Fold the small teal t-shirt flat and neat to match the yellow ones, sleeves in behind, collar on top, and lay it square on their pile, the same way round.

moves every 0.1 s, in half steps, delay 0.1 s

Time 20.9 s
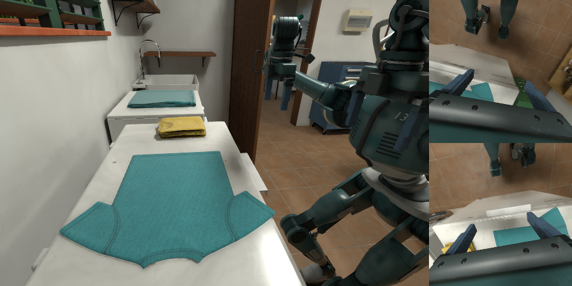C526 R549549422499600500522500402110e562529488 L581545352500600501521501402110e612522290

hold
B504498497
B515494489
B529488478
B542483469
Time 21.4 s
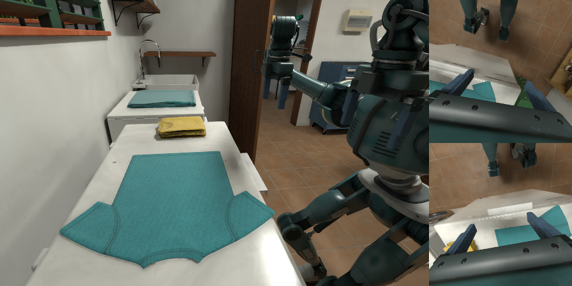C526 R544549426499600500518500402110e558528492 L574545355500600501518501402110e602522292

B550479463
B554477460
B553477460
B548480464
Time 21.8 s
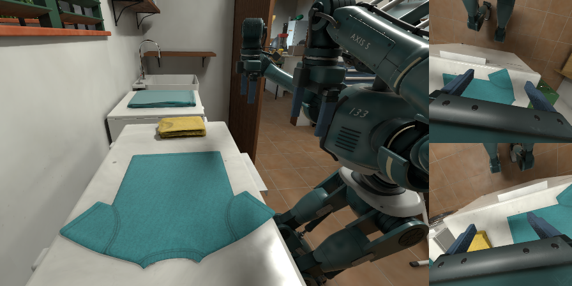C526 R523549444499600500507500400110e545529507 L544545370500600501506501400110e566522304

B538484471
B525490480
B511496491
hold
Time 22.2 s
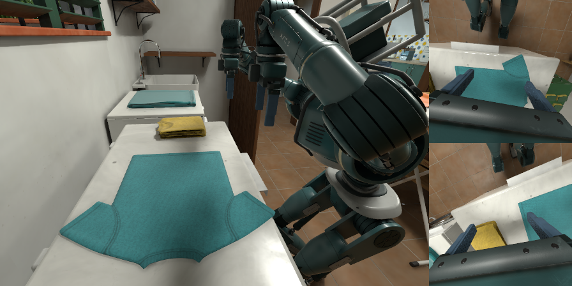C526 R513549454500600500501500400110e540529515 L530545379501600501500501400110e548522312

hold
hold
hold
hold
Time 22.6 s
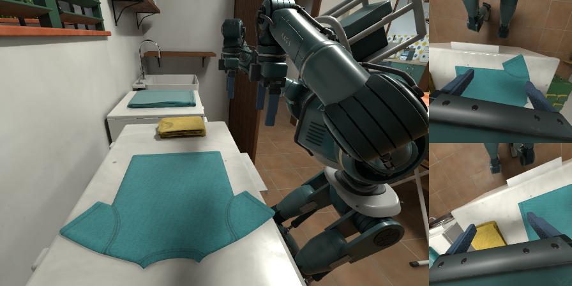C526 R513549454499600500501500400110e540529515 L530545379500600501500501400110e547522312

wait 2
R500502500 L500502500
Re501494504 Le499494496
Re500488507 Le498488494
Re499484508 Le498484491
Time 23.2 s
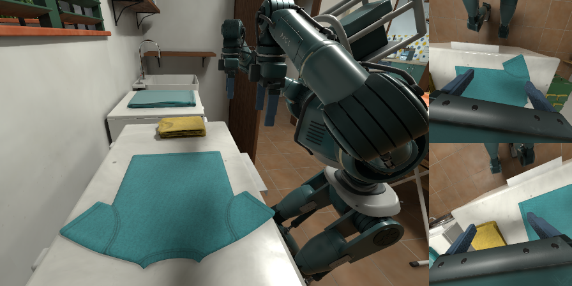C526 R513549454499600500501500400110e539528516 L530545379500600501500501400110e547521311

R500502500e499484508 Le498482491
Re500482510 Le498480491
Re500480510 Le498480491
Re500480510 Le498480491
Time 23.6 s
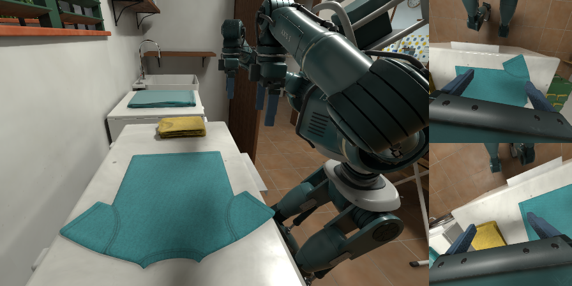C526 R513549454499600500501500400110e539523518 L530545379500600501500501400110e547516309

Re499480508 Le497478492
Re499478508 Le497476492
Re500478510 L498500501e497476492
R500500500e500480507 Le498478494
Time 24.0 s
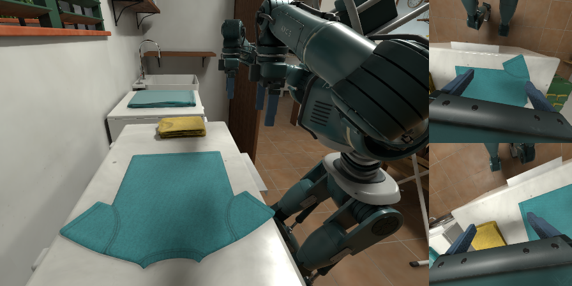C526 R513549454499600500501500400110e539520520 L530545379500600501500501400110e546513308

Re499482506 Le498482494
R500498500e501486504 Le499486496
Re501490504 L500498500e500488497
hold
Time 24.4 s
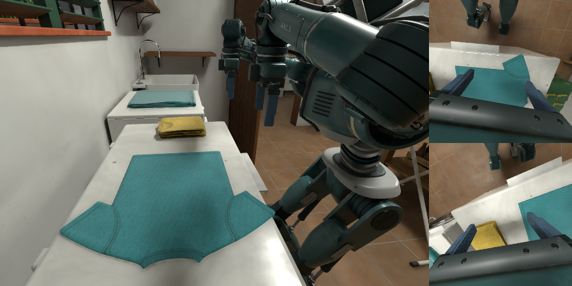C526 R513549454499600500501500400110e539516521 L530546379500600501500501400110e546508307

R500498500
hold
hold
hold
R500500500500502500497 L500500500500500500497
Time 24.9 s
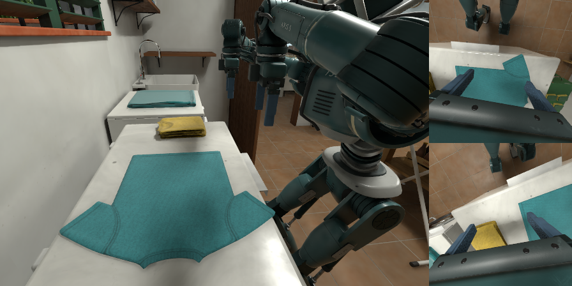C526 R513549454499600500501500400110e539516521 L530545379500600501500501400110e546508307

R498508497500506500500 L499508496500506500500
R496516491500512500496 L501516492500514500494
R493520488500518500500 L500522487500518500500
R493522488500520500496 L499524488500520500495
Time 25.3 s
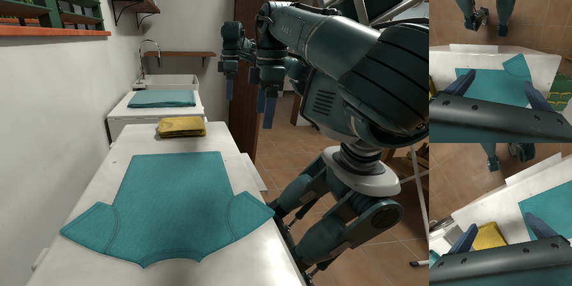C526 R513551452499600500494500400103e539516521 L530548378500600501493501400104e546509306

R493526488500522500500 L499528488500522500500
R492528486500524500494 L499530486500524500495
R491530484500528500500 L500532483500526500500
R490530483500528500495 L500534483500528500494
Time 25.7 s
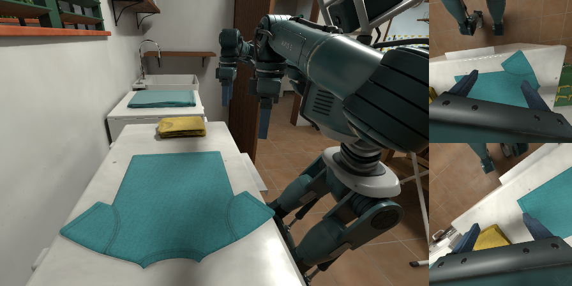C526 R511558449499600500474500403093e536518518 L530555374500600501474501403094e548515302

R490534483500530500500 L500536483500530500500
R491536482500532500493 L498538481500532500494
R488536481500532500500 L500540480499532498500
R488538481500532500494e488506484 L500540480499532498494
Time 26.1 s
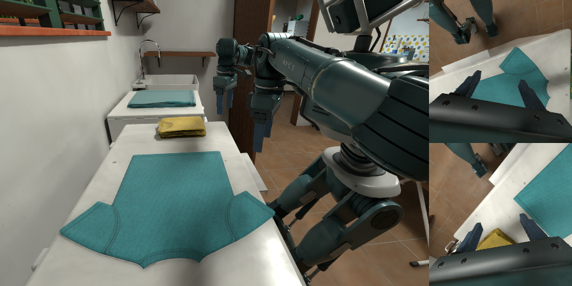C526 R509564446500600500455500410081e534520516 L530562371500600501455501411082e549519299

R487540480500534500500 L498542481500534500500
R489540478498536501494 L499542478500534500493
R489540478498536501500 L499544478498534501500
R488538481500534500493 L500542480498534501494
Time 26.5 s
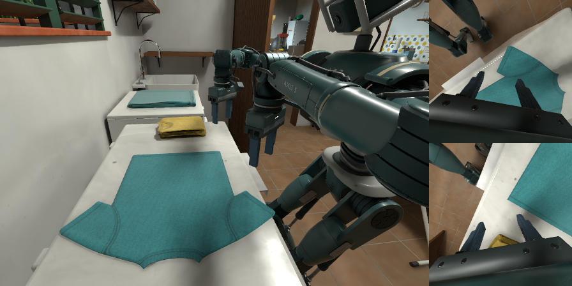C526 R506574441500600500431500427069e531523512 L530572366501600500432501427069e554526295

R488538481500534500500 L500542480500536500500
R488538481500534500495 L499540478500534500494
R490536480500532500500 L498540481500532500500
R490536480500532500494 L498538481500532500495
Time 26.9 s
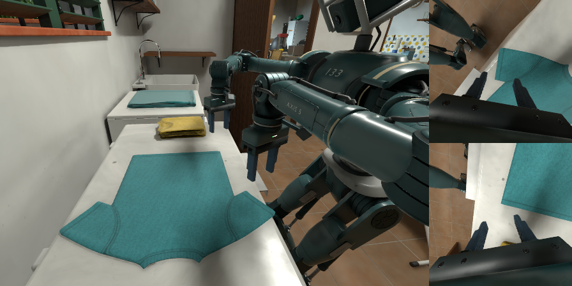C526 R503581437500600500417500444057e529526509 L530580362500600500417500444056e557530292

R490536483500530500500 L498536481500530500500e520510487
R490534483500530500496 L500536483500528500495e517506490
R491530484498528501500 L499534486500528500500
R491528484498524501496 L499530486500526500497
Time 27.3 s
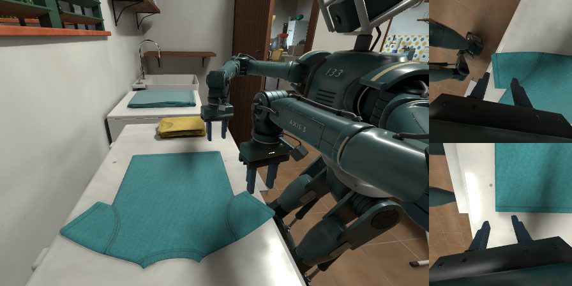C526 R501588433500600500407500464047e527530505 L529588358500600500407500464046e561532290

R492526486500522500500 L499528486500522500500
R493524488500522500497 L499526486500520500497
R494520489500520500500 L499522488500518500500
R496518491500516500500 L501518492500516500500
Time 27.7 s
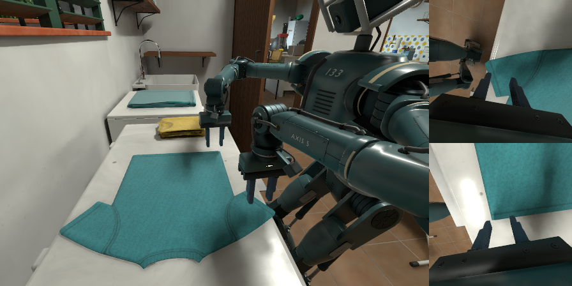C526 R500594431500600500402500481040e525532502 L529594355500600500402500480040e564534289

R496512495 L501512494500510500500
hold
hold
R500498500
hold
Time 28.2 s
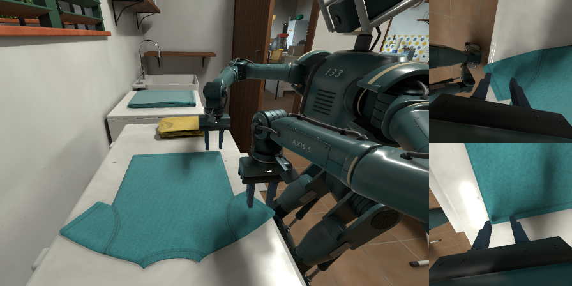C526 R499596430500600500401500486040e525534500 L529596354500600500401500486040e565535288

hold
hold
hold
R502500499
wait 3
R500504500 L500504500
R499510498 L500510500
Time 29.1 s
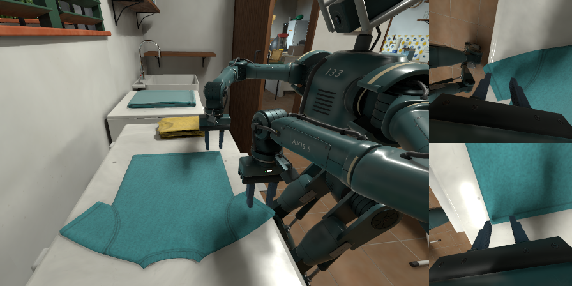C526 R499596429500600500401500486040e525534500 L529596354500600500401500486040e565535288

R499516498 L500516500
R500518497 L500518500
R502518499 L503518500
R502516499 L503518500
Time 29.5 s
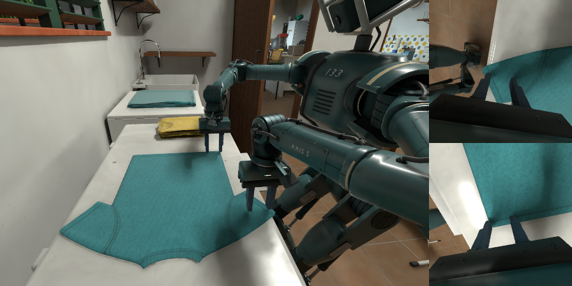C526 R499599429500600500401500486040e525535499 L529599354500600500401500486040e565536288

R500514497 L502516499
R500512497 L500512500
L500506500
R500508500
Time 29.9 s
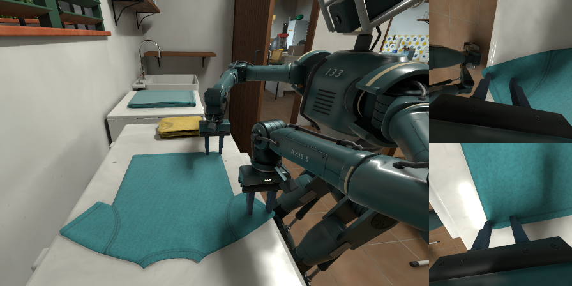C526 R499601429499600500401499486040e525537499 L530602355500600500401500486040e565537288

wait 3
R502506499500500500493 L499502498500500500492
R502504499500500500490 L499504498500500500490
R501504502500500497500 L500504500
R501504502 L500502500500500500497
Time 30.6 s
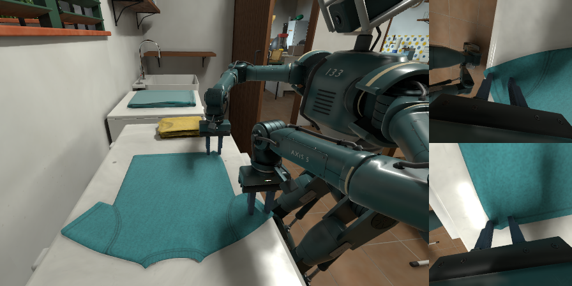C526 R499601428499600500401499486030e525536499 L530602354500600500401500486031e565537288

hold
hold
R501504502500500500493 L500504500500500500496
hold
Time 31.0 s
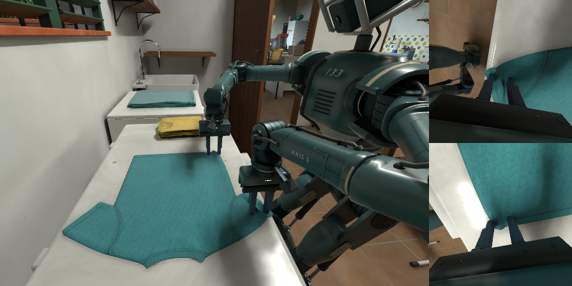C526 R499601429499600500401499486026e525536499 L530602354500600500401500486024e565537288

hold
hold
R502504499500500497496 L500502500499500498494
hold
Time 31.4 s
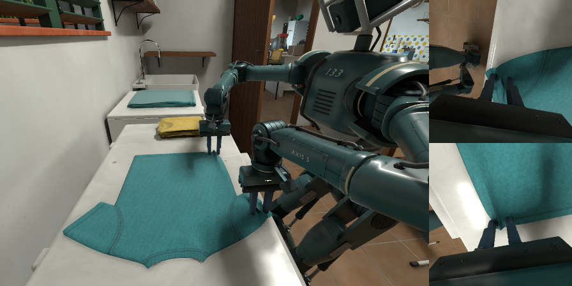C526 R499601429499600500401499486020e525536499 L530602354500600500401500486020e565537288

L498504501500500500500
hold
hold
R501504502500500500494 L500502500500500500495
hold
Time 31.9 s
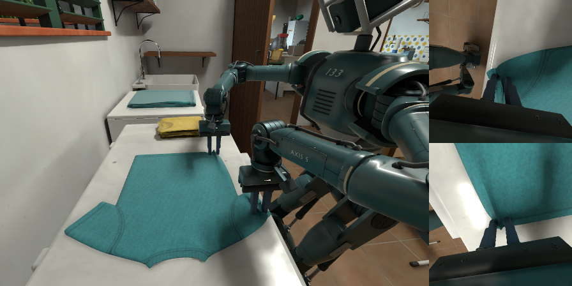C526 R499601429499600500401499486014e525537499 L530602355500600500401500486014e565537288

hold
hold
R500504500502500499496 L500504500500500500496
hold
hold
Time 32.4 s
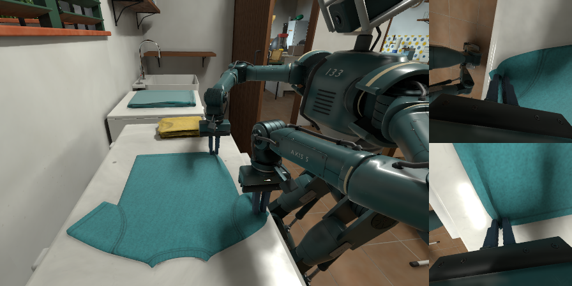C526 R499601429499600500401499486010e525536499 L530602355500600500401500486009e565537288

R501504502499500498500
R501504502499500498497 L499504498500500500497
R503504500500500500497
L500504500500500500503
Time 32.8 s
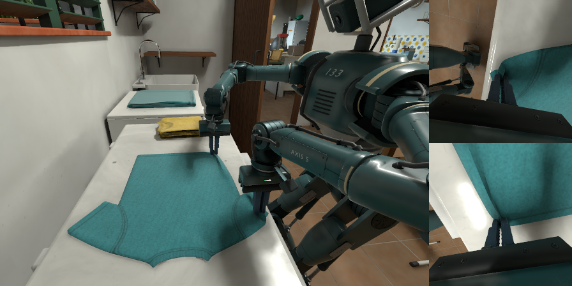C526 R499601429500600500401500486006e525537499 L530602355500600500401500486005e565537288

R500504500
L500504500500500500497
hold
hold
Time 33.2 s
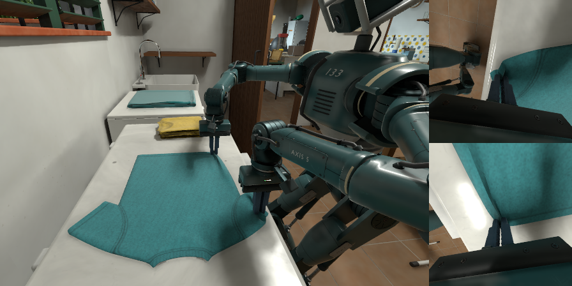C526 R499601429499600500401499486006e525536499 L530602355500600500401500486004e565537288

hold
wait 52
R503490500501500494500 L503490500501500492500
R508478501501500492500 L507478500502500486500
R513474500500500490500 L514476502501500484500
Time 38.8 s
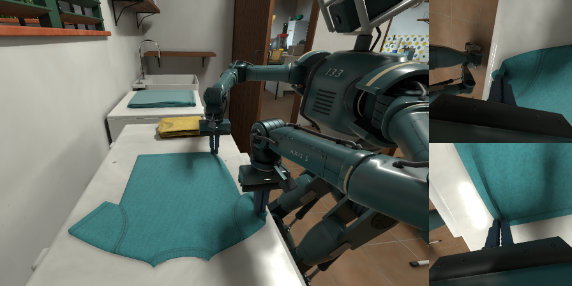C526 R500600429502600500401502486005e525536499 L530601355503600501401503486004e565537288

R520480503500500490500 L521480504501500484500
R526488505503500490500e501488504 L526486505502500483500
R532494506503500490500 L531492504504500485500e503492498
R536496505503500490500 L536498505504500485500
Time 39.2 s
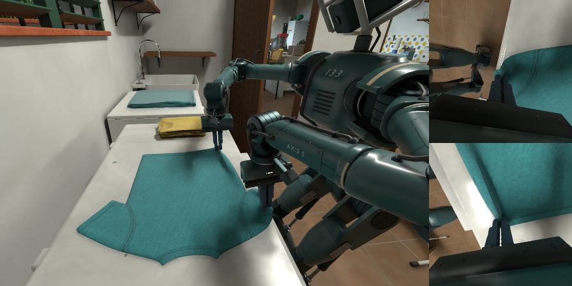C526 R505596429509600501401509486005e525534500 L536597355516599502402516486004e564536289

R539498505500500490500 L539500505502500483500
R542500506500500490500 L542502506502500483500
R542500506503500490500 L542500506502500483500
R542500506503500490500 L542500506502500483500
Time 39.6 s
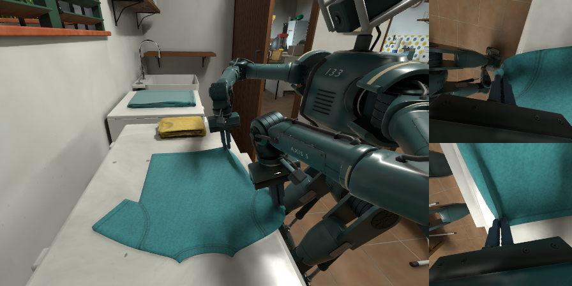C526 R514595431516599502402516486005e525534502 L544597357527596504405527487004e565536288

R540502507502500489500 L542500506502500483500
R538500507500500490500 L539500505501500484500
R534500505501500492500 L534500505501500484500
R530500503503500490500 L528500504502500483500
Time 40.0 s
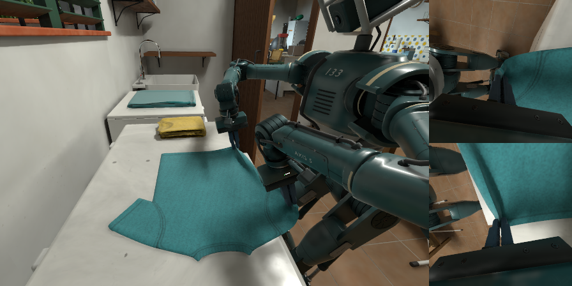C526 R522596432523597503404523487005e526535503 L553597358538592505409538487004e565537288

R522500503502500489500 L522500503504500485500
R517500502500500490500 L515500504504500485500
R510500503501500492500 L510500503502500486500
R503500500 L504500502500500490500
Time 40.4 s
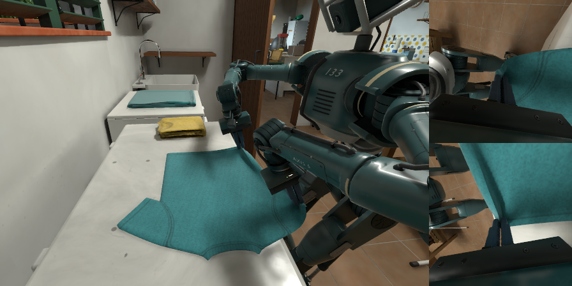C526 R526596433529595504405530487005e526536504 L556597358548587507413549488004e564538288

hold
hold
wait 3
R500502500 L502502499
hold
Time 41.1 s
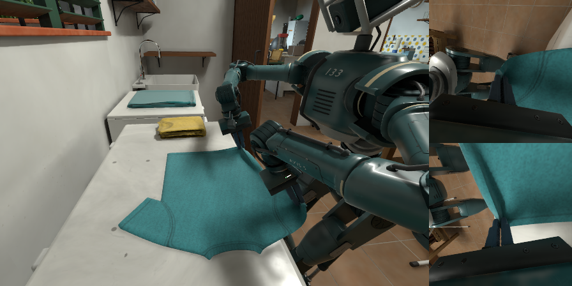C526 R526596432530595504406530487005e526536503 L556597358550587507414550487004e564538289

L502500499
hold
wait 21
R500498500 L496490498501500502500
R498494501 L493478498501500504500
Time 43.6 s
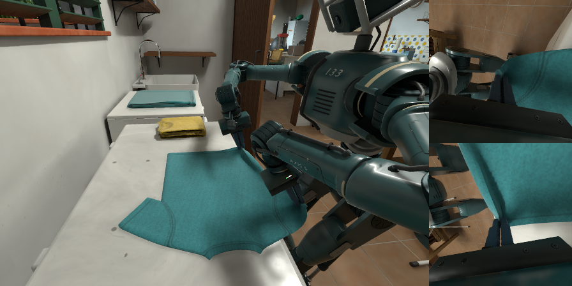C526 R526596432530595504406530487005e526536503 L557597358550587507414550487004e564538289

R497490500 L490472497500500507500
R497490500 L489470498498500507500
R497490500 L484470499499500506500
R494492499 L482470499499500506500
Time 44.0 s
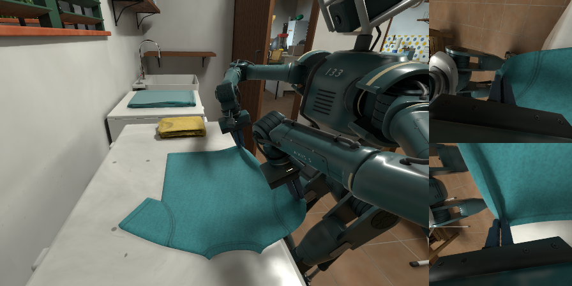C526 R525594432530595504406530487005e526536503 L554591358546589507412546487004e565536288

R494492499 L480470497499500506500
R496492498 L478470497
R494492499 L472472496
R493492500500500497500 L469472496
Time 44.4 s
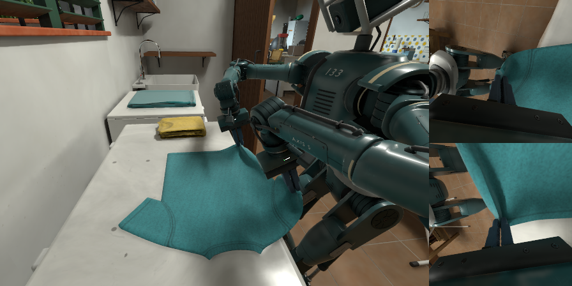C526 R524592432530595504406530487005e526535503 L550585357542590506410543487004e564534288

R492492499501500494500e499502498 L464472495e485484506
R489492498501500492500e497500492 L458472494
R488494497501500492500e495500486 L452476493
R486496498502500489500e495500486 L450480493
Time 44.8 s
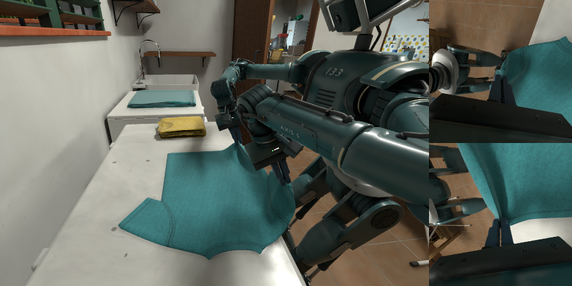C526 R522590432534594505407535487005e525534501 L541578356542590506411543487004e560531291

R488498497502500489500 L448488491
R489500498502500486500 L448496491
R487502500502500486500 L447504493500500497500
R486502498502500486500 L448510494501500492500
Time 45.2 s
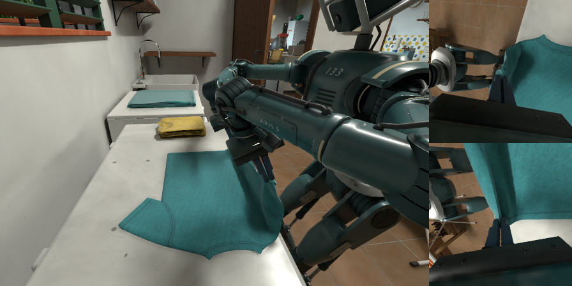C526 R520590432542591506410542487005e524535499 L531576354543590506411543487004e556530293

R486502498504500485500 L450516493502500489500
R489504498502500483500 L452518493502500486500
R489506498502500483500 L457520493502500486500
R490506500502500486500 L461520495502500486500
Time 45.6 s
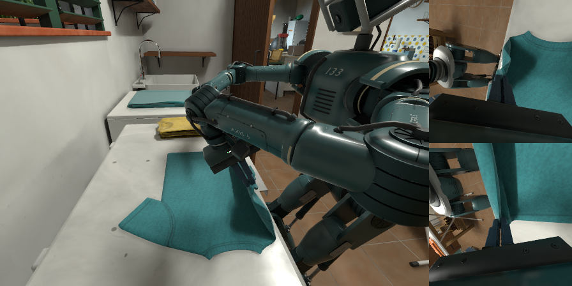C526 R517590431552585507416552488005e523537494 L520579353550586507414550488004e549532298

R492506499502500486500e500506490 L465524496502500486500e467480530
R492510499502500486500e494502475 L468526497504500485500e467474532
R492510499504498485500e495498474 L469524496502500486500e468492531
R493510498502498486500e495500474 L475528496502500486500e470506530
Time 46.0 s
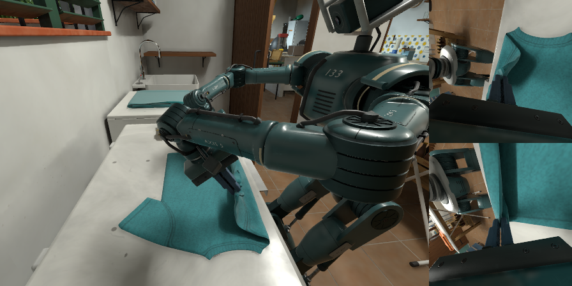C526 R515592431562578509423563489005e522539488 L512585352560579509422561489004e540531307

R494510499502500489500e496502478 L480528497500500487500e476504531
R496508501501500492500e497498482 L483524498502500489500e478506527
R496506501501500494500e498498487 L486522498501500492500
R496506498501500494500e499500488 L489520498501500492500
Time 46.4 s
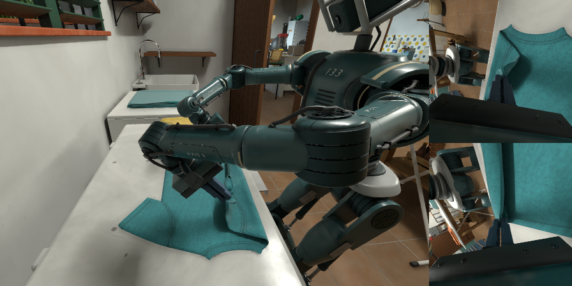C526 R514594431568573510428568490005e521539484 L508590351567574509427567489004e536532312

R497506500501500494500e499502488 L492518499501500494500
R497506500501500494500 L492518499501500494500
R500506500 L493516500501500494500
R500506500502500496500 L494516499
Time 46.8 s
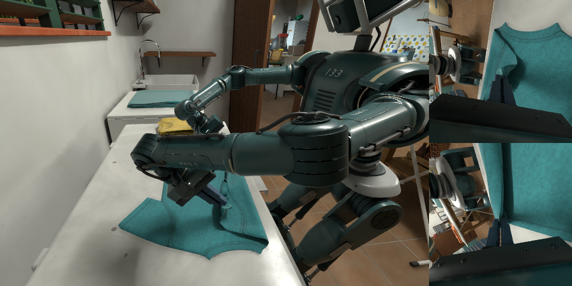C526 R513595431571570510431571490005e521539482 L506594351570570510430571490004e533535315

R500504500 L497514500500500497500
R500504500e499494496 L499512498
Re499492498
hold
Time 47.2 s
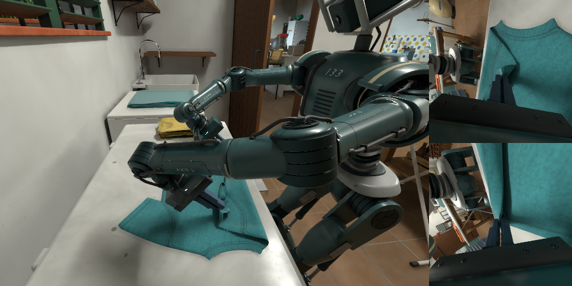C526 R513596431572569510432573491005e521540481 L505597351572569510432573490004e532537318

hold
hold
hold
R494500499 L506502501
R492500499 L511502502
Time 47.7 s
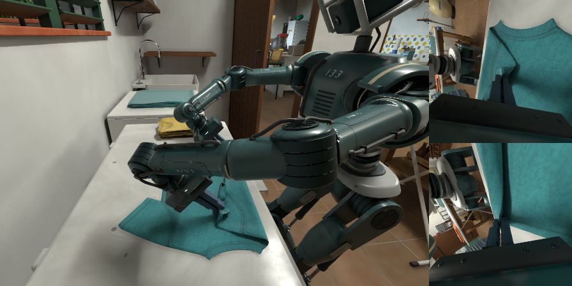C526 R513596431572569510432573491005e521539480 L505597351572569510432573490004e532538317

R490502497 L511502502
R490502497 L511502502
L507502502
hold
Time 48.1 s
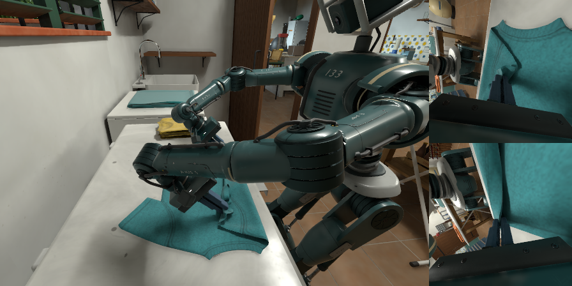C526 R511596430572569510432573491005e520540478 L507598351572569510432573490004e533538316

hold
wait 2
R500500500499500498517 L500500500500500500518
hold
R500500500500500500500 L500498500
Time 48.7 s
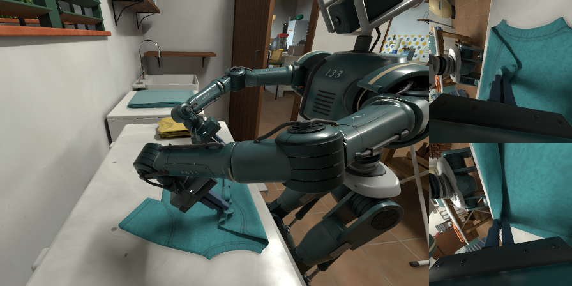C526 R511596430572568510432573490011e520540478 L507598351572569510432573490006e533538315

hold
hold
hold
R497498500 L497498500
R492494499 L493496498
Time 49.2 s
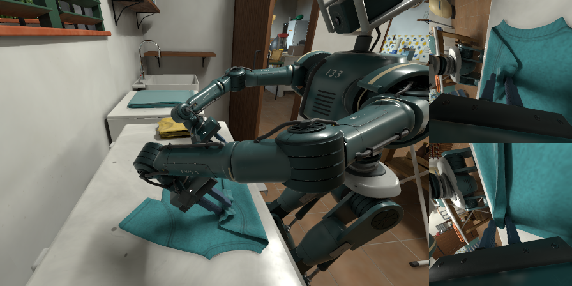C526 R511597430572568510432573490022e520540478 L507597351572569510432573490022e533538315

R486490498500500500506 L486490498500500500506e490490513
R479484498499500506500 L479484498500500503500e488476517
R472480496498500511506 L472478496498500511505e490466510
R468474494498500517500 L469474496498500517500
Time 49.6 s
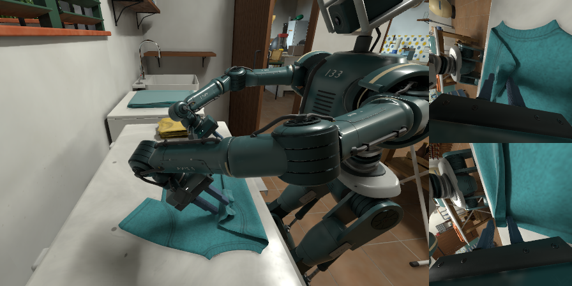C526 R508594430571569510431572490028e520539477 L505595351572569510432572490028e532535317

R465472494497500522504 L466472495497500522504
R465470496496500525500 L466472495496500525500
R469474496496500528504 L471474494496500528504
R476478495496500528500 L476478495496500528500
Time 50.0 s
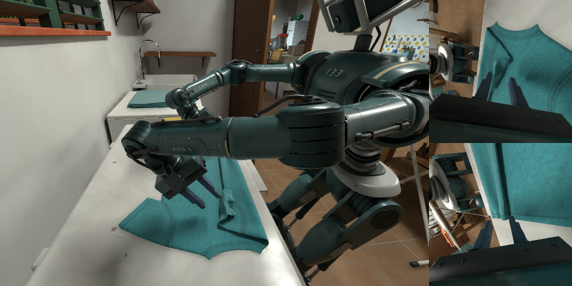C526 R501588429560580508421560489036e520532477 L497590350560579509421561489036e532529317

R483484498497500522500 L483484498495500524500
R490492500497500512500 L492492499497500512500
hold
R500500500500500500500
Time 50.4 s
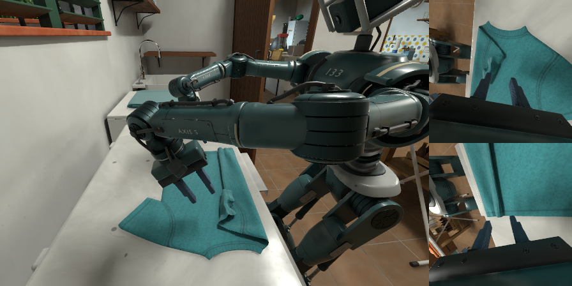C526 R497585428546588506413547487040e521527481 L494586349547588506413547487040e535525313

hold
R508502501501500504490 L510502503499500506490
R525506504498500514500 L533504508498500517500
R539508505497500522484 L554504512496500525483e554478442
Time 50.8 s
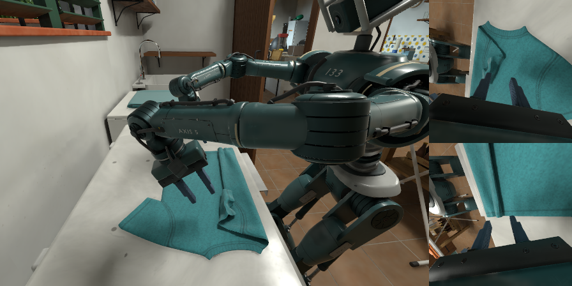C526 R497585428545589506412546487037e521527482 L494586349545589506412546487038e536525312

R544508505496500525500 L560504513496500528500e558484441
R539510505497500522492 L556508511496500528492e553494450
R535514504496500521500 L550512510496500525500e547496459
R532516503496500521496 L548514511497500522495
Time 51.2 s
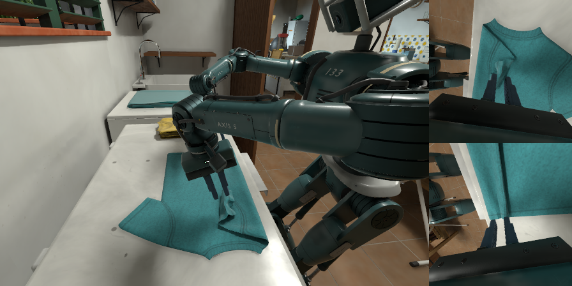C526 R506587430529595505405530486014e523523493 L506587352527596504405527486014e547522301

R530516503496500521500 L543514510497500522500
R527518502498500521497 L539518508497500520500
R524522502498500521500e508488517 L536524508498500517500
R520524500496500521495e507488512 L533528508498500517493
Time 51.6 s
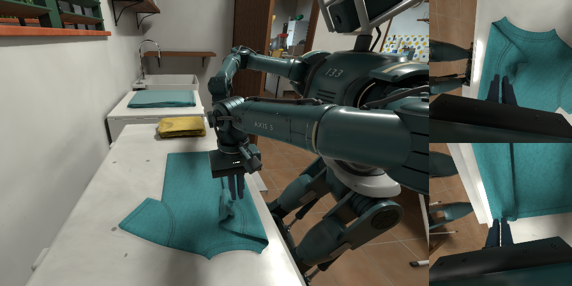C526 R512591430514599502402514486002e526521500 L515590354510599501402510486007e555522294

R517524500496500518500e504496509 L528530507498500514500
R512524499497500512500 L518530504499500508500
R503524500499500506500 L506528501
R497522500 L497524500
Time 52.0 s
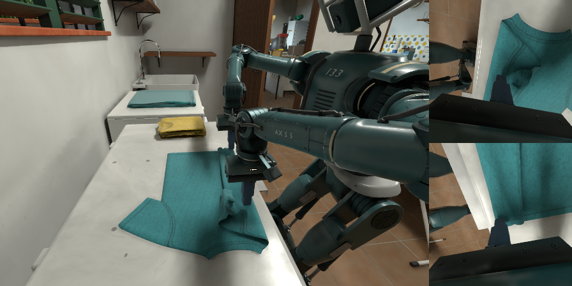C526 R516596430500600500401500486000e527520502 L521597355500600500401500486000e558525292

R494516499 L492518499
R494510499 L489510498
R492504499 L486504498
R492502499 L483500498
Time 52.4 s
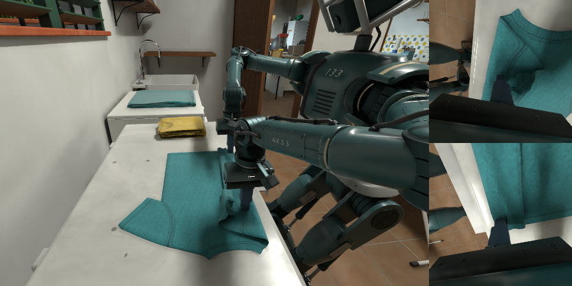C526 R515600430500600500401500486000e526522501 L520601355500600500401500486000e557526292

R489500498 L478500497
R489500498 L474500495
R486500498 L468500494
R486500498 L465500494
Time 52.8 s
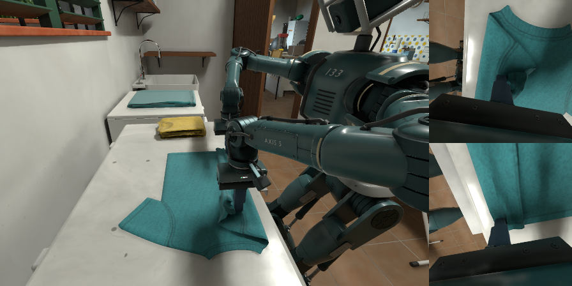C526 R513600430500600500401500486000e526522500 L515601354500600500401500486000e556526294

R483500498 L462500493
R483500498 L460500493e482494513
R480500497 L460498493e484492512
R480500497 L460498493
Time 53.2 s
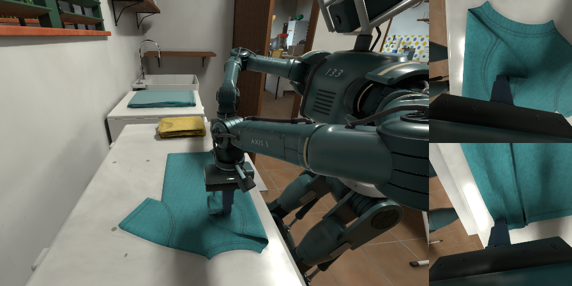C526 R509600429500600500401500486000e525523499 L506601353500600500401500486000e551525297

R480500497 L460500493
R479500496 L460500493
R478500497 L462500493
R478500497 L465500494
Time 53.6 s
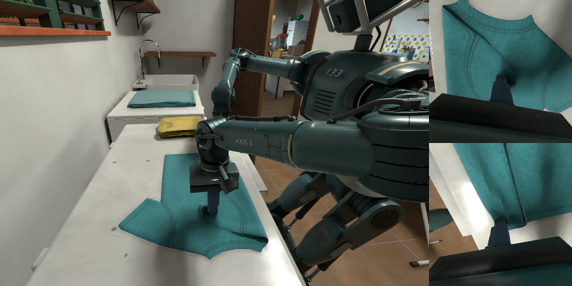C526 R505600429500600500401500486000e525523498 L499601351500600500401500486000e549526299

R478500497 L468500494
R476498495 L471498494
R475490496 L475490494
R473480498 L478480494
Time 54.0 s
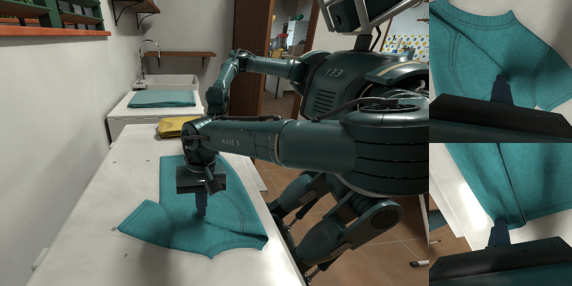C526 R500600428500600500401500486000e524524496 L492601350500600500401500486000e546526301

R470472500 L479470496
R474472499 L485472496
R484482499 L490484497
hold
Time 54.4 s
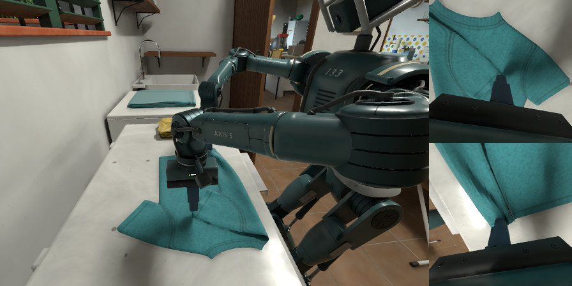C526 R494595428500600500401500486000e524523495 L487595349500600500401500486000e545525302

L500500500
hold
hold
R516506501 L492496499500500500514e495490506
R531510502 L483494498500500500508
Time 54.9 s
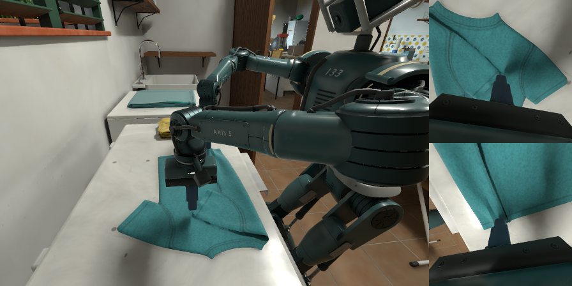C526 R494594427500600500401500486000e524522495 L487595349500600500401500486000e545524302

R532512503 L478492497
R522514503 L476494498500500500503
R513518500 L475496496
R507520500 L474498495500500500504
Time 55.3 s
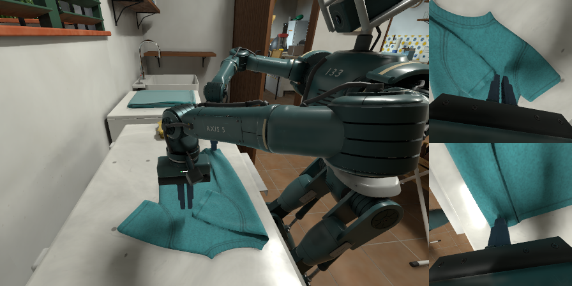C526 R500597428500600500401500486000e524523497 L482593348500600500401500486008e542523305

R504518499 L472498496
R506514501 L472498496500500500503
R507508502 L472498496
R510504503 L472500496
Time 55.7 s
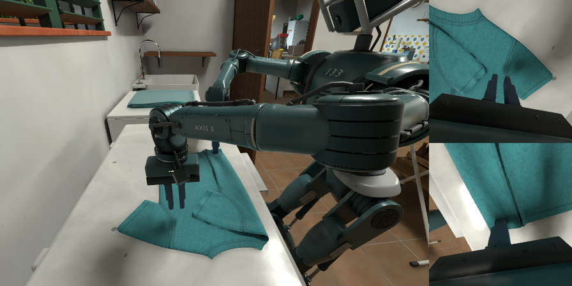C526 R501600428500600500401500486000e524524497 L477593348500600500401500486015e539524308

R512500503 L473500498
R515500504 L474502495500500500505
R518500504 L474500495
R521500504e502490503 L472500496500500500503
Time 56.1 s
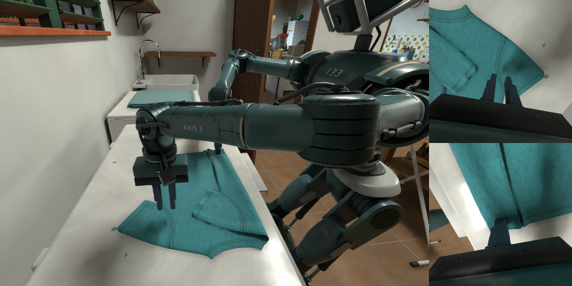C526 R503600428500600500401500486000e524524498 L471593347500600500401500486020e536525312

R522500506 L473502498
R522500506 L475502496
R522502506 L475502496
R521500504 L475500496501500502505
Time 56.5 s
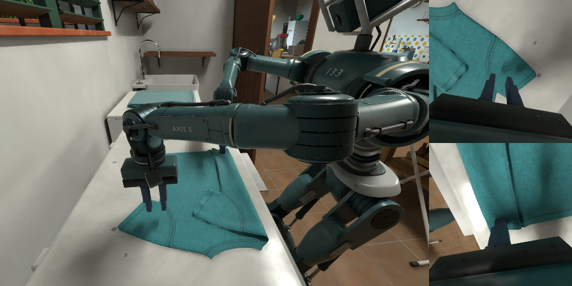C526 R508600430500600500401500486000e525523499 L465593346501600500401501486023e533526316

R518500504 L478502497
R515500504 L480502497
R512502503 L483502498
R507500502 L483502498500500500504
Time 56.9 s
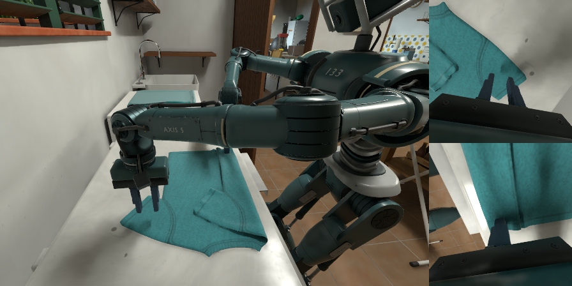C526 R512600430500600500401500486000e526522501 L460594345500600500401500486028e531527320

R503490500 L486502498
R500480500 L489502498
R497468500 L492502499
R497462500 L493502500
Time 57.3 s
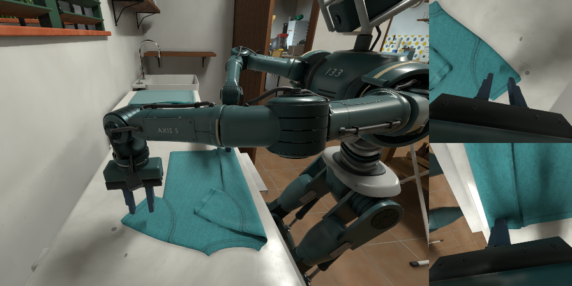C526 R513598431500600500401500486000e526521502 L457594345500600500401500486032e529529323

R497472500
L497500500498500501505
hold
L500500500
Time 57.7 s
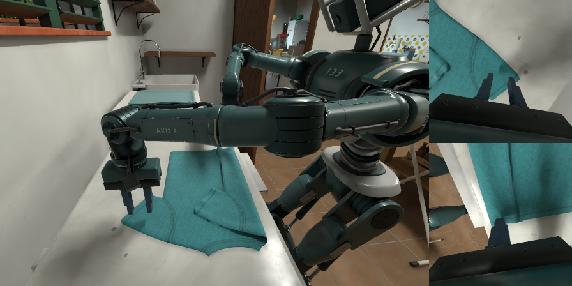C526 R512593431500600500401500486000e527519502 L456594345500600500401500486037e528529324

L500500500500500500497
hold
hold
hold
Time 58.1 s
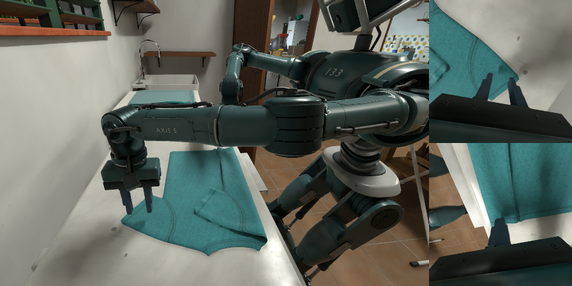C526 R512593431500600500401500486000e527519502 L456594345500600500401500486034e528529324

R465500496500500500514 L498500501
R429500496 L494502502
R416500495 L492502503502500499503
R422502496500500500509 L494502505
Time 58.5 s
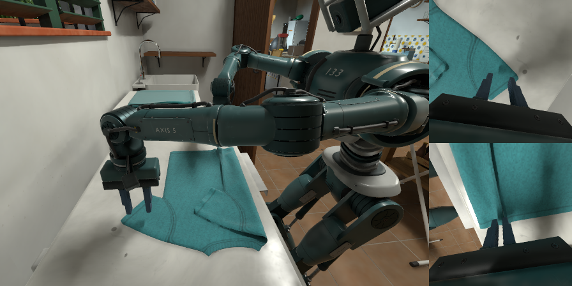C526 R503593430500600500401500486014e526520500 L456595345500600500401500486034e528529325

R426502495 L494500502500498500495
R429502496501500502505 L494502502498500501494
R435502497 L494504502
R440500497498500501503 L494504502500500500500
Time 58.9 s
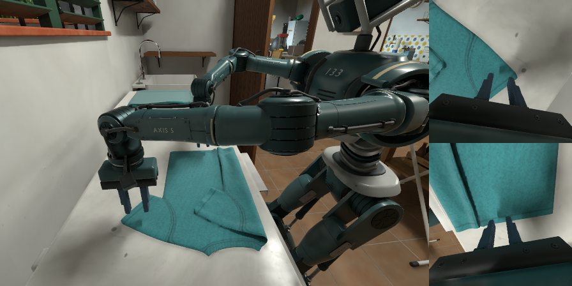C526 R485593429500600501401500486025e523523492 L454595346500600500401500486031e527530327

R445500497 L494504502
R448502497 L494504502
R452502496501500502500 L496506501
R458502497501500502503 L497506502
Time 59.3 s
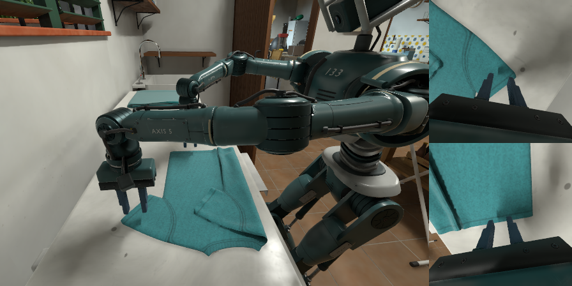C526 R475593429500600500401500486028e522526488 L453596346500600500401500486031e526531329

R463504498 L497506502
R466504498 L497504502
R469506498 L496506501
R473510498 L496508501
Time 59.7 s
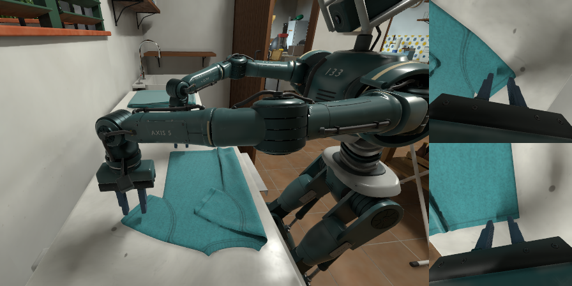C526 R467594428500600500401500486031e520528480 L452597346500600500401500486031e525532331

R480516497 L497508500
R486516498 L498510501
R492516499 L500510500
R497516500 L500512500
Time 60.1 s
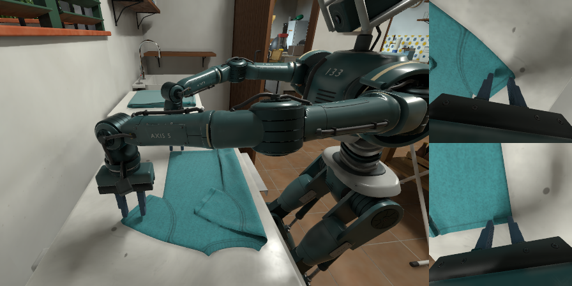C526 R464597428500600500401500486031e520531477 L452599347500600500401500486031e525533332

R498514501 L500512500
R500514500 L500512500
R500514500 L500510500
R500512500 L500510500
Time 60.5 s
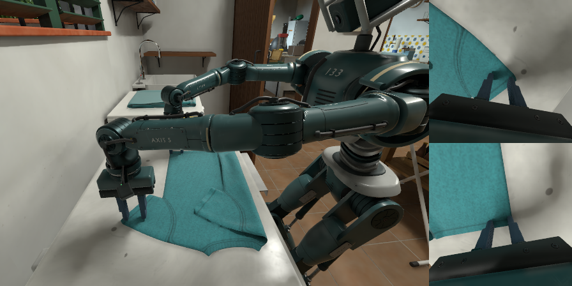C526 R463600428500600500401500486031e520532476 L452601346500600500401500486031e525534332

R500508500 L498508501
Le498496504
Re499496498 L500502500500500500497
L500500500500500500496
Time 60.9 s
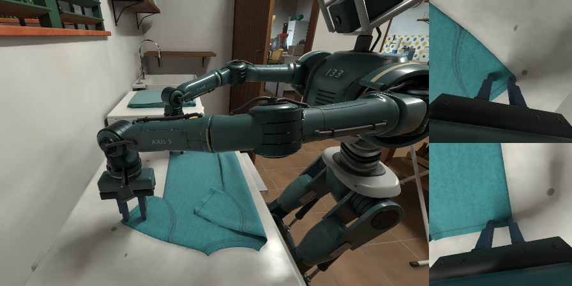C526 R463601428499600500401499486031e520533476 L452603347500600500401500486031e525535333

R500506500
L500502500500500500503
hold
hold
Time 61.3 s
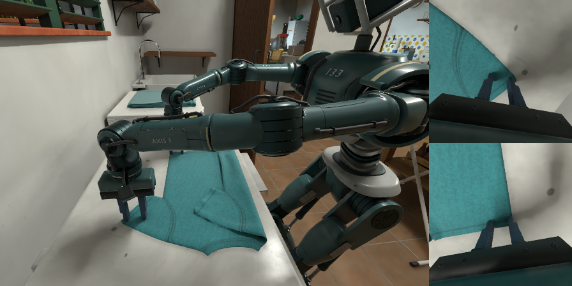C526 R463601428500600500401500486031e520532475 L452602347500600500401500486030e525534332

L499504498
R500506500500500500494 L499504498500500500495
R501504502 L500504500
R503504500500500500492 L503504500500500500495
hold
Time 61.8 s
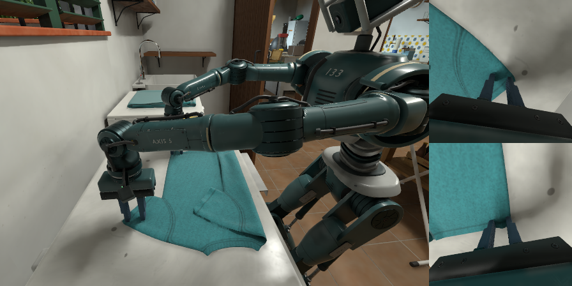C526 R464601428500600500401500486021e520532476 L452603347500600500401500486022e525534332

R501506502500500500497 L504504499499500498497
R503506500 L506504501
R503506500500500500497 L506504501500500500496
R503506500
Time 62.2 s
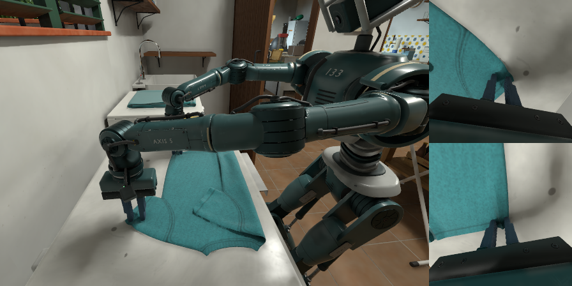C526 R464601428499600500401499486015e520532476 L453603347499600500401499486014e525533331

R503506500500500500496 L503504500500500500496
L506504501
R503506500500502500497 L504504499500500497497
R504506502 L504504499
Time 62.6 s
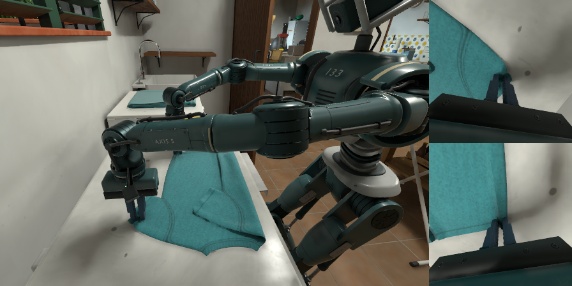C526 R465601428499600500401499486007e520532477 L454603347499600500401499486007e526533330

R504506502500500497497 L504504502499500498497
hold
R503506500 L504504499
R503506500500500500500 L506504501
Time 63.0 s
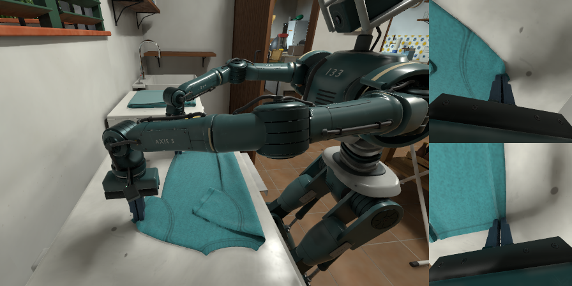C526 R465601428500600500401500486005e520532477 L454603347500600500401500486002e526533329

R506506501
L503504500
hold
hold
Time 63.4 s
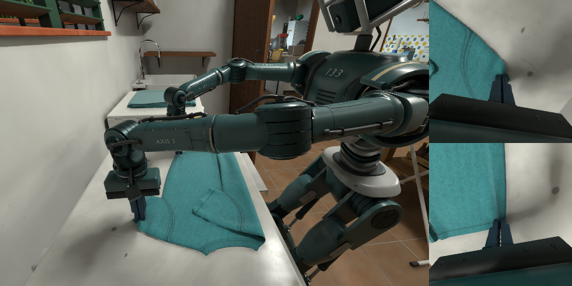C526 R466601428499600500401499486005e520531478 L455603347500600500401500486002e526533328

hold
R501500502500500500500 L502494499500500500500
R501496502 L503484500
R501492502500500503500 L503476500500500503500
R503490500 L504474502
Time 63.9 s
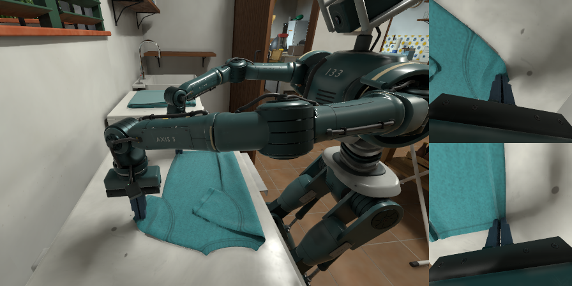C526 R466600428499600500401499486005e520531479 L455600347499600500401499486002e527531326

R503488500499500506500 L506474501500500503500
R502488499499500506500 L507474500500500503500
R503486500499500506500 L510474500501500504500
R506488501499500506500 L511472502499500506500
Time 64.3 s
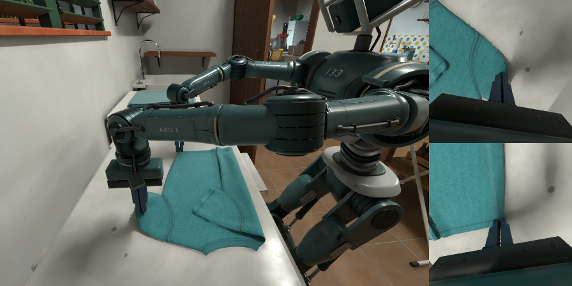C526 R466598428495600499401495486005e520529481 L457595347497600499401497486002e528528324

R506488501499500506500 L512470503499500506500
R506488501498500507500 L514470502499500506500
R506486501499500508500 L517470502499500506500
R506486501499500508500 L520468503499500508500
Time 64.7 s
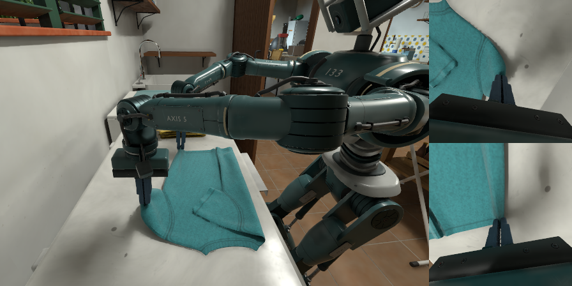C526 R468595428489599498402489486005e521526486 L460588348492600499401492486002e533523317

R508486501498500511500 L525464504499500508500
R510486503498502511500 L531466504497500510500e529472468
R511486502498500511500 L535468506498500511500
R511488502498500514500 L536474505498500511500
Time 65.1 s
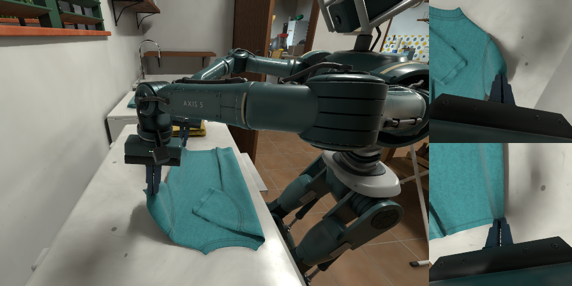C526 R470592429481598497403481486005e523522490 L466580349484599497402484486002e539518310

R514492502498500514500 L538482504498500511500
R515494504498500514500 L538488504498500511500
R514494502498500517500 L542494506498500514500
R517496502498500517500 L545496506498500514500
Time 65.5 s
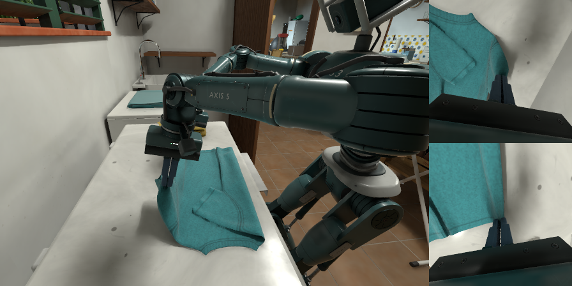C526 R472590429470595496406470487005e524519495 L475577350475597496404474487002e546517303

R520496503498500517500 L545496506498500514500
R517496502498500517500 L545496506498500514500e534494475
R517498502498500517500 L545498506498500514500
R517502502498500517500 L545502506498500514500
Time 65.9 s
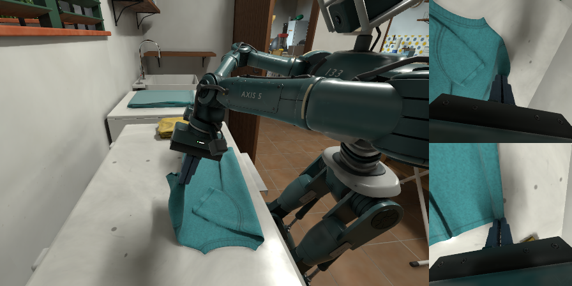C526 R476589430460591494410459487004e526518499 L483576351466594495407465487002e551516298

R517504502498500517500 L542510506497500512500
R517504502498500517500e504494509 L541518504497500512500
R515508504498500517500e503496508 L541526504498500514500
R514510502498500517500 L539530505498500514500
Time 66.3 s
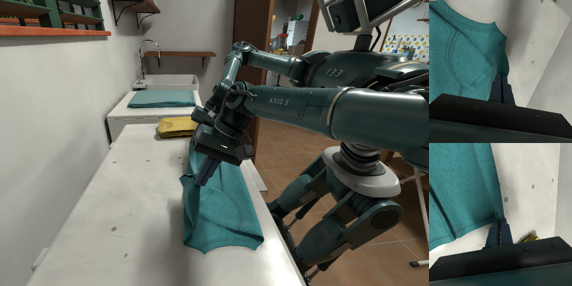C526 R479590430449585493415448488004e527517502 L493579352456590494411456488002e557518294

R514512502496500515500 L534530505497500512500
R511510502498500514500 L528528504498500511500
R508508501498500511500 L525526504498500511500
R507508500498500511500 L522524503499500508500
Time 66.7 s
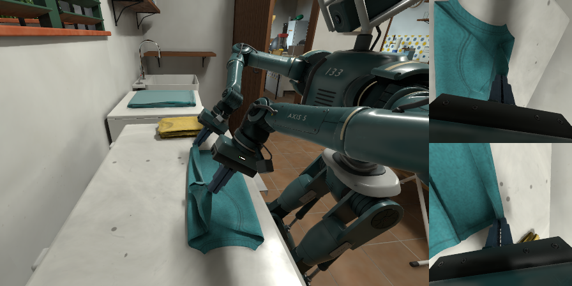C526 R482592430439579491422438489004e527519503 L500586353447585493416447488002e561522291

R507508502498500511500 L520524503499500508500
R506508501499500508500 L516522501499500508500
R507508500498500507500 L514522502498500507500
R504508499500500507500 L511522502499500506500
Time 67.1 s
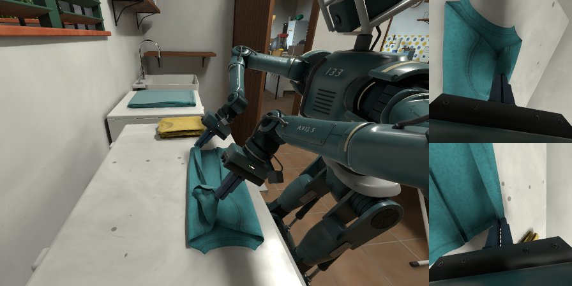C526 R484594430434574490427433490004e527522504 L504590354443581492419442489002e561525290

R504508502500500507500 L510522503499500506500
R503508500499500506500 L511520502
R503508500 L508518501500500503500
R501508502500500503500 L506516501501500504500
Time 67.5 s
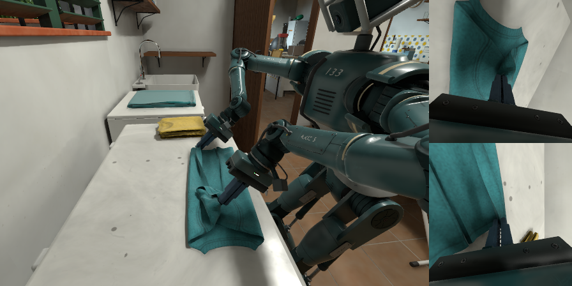C526 R484596431431572490429430490004e527524504 L506595354440580492421440489002e561528290

R500504500500500503500 L503510500500500503500
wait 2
R500500500
L500500500
R497502500 L506502501
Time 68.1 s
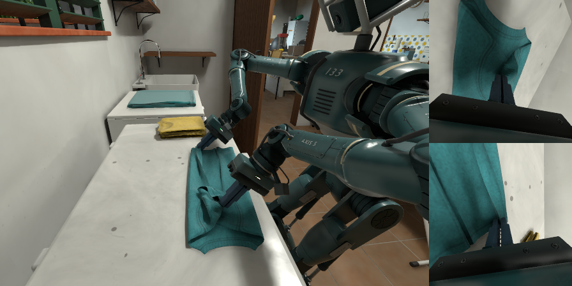C526 R484596431430571490430429490004e527524504 L507596354439579492422439489002e560529290

R492502499 L514502502
R490500497 L518502501
R492500499 L517502502
hold
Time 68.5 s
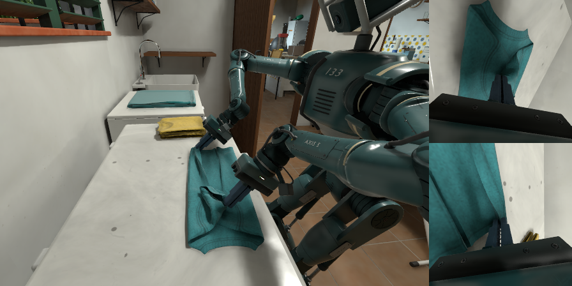C526 R483597430430571490430429490004e527525503 L510596355439579492422439489002e561529290

hold
hold
R500500500500500500516 L502500499500500500516
hold
R500498500 L500498500
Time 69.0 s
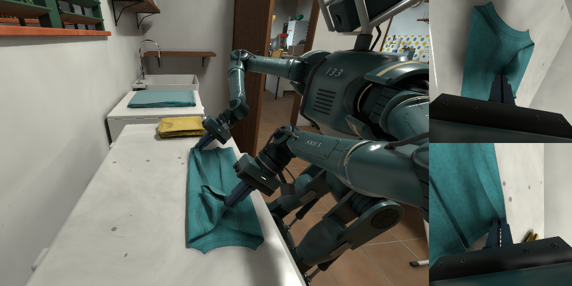C526 R483597430430571490430429490008e527525503 L510597355439579492422439489006e561530290

Re499492496
R500498500
R504496499 L504498502500500497500
R511492502500500500506 L508494501501500492504
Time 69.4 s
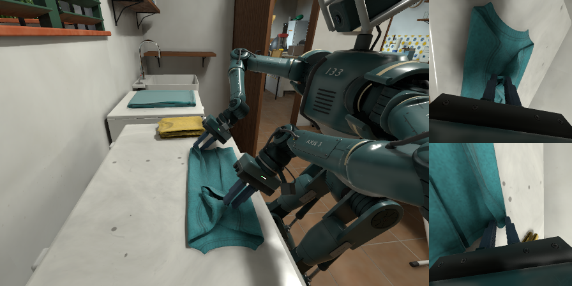C526 R483596430430571490430429490020e526523503 L510596355439579492422439489018e561529290

R518486504500500497500 L514486502502500489500
R525482504501500492507 L518482501502500483500
R531476504502500486500 L520480503503500480500
R534472505503500480504 L520478503503500478500e504472502
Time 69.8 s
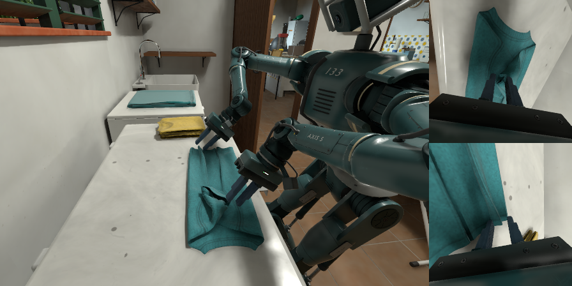C526 R486594431432573490428431490030e527521504 L513594355446584492417446489022e562527289

R534470505504500475500 L518476504504500475500e504472499
R532472506505500474504 L514476502504500472500
R528476504504500472500 L508480501504500472500
R521482502504500472500 L503482500504500472500
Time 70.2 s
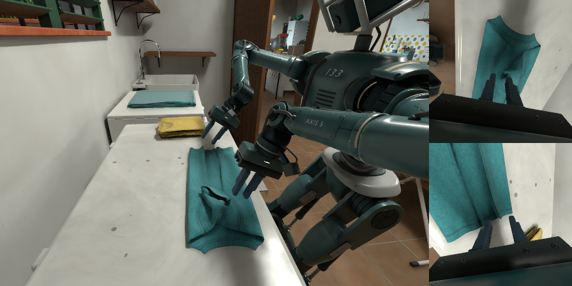C526 R494587432447584492416446488038e530513507 L517588356464593495408464487022e563522290

R510490500502500483500 L501490502504500482500
R503498500502500493500
L500500500
R500500500
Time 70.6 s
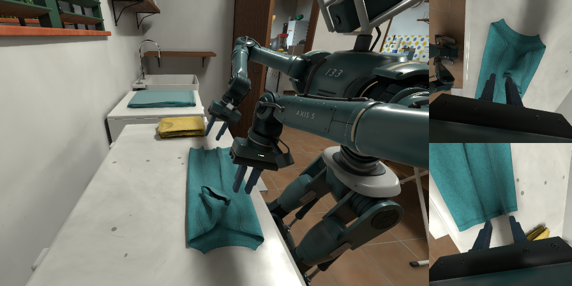C526 R496585432456590494411456487038e531512506 L517586356474597497404474487022e563521290

R500500500500500500491 L497500500499500498494
R486500498501500492500 L477500500501500494500
R472502496502500483485 L453500498502500489490
R465504494502500479500 L443500498502500486500
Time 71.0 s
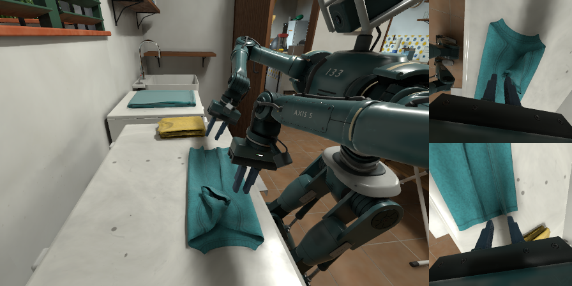C526 R495585432458591494410458487029e530512506 L515586356476597497404476487016e561520291

R468504494502500479493 L444500499502500486497
R472502496503500480500 L449500499503500488500
R475504496503500480496 L453502498502500489500e470492523
R478506497504500479500 L458502497502500489500e473494520
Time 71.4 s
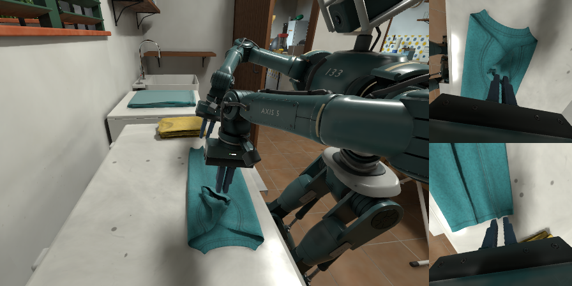C526 R489586431473596496405473486014e528514502 L503586355486599498402486486007e554519296

R479508496503500480500 L459502499502500489493e471494524
R482512496503500480500 L462510496502500489500
R485518496503500478491 L465518496502500489500
R488524497503500480500 L470524497501500492500
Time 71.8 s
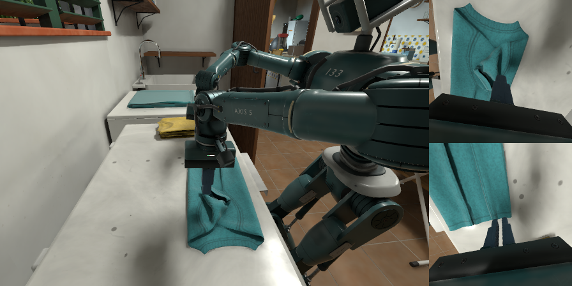C526 R484588430488599498402488486009e525517496 L494588355495600499401495486000e548518301

R492530499502500486500 L477530500501500494500
R496532501501500492500 L488534501
R500534500e496512491 L496534501
R502530499 L501530502500500500500
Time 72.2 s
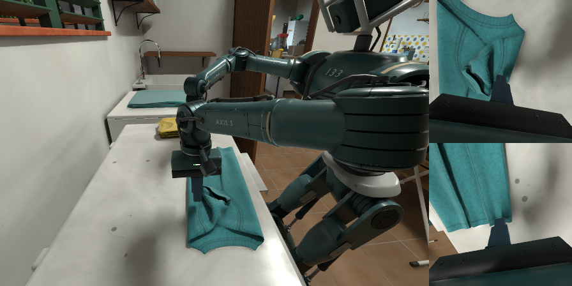C526 R482593430500600500401500486000e523522491 L490594355500600500401500486000e543521304

R503524500 L504524502
R504514502 L506512501
R506506501 L510504503
R507500502 L515500504
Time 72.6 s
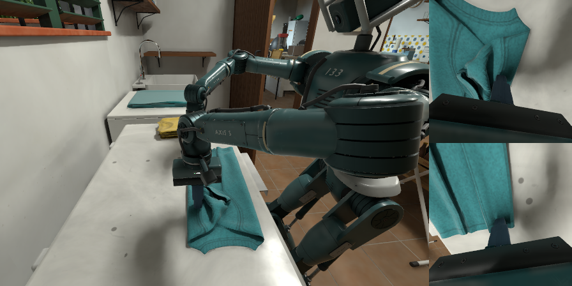C526 R483599430500600500401500486000e522524491 L490599355500600500401500486000e543523304

R508500501 L521500504
R511500502 L525500504
R511500502 L529500506500500503500
R512500503 L533500508
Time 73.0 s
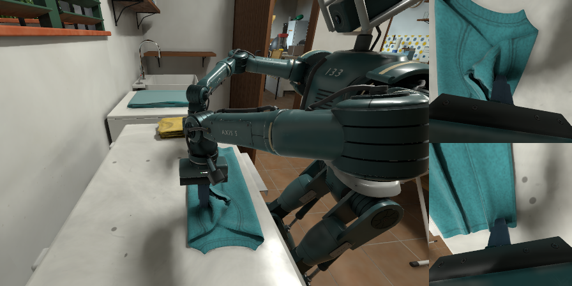C526 R485599430500600500401500486000e523524492 L495599356500600500401500486000e545523302

R514500502 L536500508
R514500502 L538500507500500503500
R516500501 L539500505
R517500502 L540500507e514494489
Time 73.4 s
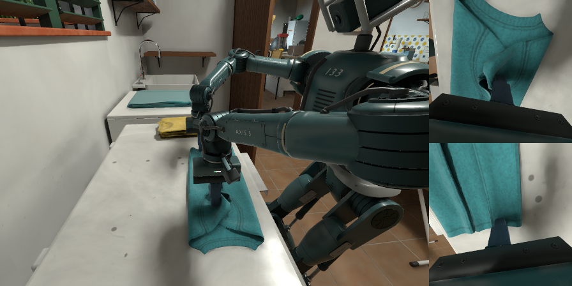C526 R487599431500600500401500486000e523523494 L502599357498600500401498486000e548523300

R517500502 L540500507498500501500e513492490
R515500504 L538500507500500503500
R516500501 L538502507500500503500
R516500501 L535502506500500503500
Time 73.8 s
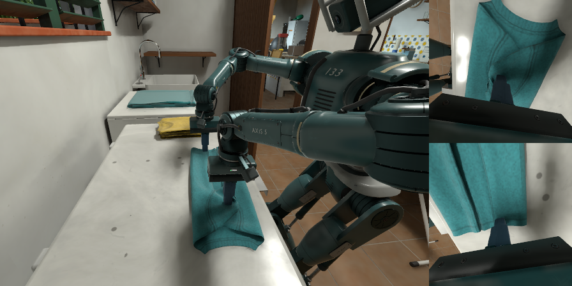C526 R491599431500600500401500486000e524522496 L510599359496600499401496486000e551523297

R514500502 L531500504500500503500
R512500503 L526500505
R512500503 L522500503500500503500
R511492502 L517492502500500503500
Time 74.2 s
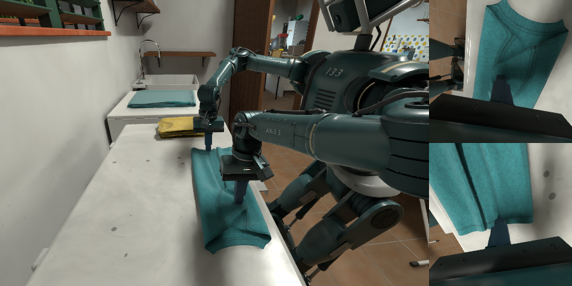C526 R494599432500600500401500486000e524522497 L517599360494600499401494486000e553523295

R511482502 L514482502500500503500
R508468501 L512470503498500504500
R508462501 L511464502499500506500
R506474501 L506474501
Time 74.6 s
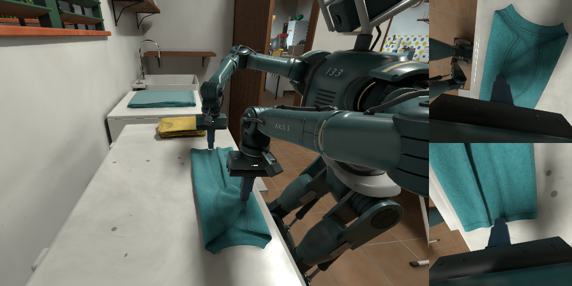C526 R496594432500600500401500486000e526519499 L521594360491600498401490486000e556521294

L503490500
hold
hold
L498502497501500494516
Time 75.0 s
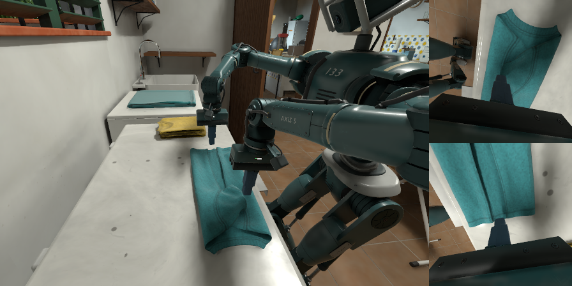C526 R497592432500600500401500486000e526518499 L521592360490599499402489486000e557521294

L495504496502500489528
L493506498502500486500
L494508499502500489526e490494507
L496510498501500492500
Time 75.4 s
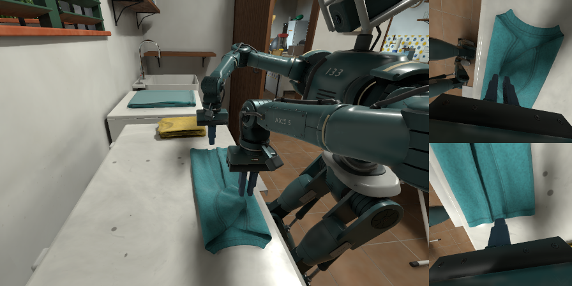C526 R497592432500600500401500486000e526518499 L520593360497600500401497486021e555521295

L496510498501500494510
L497516500
L497520500
L499520498
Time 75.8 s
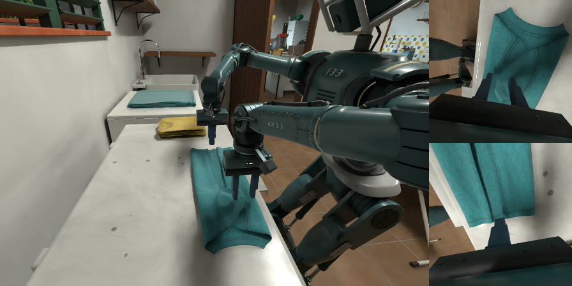C526 R497592432500600500401500486000e526518499 L520596360501600500401501486036e554522295

L500516500
L500514500
L500512500
L500510500
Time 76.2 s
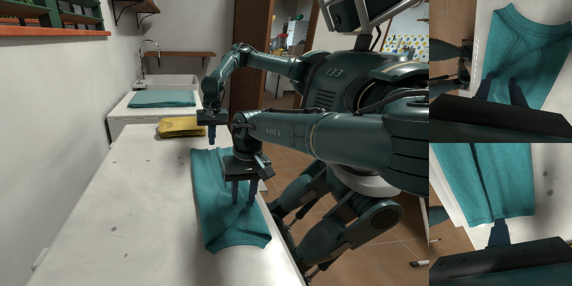C526 R497592432500600500401500486000e526518499 L519599360500600500401500486036e553523296

L500506500500500500495
L497504500
L497502500500500500490
L497500500500500500497
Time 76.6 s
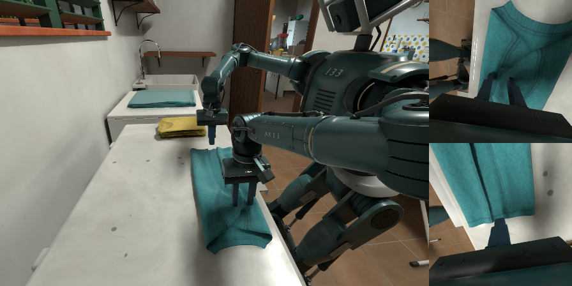C526 R497592432500600500401500486000e526518499 L519600360500600500401500486026e553523296

L497500500500500500497
L494500499
L494500499500500500495
hold
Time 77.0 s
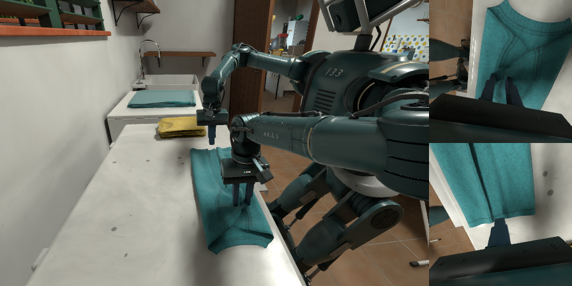C526 R497592432500600500401500486000e526518499 L518600359500600500401500486019e553523296

L497500500500500500497
L496500501
L496500501500500500495
L496500498
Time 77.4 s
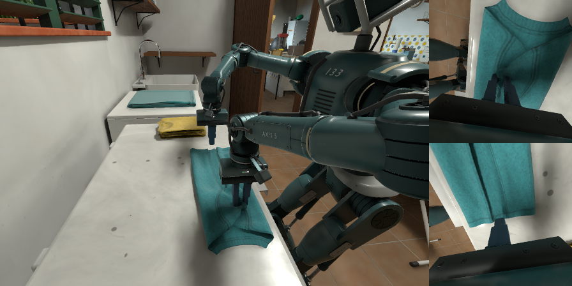C526 R497592432500600500401500486000e526518499 L518600359500600500401500486012e552523296

L496500498500500500497
hold
L497502500500500500497
L497502500
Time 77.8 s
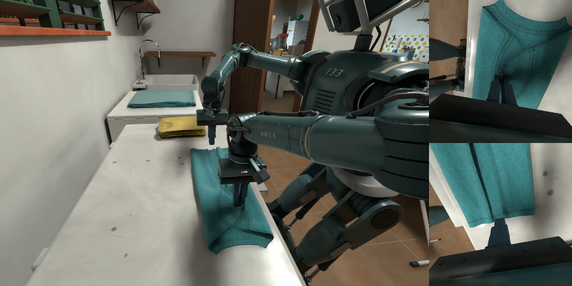C526 R497592432500600500401500486000e526518499 L517600359500600500401500486006e552523296

L496500501
L494500499
hold
hold
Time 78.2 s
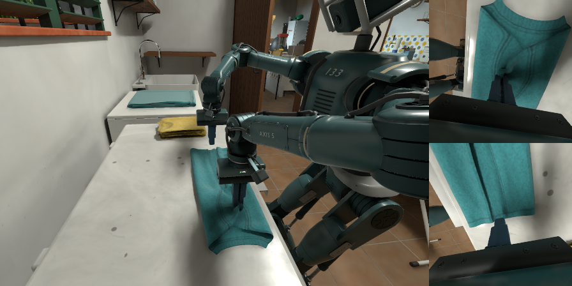C526 R497592432500600500401500486000e526518499 L516600359500600500401500486004e552524296

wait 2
L497490500
L496480498
L495476496
L492474496
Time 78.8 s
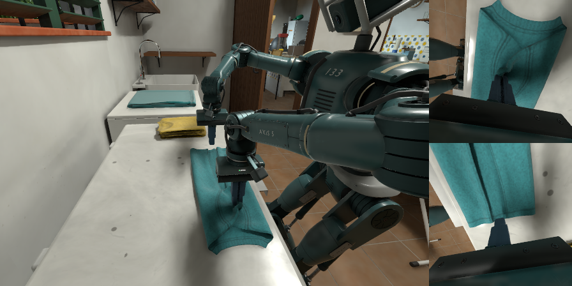C526 R497592432500600500401500486000e526518499 L515598359500600500401500486004e552522296

L489474496
L488474497
L485474496
L481474494
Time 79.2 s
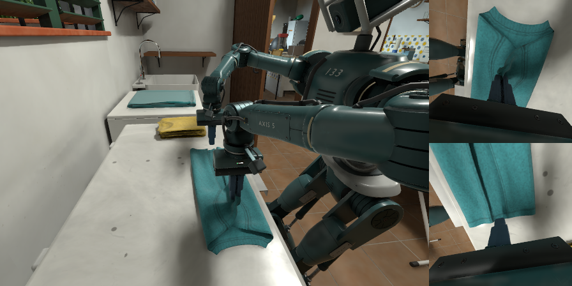C526 R497592432500600500401500486000e526518499 L513592358500600500401500486004e553521296

L478474494e498484504
L475474494
L475476494
L474478492
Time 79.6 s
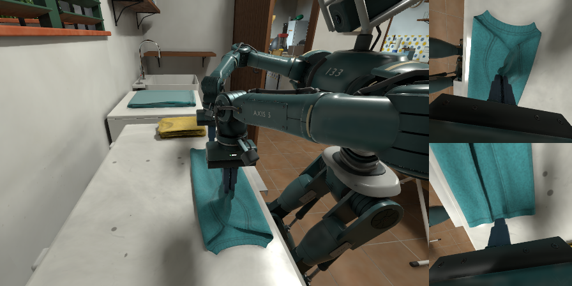C526 R497592432500600500401500486000e526518499 L509587357500600500401500486004e552518297

L475482494
L478486494
L478490494
L478490494
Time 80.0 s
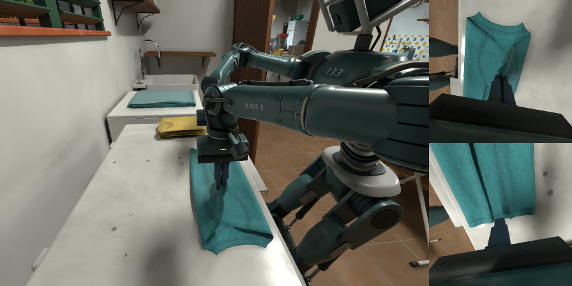C526 R497592432500600500401500486000e526518499 L503583355500600500401500486004e551517298

L481490494
L481492494
L481494494
L482498496
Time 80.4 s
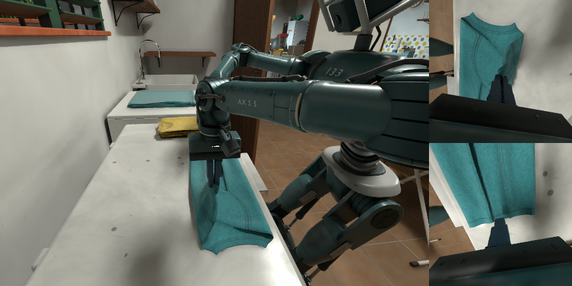C526 R497592432500600500401500486000e526518499 L498581354500600500401500486004e549517300

L489500498
hold
hold
hold
hold
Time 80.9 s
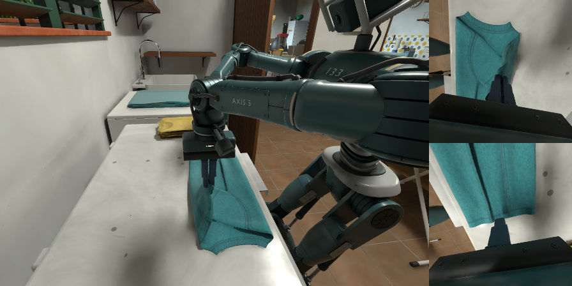C526 R497592432500600500401500486000e526518499 L497581354500600500401500486004e549517300

hold
L504504499500500503500
L510510500500500507500
L513516500499500508500
L514518499499500508500
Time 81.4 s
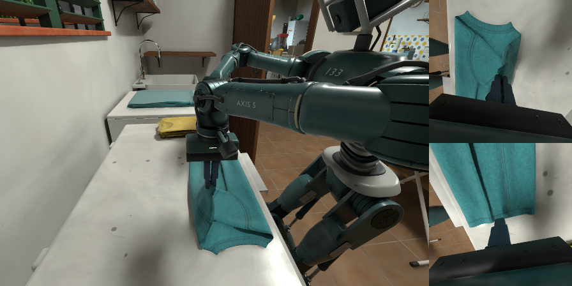C526 R497592432500600500401500486000e526518499 L498582354497600500401497486004e550517299

L514518499499500508500
L513516500500500507500
L513518500498500507500e510500493
L516518501498500507500e511500492
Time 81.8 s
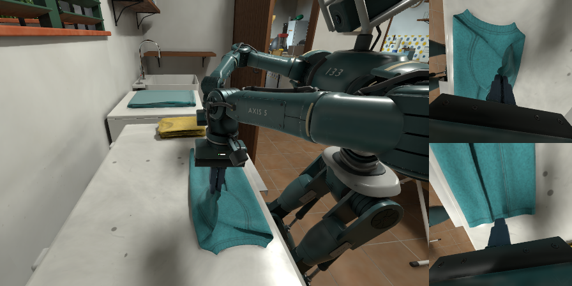C526 R497592432500600500401500486000e526518499 L501586354491600499401491486004e553519297

L517520502499500508500e511504492
L517520502499500508500
L516520501499500508500
L513518500500500507500
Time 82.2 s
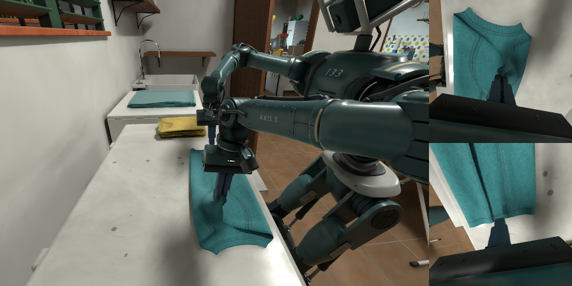C526 R497592432500600500401500486000e526518499 L505591354484599498402484486004e555520295

L510516500499500506500
L508516501499500506500
L508514501499500506500
L508512501499500506500
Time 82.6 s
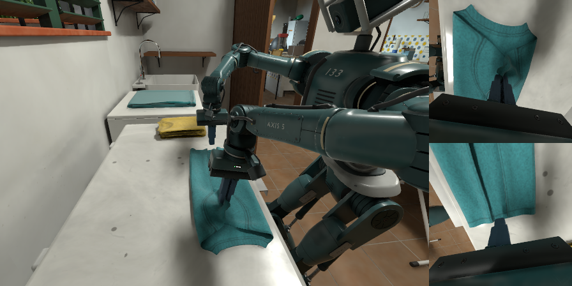C526 R497592432500600500401500486000e526518499 L507594354481598497403481486004e556521294

L506512501499500506500
L506512501499500506500
L503512500
L503510500500500503500
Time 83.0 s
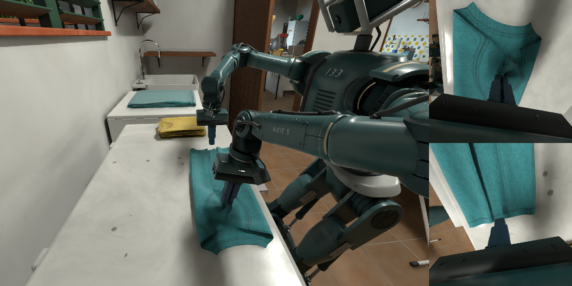C526 R497592432500600500401500486000e526518499 L508596355477597497404477487004e557523293

hold
hold
hold
L503500500500500500514
L506500501500500500519
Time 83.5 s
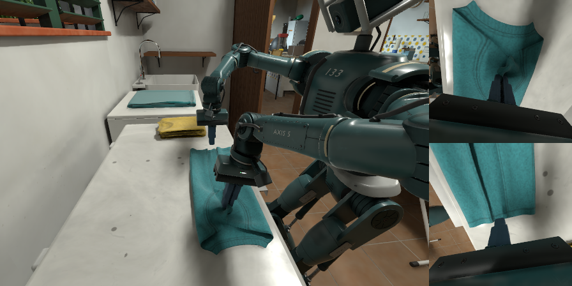C526 R497592432500600500401500486000e526518499 L508597355476597497404476487004e557523293

L508500501
L511500502499500498521
L514500502
L514498502500500497511
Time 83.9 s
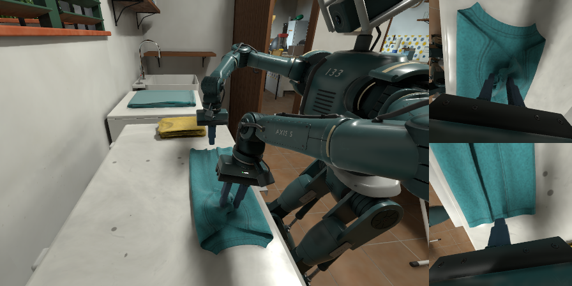C526 R497592432500600500401500486000e526518499 L510597355477597497404476487031e557523293

L511498502502500496500
L510496503501500494500
L507488502501500494500
L505478504501500492500
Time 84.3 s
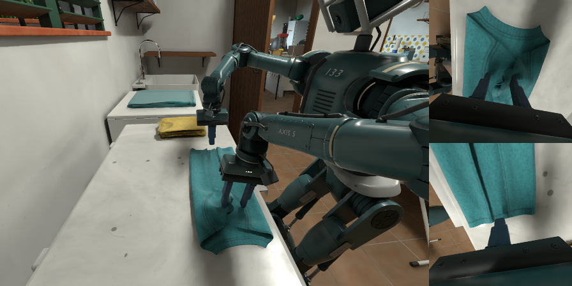C526 R497592432500600500401500486000e526518499 L513597355480598497403480487042e558523292

L502468503501500492500
L500464507501500492505
L497462512502500489500
L490464517502500489497e480476517
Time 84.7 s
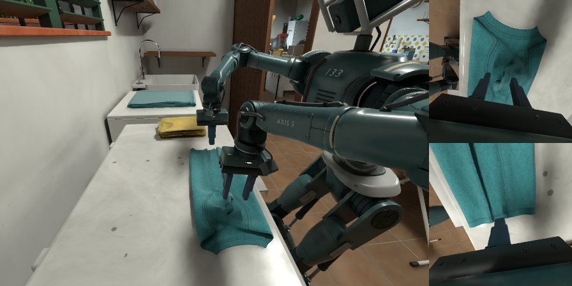C526 R497592432500600500401500486000e526518499 L513590356486599498402486486047e557520293

L482466523501500492500e474474522
L481468524501500492500
L485480516
hold
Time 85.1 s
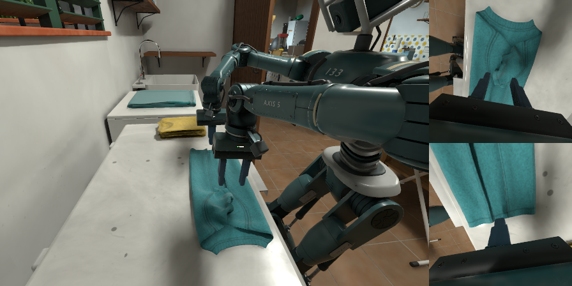C526 R497592432500600500401500486000e526518499 L510583361493600499401493486044e552516298

L500500500
hold
hold
hold
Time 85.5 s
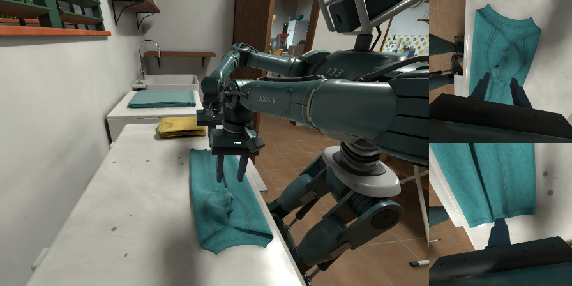C526 R497592432500600500401500486000e526518499 L510582361493600499401493486044e552516298

R507498500500514503514 L487500522499514498503
R517498500499528506509 L475500544498526497500
R518500501499532508500 L471500554499532496496
R518500501499532508500 L474500552500532497494
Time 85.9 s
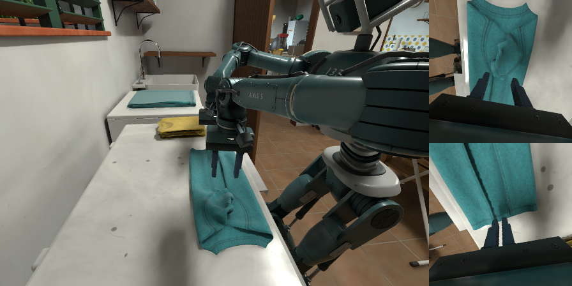C526 R499592432497600500400497499008e526517500 L506582367494600499400494499047e547515302

R518498501496532508500e508484507 L475500549499532498500
R518498501496532508506 L475500549499532498500e464494545
R516500501496530508500 L475502549499530498500e467492545
R516500501496530505505 L475502546499530498500
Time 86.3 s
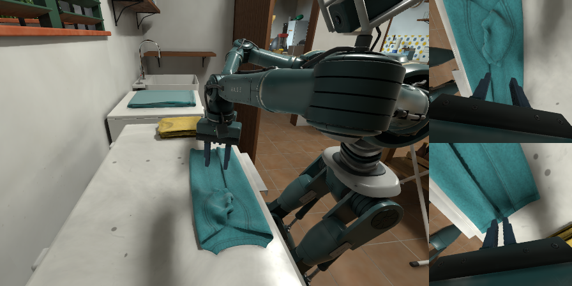C526 R503592432489599499404490525014e528514502 L500583380496600499403496525041e537514314

R516500501496528505500 L477502545500530497500
R514500499495528506503 L478502544500528497503
R513498500495528506500 L478502544500528497500
R513498500495528506500 L480502543500528500494
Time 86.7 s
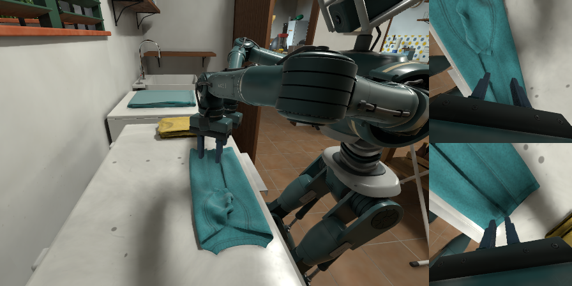C526 R506592432485599498410488543020e529513503 L496583388498600499410498543044e532515321

R513500500495528506500 L480502540500528500500
R512500499495528506505 L480504540500528500500
R512500499494526505500 L480504540500526497500
R512500499494526505500 L483504540500526497500e484502542
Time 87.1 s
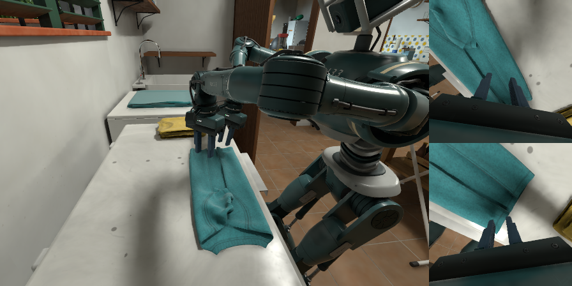C526 R508591432480598497422486561025e529512504 L492584397498600500421499561038e527517330

R510500500494526505500 L486504538500526500500
R510500500494524505504 L485502536500526500500
R507500500494524505500 L485504536500526500503
R507502500494524505500 L486504535500524500500
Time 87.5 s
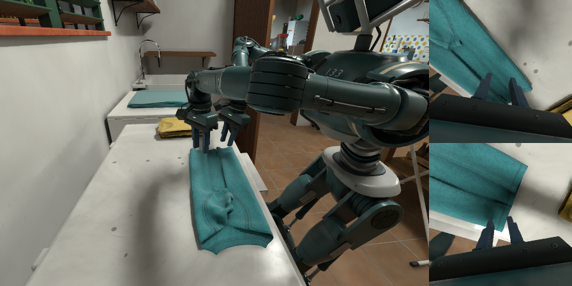C526 R511591432475597496437487576029e530512504 L488585406500600500436500577039e524518340

R507500500494524505500 L488506534502524499500
R507500500494524505503e500496500 L490506533502524499495
R504500499492524506500 L490506533500524500500
R503500498491522504500 L491504532500524500500
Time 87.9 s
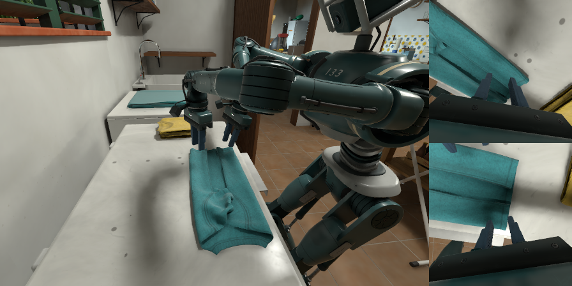C526 R512591432470595496452489587032e530512504 L486586413500600500450500587036e522521348

R504500499492522503500 L493506530500524500500
R502500499492522503503 L493508530500522500500
R502502499492520503500 L493510530500522500500
R502504499494520505500 L493516528500522500500
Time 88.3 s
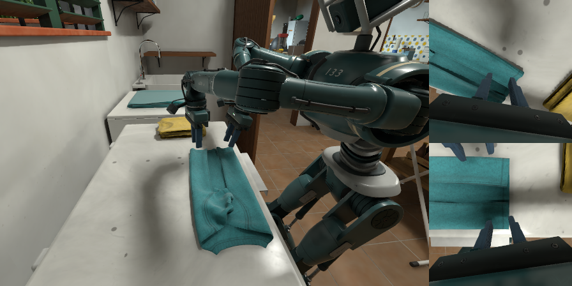C526 R513592432467594495467493594035e529513505 L484587420500600500466501594036e521523355

R502506499494520505500 L495522526501522502500
R500508497492520503500 L495528524501520502500e498512527
R500510500492518503500 L497530522500520500500e499514526
R502510499492516503505 L497530520500518500500e500514523
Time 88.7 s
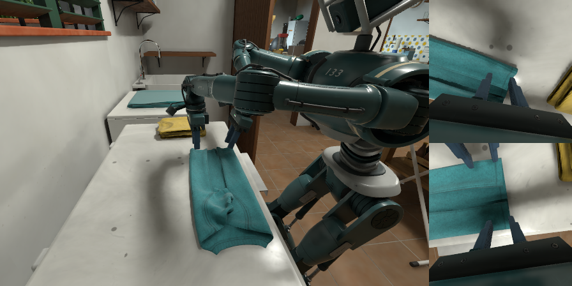C526 R513593431464593495480497598035e529515504 L483592425500600500479500598036e521525359

R502506499494510502500 L497520512e499512516
R500502500498504501497e500496497 L498506504500504500500
hold
hold
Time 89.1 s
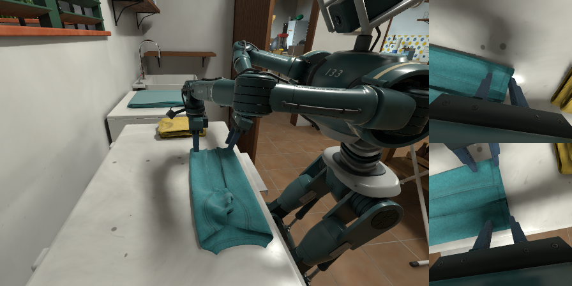C526 R513594431463593495486500599036e528516504 L483596427500600499486501599036e521528363

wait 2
R500506497 L500508497
R499514496 L502516496
R499518496 L502518496
R500516497 L500516497
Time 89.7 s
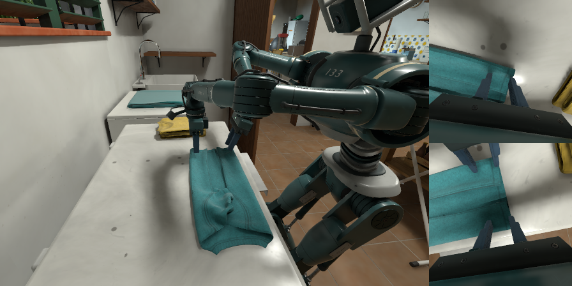C526 R513596431463593495486500599036e528517503 L483598426500600500486500599036e520529362

R502514499 L502514499
R500512500 L500512500
R500510500 L500510500
R500510500 L500510500
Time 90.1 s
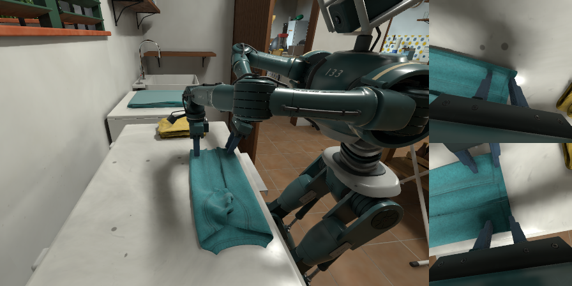C526 R513598430463593495486500599036e527519502 L483600426500600500486500599036e520530362

R500510500 L500510500
R500508500 L500508500
L500506500
hold
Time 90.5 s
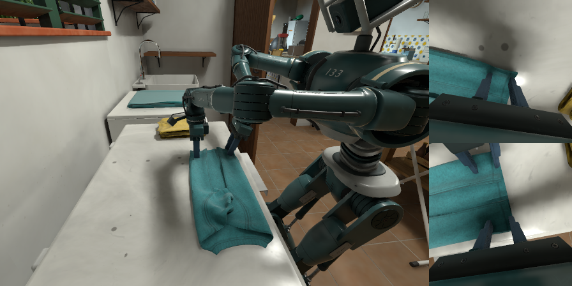C526 R513600430462592495486500599036e527520502 L483602426500600500486500599036e520531362

hold
R500504500499500498495 L499504498500500500495
R500504497499500498490 L500504497500500500490
L500504497500500500490
R500506497500500500497 L499504496500500500497
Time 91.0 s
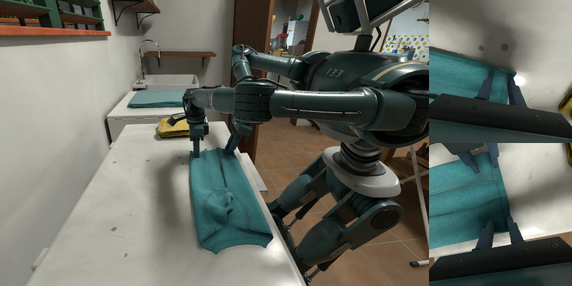C526 R513600430462592495486500599026e527520502 L483602426500600500486500599027e520531362

R500506497 L501504494
R500506497502500499497 L501504494499498498497
R502504496
R500504497499500498496 L499506496499500498496
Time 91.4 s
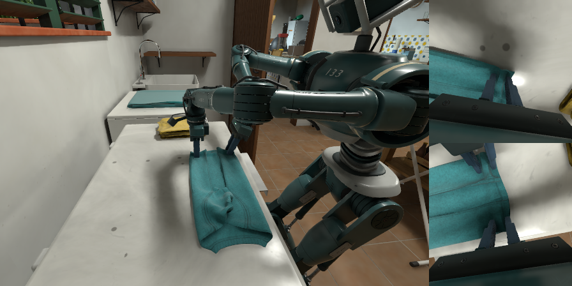C526 R513600430462592495486499599021e526520501 L483602425500600500486500599021e520531361

R500506497
R500506497499500498496 L501504494500500500496
hold
R500506497502500499496 L501504494500500500496
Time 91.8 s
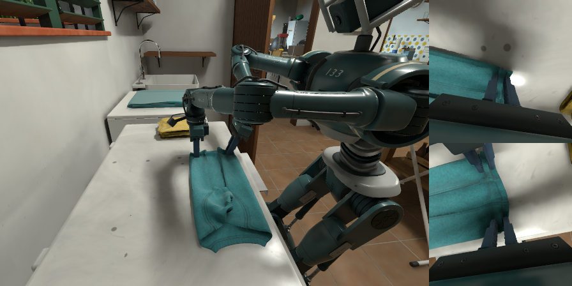C526 R513600429462592495486500599014e526520501 L484602425500600500486500599014e520531360

R502504496
R502504496500500500497 L499504496499500498497
R500506497 L501504494
R500506497499500498497 L501504494499500498497
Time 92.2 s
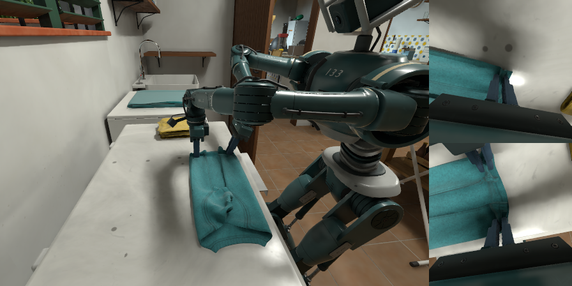C526 R513600428462592495486500599007e526520500 L484602424500600500486500599009e520531360

hold
R502506496 L499504496
R502506496 L501504494
R502506496
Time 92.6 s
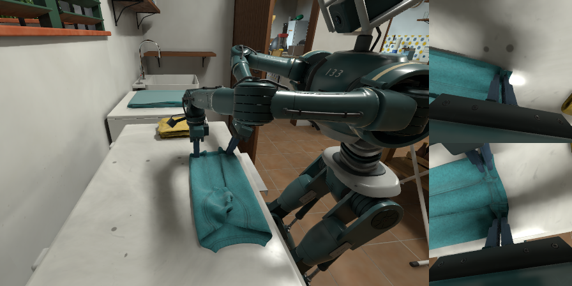C526 R513600428462592495486500599005e526520500 L484602424500600500486500599007e520531359

L499504496
hold
hold
R502490496 L501490494
R501476492 L500474490
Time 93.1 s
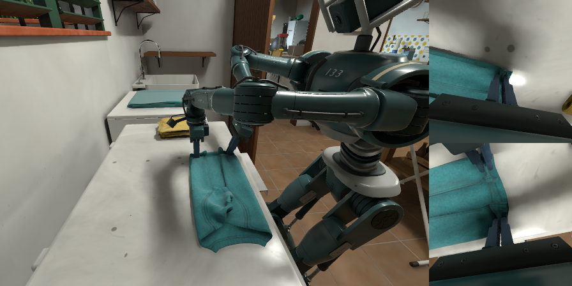C526 R513600427462592495486500599005e526520499 L484602423500600500486500599007e520531358

R500468490e502474493 L500464490e502474489
R502466489 L503464490
R502464489 L502464489
R502464489 L502464489
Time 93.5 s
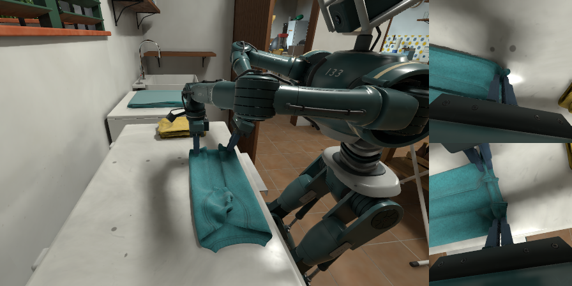C526 R513594425463593495486500599005e526516498 L484596421500600500486500599007e520527356

R502464489 L503464488
R502462486503500500500 L504464485501500502500
R502462483 L502462483
R503462480503500500500 L502462483503500500500
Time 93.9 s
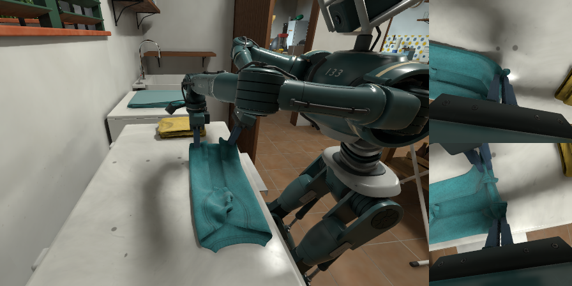C526 R514586423463593495486500599005e527512497 L484588418500600500486500599007e521523353

R503464480503500500500 L503462480504500499500e507478472
R503466480506500501500 L503464480504500499500e508478471
R503466480506500501500 L504468479506500501500e507482472
R503468480506500501500 L504470479
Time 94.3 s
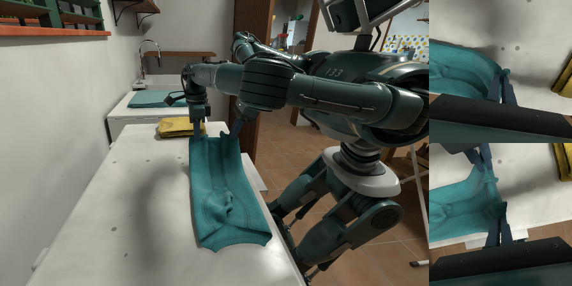C526 R515577418462593498486496599005e527506491 L485579414500600504486496599007e523518345

R502470479506500501500 L504470479506500501500
R503474478506500501500 L503472478506500501500
R505474476506500501500 L503474478506500501500
R504476479507500502500 L504478479506500501500
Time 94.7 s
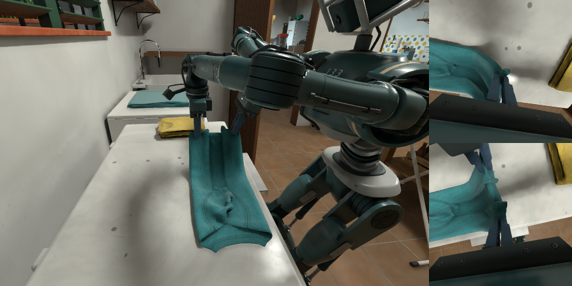C526 R515571413462592502486492599005e527502484 L486573409499600508486492599007e525516339

R502486486 L502486486504500499500
hold
hold
hold
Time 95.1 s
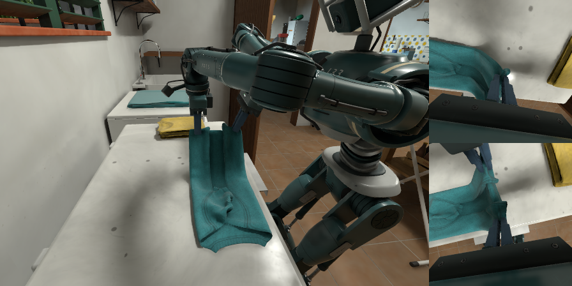C526 R516568411461592504486490599005e527501481 L486570407499599510486490598007e525515336

R500500500
R500500500502500499500 B499501500
B499504500
B498509500
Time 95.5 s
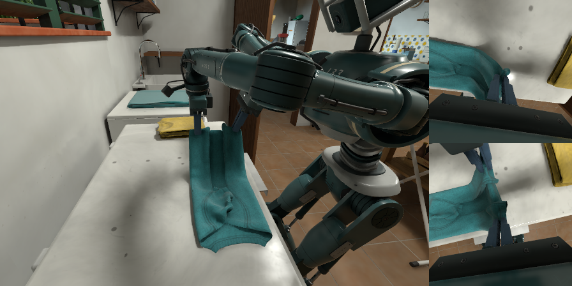C526 R516568411462592505486489599005e527501481 L486570407499600510486490599007e526515336

B498515500
L502500499501500502500 B497520500
B497524500
B496528500
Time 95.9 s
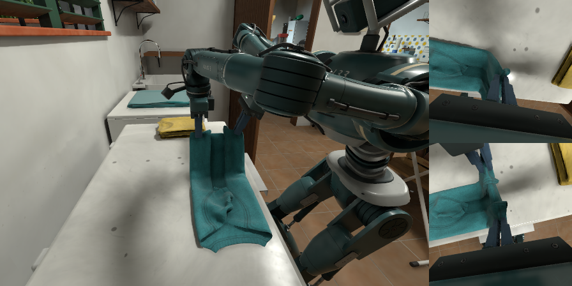C526 R517568404462592505486489598005e528501476 L488570400499599510486490599007e526515330

B495531500
B495534500
B495536500
B494537500
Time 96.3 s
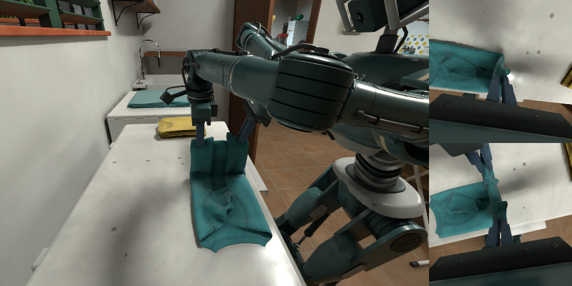C526 R519568390461592505486489598005e530501463 L490570386498599510486490599007e529515317

B494537501
B494537501
B495536500
B495534500
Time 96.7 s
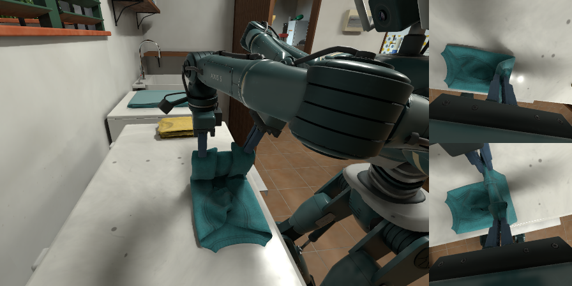C526 R522568372461592505486489598005e533501443 L493570368498599510486489598007e532515297

B495531500
B496528500
B496524500
L498500501 B497520500
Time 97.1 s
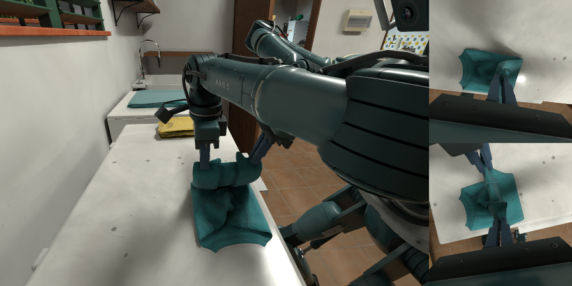C526 R524568361461592505486489598005e535501433 L494570357498599510486489598007e533515287

B498516500
B499511500
B499506500
hold
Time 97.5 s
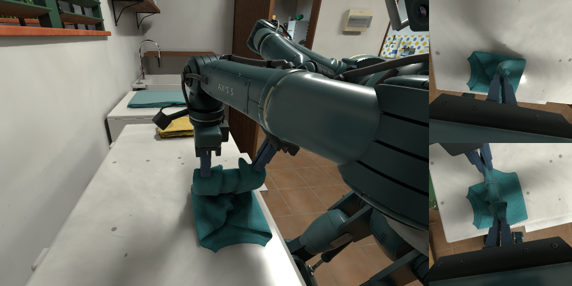C526 R525568355461592505486489598005e536501426 L495570351498599510486489598007e534515280

hold
hold
hold
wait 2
R501510492506500501500 L501510492506500501500
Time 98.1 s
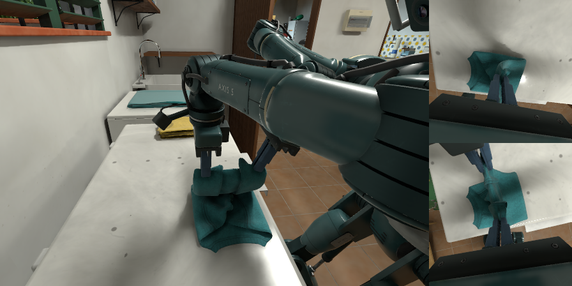C526 R525568355461592505486489598005e536501425 L495570351498599510486490598007e534515280

R502520483508500501500 L502520486510500500500
R503524480511500502500 L503526480511500502500
R502524483511500502500 L501526482512500503500
R504526485514500502500 L502524483514500502500
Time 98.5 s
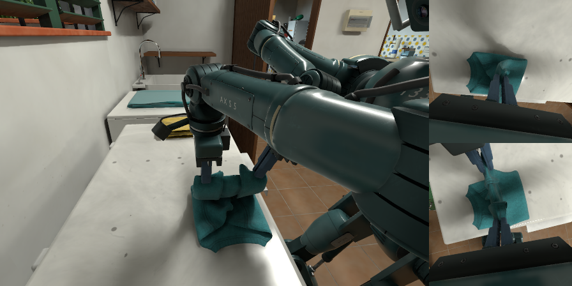C526 R525572352461591511486483598005e535502417 L496574348497599517486483598007e536520273

R504526482514498502500 L502526483513500500500
R503526480514498502500 L502526483514500502500
R502526483514500502500 L502526483514500502500
R502526483515500504500 L502526483517500502500
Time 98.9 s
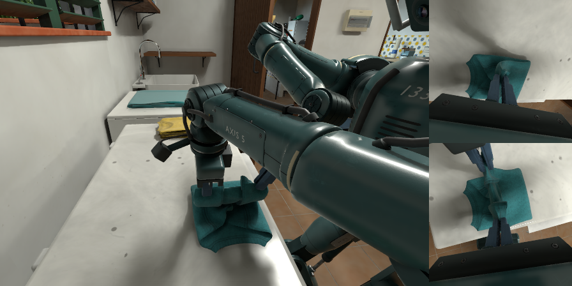C526 R526577349460590518486474596005e535504409 L496579345496597526487474596007e538524267

R504526485515500504500 L502528483517500502500
R504526485514500502500 L504528485517500502500
R502526486516500501500 L500526487514500502500
R502524489514500502500 L500522490514500502500e518518474
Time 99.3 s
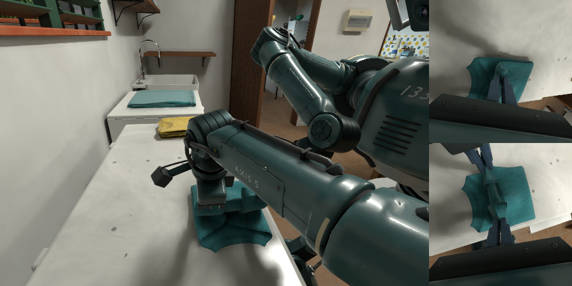C526 R526583345458586528487463592005e535507398 L497585341495593537487463592007e543530259

R501522492512500503500 L501522492514500502500e518514477
R501520492512500503500 L503522490514498502500
R501520492513500500500 L501520492511500502500
R501518492511500502500 L500518493511500502500
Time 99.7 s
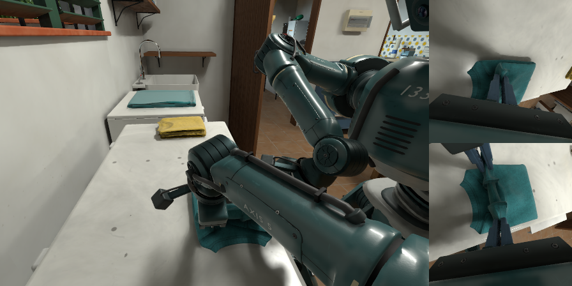C526 R526588343457582537488454588005e537511389 L497590339493589546487454588007e546534254

R501518494511500502500 L501518494511500502500
R500518497511500502500 L502516496511500502500
R500516497510500503500 L500514497511500502500
R502510499506498501500 L499510498
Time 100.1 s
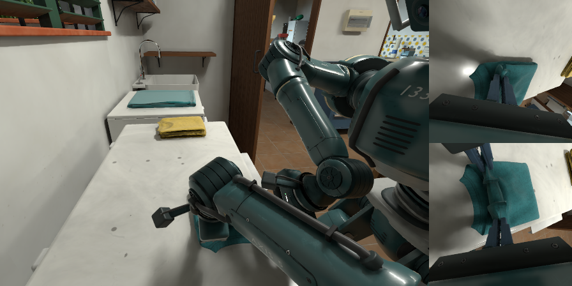C526 R526592342456578544488446584005e539514383 L497593338492584553488446584007e549538251

hold
R500500500500500500500 L500500500
hold
hold
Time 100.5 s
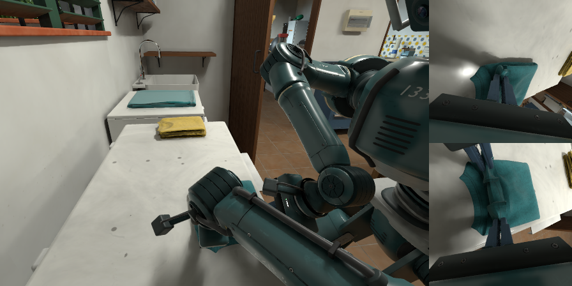C526 R527593342455577546488444582005e539515382 L497594337492583555488444582007e550539250

hold
L498500501
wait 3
R500500500500500500518 L501500502500500500517
hold
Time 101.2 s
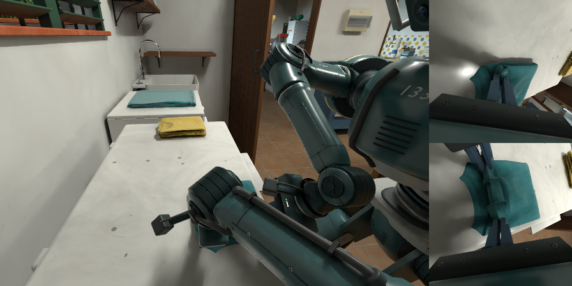C526 R527593342455577546488444582005e539515382 L497594337492583555488444582007e550539250

hold
hold
hold
hold
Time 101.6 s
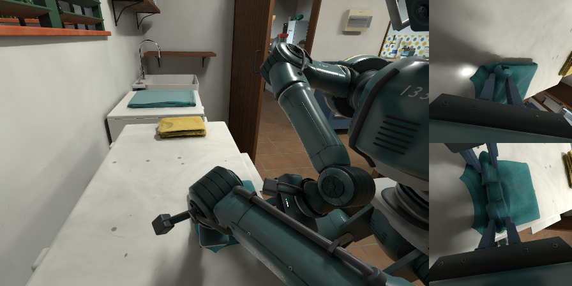C526 R527593342455577546488444582023e539515382 L497594338492583555488444582024e550539250

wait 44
R500500497499500498505 L500500497498500501503
R501498494496500498500 L500498493494500499500
R502498489492500499500 L500496487492500499504
R502496483487500500500 L501496484489500498500
R503494480484500499500 L503494480485500496500
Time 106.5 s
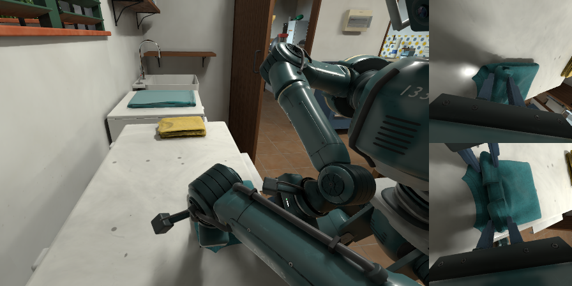C526 R527593340456579543488447584028e539515382 L497594336492585552488447584028e550538250

R502494476483500498500 L505494476483500498500
R502492473482500496505 L505492474480500497505
R504492469479500496500 L504492469479500496500
R506490471478500497509 L503488470479500496503
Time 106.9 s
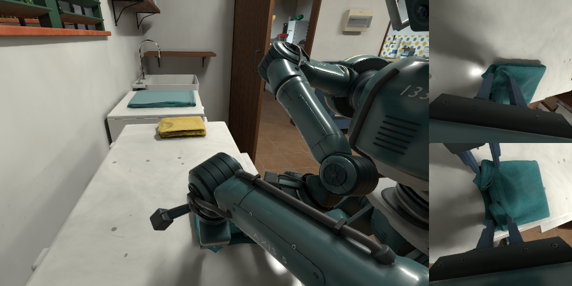C526 R527591334458585532487460590032e538514385 L498593330494592540487460591033e549534251

R505488474479500498500 L505488474479500498500
R503486478480500497503 L503486478479500498504e491470512
R502484483480500497500 L504484482480500497500
R502482486480500497505 L502480486482500496504
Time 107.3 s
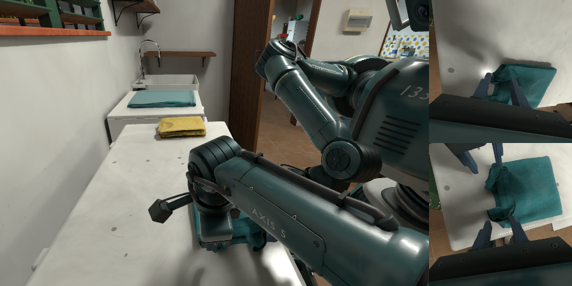C526 R528589329459589520486472595040e537513388 L499590325496596527487472595040e548530252

R502478489480500497500 L503478490482500496500
R500482493486500498500 L501482494485500496500
L500490497492500499500
R500498497499500498500
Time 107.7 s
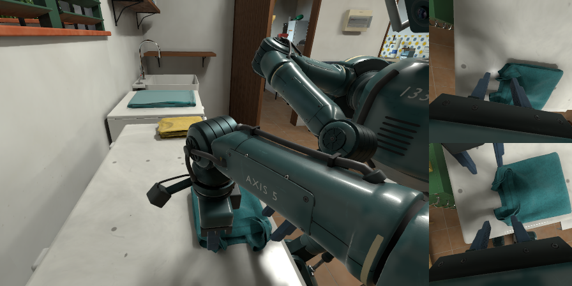C526 R529585327461592508486486598045e535512393 L499586323498599515486485598044e546525255

hold
hold
R506498531497500500500 L502502523497500500487
R509494558494500499500 L504502545494500499476
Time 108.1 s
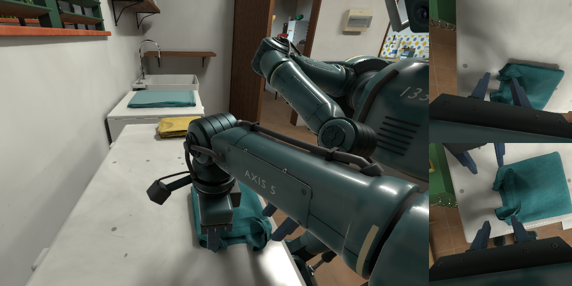C526 R529584327461592507486486598045e535511396 L499586323498599514486486598044e544525257

R510492570493500500500 L504502555492500499500
R509494566494500499504 L505502549492500499482
R507496562493500498500 L507504542493500500500
R504496562493502498500 L506506541493500500496
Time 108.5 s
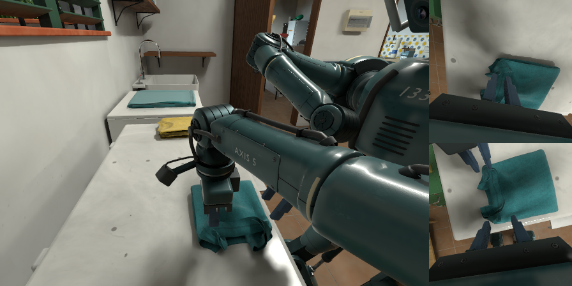C526 R531583340461592503486491599046e533509407 L500586333499600509486491599012e540524264

R501498562494502499500 L506508538494500499500
R502498559494500499500 L507508532494500499493
R498500557493500498500 L506510528494500499500e487492532
R495500556493500498500 L506514528494500499500
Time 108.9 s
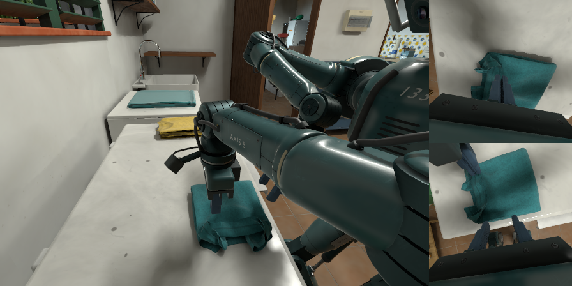C526 R531582353462593498486496599049e533509423 L501588341499600504486496599000e536524272

R495500554494500499500 L505518524494500499500
R495500549494500499500 L506522515
R494502542494500499500e517498562 L503524508
R493502538492500499500 L501526502
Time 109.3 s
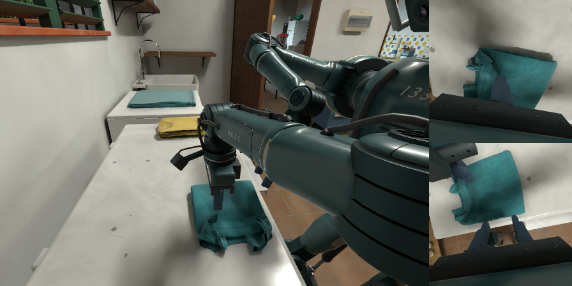C526 R530582366463593493486502599049e536509441 L503592346500600500486500599000e533525278

R494502535 L499526498
R494504532494500499500 L500524497
R491504524494500499500 L503518490
R491504522494500499500 L503510480
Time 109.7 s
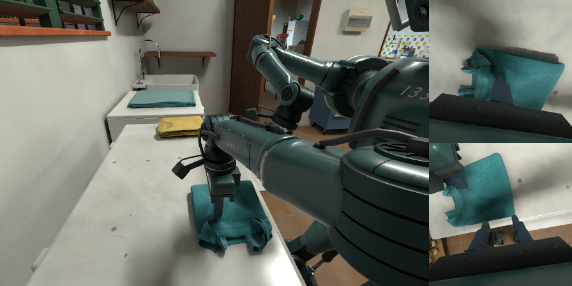C526 R529583372464592489486506599049e539511450 L503597346500600500486500599000e533527278

R490504517494500499500 L504506472
R490504513 L504506469
R490506510497500500500 L504506472
R490506507497500500500 L502504473
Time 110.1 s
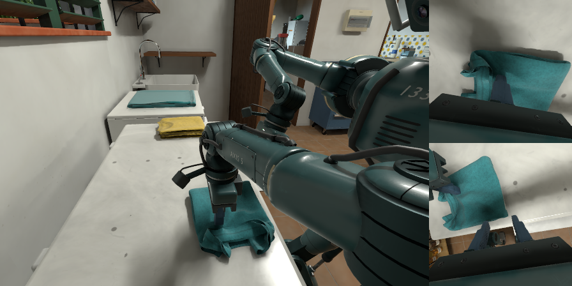C526 R527584376464592485486510598049e542513456 L504599341500600500486500599000e535528273

R492504506497500500500 L504504475
R491504504497502500500 L505502476
R490504503497500500500 L503502478
R491504502497500500500 L503502478
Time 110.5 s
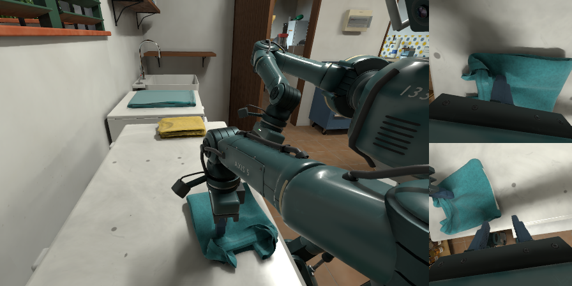C526 R525585377464592483486512598049e544515459 L504599335500600500486500599000e537528269

R494504502497500500500 L505502476
R494506502496500498500 L505502474e510496483
R494506502494500499500 L504502475e511490482
R496506501 L504502475e511496482
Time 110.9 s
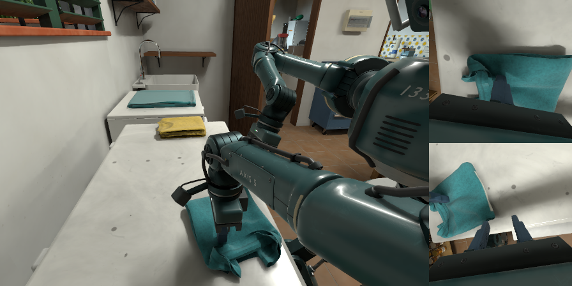C526 R523586378465592481486515598049e545517461 L505600330500600500486500599000e540527264

R496504501497500500500 L503502478
R494502499 L503500480500500500514
R494504499 L501490484500500500506
R496504498 L499478488499500498506
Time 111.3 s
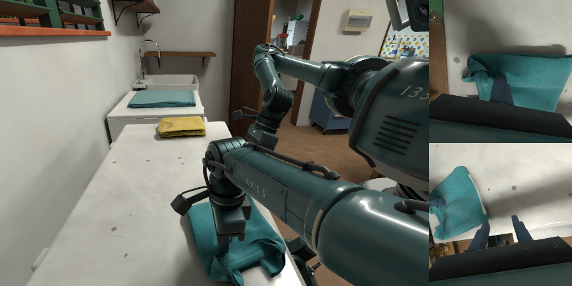C526 R522587378465591479486517598049e545517462 L506600326500600500486500599003e541528261

R497504500 L497462492
R497504500 L495456494500500500500
L496468498
hold
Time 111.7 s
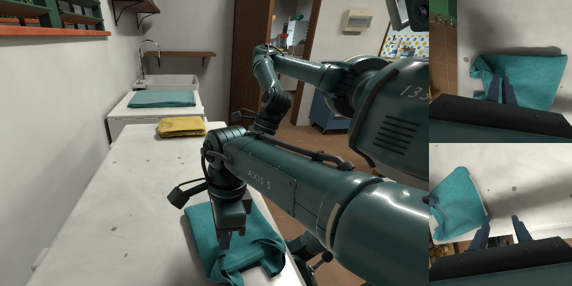C526 R521588378465591479486517598049e545518462 L505592323500600500486500599008e543524259

hold
hold
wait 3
R483500480491494492487 L505498504501496502503
R465500461482488483476 L509496508503490500503
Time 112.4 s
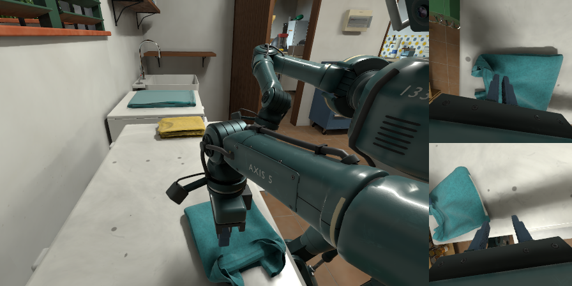C526 R521588377466591478486518597049e544518462 L505591324500600500486500599008e543524259

R461502455480486480500 L508496511504488502496
R465500456480486483476e488514484 L510498510504490502489
R467500460482488486500 L510498510504490502500
R468500461483488488488 L509498508503490500500
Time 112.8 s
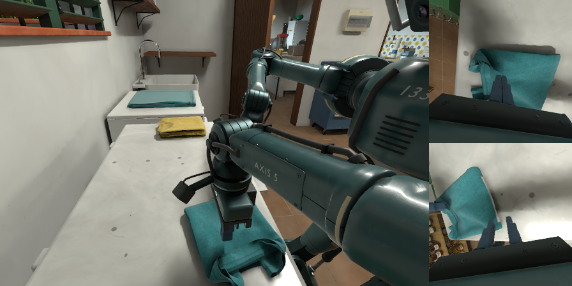C526 R514588369480591464480532593021e543521460 L507591325499600503479497598000e543524258

R474502465484488489500 L506500508503492500500
R477502470487490492500 L506500508504492499500
R480502473489492496500 L505500506506492501500
R484502475492492496493 L505500504504494502500
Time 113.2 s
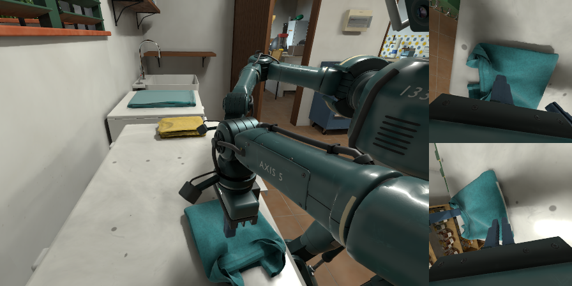C526 R508588361492587452475545586008e539527455 L509590327498600506471494596000e544525257

R486510478492492496500 L504504502503494500500
R487516480493492498500 L502508503503494500500
R490522483 L501514502e500500500
R493526488498498501500 L501516502502496499500
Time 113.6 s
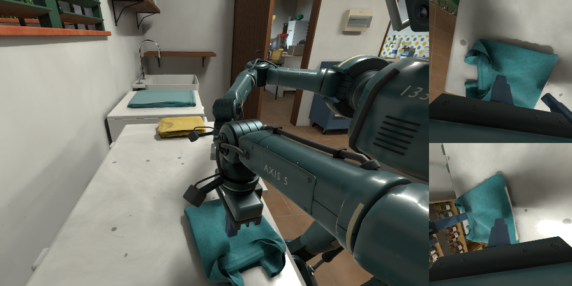C526 R505590356496585448472549582000e537531453 L509591328497600508468492594000e544525257

R496526495500498500500 L500516500
R499522498 L500516500500500500500
R500520500 L500514500
R501520502 L500512500
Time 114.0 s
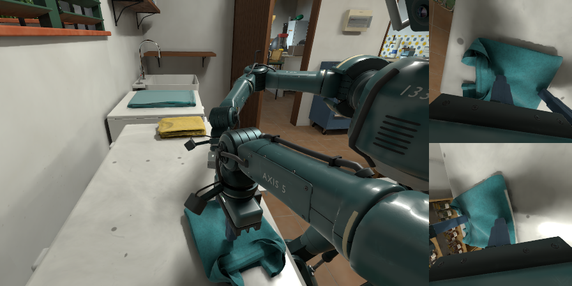C526 R504595355497585447470550581000e536534451 L510595328497600508466491594000e544526257

R500520500 L500512500
R500518500 L500512500
R500512500 L500508500
R501508502500500500500
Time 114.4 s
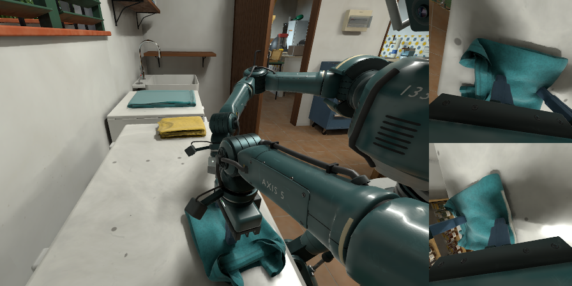C526 R504599354497585447470550581000e536536450 L510598328497600508466491594000e544528257

hold
hold
L501502492497500500500
L505504484
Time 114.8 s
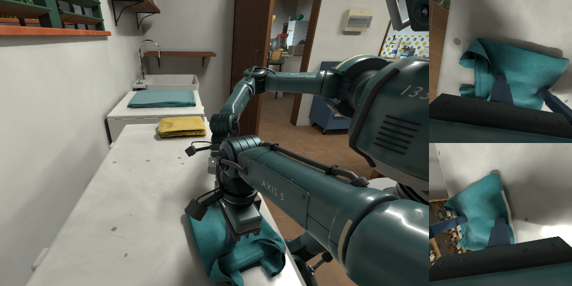C526 R504599354497584446470550581000e536536451 L510598328497600508466491594000e544528257

L506504481496500498500
L507504480496500498500
L507504480496500498500
L506504478496500498500
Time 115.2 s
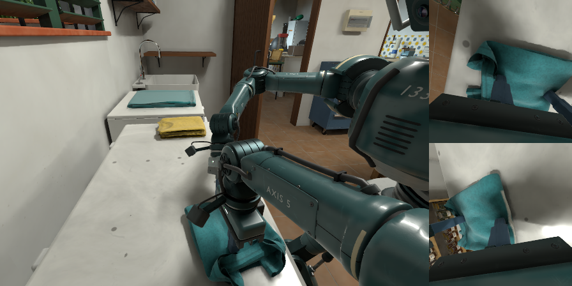C526 R504599354497584446470550581000e536536451 L511599323498600505466495594000e546528255

L506504478496500498500
L506504478496500498500
L508502477496500498500
L506502475496500498500
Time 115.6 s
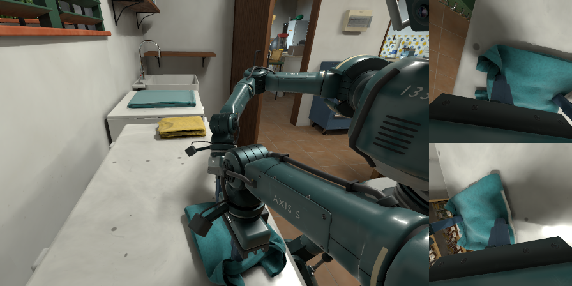C526 R504599354497584446470550581000e536536451 L513599318500600502466498594000e548528252

L506502475
L508502477497500500500e514496485
L506502478e512490489
L506502478e513494488
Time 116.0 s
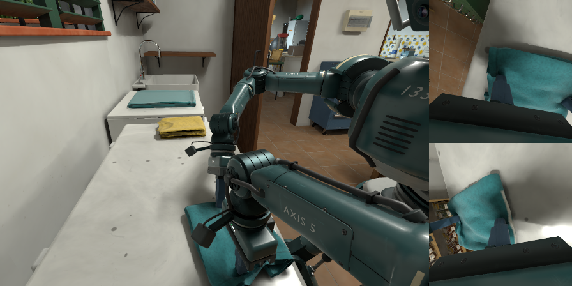C526 R504599354497584446470550581000e536536451 L514600313500600500466500594000e550527249

L506502478
L508504477
L506502478
L506502481
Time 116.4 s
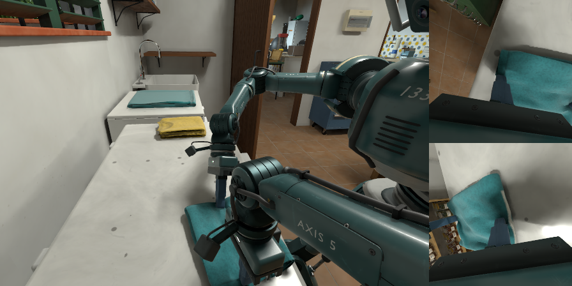C526 R504599354497584446470550581000e536536451 L516600309500600500466500594000e553527247

L504502482
L504500485
L502490486
L500478487
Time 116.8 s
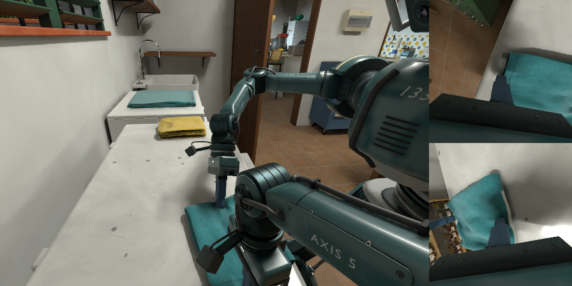C526 R504599354497584446470550581000e536536451 L517599305500600500466500594000e557527243

L500464490
L500458493
L499470496
hold
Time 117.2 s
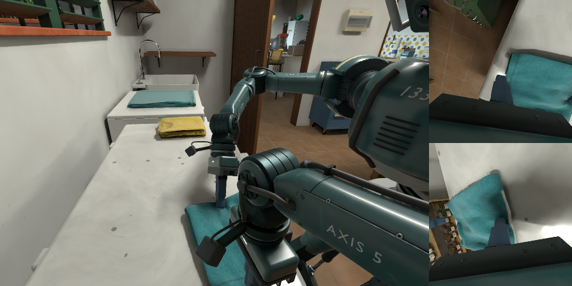C526 R504599354497584446470550581000e536536451 L517592303500600500466500594000e558525242

hold
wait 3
L497502500
hold
hold
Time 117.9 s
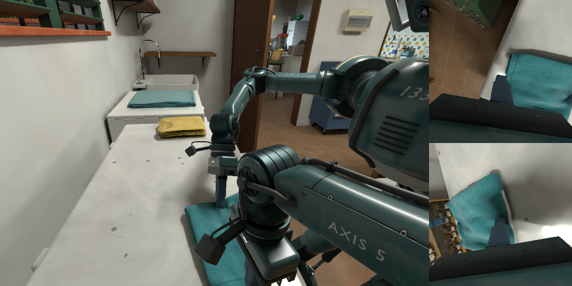C526 R504599354497584446470550581000e536536451 L516592303500600500466500594000e559525242

hold
R500486503503502500500 L488492511502500499514
R501464504505502504500 L477482520502500496509
R502458503505502506500 L472482529501500494500
R506464505506502508514 L471486532501500494505
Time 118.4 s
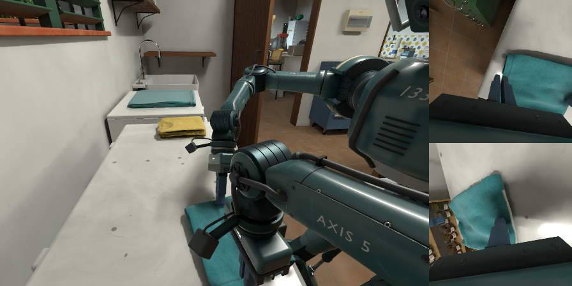C526 R504594355495585448470548583000e537532451 L513590306502600501466500594008e555524246

R512478509508504511507 L468492537502500493500
R520486513511504514514e504460505 L464496542502500493506e461492545
R530490517514504515500 L462498549501500492500
R534492519515504516517 L460498553500500493505
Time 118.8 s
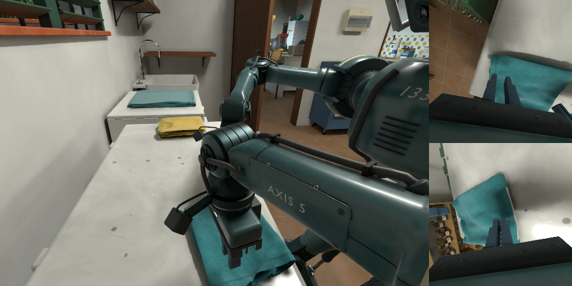C526 R507590357487588453469541586008e537526452 L507588313506600502466501594019e548523252

R532496519515504516500 L462498556500500493500
R526498515515502514506 L465498559500500493506
R518500511516502511500 L468500564498500494500
R513502508513500508506 L470502570496500495506
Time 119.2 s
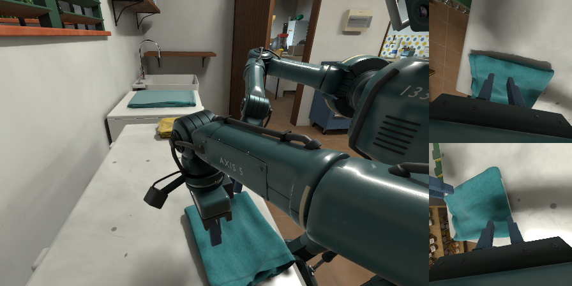C526 R513589361476590464467528590030e538520452 L499588325513599501466503594030e539524266

R509500506510500507500 L471504574496500498500e467500585
R506502505509500506500 L473504573496500498500e474498585
R505502504511500504500 L475502564496500498500
R503502500510500503500 L480504553
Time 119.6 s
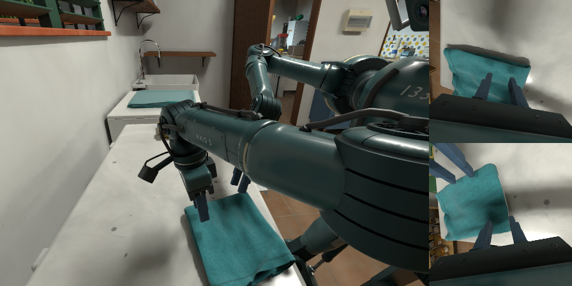C526 R515589362470591471466518592036e537517450 L493588341515599498466507594036e532524284

R502502499 L485506539497500500500
R500504500504500502505 L489508528497500500505
R501506502504500502500 L493510520
R500506500 L495512516498500501500
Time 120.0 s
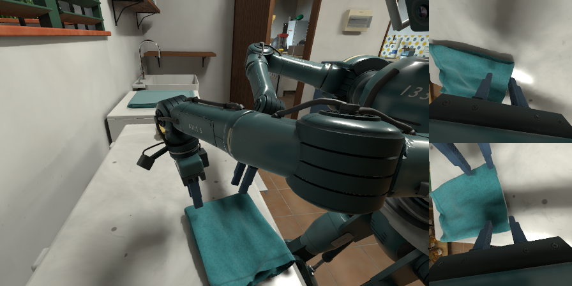C526 R516590362469592476466513593037e536516447 L490590350517598496467510594036e530526296

R499506498503500500497 L495514514
L497516510500500500497
R500502500
hold
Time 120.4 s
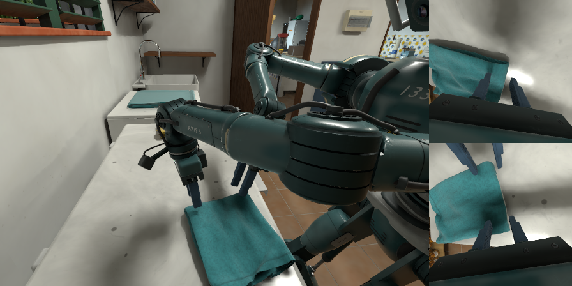C526 R516591362468592478466511593038e536516446 L489593353517598495467510594040e529528299

hold
L500500500
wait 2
R499512498 L500512500
R499522496 L500522497
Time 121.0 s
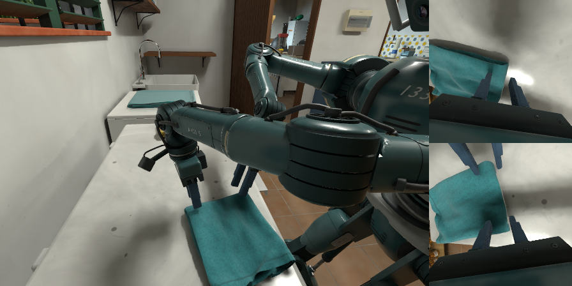C526 R516591362468592478466511593038e536517445 L489593353517598495467510594038e529529299

R501526494 L500526497
R500522497e496506491 L500520497
R500520500 L500518500
R500516500 L500516500
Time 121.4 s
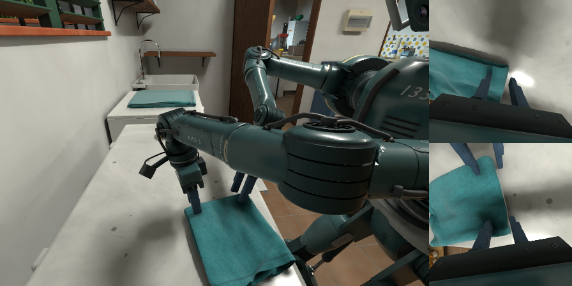C526 R516596361468592478466511593038e535519444 L489598352517598496467510594038e529531299

R500516500 L500516500
R500514500 L500514500
R500512500 L500512500
R500510500 L500510500
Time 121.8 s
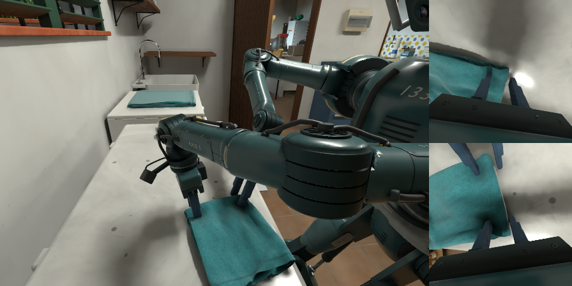C526 R515599361468592478466511593038e534521443 L489601352517598495467510594038e529533300

L500508500
hold
hold
hold
R502504499502500499497 L502504499500500500497
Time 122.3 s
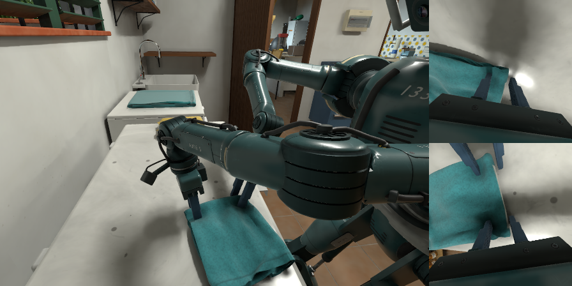C526 R516600361468592478466511593038e534521443 L489601352517598495467510594038e529533300

R502504499502500499493 L500504497500500500493
R500504497 L501504494
R502506499500500500495 L500504497500498500495
R500506497 L500504497e501494494
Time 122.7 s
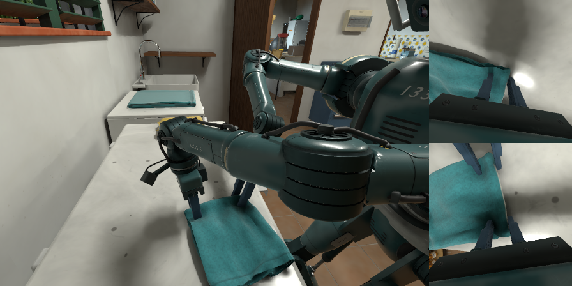C526 R516599360468592477466511593028e534521443 L489601352516598495466511594028e529533299

R502506499503500500497 L502504496502500499496e499494496
R502504499
R500506497502500499495 L502506496500500500495
R500506497 L501506494500500500500
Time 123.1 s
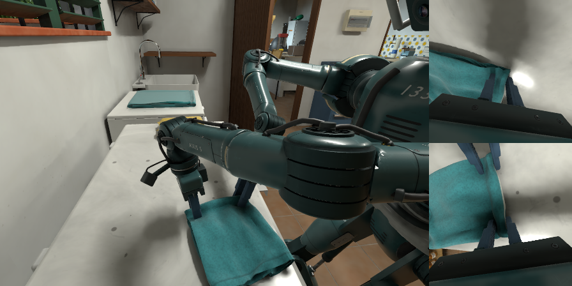C526 R516599360468592478466511593021e534521442 L489601351517598495466510594021e529532299

R502504499502502499496 L501504494500500500496
R500504497
R500506497500500500495 L501506494500500500495
R502506496 L501506494
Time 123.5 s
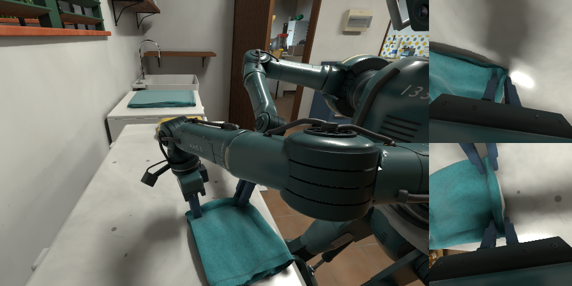C526 R516599359468592478466511594014e533521441 L490601350516599495466511593014e529532298

R502506496502500499495 L501506494500500500496
R502506496 L501506494
R500506497 L501506494
hold
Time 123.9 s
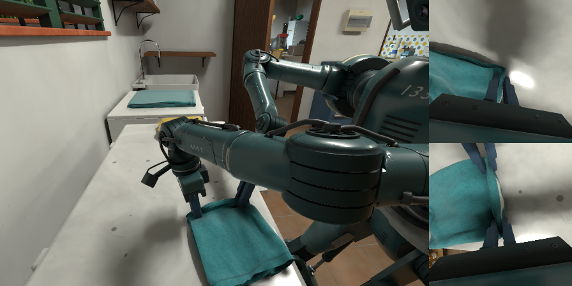C526 R517599358468592478466511594011e533521441 L490601350516599495466511593012e529532297

hold
R502506499500500500497 L499506496500500500496
hold
hold
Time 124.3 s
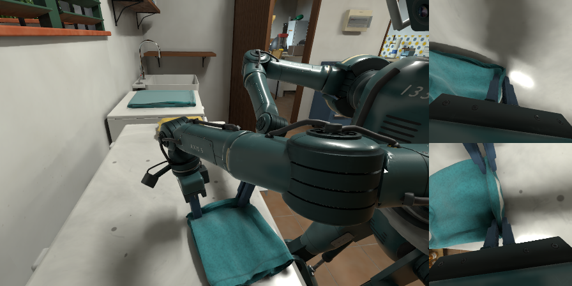C526 R517599358467592478466511594009e533521440 L490601349516599495466510593009e529532296

hold
R500506500502500499497 L500506497500500500496
R500506500502500499497
hold
hold
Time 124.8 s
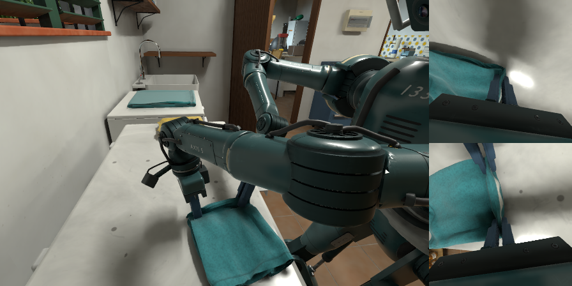C526 R517599358467592478466510594008e533521440 L490601349516599495466510594008e529532296

hold
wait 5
R500488497 L501488494
R502470496 L501468492
R502458493 L502456489
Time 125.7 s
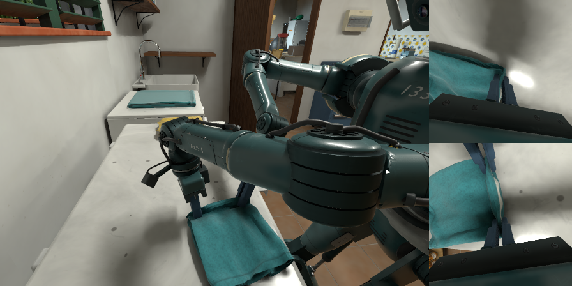C526 R517597358468592478466510594008e533520440 L490599349516599495466510594007e530530295

R503454490e505470496 L503454490
R503452490e506466495 L503454490
R504454489e505470494 L506452488
R505452486e505470494 L506450485502500499500
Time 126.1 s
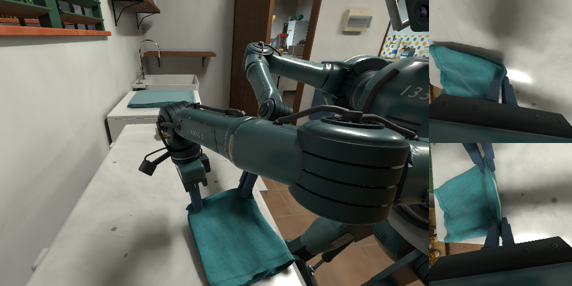C526 R518587356468592478466510594008e534513439 L491589347516599495466510593007e530525291

R504450482 L507450482
R506450478503500500500 L507450480503500500500
R508450477506500501500 L509450478504500502500e512470469
R509448476507500502500 L509448476507500502500e512470466
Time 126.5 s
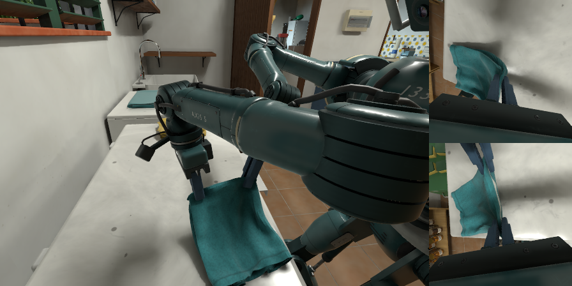C526 R519577352468592480466509594008e535507435 L492578343516599497466509594007e532519286

R509448476507500502500 L509448476507500502500e514474465
R508448477507500502500 L509450476507500502500e513476468
R509450476507500502500 L509450476507500502500
R509450476508500504500 L509450476508500501500
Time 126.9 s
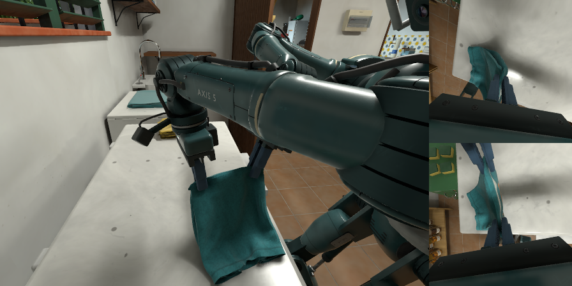C526 R521566347466593484466504594008e537500429 L494568337514599501466503594007e535514278

R508450477508500504500 L509450476510500503500
R506454481510500503500 L508454481510500503500
R505458486510500503500 L506456488510500503500
R501460494510496503500 L502462493510498503500
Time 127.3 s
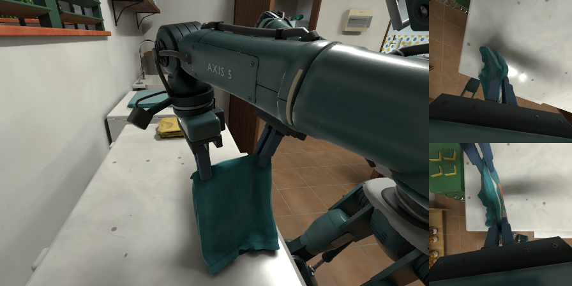C526 R522556343464593489466498594008e538495423 L496558333512599507466497594007e538512272

R494462502509492506500 L499464496510494503500
R492466506509488506500 L498466497508488504500
R490470510508486504500 L496470495508484504500e514484485
R493480508506490501500 L498482497507488502500
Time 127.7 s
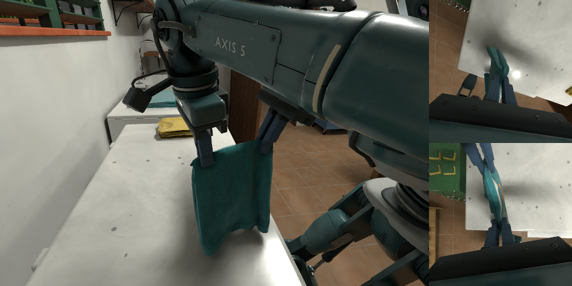C526 R522547343461592494460489591008e541491421 L496549332508598515460489591007e541509268

R497494502503496500500
R500500500 L500500500
hold
hold
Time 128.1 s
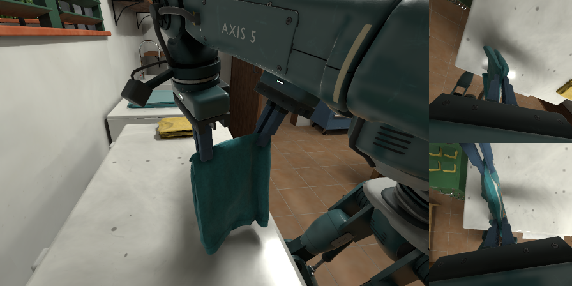C526 R521546343461592495457487590008e541491422 L495548331507598518457487589007e542508267

hold
L500500500
hold
hold
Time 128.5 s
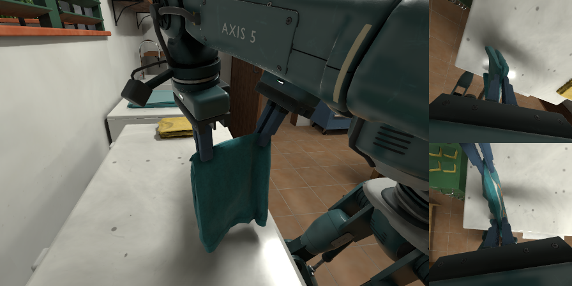C526 R521546343461592495457487590008e541491422 L495548331507598518457487589007e542508267

hold
hold
hold
hold
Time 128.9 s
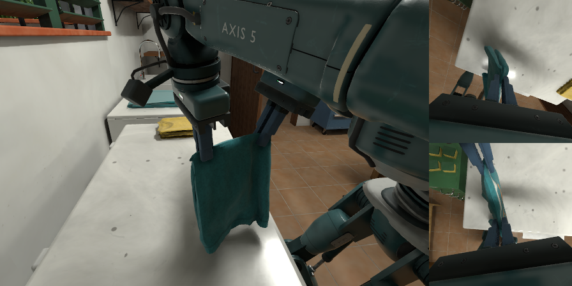C526 R521546343461592495457487590008e541491422 L495548331507598518457487589007e542508267

hold
hold
hold
hold
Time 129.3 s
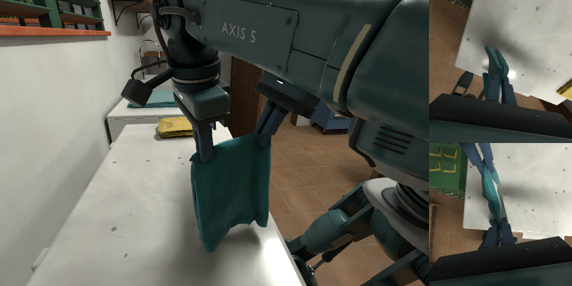C526 R521546343461592495457487590008e541491422 L495548331507598518457487589007e542508267

hold
hold
R494488505504490502500 L500488497504490502500
R486478511508480504500 L498478494506480505500
R482474513509476506500 L495474494509476506500
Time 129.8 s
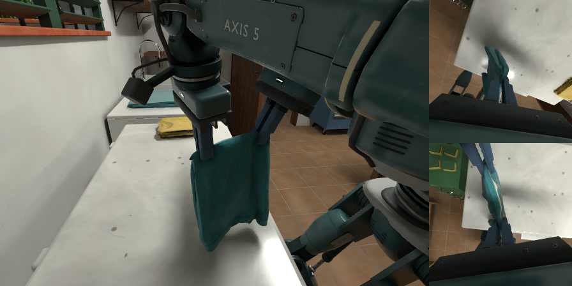C526 R520544344461592494453485587008e541491422 L495546331505598520453485587007e542508267

R482478516510474507500 L495478494509476506500
R482482516510476507500 L495482496510476507500
R479486516509476508500 L493484498510476507500
R476486518510476510500 L491486502510476507500
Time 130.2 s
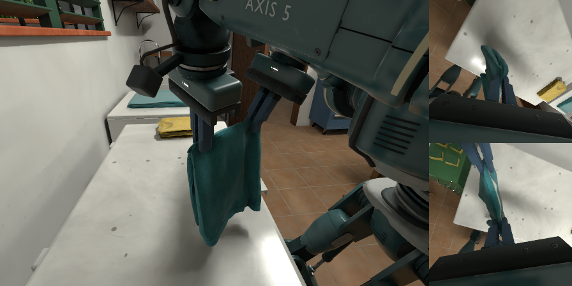C526 R516540347458590494439477576008e542490426 L494542330496596527439476576007e545507262

R473488520510474510500 L490488503510474510500
R471488522510474510500 L491488504508472511500
R470490523508474511500 L491488504508472511500e516490485
R467490522508472511500 L489490506508472511500e513492488
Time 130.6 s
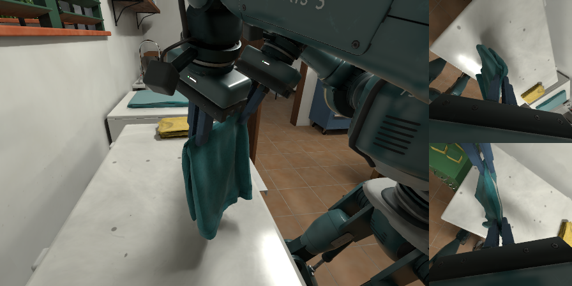C526 R510537352452588491428467561008e542491431 L492539331484594532428467561007e548507258

R467492522508472511500 L488492507508472511500e512492489
R467494522507472510500 L488494507508472511500
R468496521506472511500 L490494507506472511500
R467494520504472512500 L493496508504472509500
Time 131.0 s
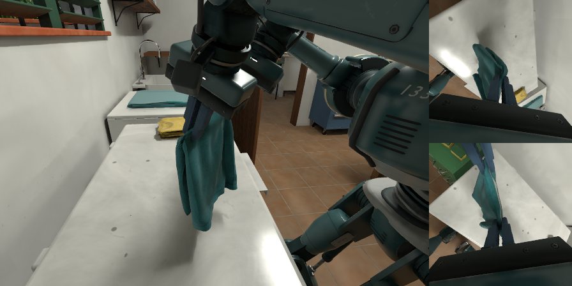C526 R503536357448584486420458543008e542493438 L490537332470590532420458543007e551505256

R469496518503472510500 L493496508504472509500
R468496517503470510500 L493496508504472512500
R468496517503470510500 L494496509503472510500
R468496517503472510500 L496496511503470510500
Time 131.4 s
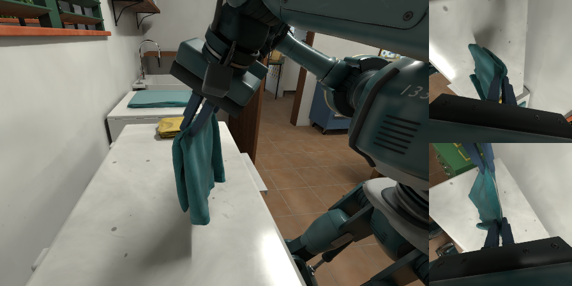C526 R496535360446581476416451524008e543497446 L488536334457586527417450525007e552503256

R468498517502472509500 L496496511502470509500e500476517
R466498515502470509500 L496498511500470510500
R466498515500470510500e506520528 L494498512500470510500
R466498515500470510500 L495498514500470510500
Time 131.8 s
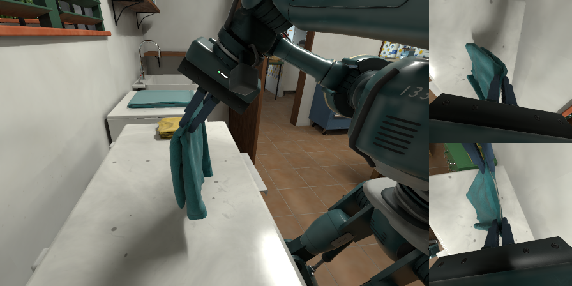C526 R488534364447577464417444503008e544504453 L487536337445582516417444503007e551498260

R466498515500470510500 L495496514500468510500
R467498512499468508500 L496500515499468508500
R468500511499470508500 L496500515500470507500
R480500507499482506500 L497498510501482504500
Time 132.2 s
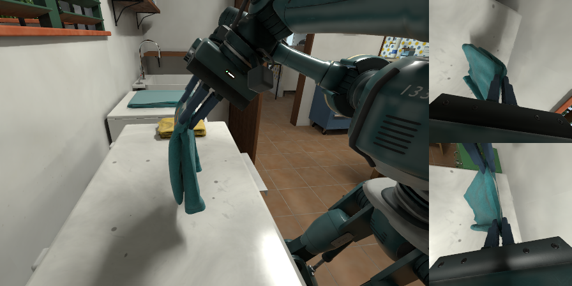C526 R482534367451574454421439487008e544508457 L487536340438579504422439487007e549495266

hold
hold
hold
hold
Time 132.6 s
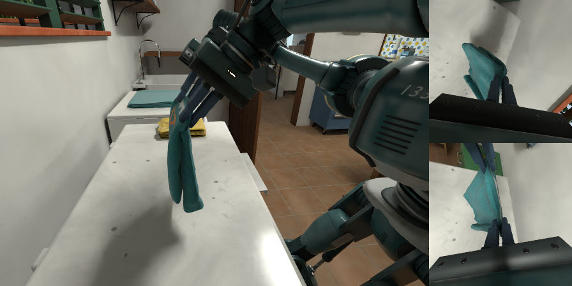C526 R481534367452573451423438483008e544510458 L486535340437578501423438483007e548493269

hold
hold
hold
hold
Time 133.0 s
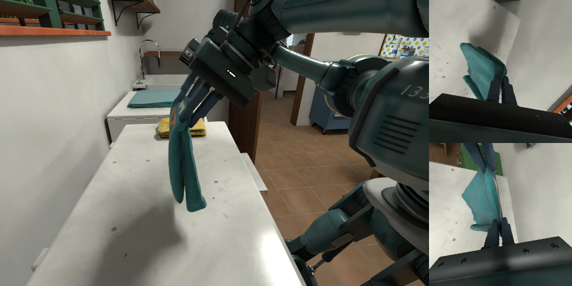C526 R481534367452573451423438484008e544510458 L486535340437578501423438483007e548493269

hold
hold
hold
hold
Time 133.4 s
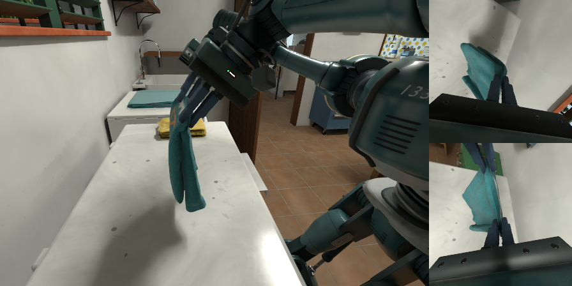C526 R481534367452573451423438484008e544510458 L486535340437578501423438483007e548493269

hold
hold
hold
hold
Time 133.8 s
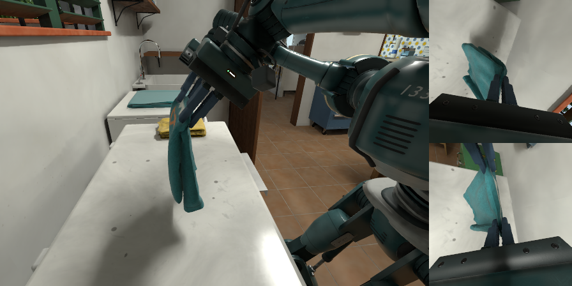C526 R481534367452573451423438484008e544510458 L486535340437578501423438483007e548493269

hold
hold
hold
hold
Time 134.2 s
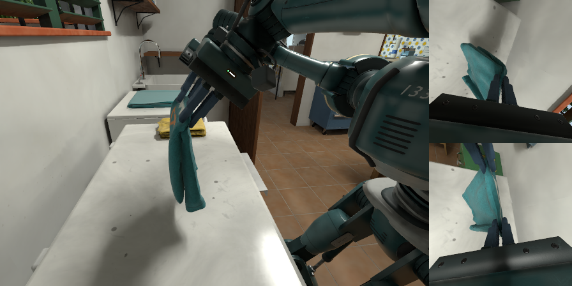C526 R481534367452573451423438484008e544510458 L486535340437578501423438483007e548493269

hold
hold
hold
B500499500
B500497500
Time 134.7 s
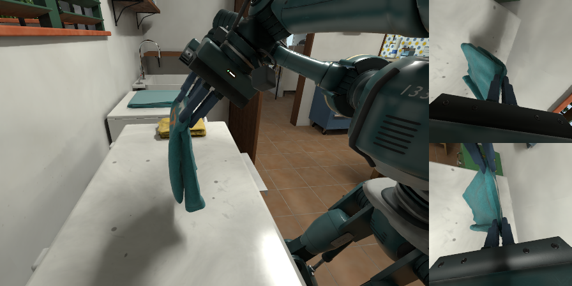C526 R481534367452573451423438484008e544510458 L486535340437578501423438483007e548493269

B501495500
B501492500
B502489500
B502486500
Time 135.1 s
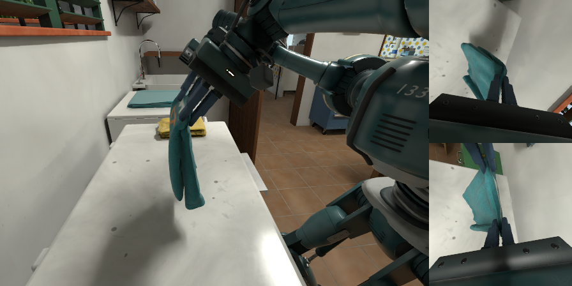C526 R480534371452573451423438484008e544510461 L486535343437578501423438483007e548493272

B502484500
B503482500
B503480500
B503477500
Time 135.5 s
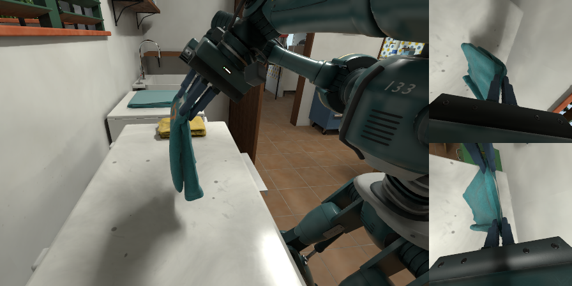C526 R479534377452573451423438484008e543510466 L485535350437578501423438483007e547493278

B504475500
B504473500
B504471500
B504469500
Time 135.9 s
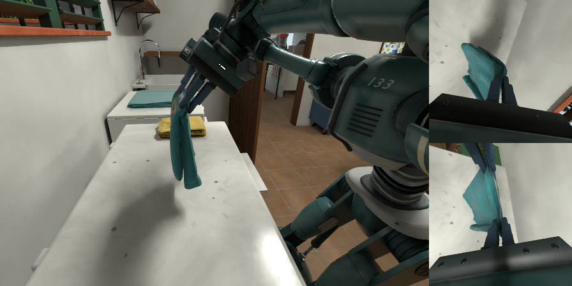C526 R477534390452573451423438484008e541510480 L483535363437578501423438483007e545493292

B505467500
B505465500
B506464500
B506463500
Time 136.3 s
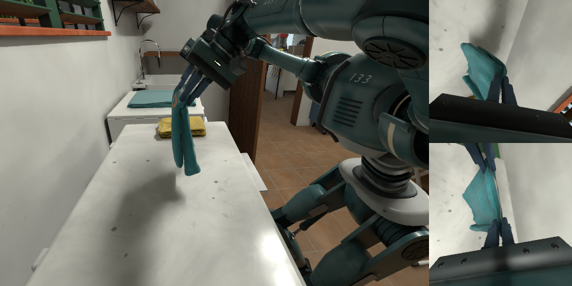C526 R475534404452573451423438484008e538510495 L481535377437578501423438483007e543493306

B506463500
B505462500
B505461500
B506459500
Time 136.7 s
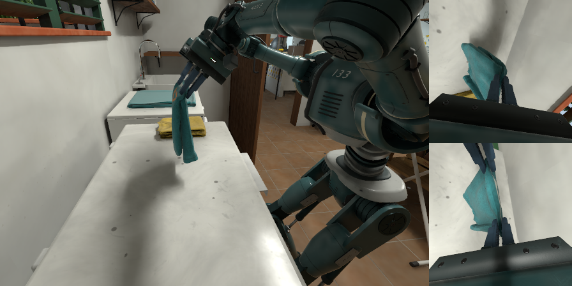C526 R473534421452573451423438484008e536510511 L478535394437578501423438483007e540493323

B506459500
B506459500
B506460501
B506460501
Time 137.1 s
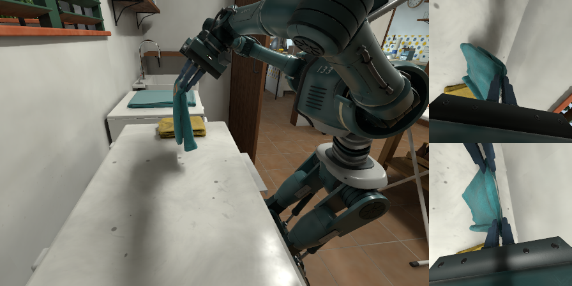C526 R470534436452573451423438484008e534510525 L476535409437578501423438483007e538493336

B506460500
B506460500
B506461500
B505462500
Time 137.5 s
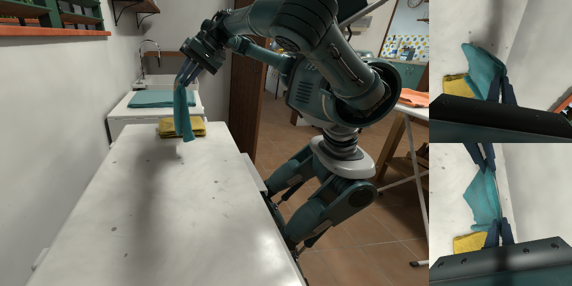C526 R467534453452573451423438483008e531510542 L473535426437578501423438483007e536493353

B505463500
B505464500
B505466500
B505467500
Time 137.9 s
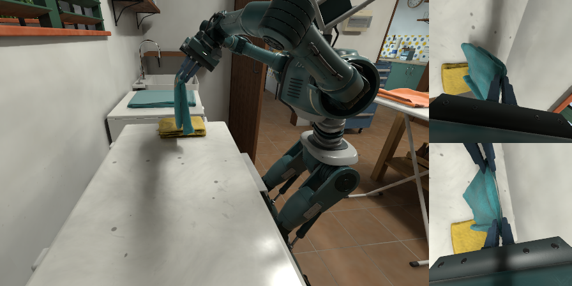C526 R465534469452573451423438483008e529510558 L471535442437578501423438483007e533493369

B505469500
B504471500
B504473500
B504474500
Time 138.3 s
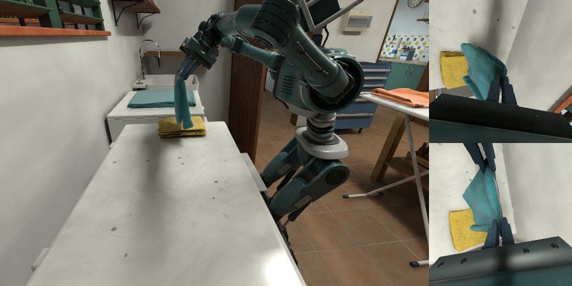C526 R463534483452573451423438483008e526510574 L469535456437578501423438483007e531493385

B504476500
B503479500
B502482500
B502484500
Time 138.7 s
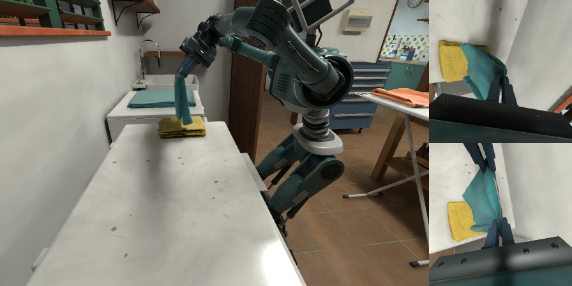C526 R462534492452573451423438483008e525510581 L467535465437578501423438483007e530493393

B502486500
B502489500
B501492500
B501494500
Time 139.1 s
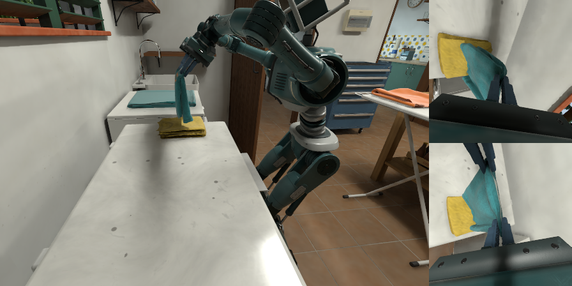C526 R461534497452573451423438484008e524510587 L466535470437578501423438483007e529493399

hold
hold
hold
hold
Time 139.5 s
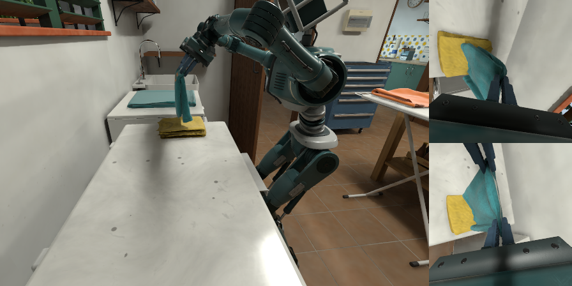C526 R461534498452573451423438483008e524510589 L466535471437578501423438483007e528493400

hold
hold
hold
hold
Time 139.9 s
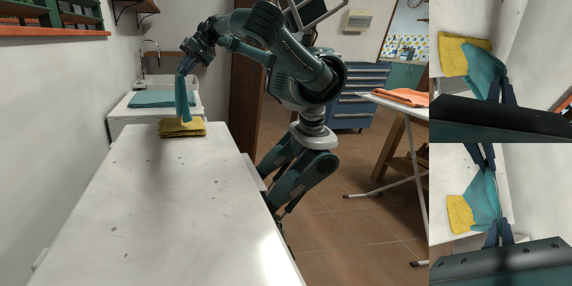C526 R461534498452573451423438483008e524510589 L466535471437578501423438483007e528493400

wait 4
R475500496 L476500495
R450500490 L452500489
R439504486 L441504485
R443504488 L445504487
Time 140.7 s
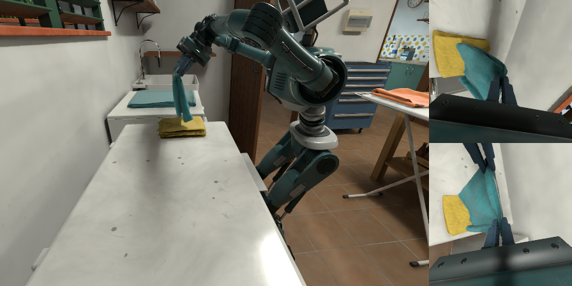C526 R454534497452573451423438483008e521511584 L460535470438578501423439483007e526496401

R447500490 L449500489
R449500489 L449500489
R452504489 L450502490e489506516
R453506491 L453504491
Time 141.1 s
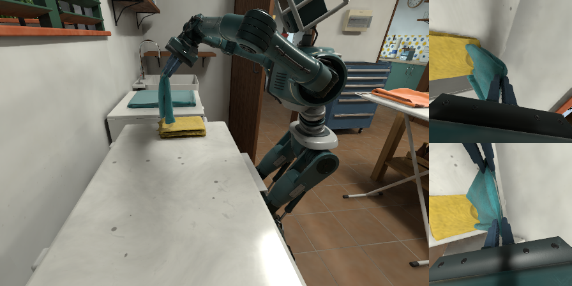C526 R443534494452573451423439483008e516513576 L448536467437578501423438483007e524498404

R453504491 L456504491
R454506489 L454506489
R454508489 L454506489
R456508491 L456508491
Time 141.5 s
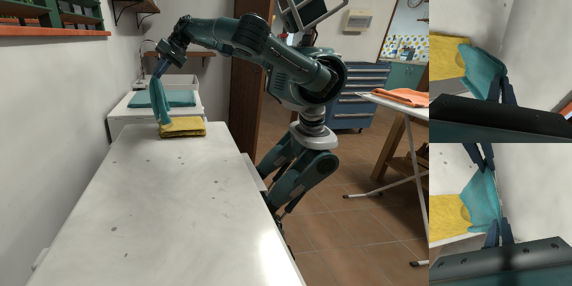C526 R433536492452573451423439483008e513515566 L438537465437578501423438483007e521501407

R458510491 L458510491
R464512492 L463512491
R470512493 L470512493
R475512496 L476512495
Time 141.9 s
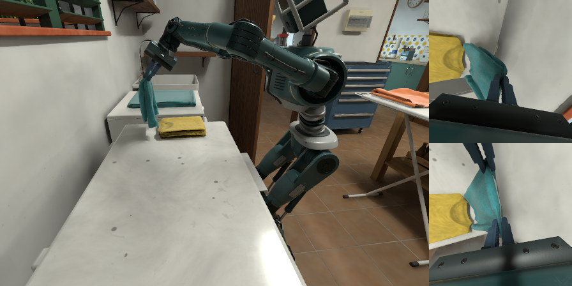C526 R425538491452573451423439483008e511516559 L431539463437578501423438483007e519503410

R480516497 L482514496
R486520498 L488518497
R490522497 L490522497e495502506
R493522498 L492522499
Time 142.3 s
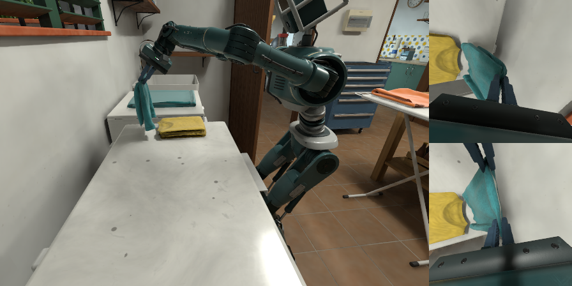C526 R421541490452573451423438483008e510518554 L427543462437578501423438483007e517506412

R494520499 L494518499
R497516500 L499518498
R504510502 L504512499
R512506503 L512508503
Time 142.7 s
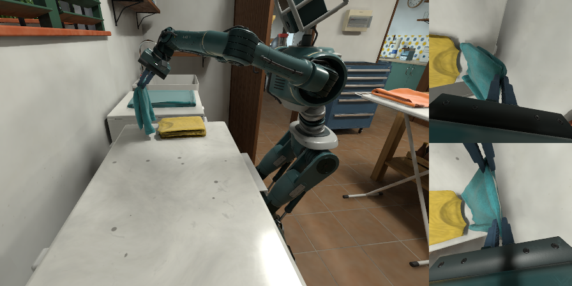C526 R419545489452573451423438483008e510520553 L425547462437578501423438483007e517507412

R522504506 L522504506
R530504507 L529502506498498501500
R534502509500500503500 L534502505
R535502506 L533502508500500503500
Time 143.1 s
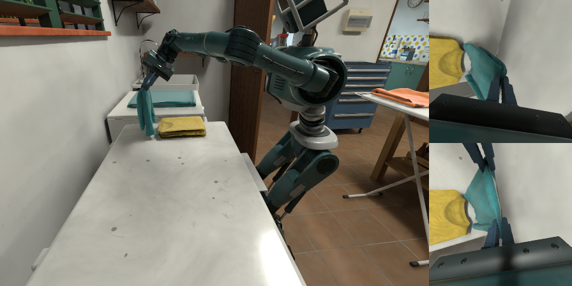C526 R423547490452573451423438484008e510521560 L430548463437577500424438483007e518506409

R532502506500498503500 L530504507
R528504507 L528504504500500503500
R526504505500500503500 L526504505
R526502505500500503500 L526502508500500503500
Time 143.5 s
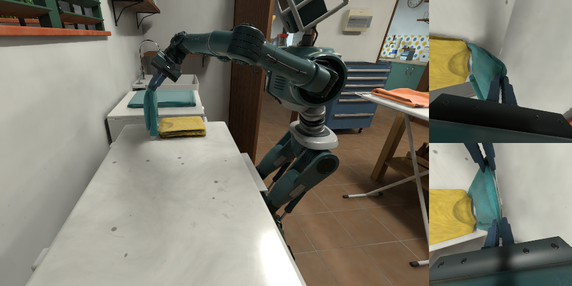C526 R431547492450571451425436483008e513520571 L437549465435576500425436484007e520505405

R526502505500500503500e512492529 L526502505500500503500
R525502506e512490526 L524502505500500503500
R517502502498498501500 L515502504
hold
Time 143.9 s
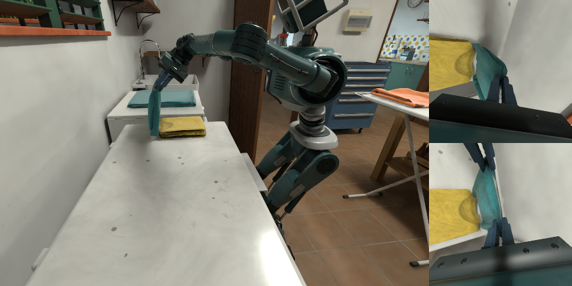C526 R436548493449570451426435484008e515519575 L442550466434575500426435484007e521504403

hold
hold
hold
hold
hold
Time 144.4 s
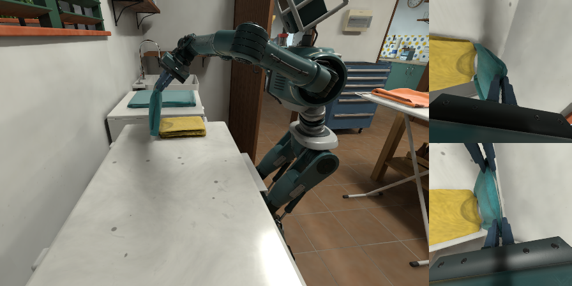C526 R436548493449570450426434484008e515519576 L442550466434575500426435484007e521504403

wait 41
R512502503501500502500 L512502503500498503500e504490499
R525506506500500503500 L524506505
R529508508498500504500 L529508506498500504500
R528510507500500503500 L529510506498500504500
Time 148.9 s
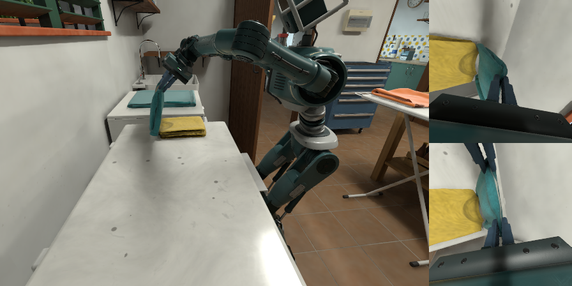C526 R440549494448569450427433484008e516519578 L446550467433574499427434484007e522503403

R528512507500500503500 L528512507
R529512506500500503500 L528512507500500503500
R530514507500500503500 L528514507501500504500
R529516506500500503500 L529516506499500506500
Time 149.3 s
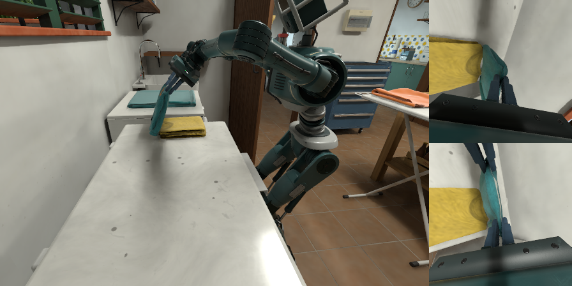C526 R446551495446568450429432484008e519520584 L452553468431572499429432484007e523503401

R529516506499500506500 L529518506
R529518508 L528518507500500503500
R530522507500500503500 L530522507498500504500
R530524507498500504500 L530524507498500504500
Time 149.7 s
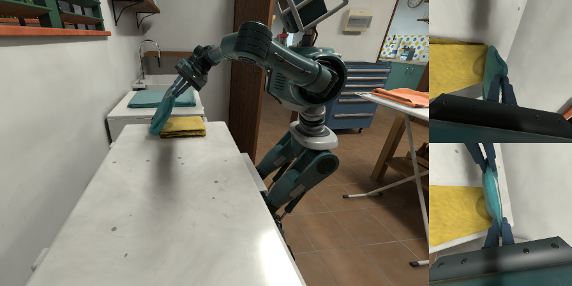C526 R452555497444566450431429485008e521521589 L458557469429570499431429485007e523504400

R529524506499498506500 L529524508499500506500e498500504
R529524506499498506500 L528524507499500506500
R529526506 L526526505499500506500
R528526507498500504500 L526526505499500506500
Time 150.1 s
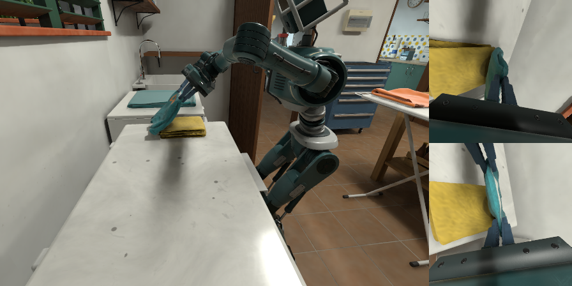C526 R458560498442563449434427485008e524524593 L464562471426567498433427486007e522504401

R525526506499500506500 L525526506499500506500
R525528506499500506500 L525528506498498504500
R524528505499500506500 L524528505499498506500
R524528505498500507500e510520513 L524528505498500507500
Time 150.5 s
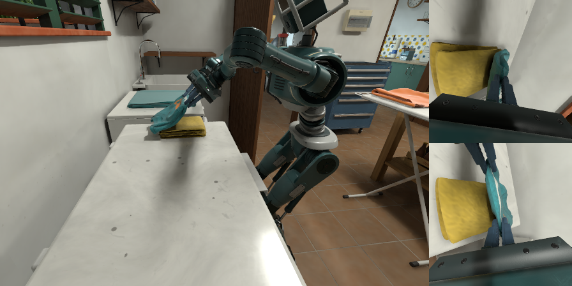C526 R464567499439560448437424486008e527529598 L470569472423564497437424486007e520507403

R522528503498500507500e508520511 L521528504498500507500
R521526504499500506500 L519526506499500506500
R518526504499500506500 L518526504499500506500
R515524504499500506500 L515524504499500506500
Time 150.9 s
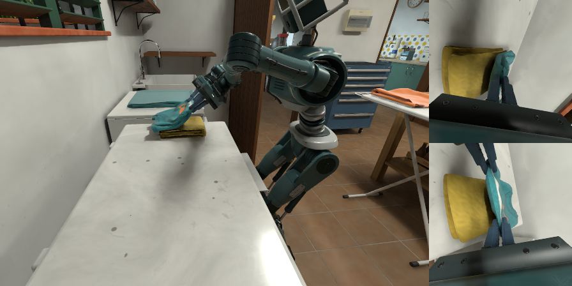C526 R469573500436557447440421487008e529534600 L475575473421561497440421487007e518511406

R512522503 L512522503499500506500
R512520503500500503500 L512522503
R511520502498500504500 L511520502498500504500
R510520503 L508520501
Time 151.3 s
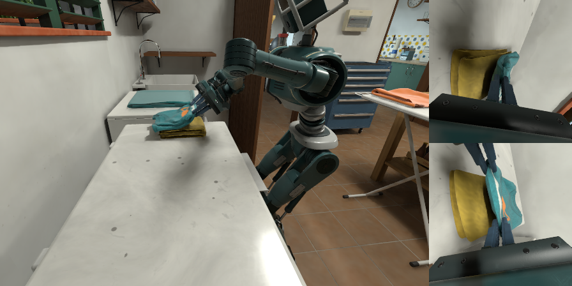C526 R471577501435555447442419487008e530537601 L477579474419559497442419487007e516513407

R507518502500500503500 L506518501500500503500
R506516501 L506514501500500503500
R503510500500500503500 L503510500
hold
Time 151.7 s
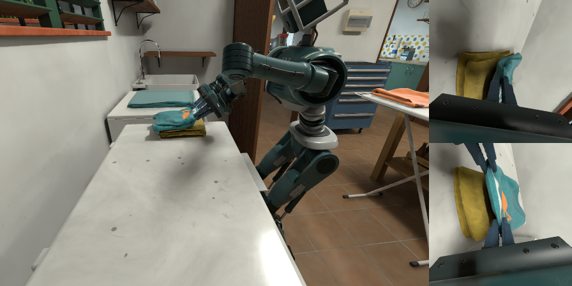C526 R473581501434553447444418488008e531541602 L479582474418557496444418488007e515516409

hold
L500498500
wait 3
L499500498
hold
hold
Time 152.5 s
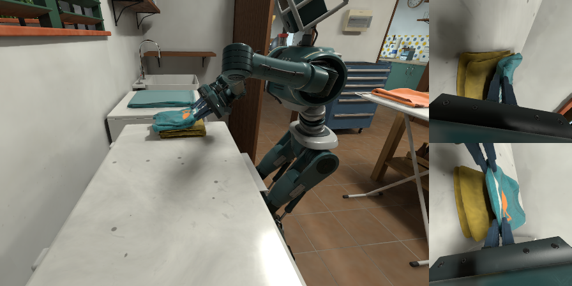C526 R473581501434553447444418488008e531542602 L479582474418557496444418488007e515516409

hold
R506504501501498502500 L506502501500498503500e497496510
R510508500500498503500 L511506502
R511510502500498503500 L512510503500498503500
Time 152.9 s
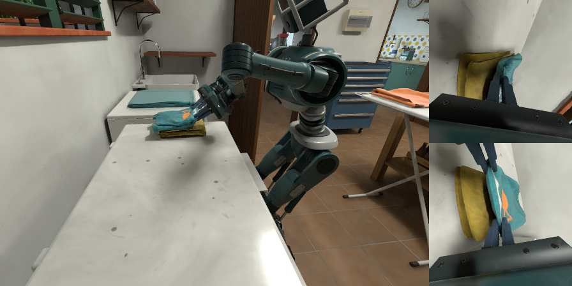C526 R474582501434552446445417487008e532542602 L480583474417556496445417488007e515516411

R510508503500498503500 L512510503500498503500
R508510501500498503500 L511510502498498504500
R508508501498498504500 L510510500498498504500
R506508501 L508510501500498503500
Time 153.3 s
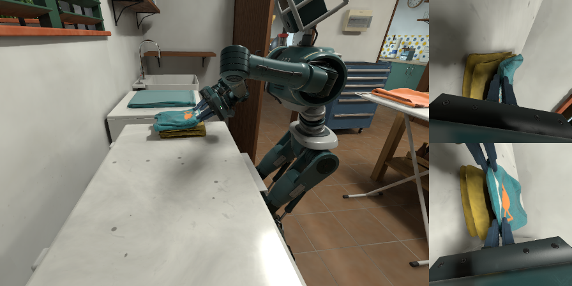C526 R475583501433551445447416487008e533544603 L482585474416554494447416488007e514518413

R506508501500498503500 L507506502
R506508501 L506506501500498503500
R506508501 L506506501
R504506502 L504508502
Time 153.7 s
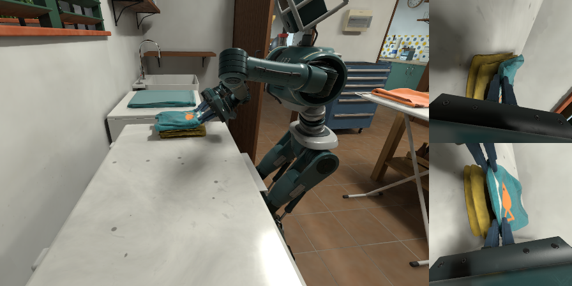C526 R477585502433550445448416487008e534546604 L483587474415553493448415487007e513520415

R503504500500498503500 L503506500
L502504499
R500502500500500500500
L500500500
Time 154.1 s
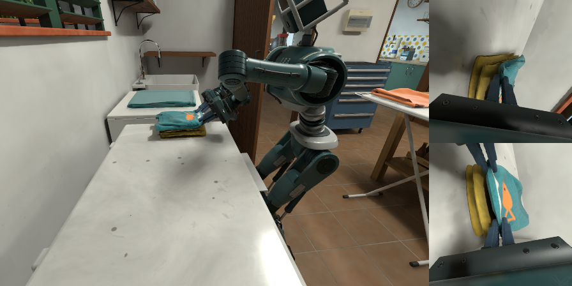C526 R477586502433549444449415487008e535547604 L484588474415553493448415487007e512521415

hold
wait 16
R500498500500500500513 L500498500500500500513
R501496502 L500496500500500500514
R504496502 L504496502
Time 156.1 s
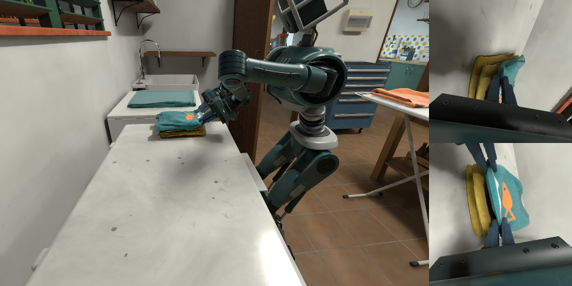C526 R477586502433549444449415487015e535547604 L484587474415553493448415487013e512520415

R508496501502500499500e500490503 L510496503
R514496502500500497500e500486503 L515498504500500497500
R520496503501500494500e502486506 L520498503501500494500
R522498506501500494500 L522498503502500493500
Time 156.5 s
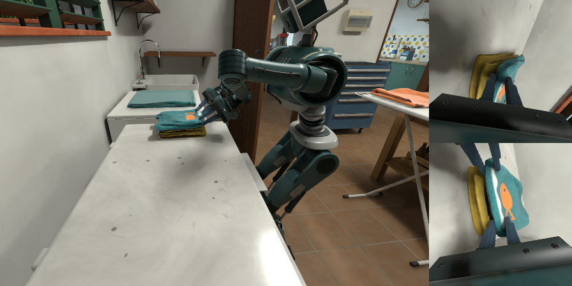C526 R479585502434550444448416487021e535545604 L485587475416553493448416487021e512520416

R525496506502500493504 L524496505502500493504
R528494507504500489500 L526492508503500490500
R529488506504500485504 L529488508503500488504
R526482505504500482500 L528484507504500482500
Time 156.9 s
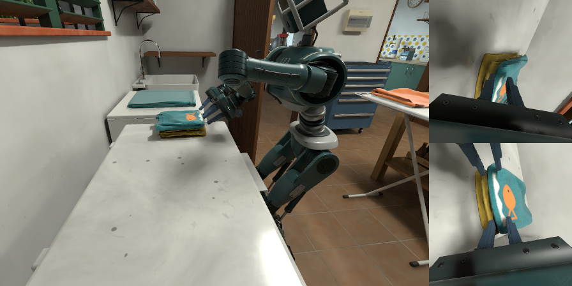C526 R484584503437555445443419485025e536543606 L491586476419558494443419486025e512520416

R524478505506500481508 L524480505504500479508e509478486
R515476504506500481500 L517476502506500481500
R508472501504500482512 L508472501506500481512
R506466501504500482500 L504466502504502482500
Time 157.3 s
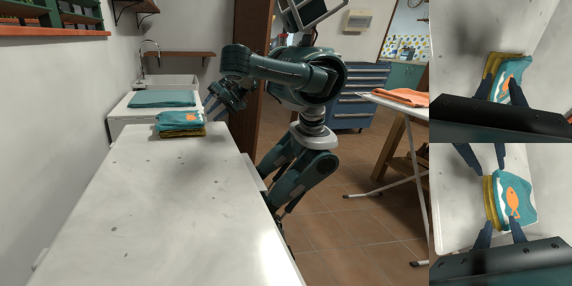C526 R489580505445565447433428483036e535536607 L496581477427569496433428483037e514516412

R504460502505502484515 L503460500505502484515
R503458500505502484500 L503458500505502484500
R502456499504502485514 L500456500504502485513
R497454500504502485500e493460488 L497456500504500485500
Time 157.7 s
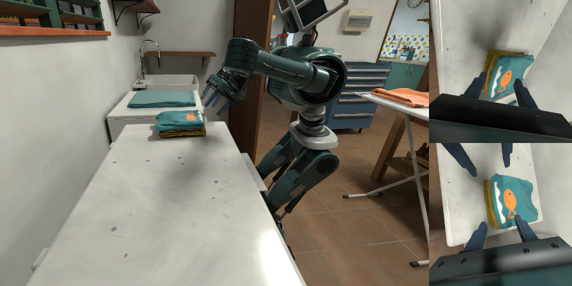C526 R490572505453573450424438482060e534528605 L497573477437578499424438482060e517512406

R494452499504502485512 L494454499504500485511
R490450497504500485500 L490450497504502485500
R485448496504500485511 L485448496504502485511
R479444496502502486500 L479446496502502486500
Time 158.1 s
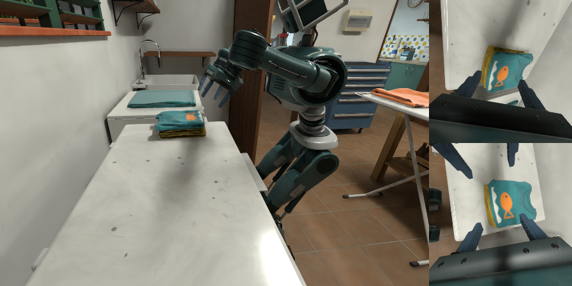C526 R489561505461579453417447481081e532520603 L495563477446584502417447481080e521508401

R476444495503502488511 L475442494503502488511e516478488
R472442493503500488500 L472440493503500488500
R472442493502500489500 L472444493503500488500
R482464496 L482464496
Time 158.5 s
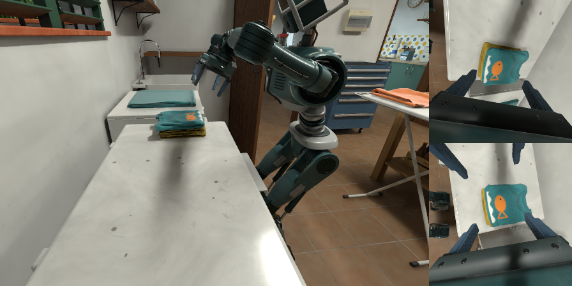C526 R484549503469583455412456480101e529515598 L490551476455589504412456481100e524504399

R492488499502500499500
R498500501
L500500500500500500500
hold
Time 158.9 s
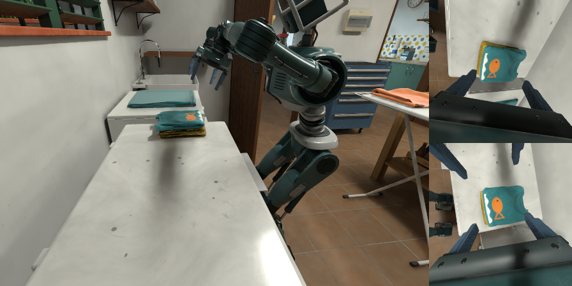C526 R482544503471585455411459480101e528513595 L488546475458590505411459481100e524503399

hold
hold
hold
hold
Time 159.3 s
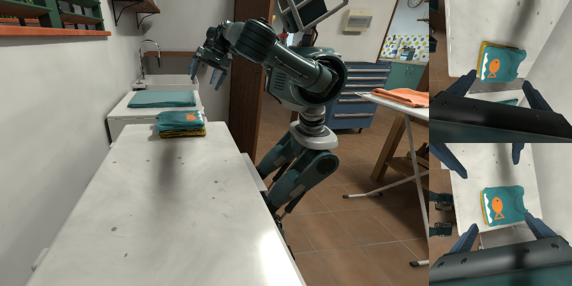C526 R482544503471585455411459480101e528513595 L488546475458591505411459481100e524503398

hold
hold
hold
hold
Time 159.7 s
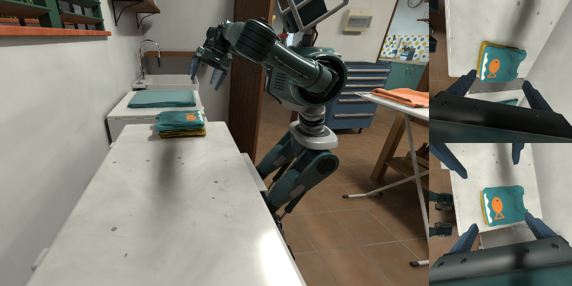C526 R482544503471585455411459480101e528513595 L488546475458591505411459481100e524503398

done
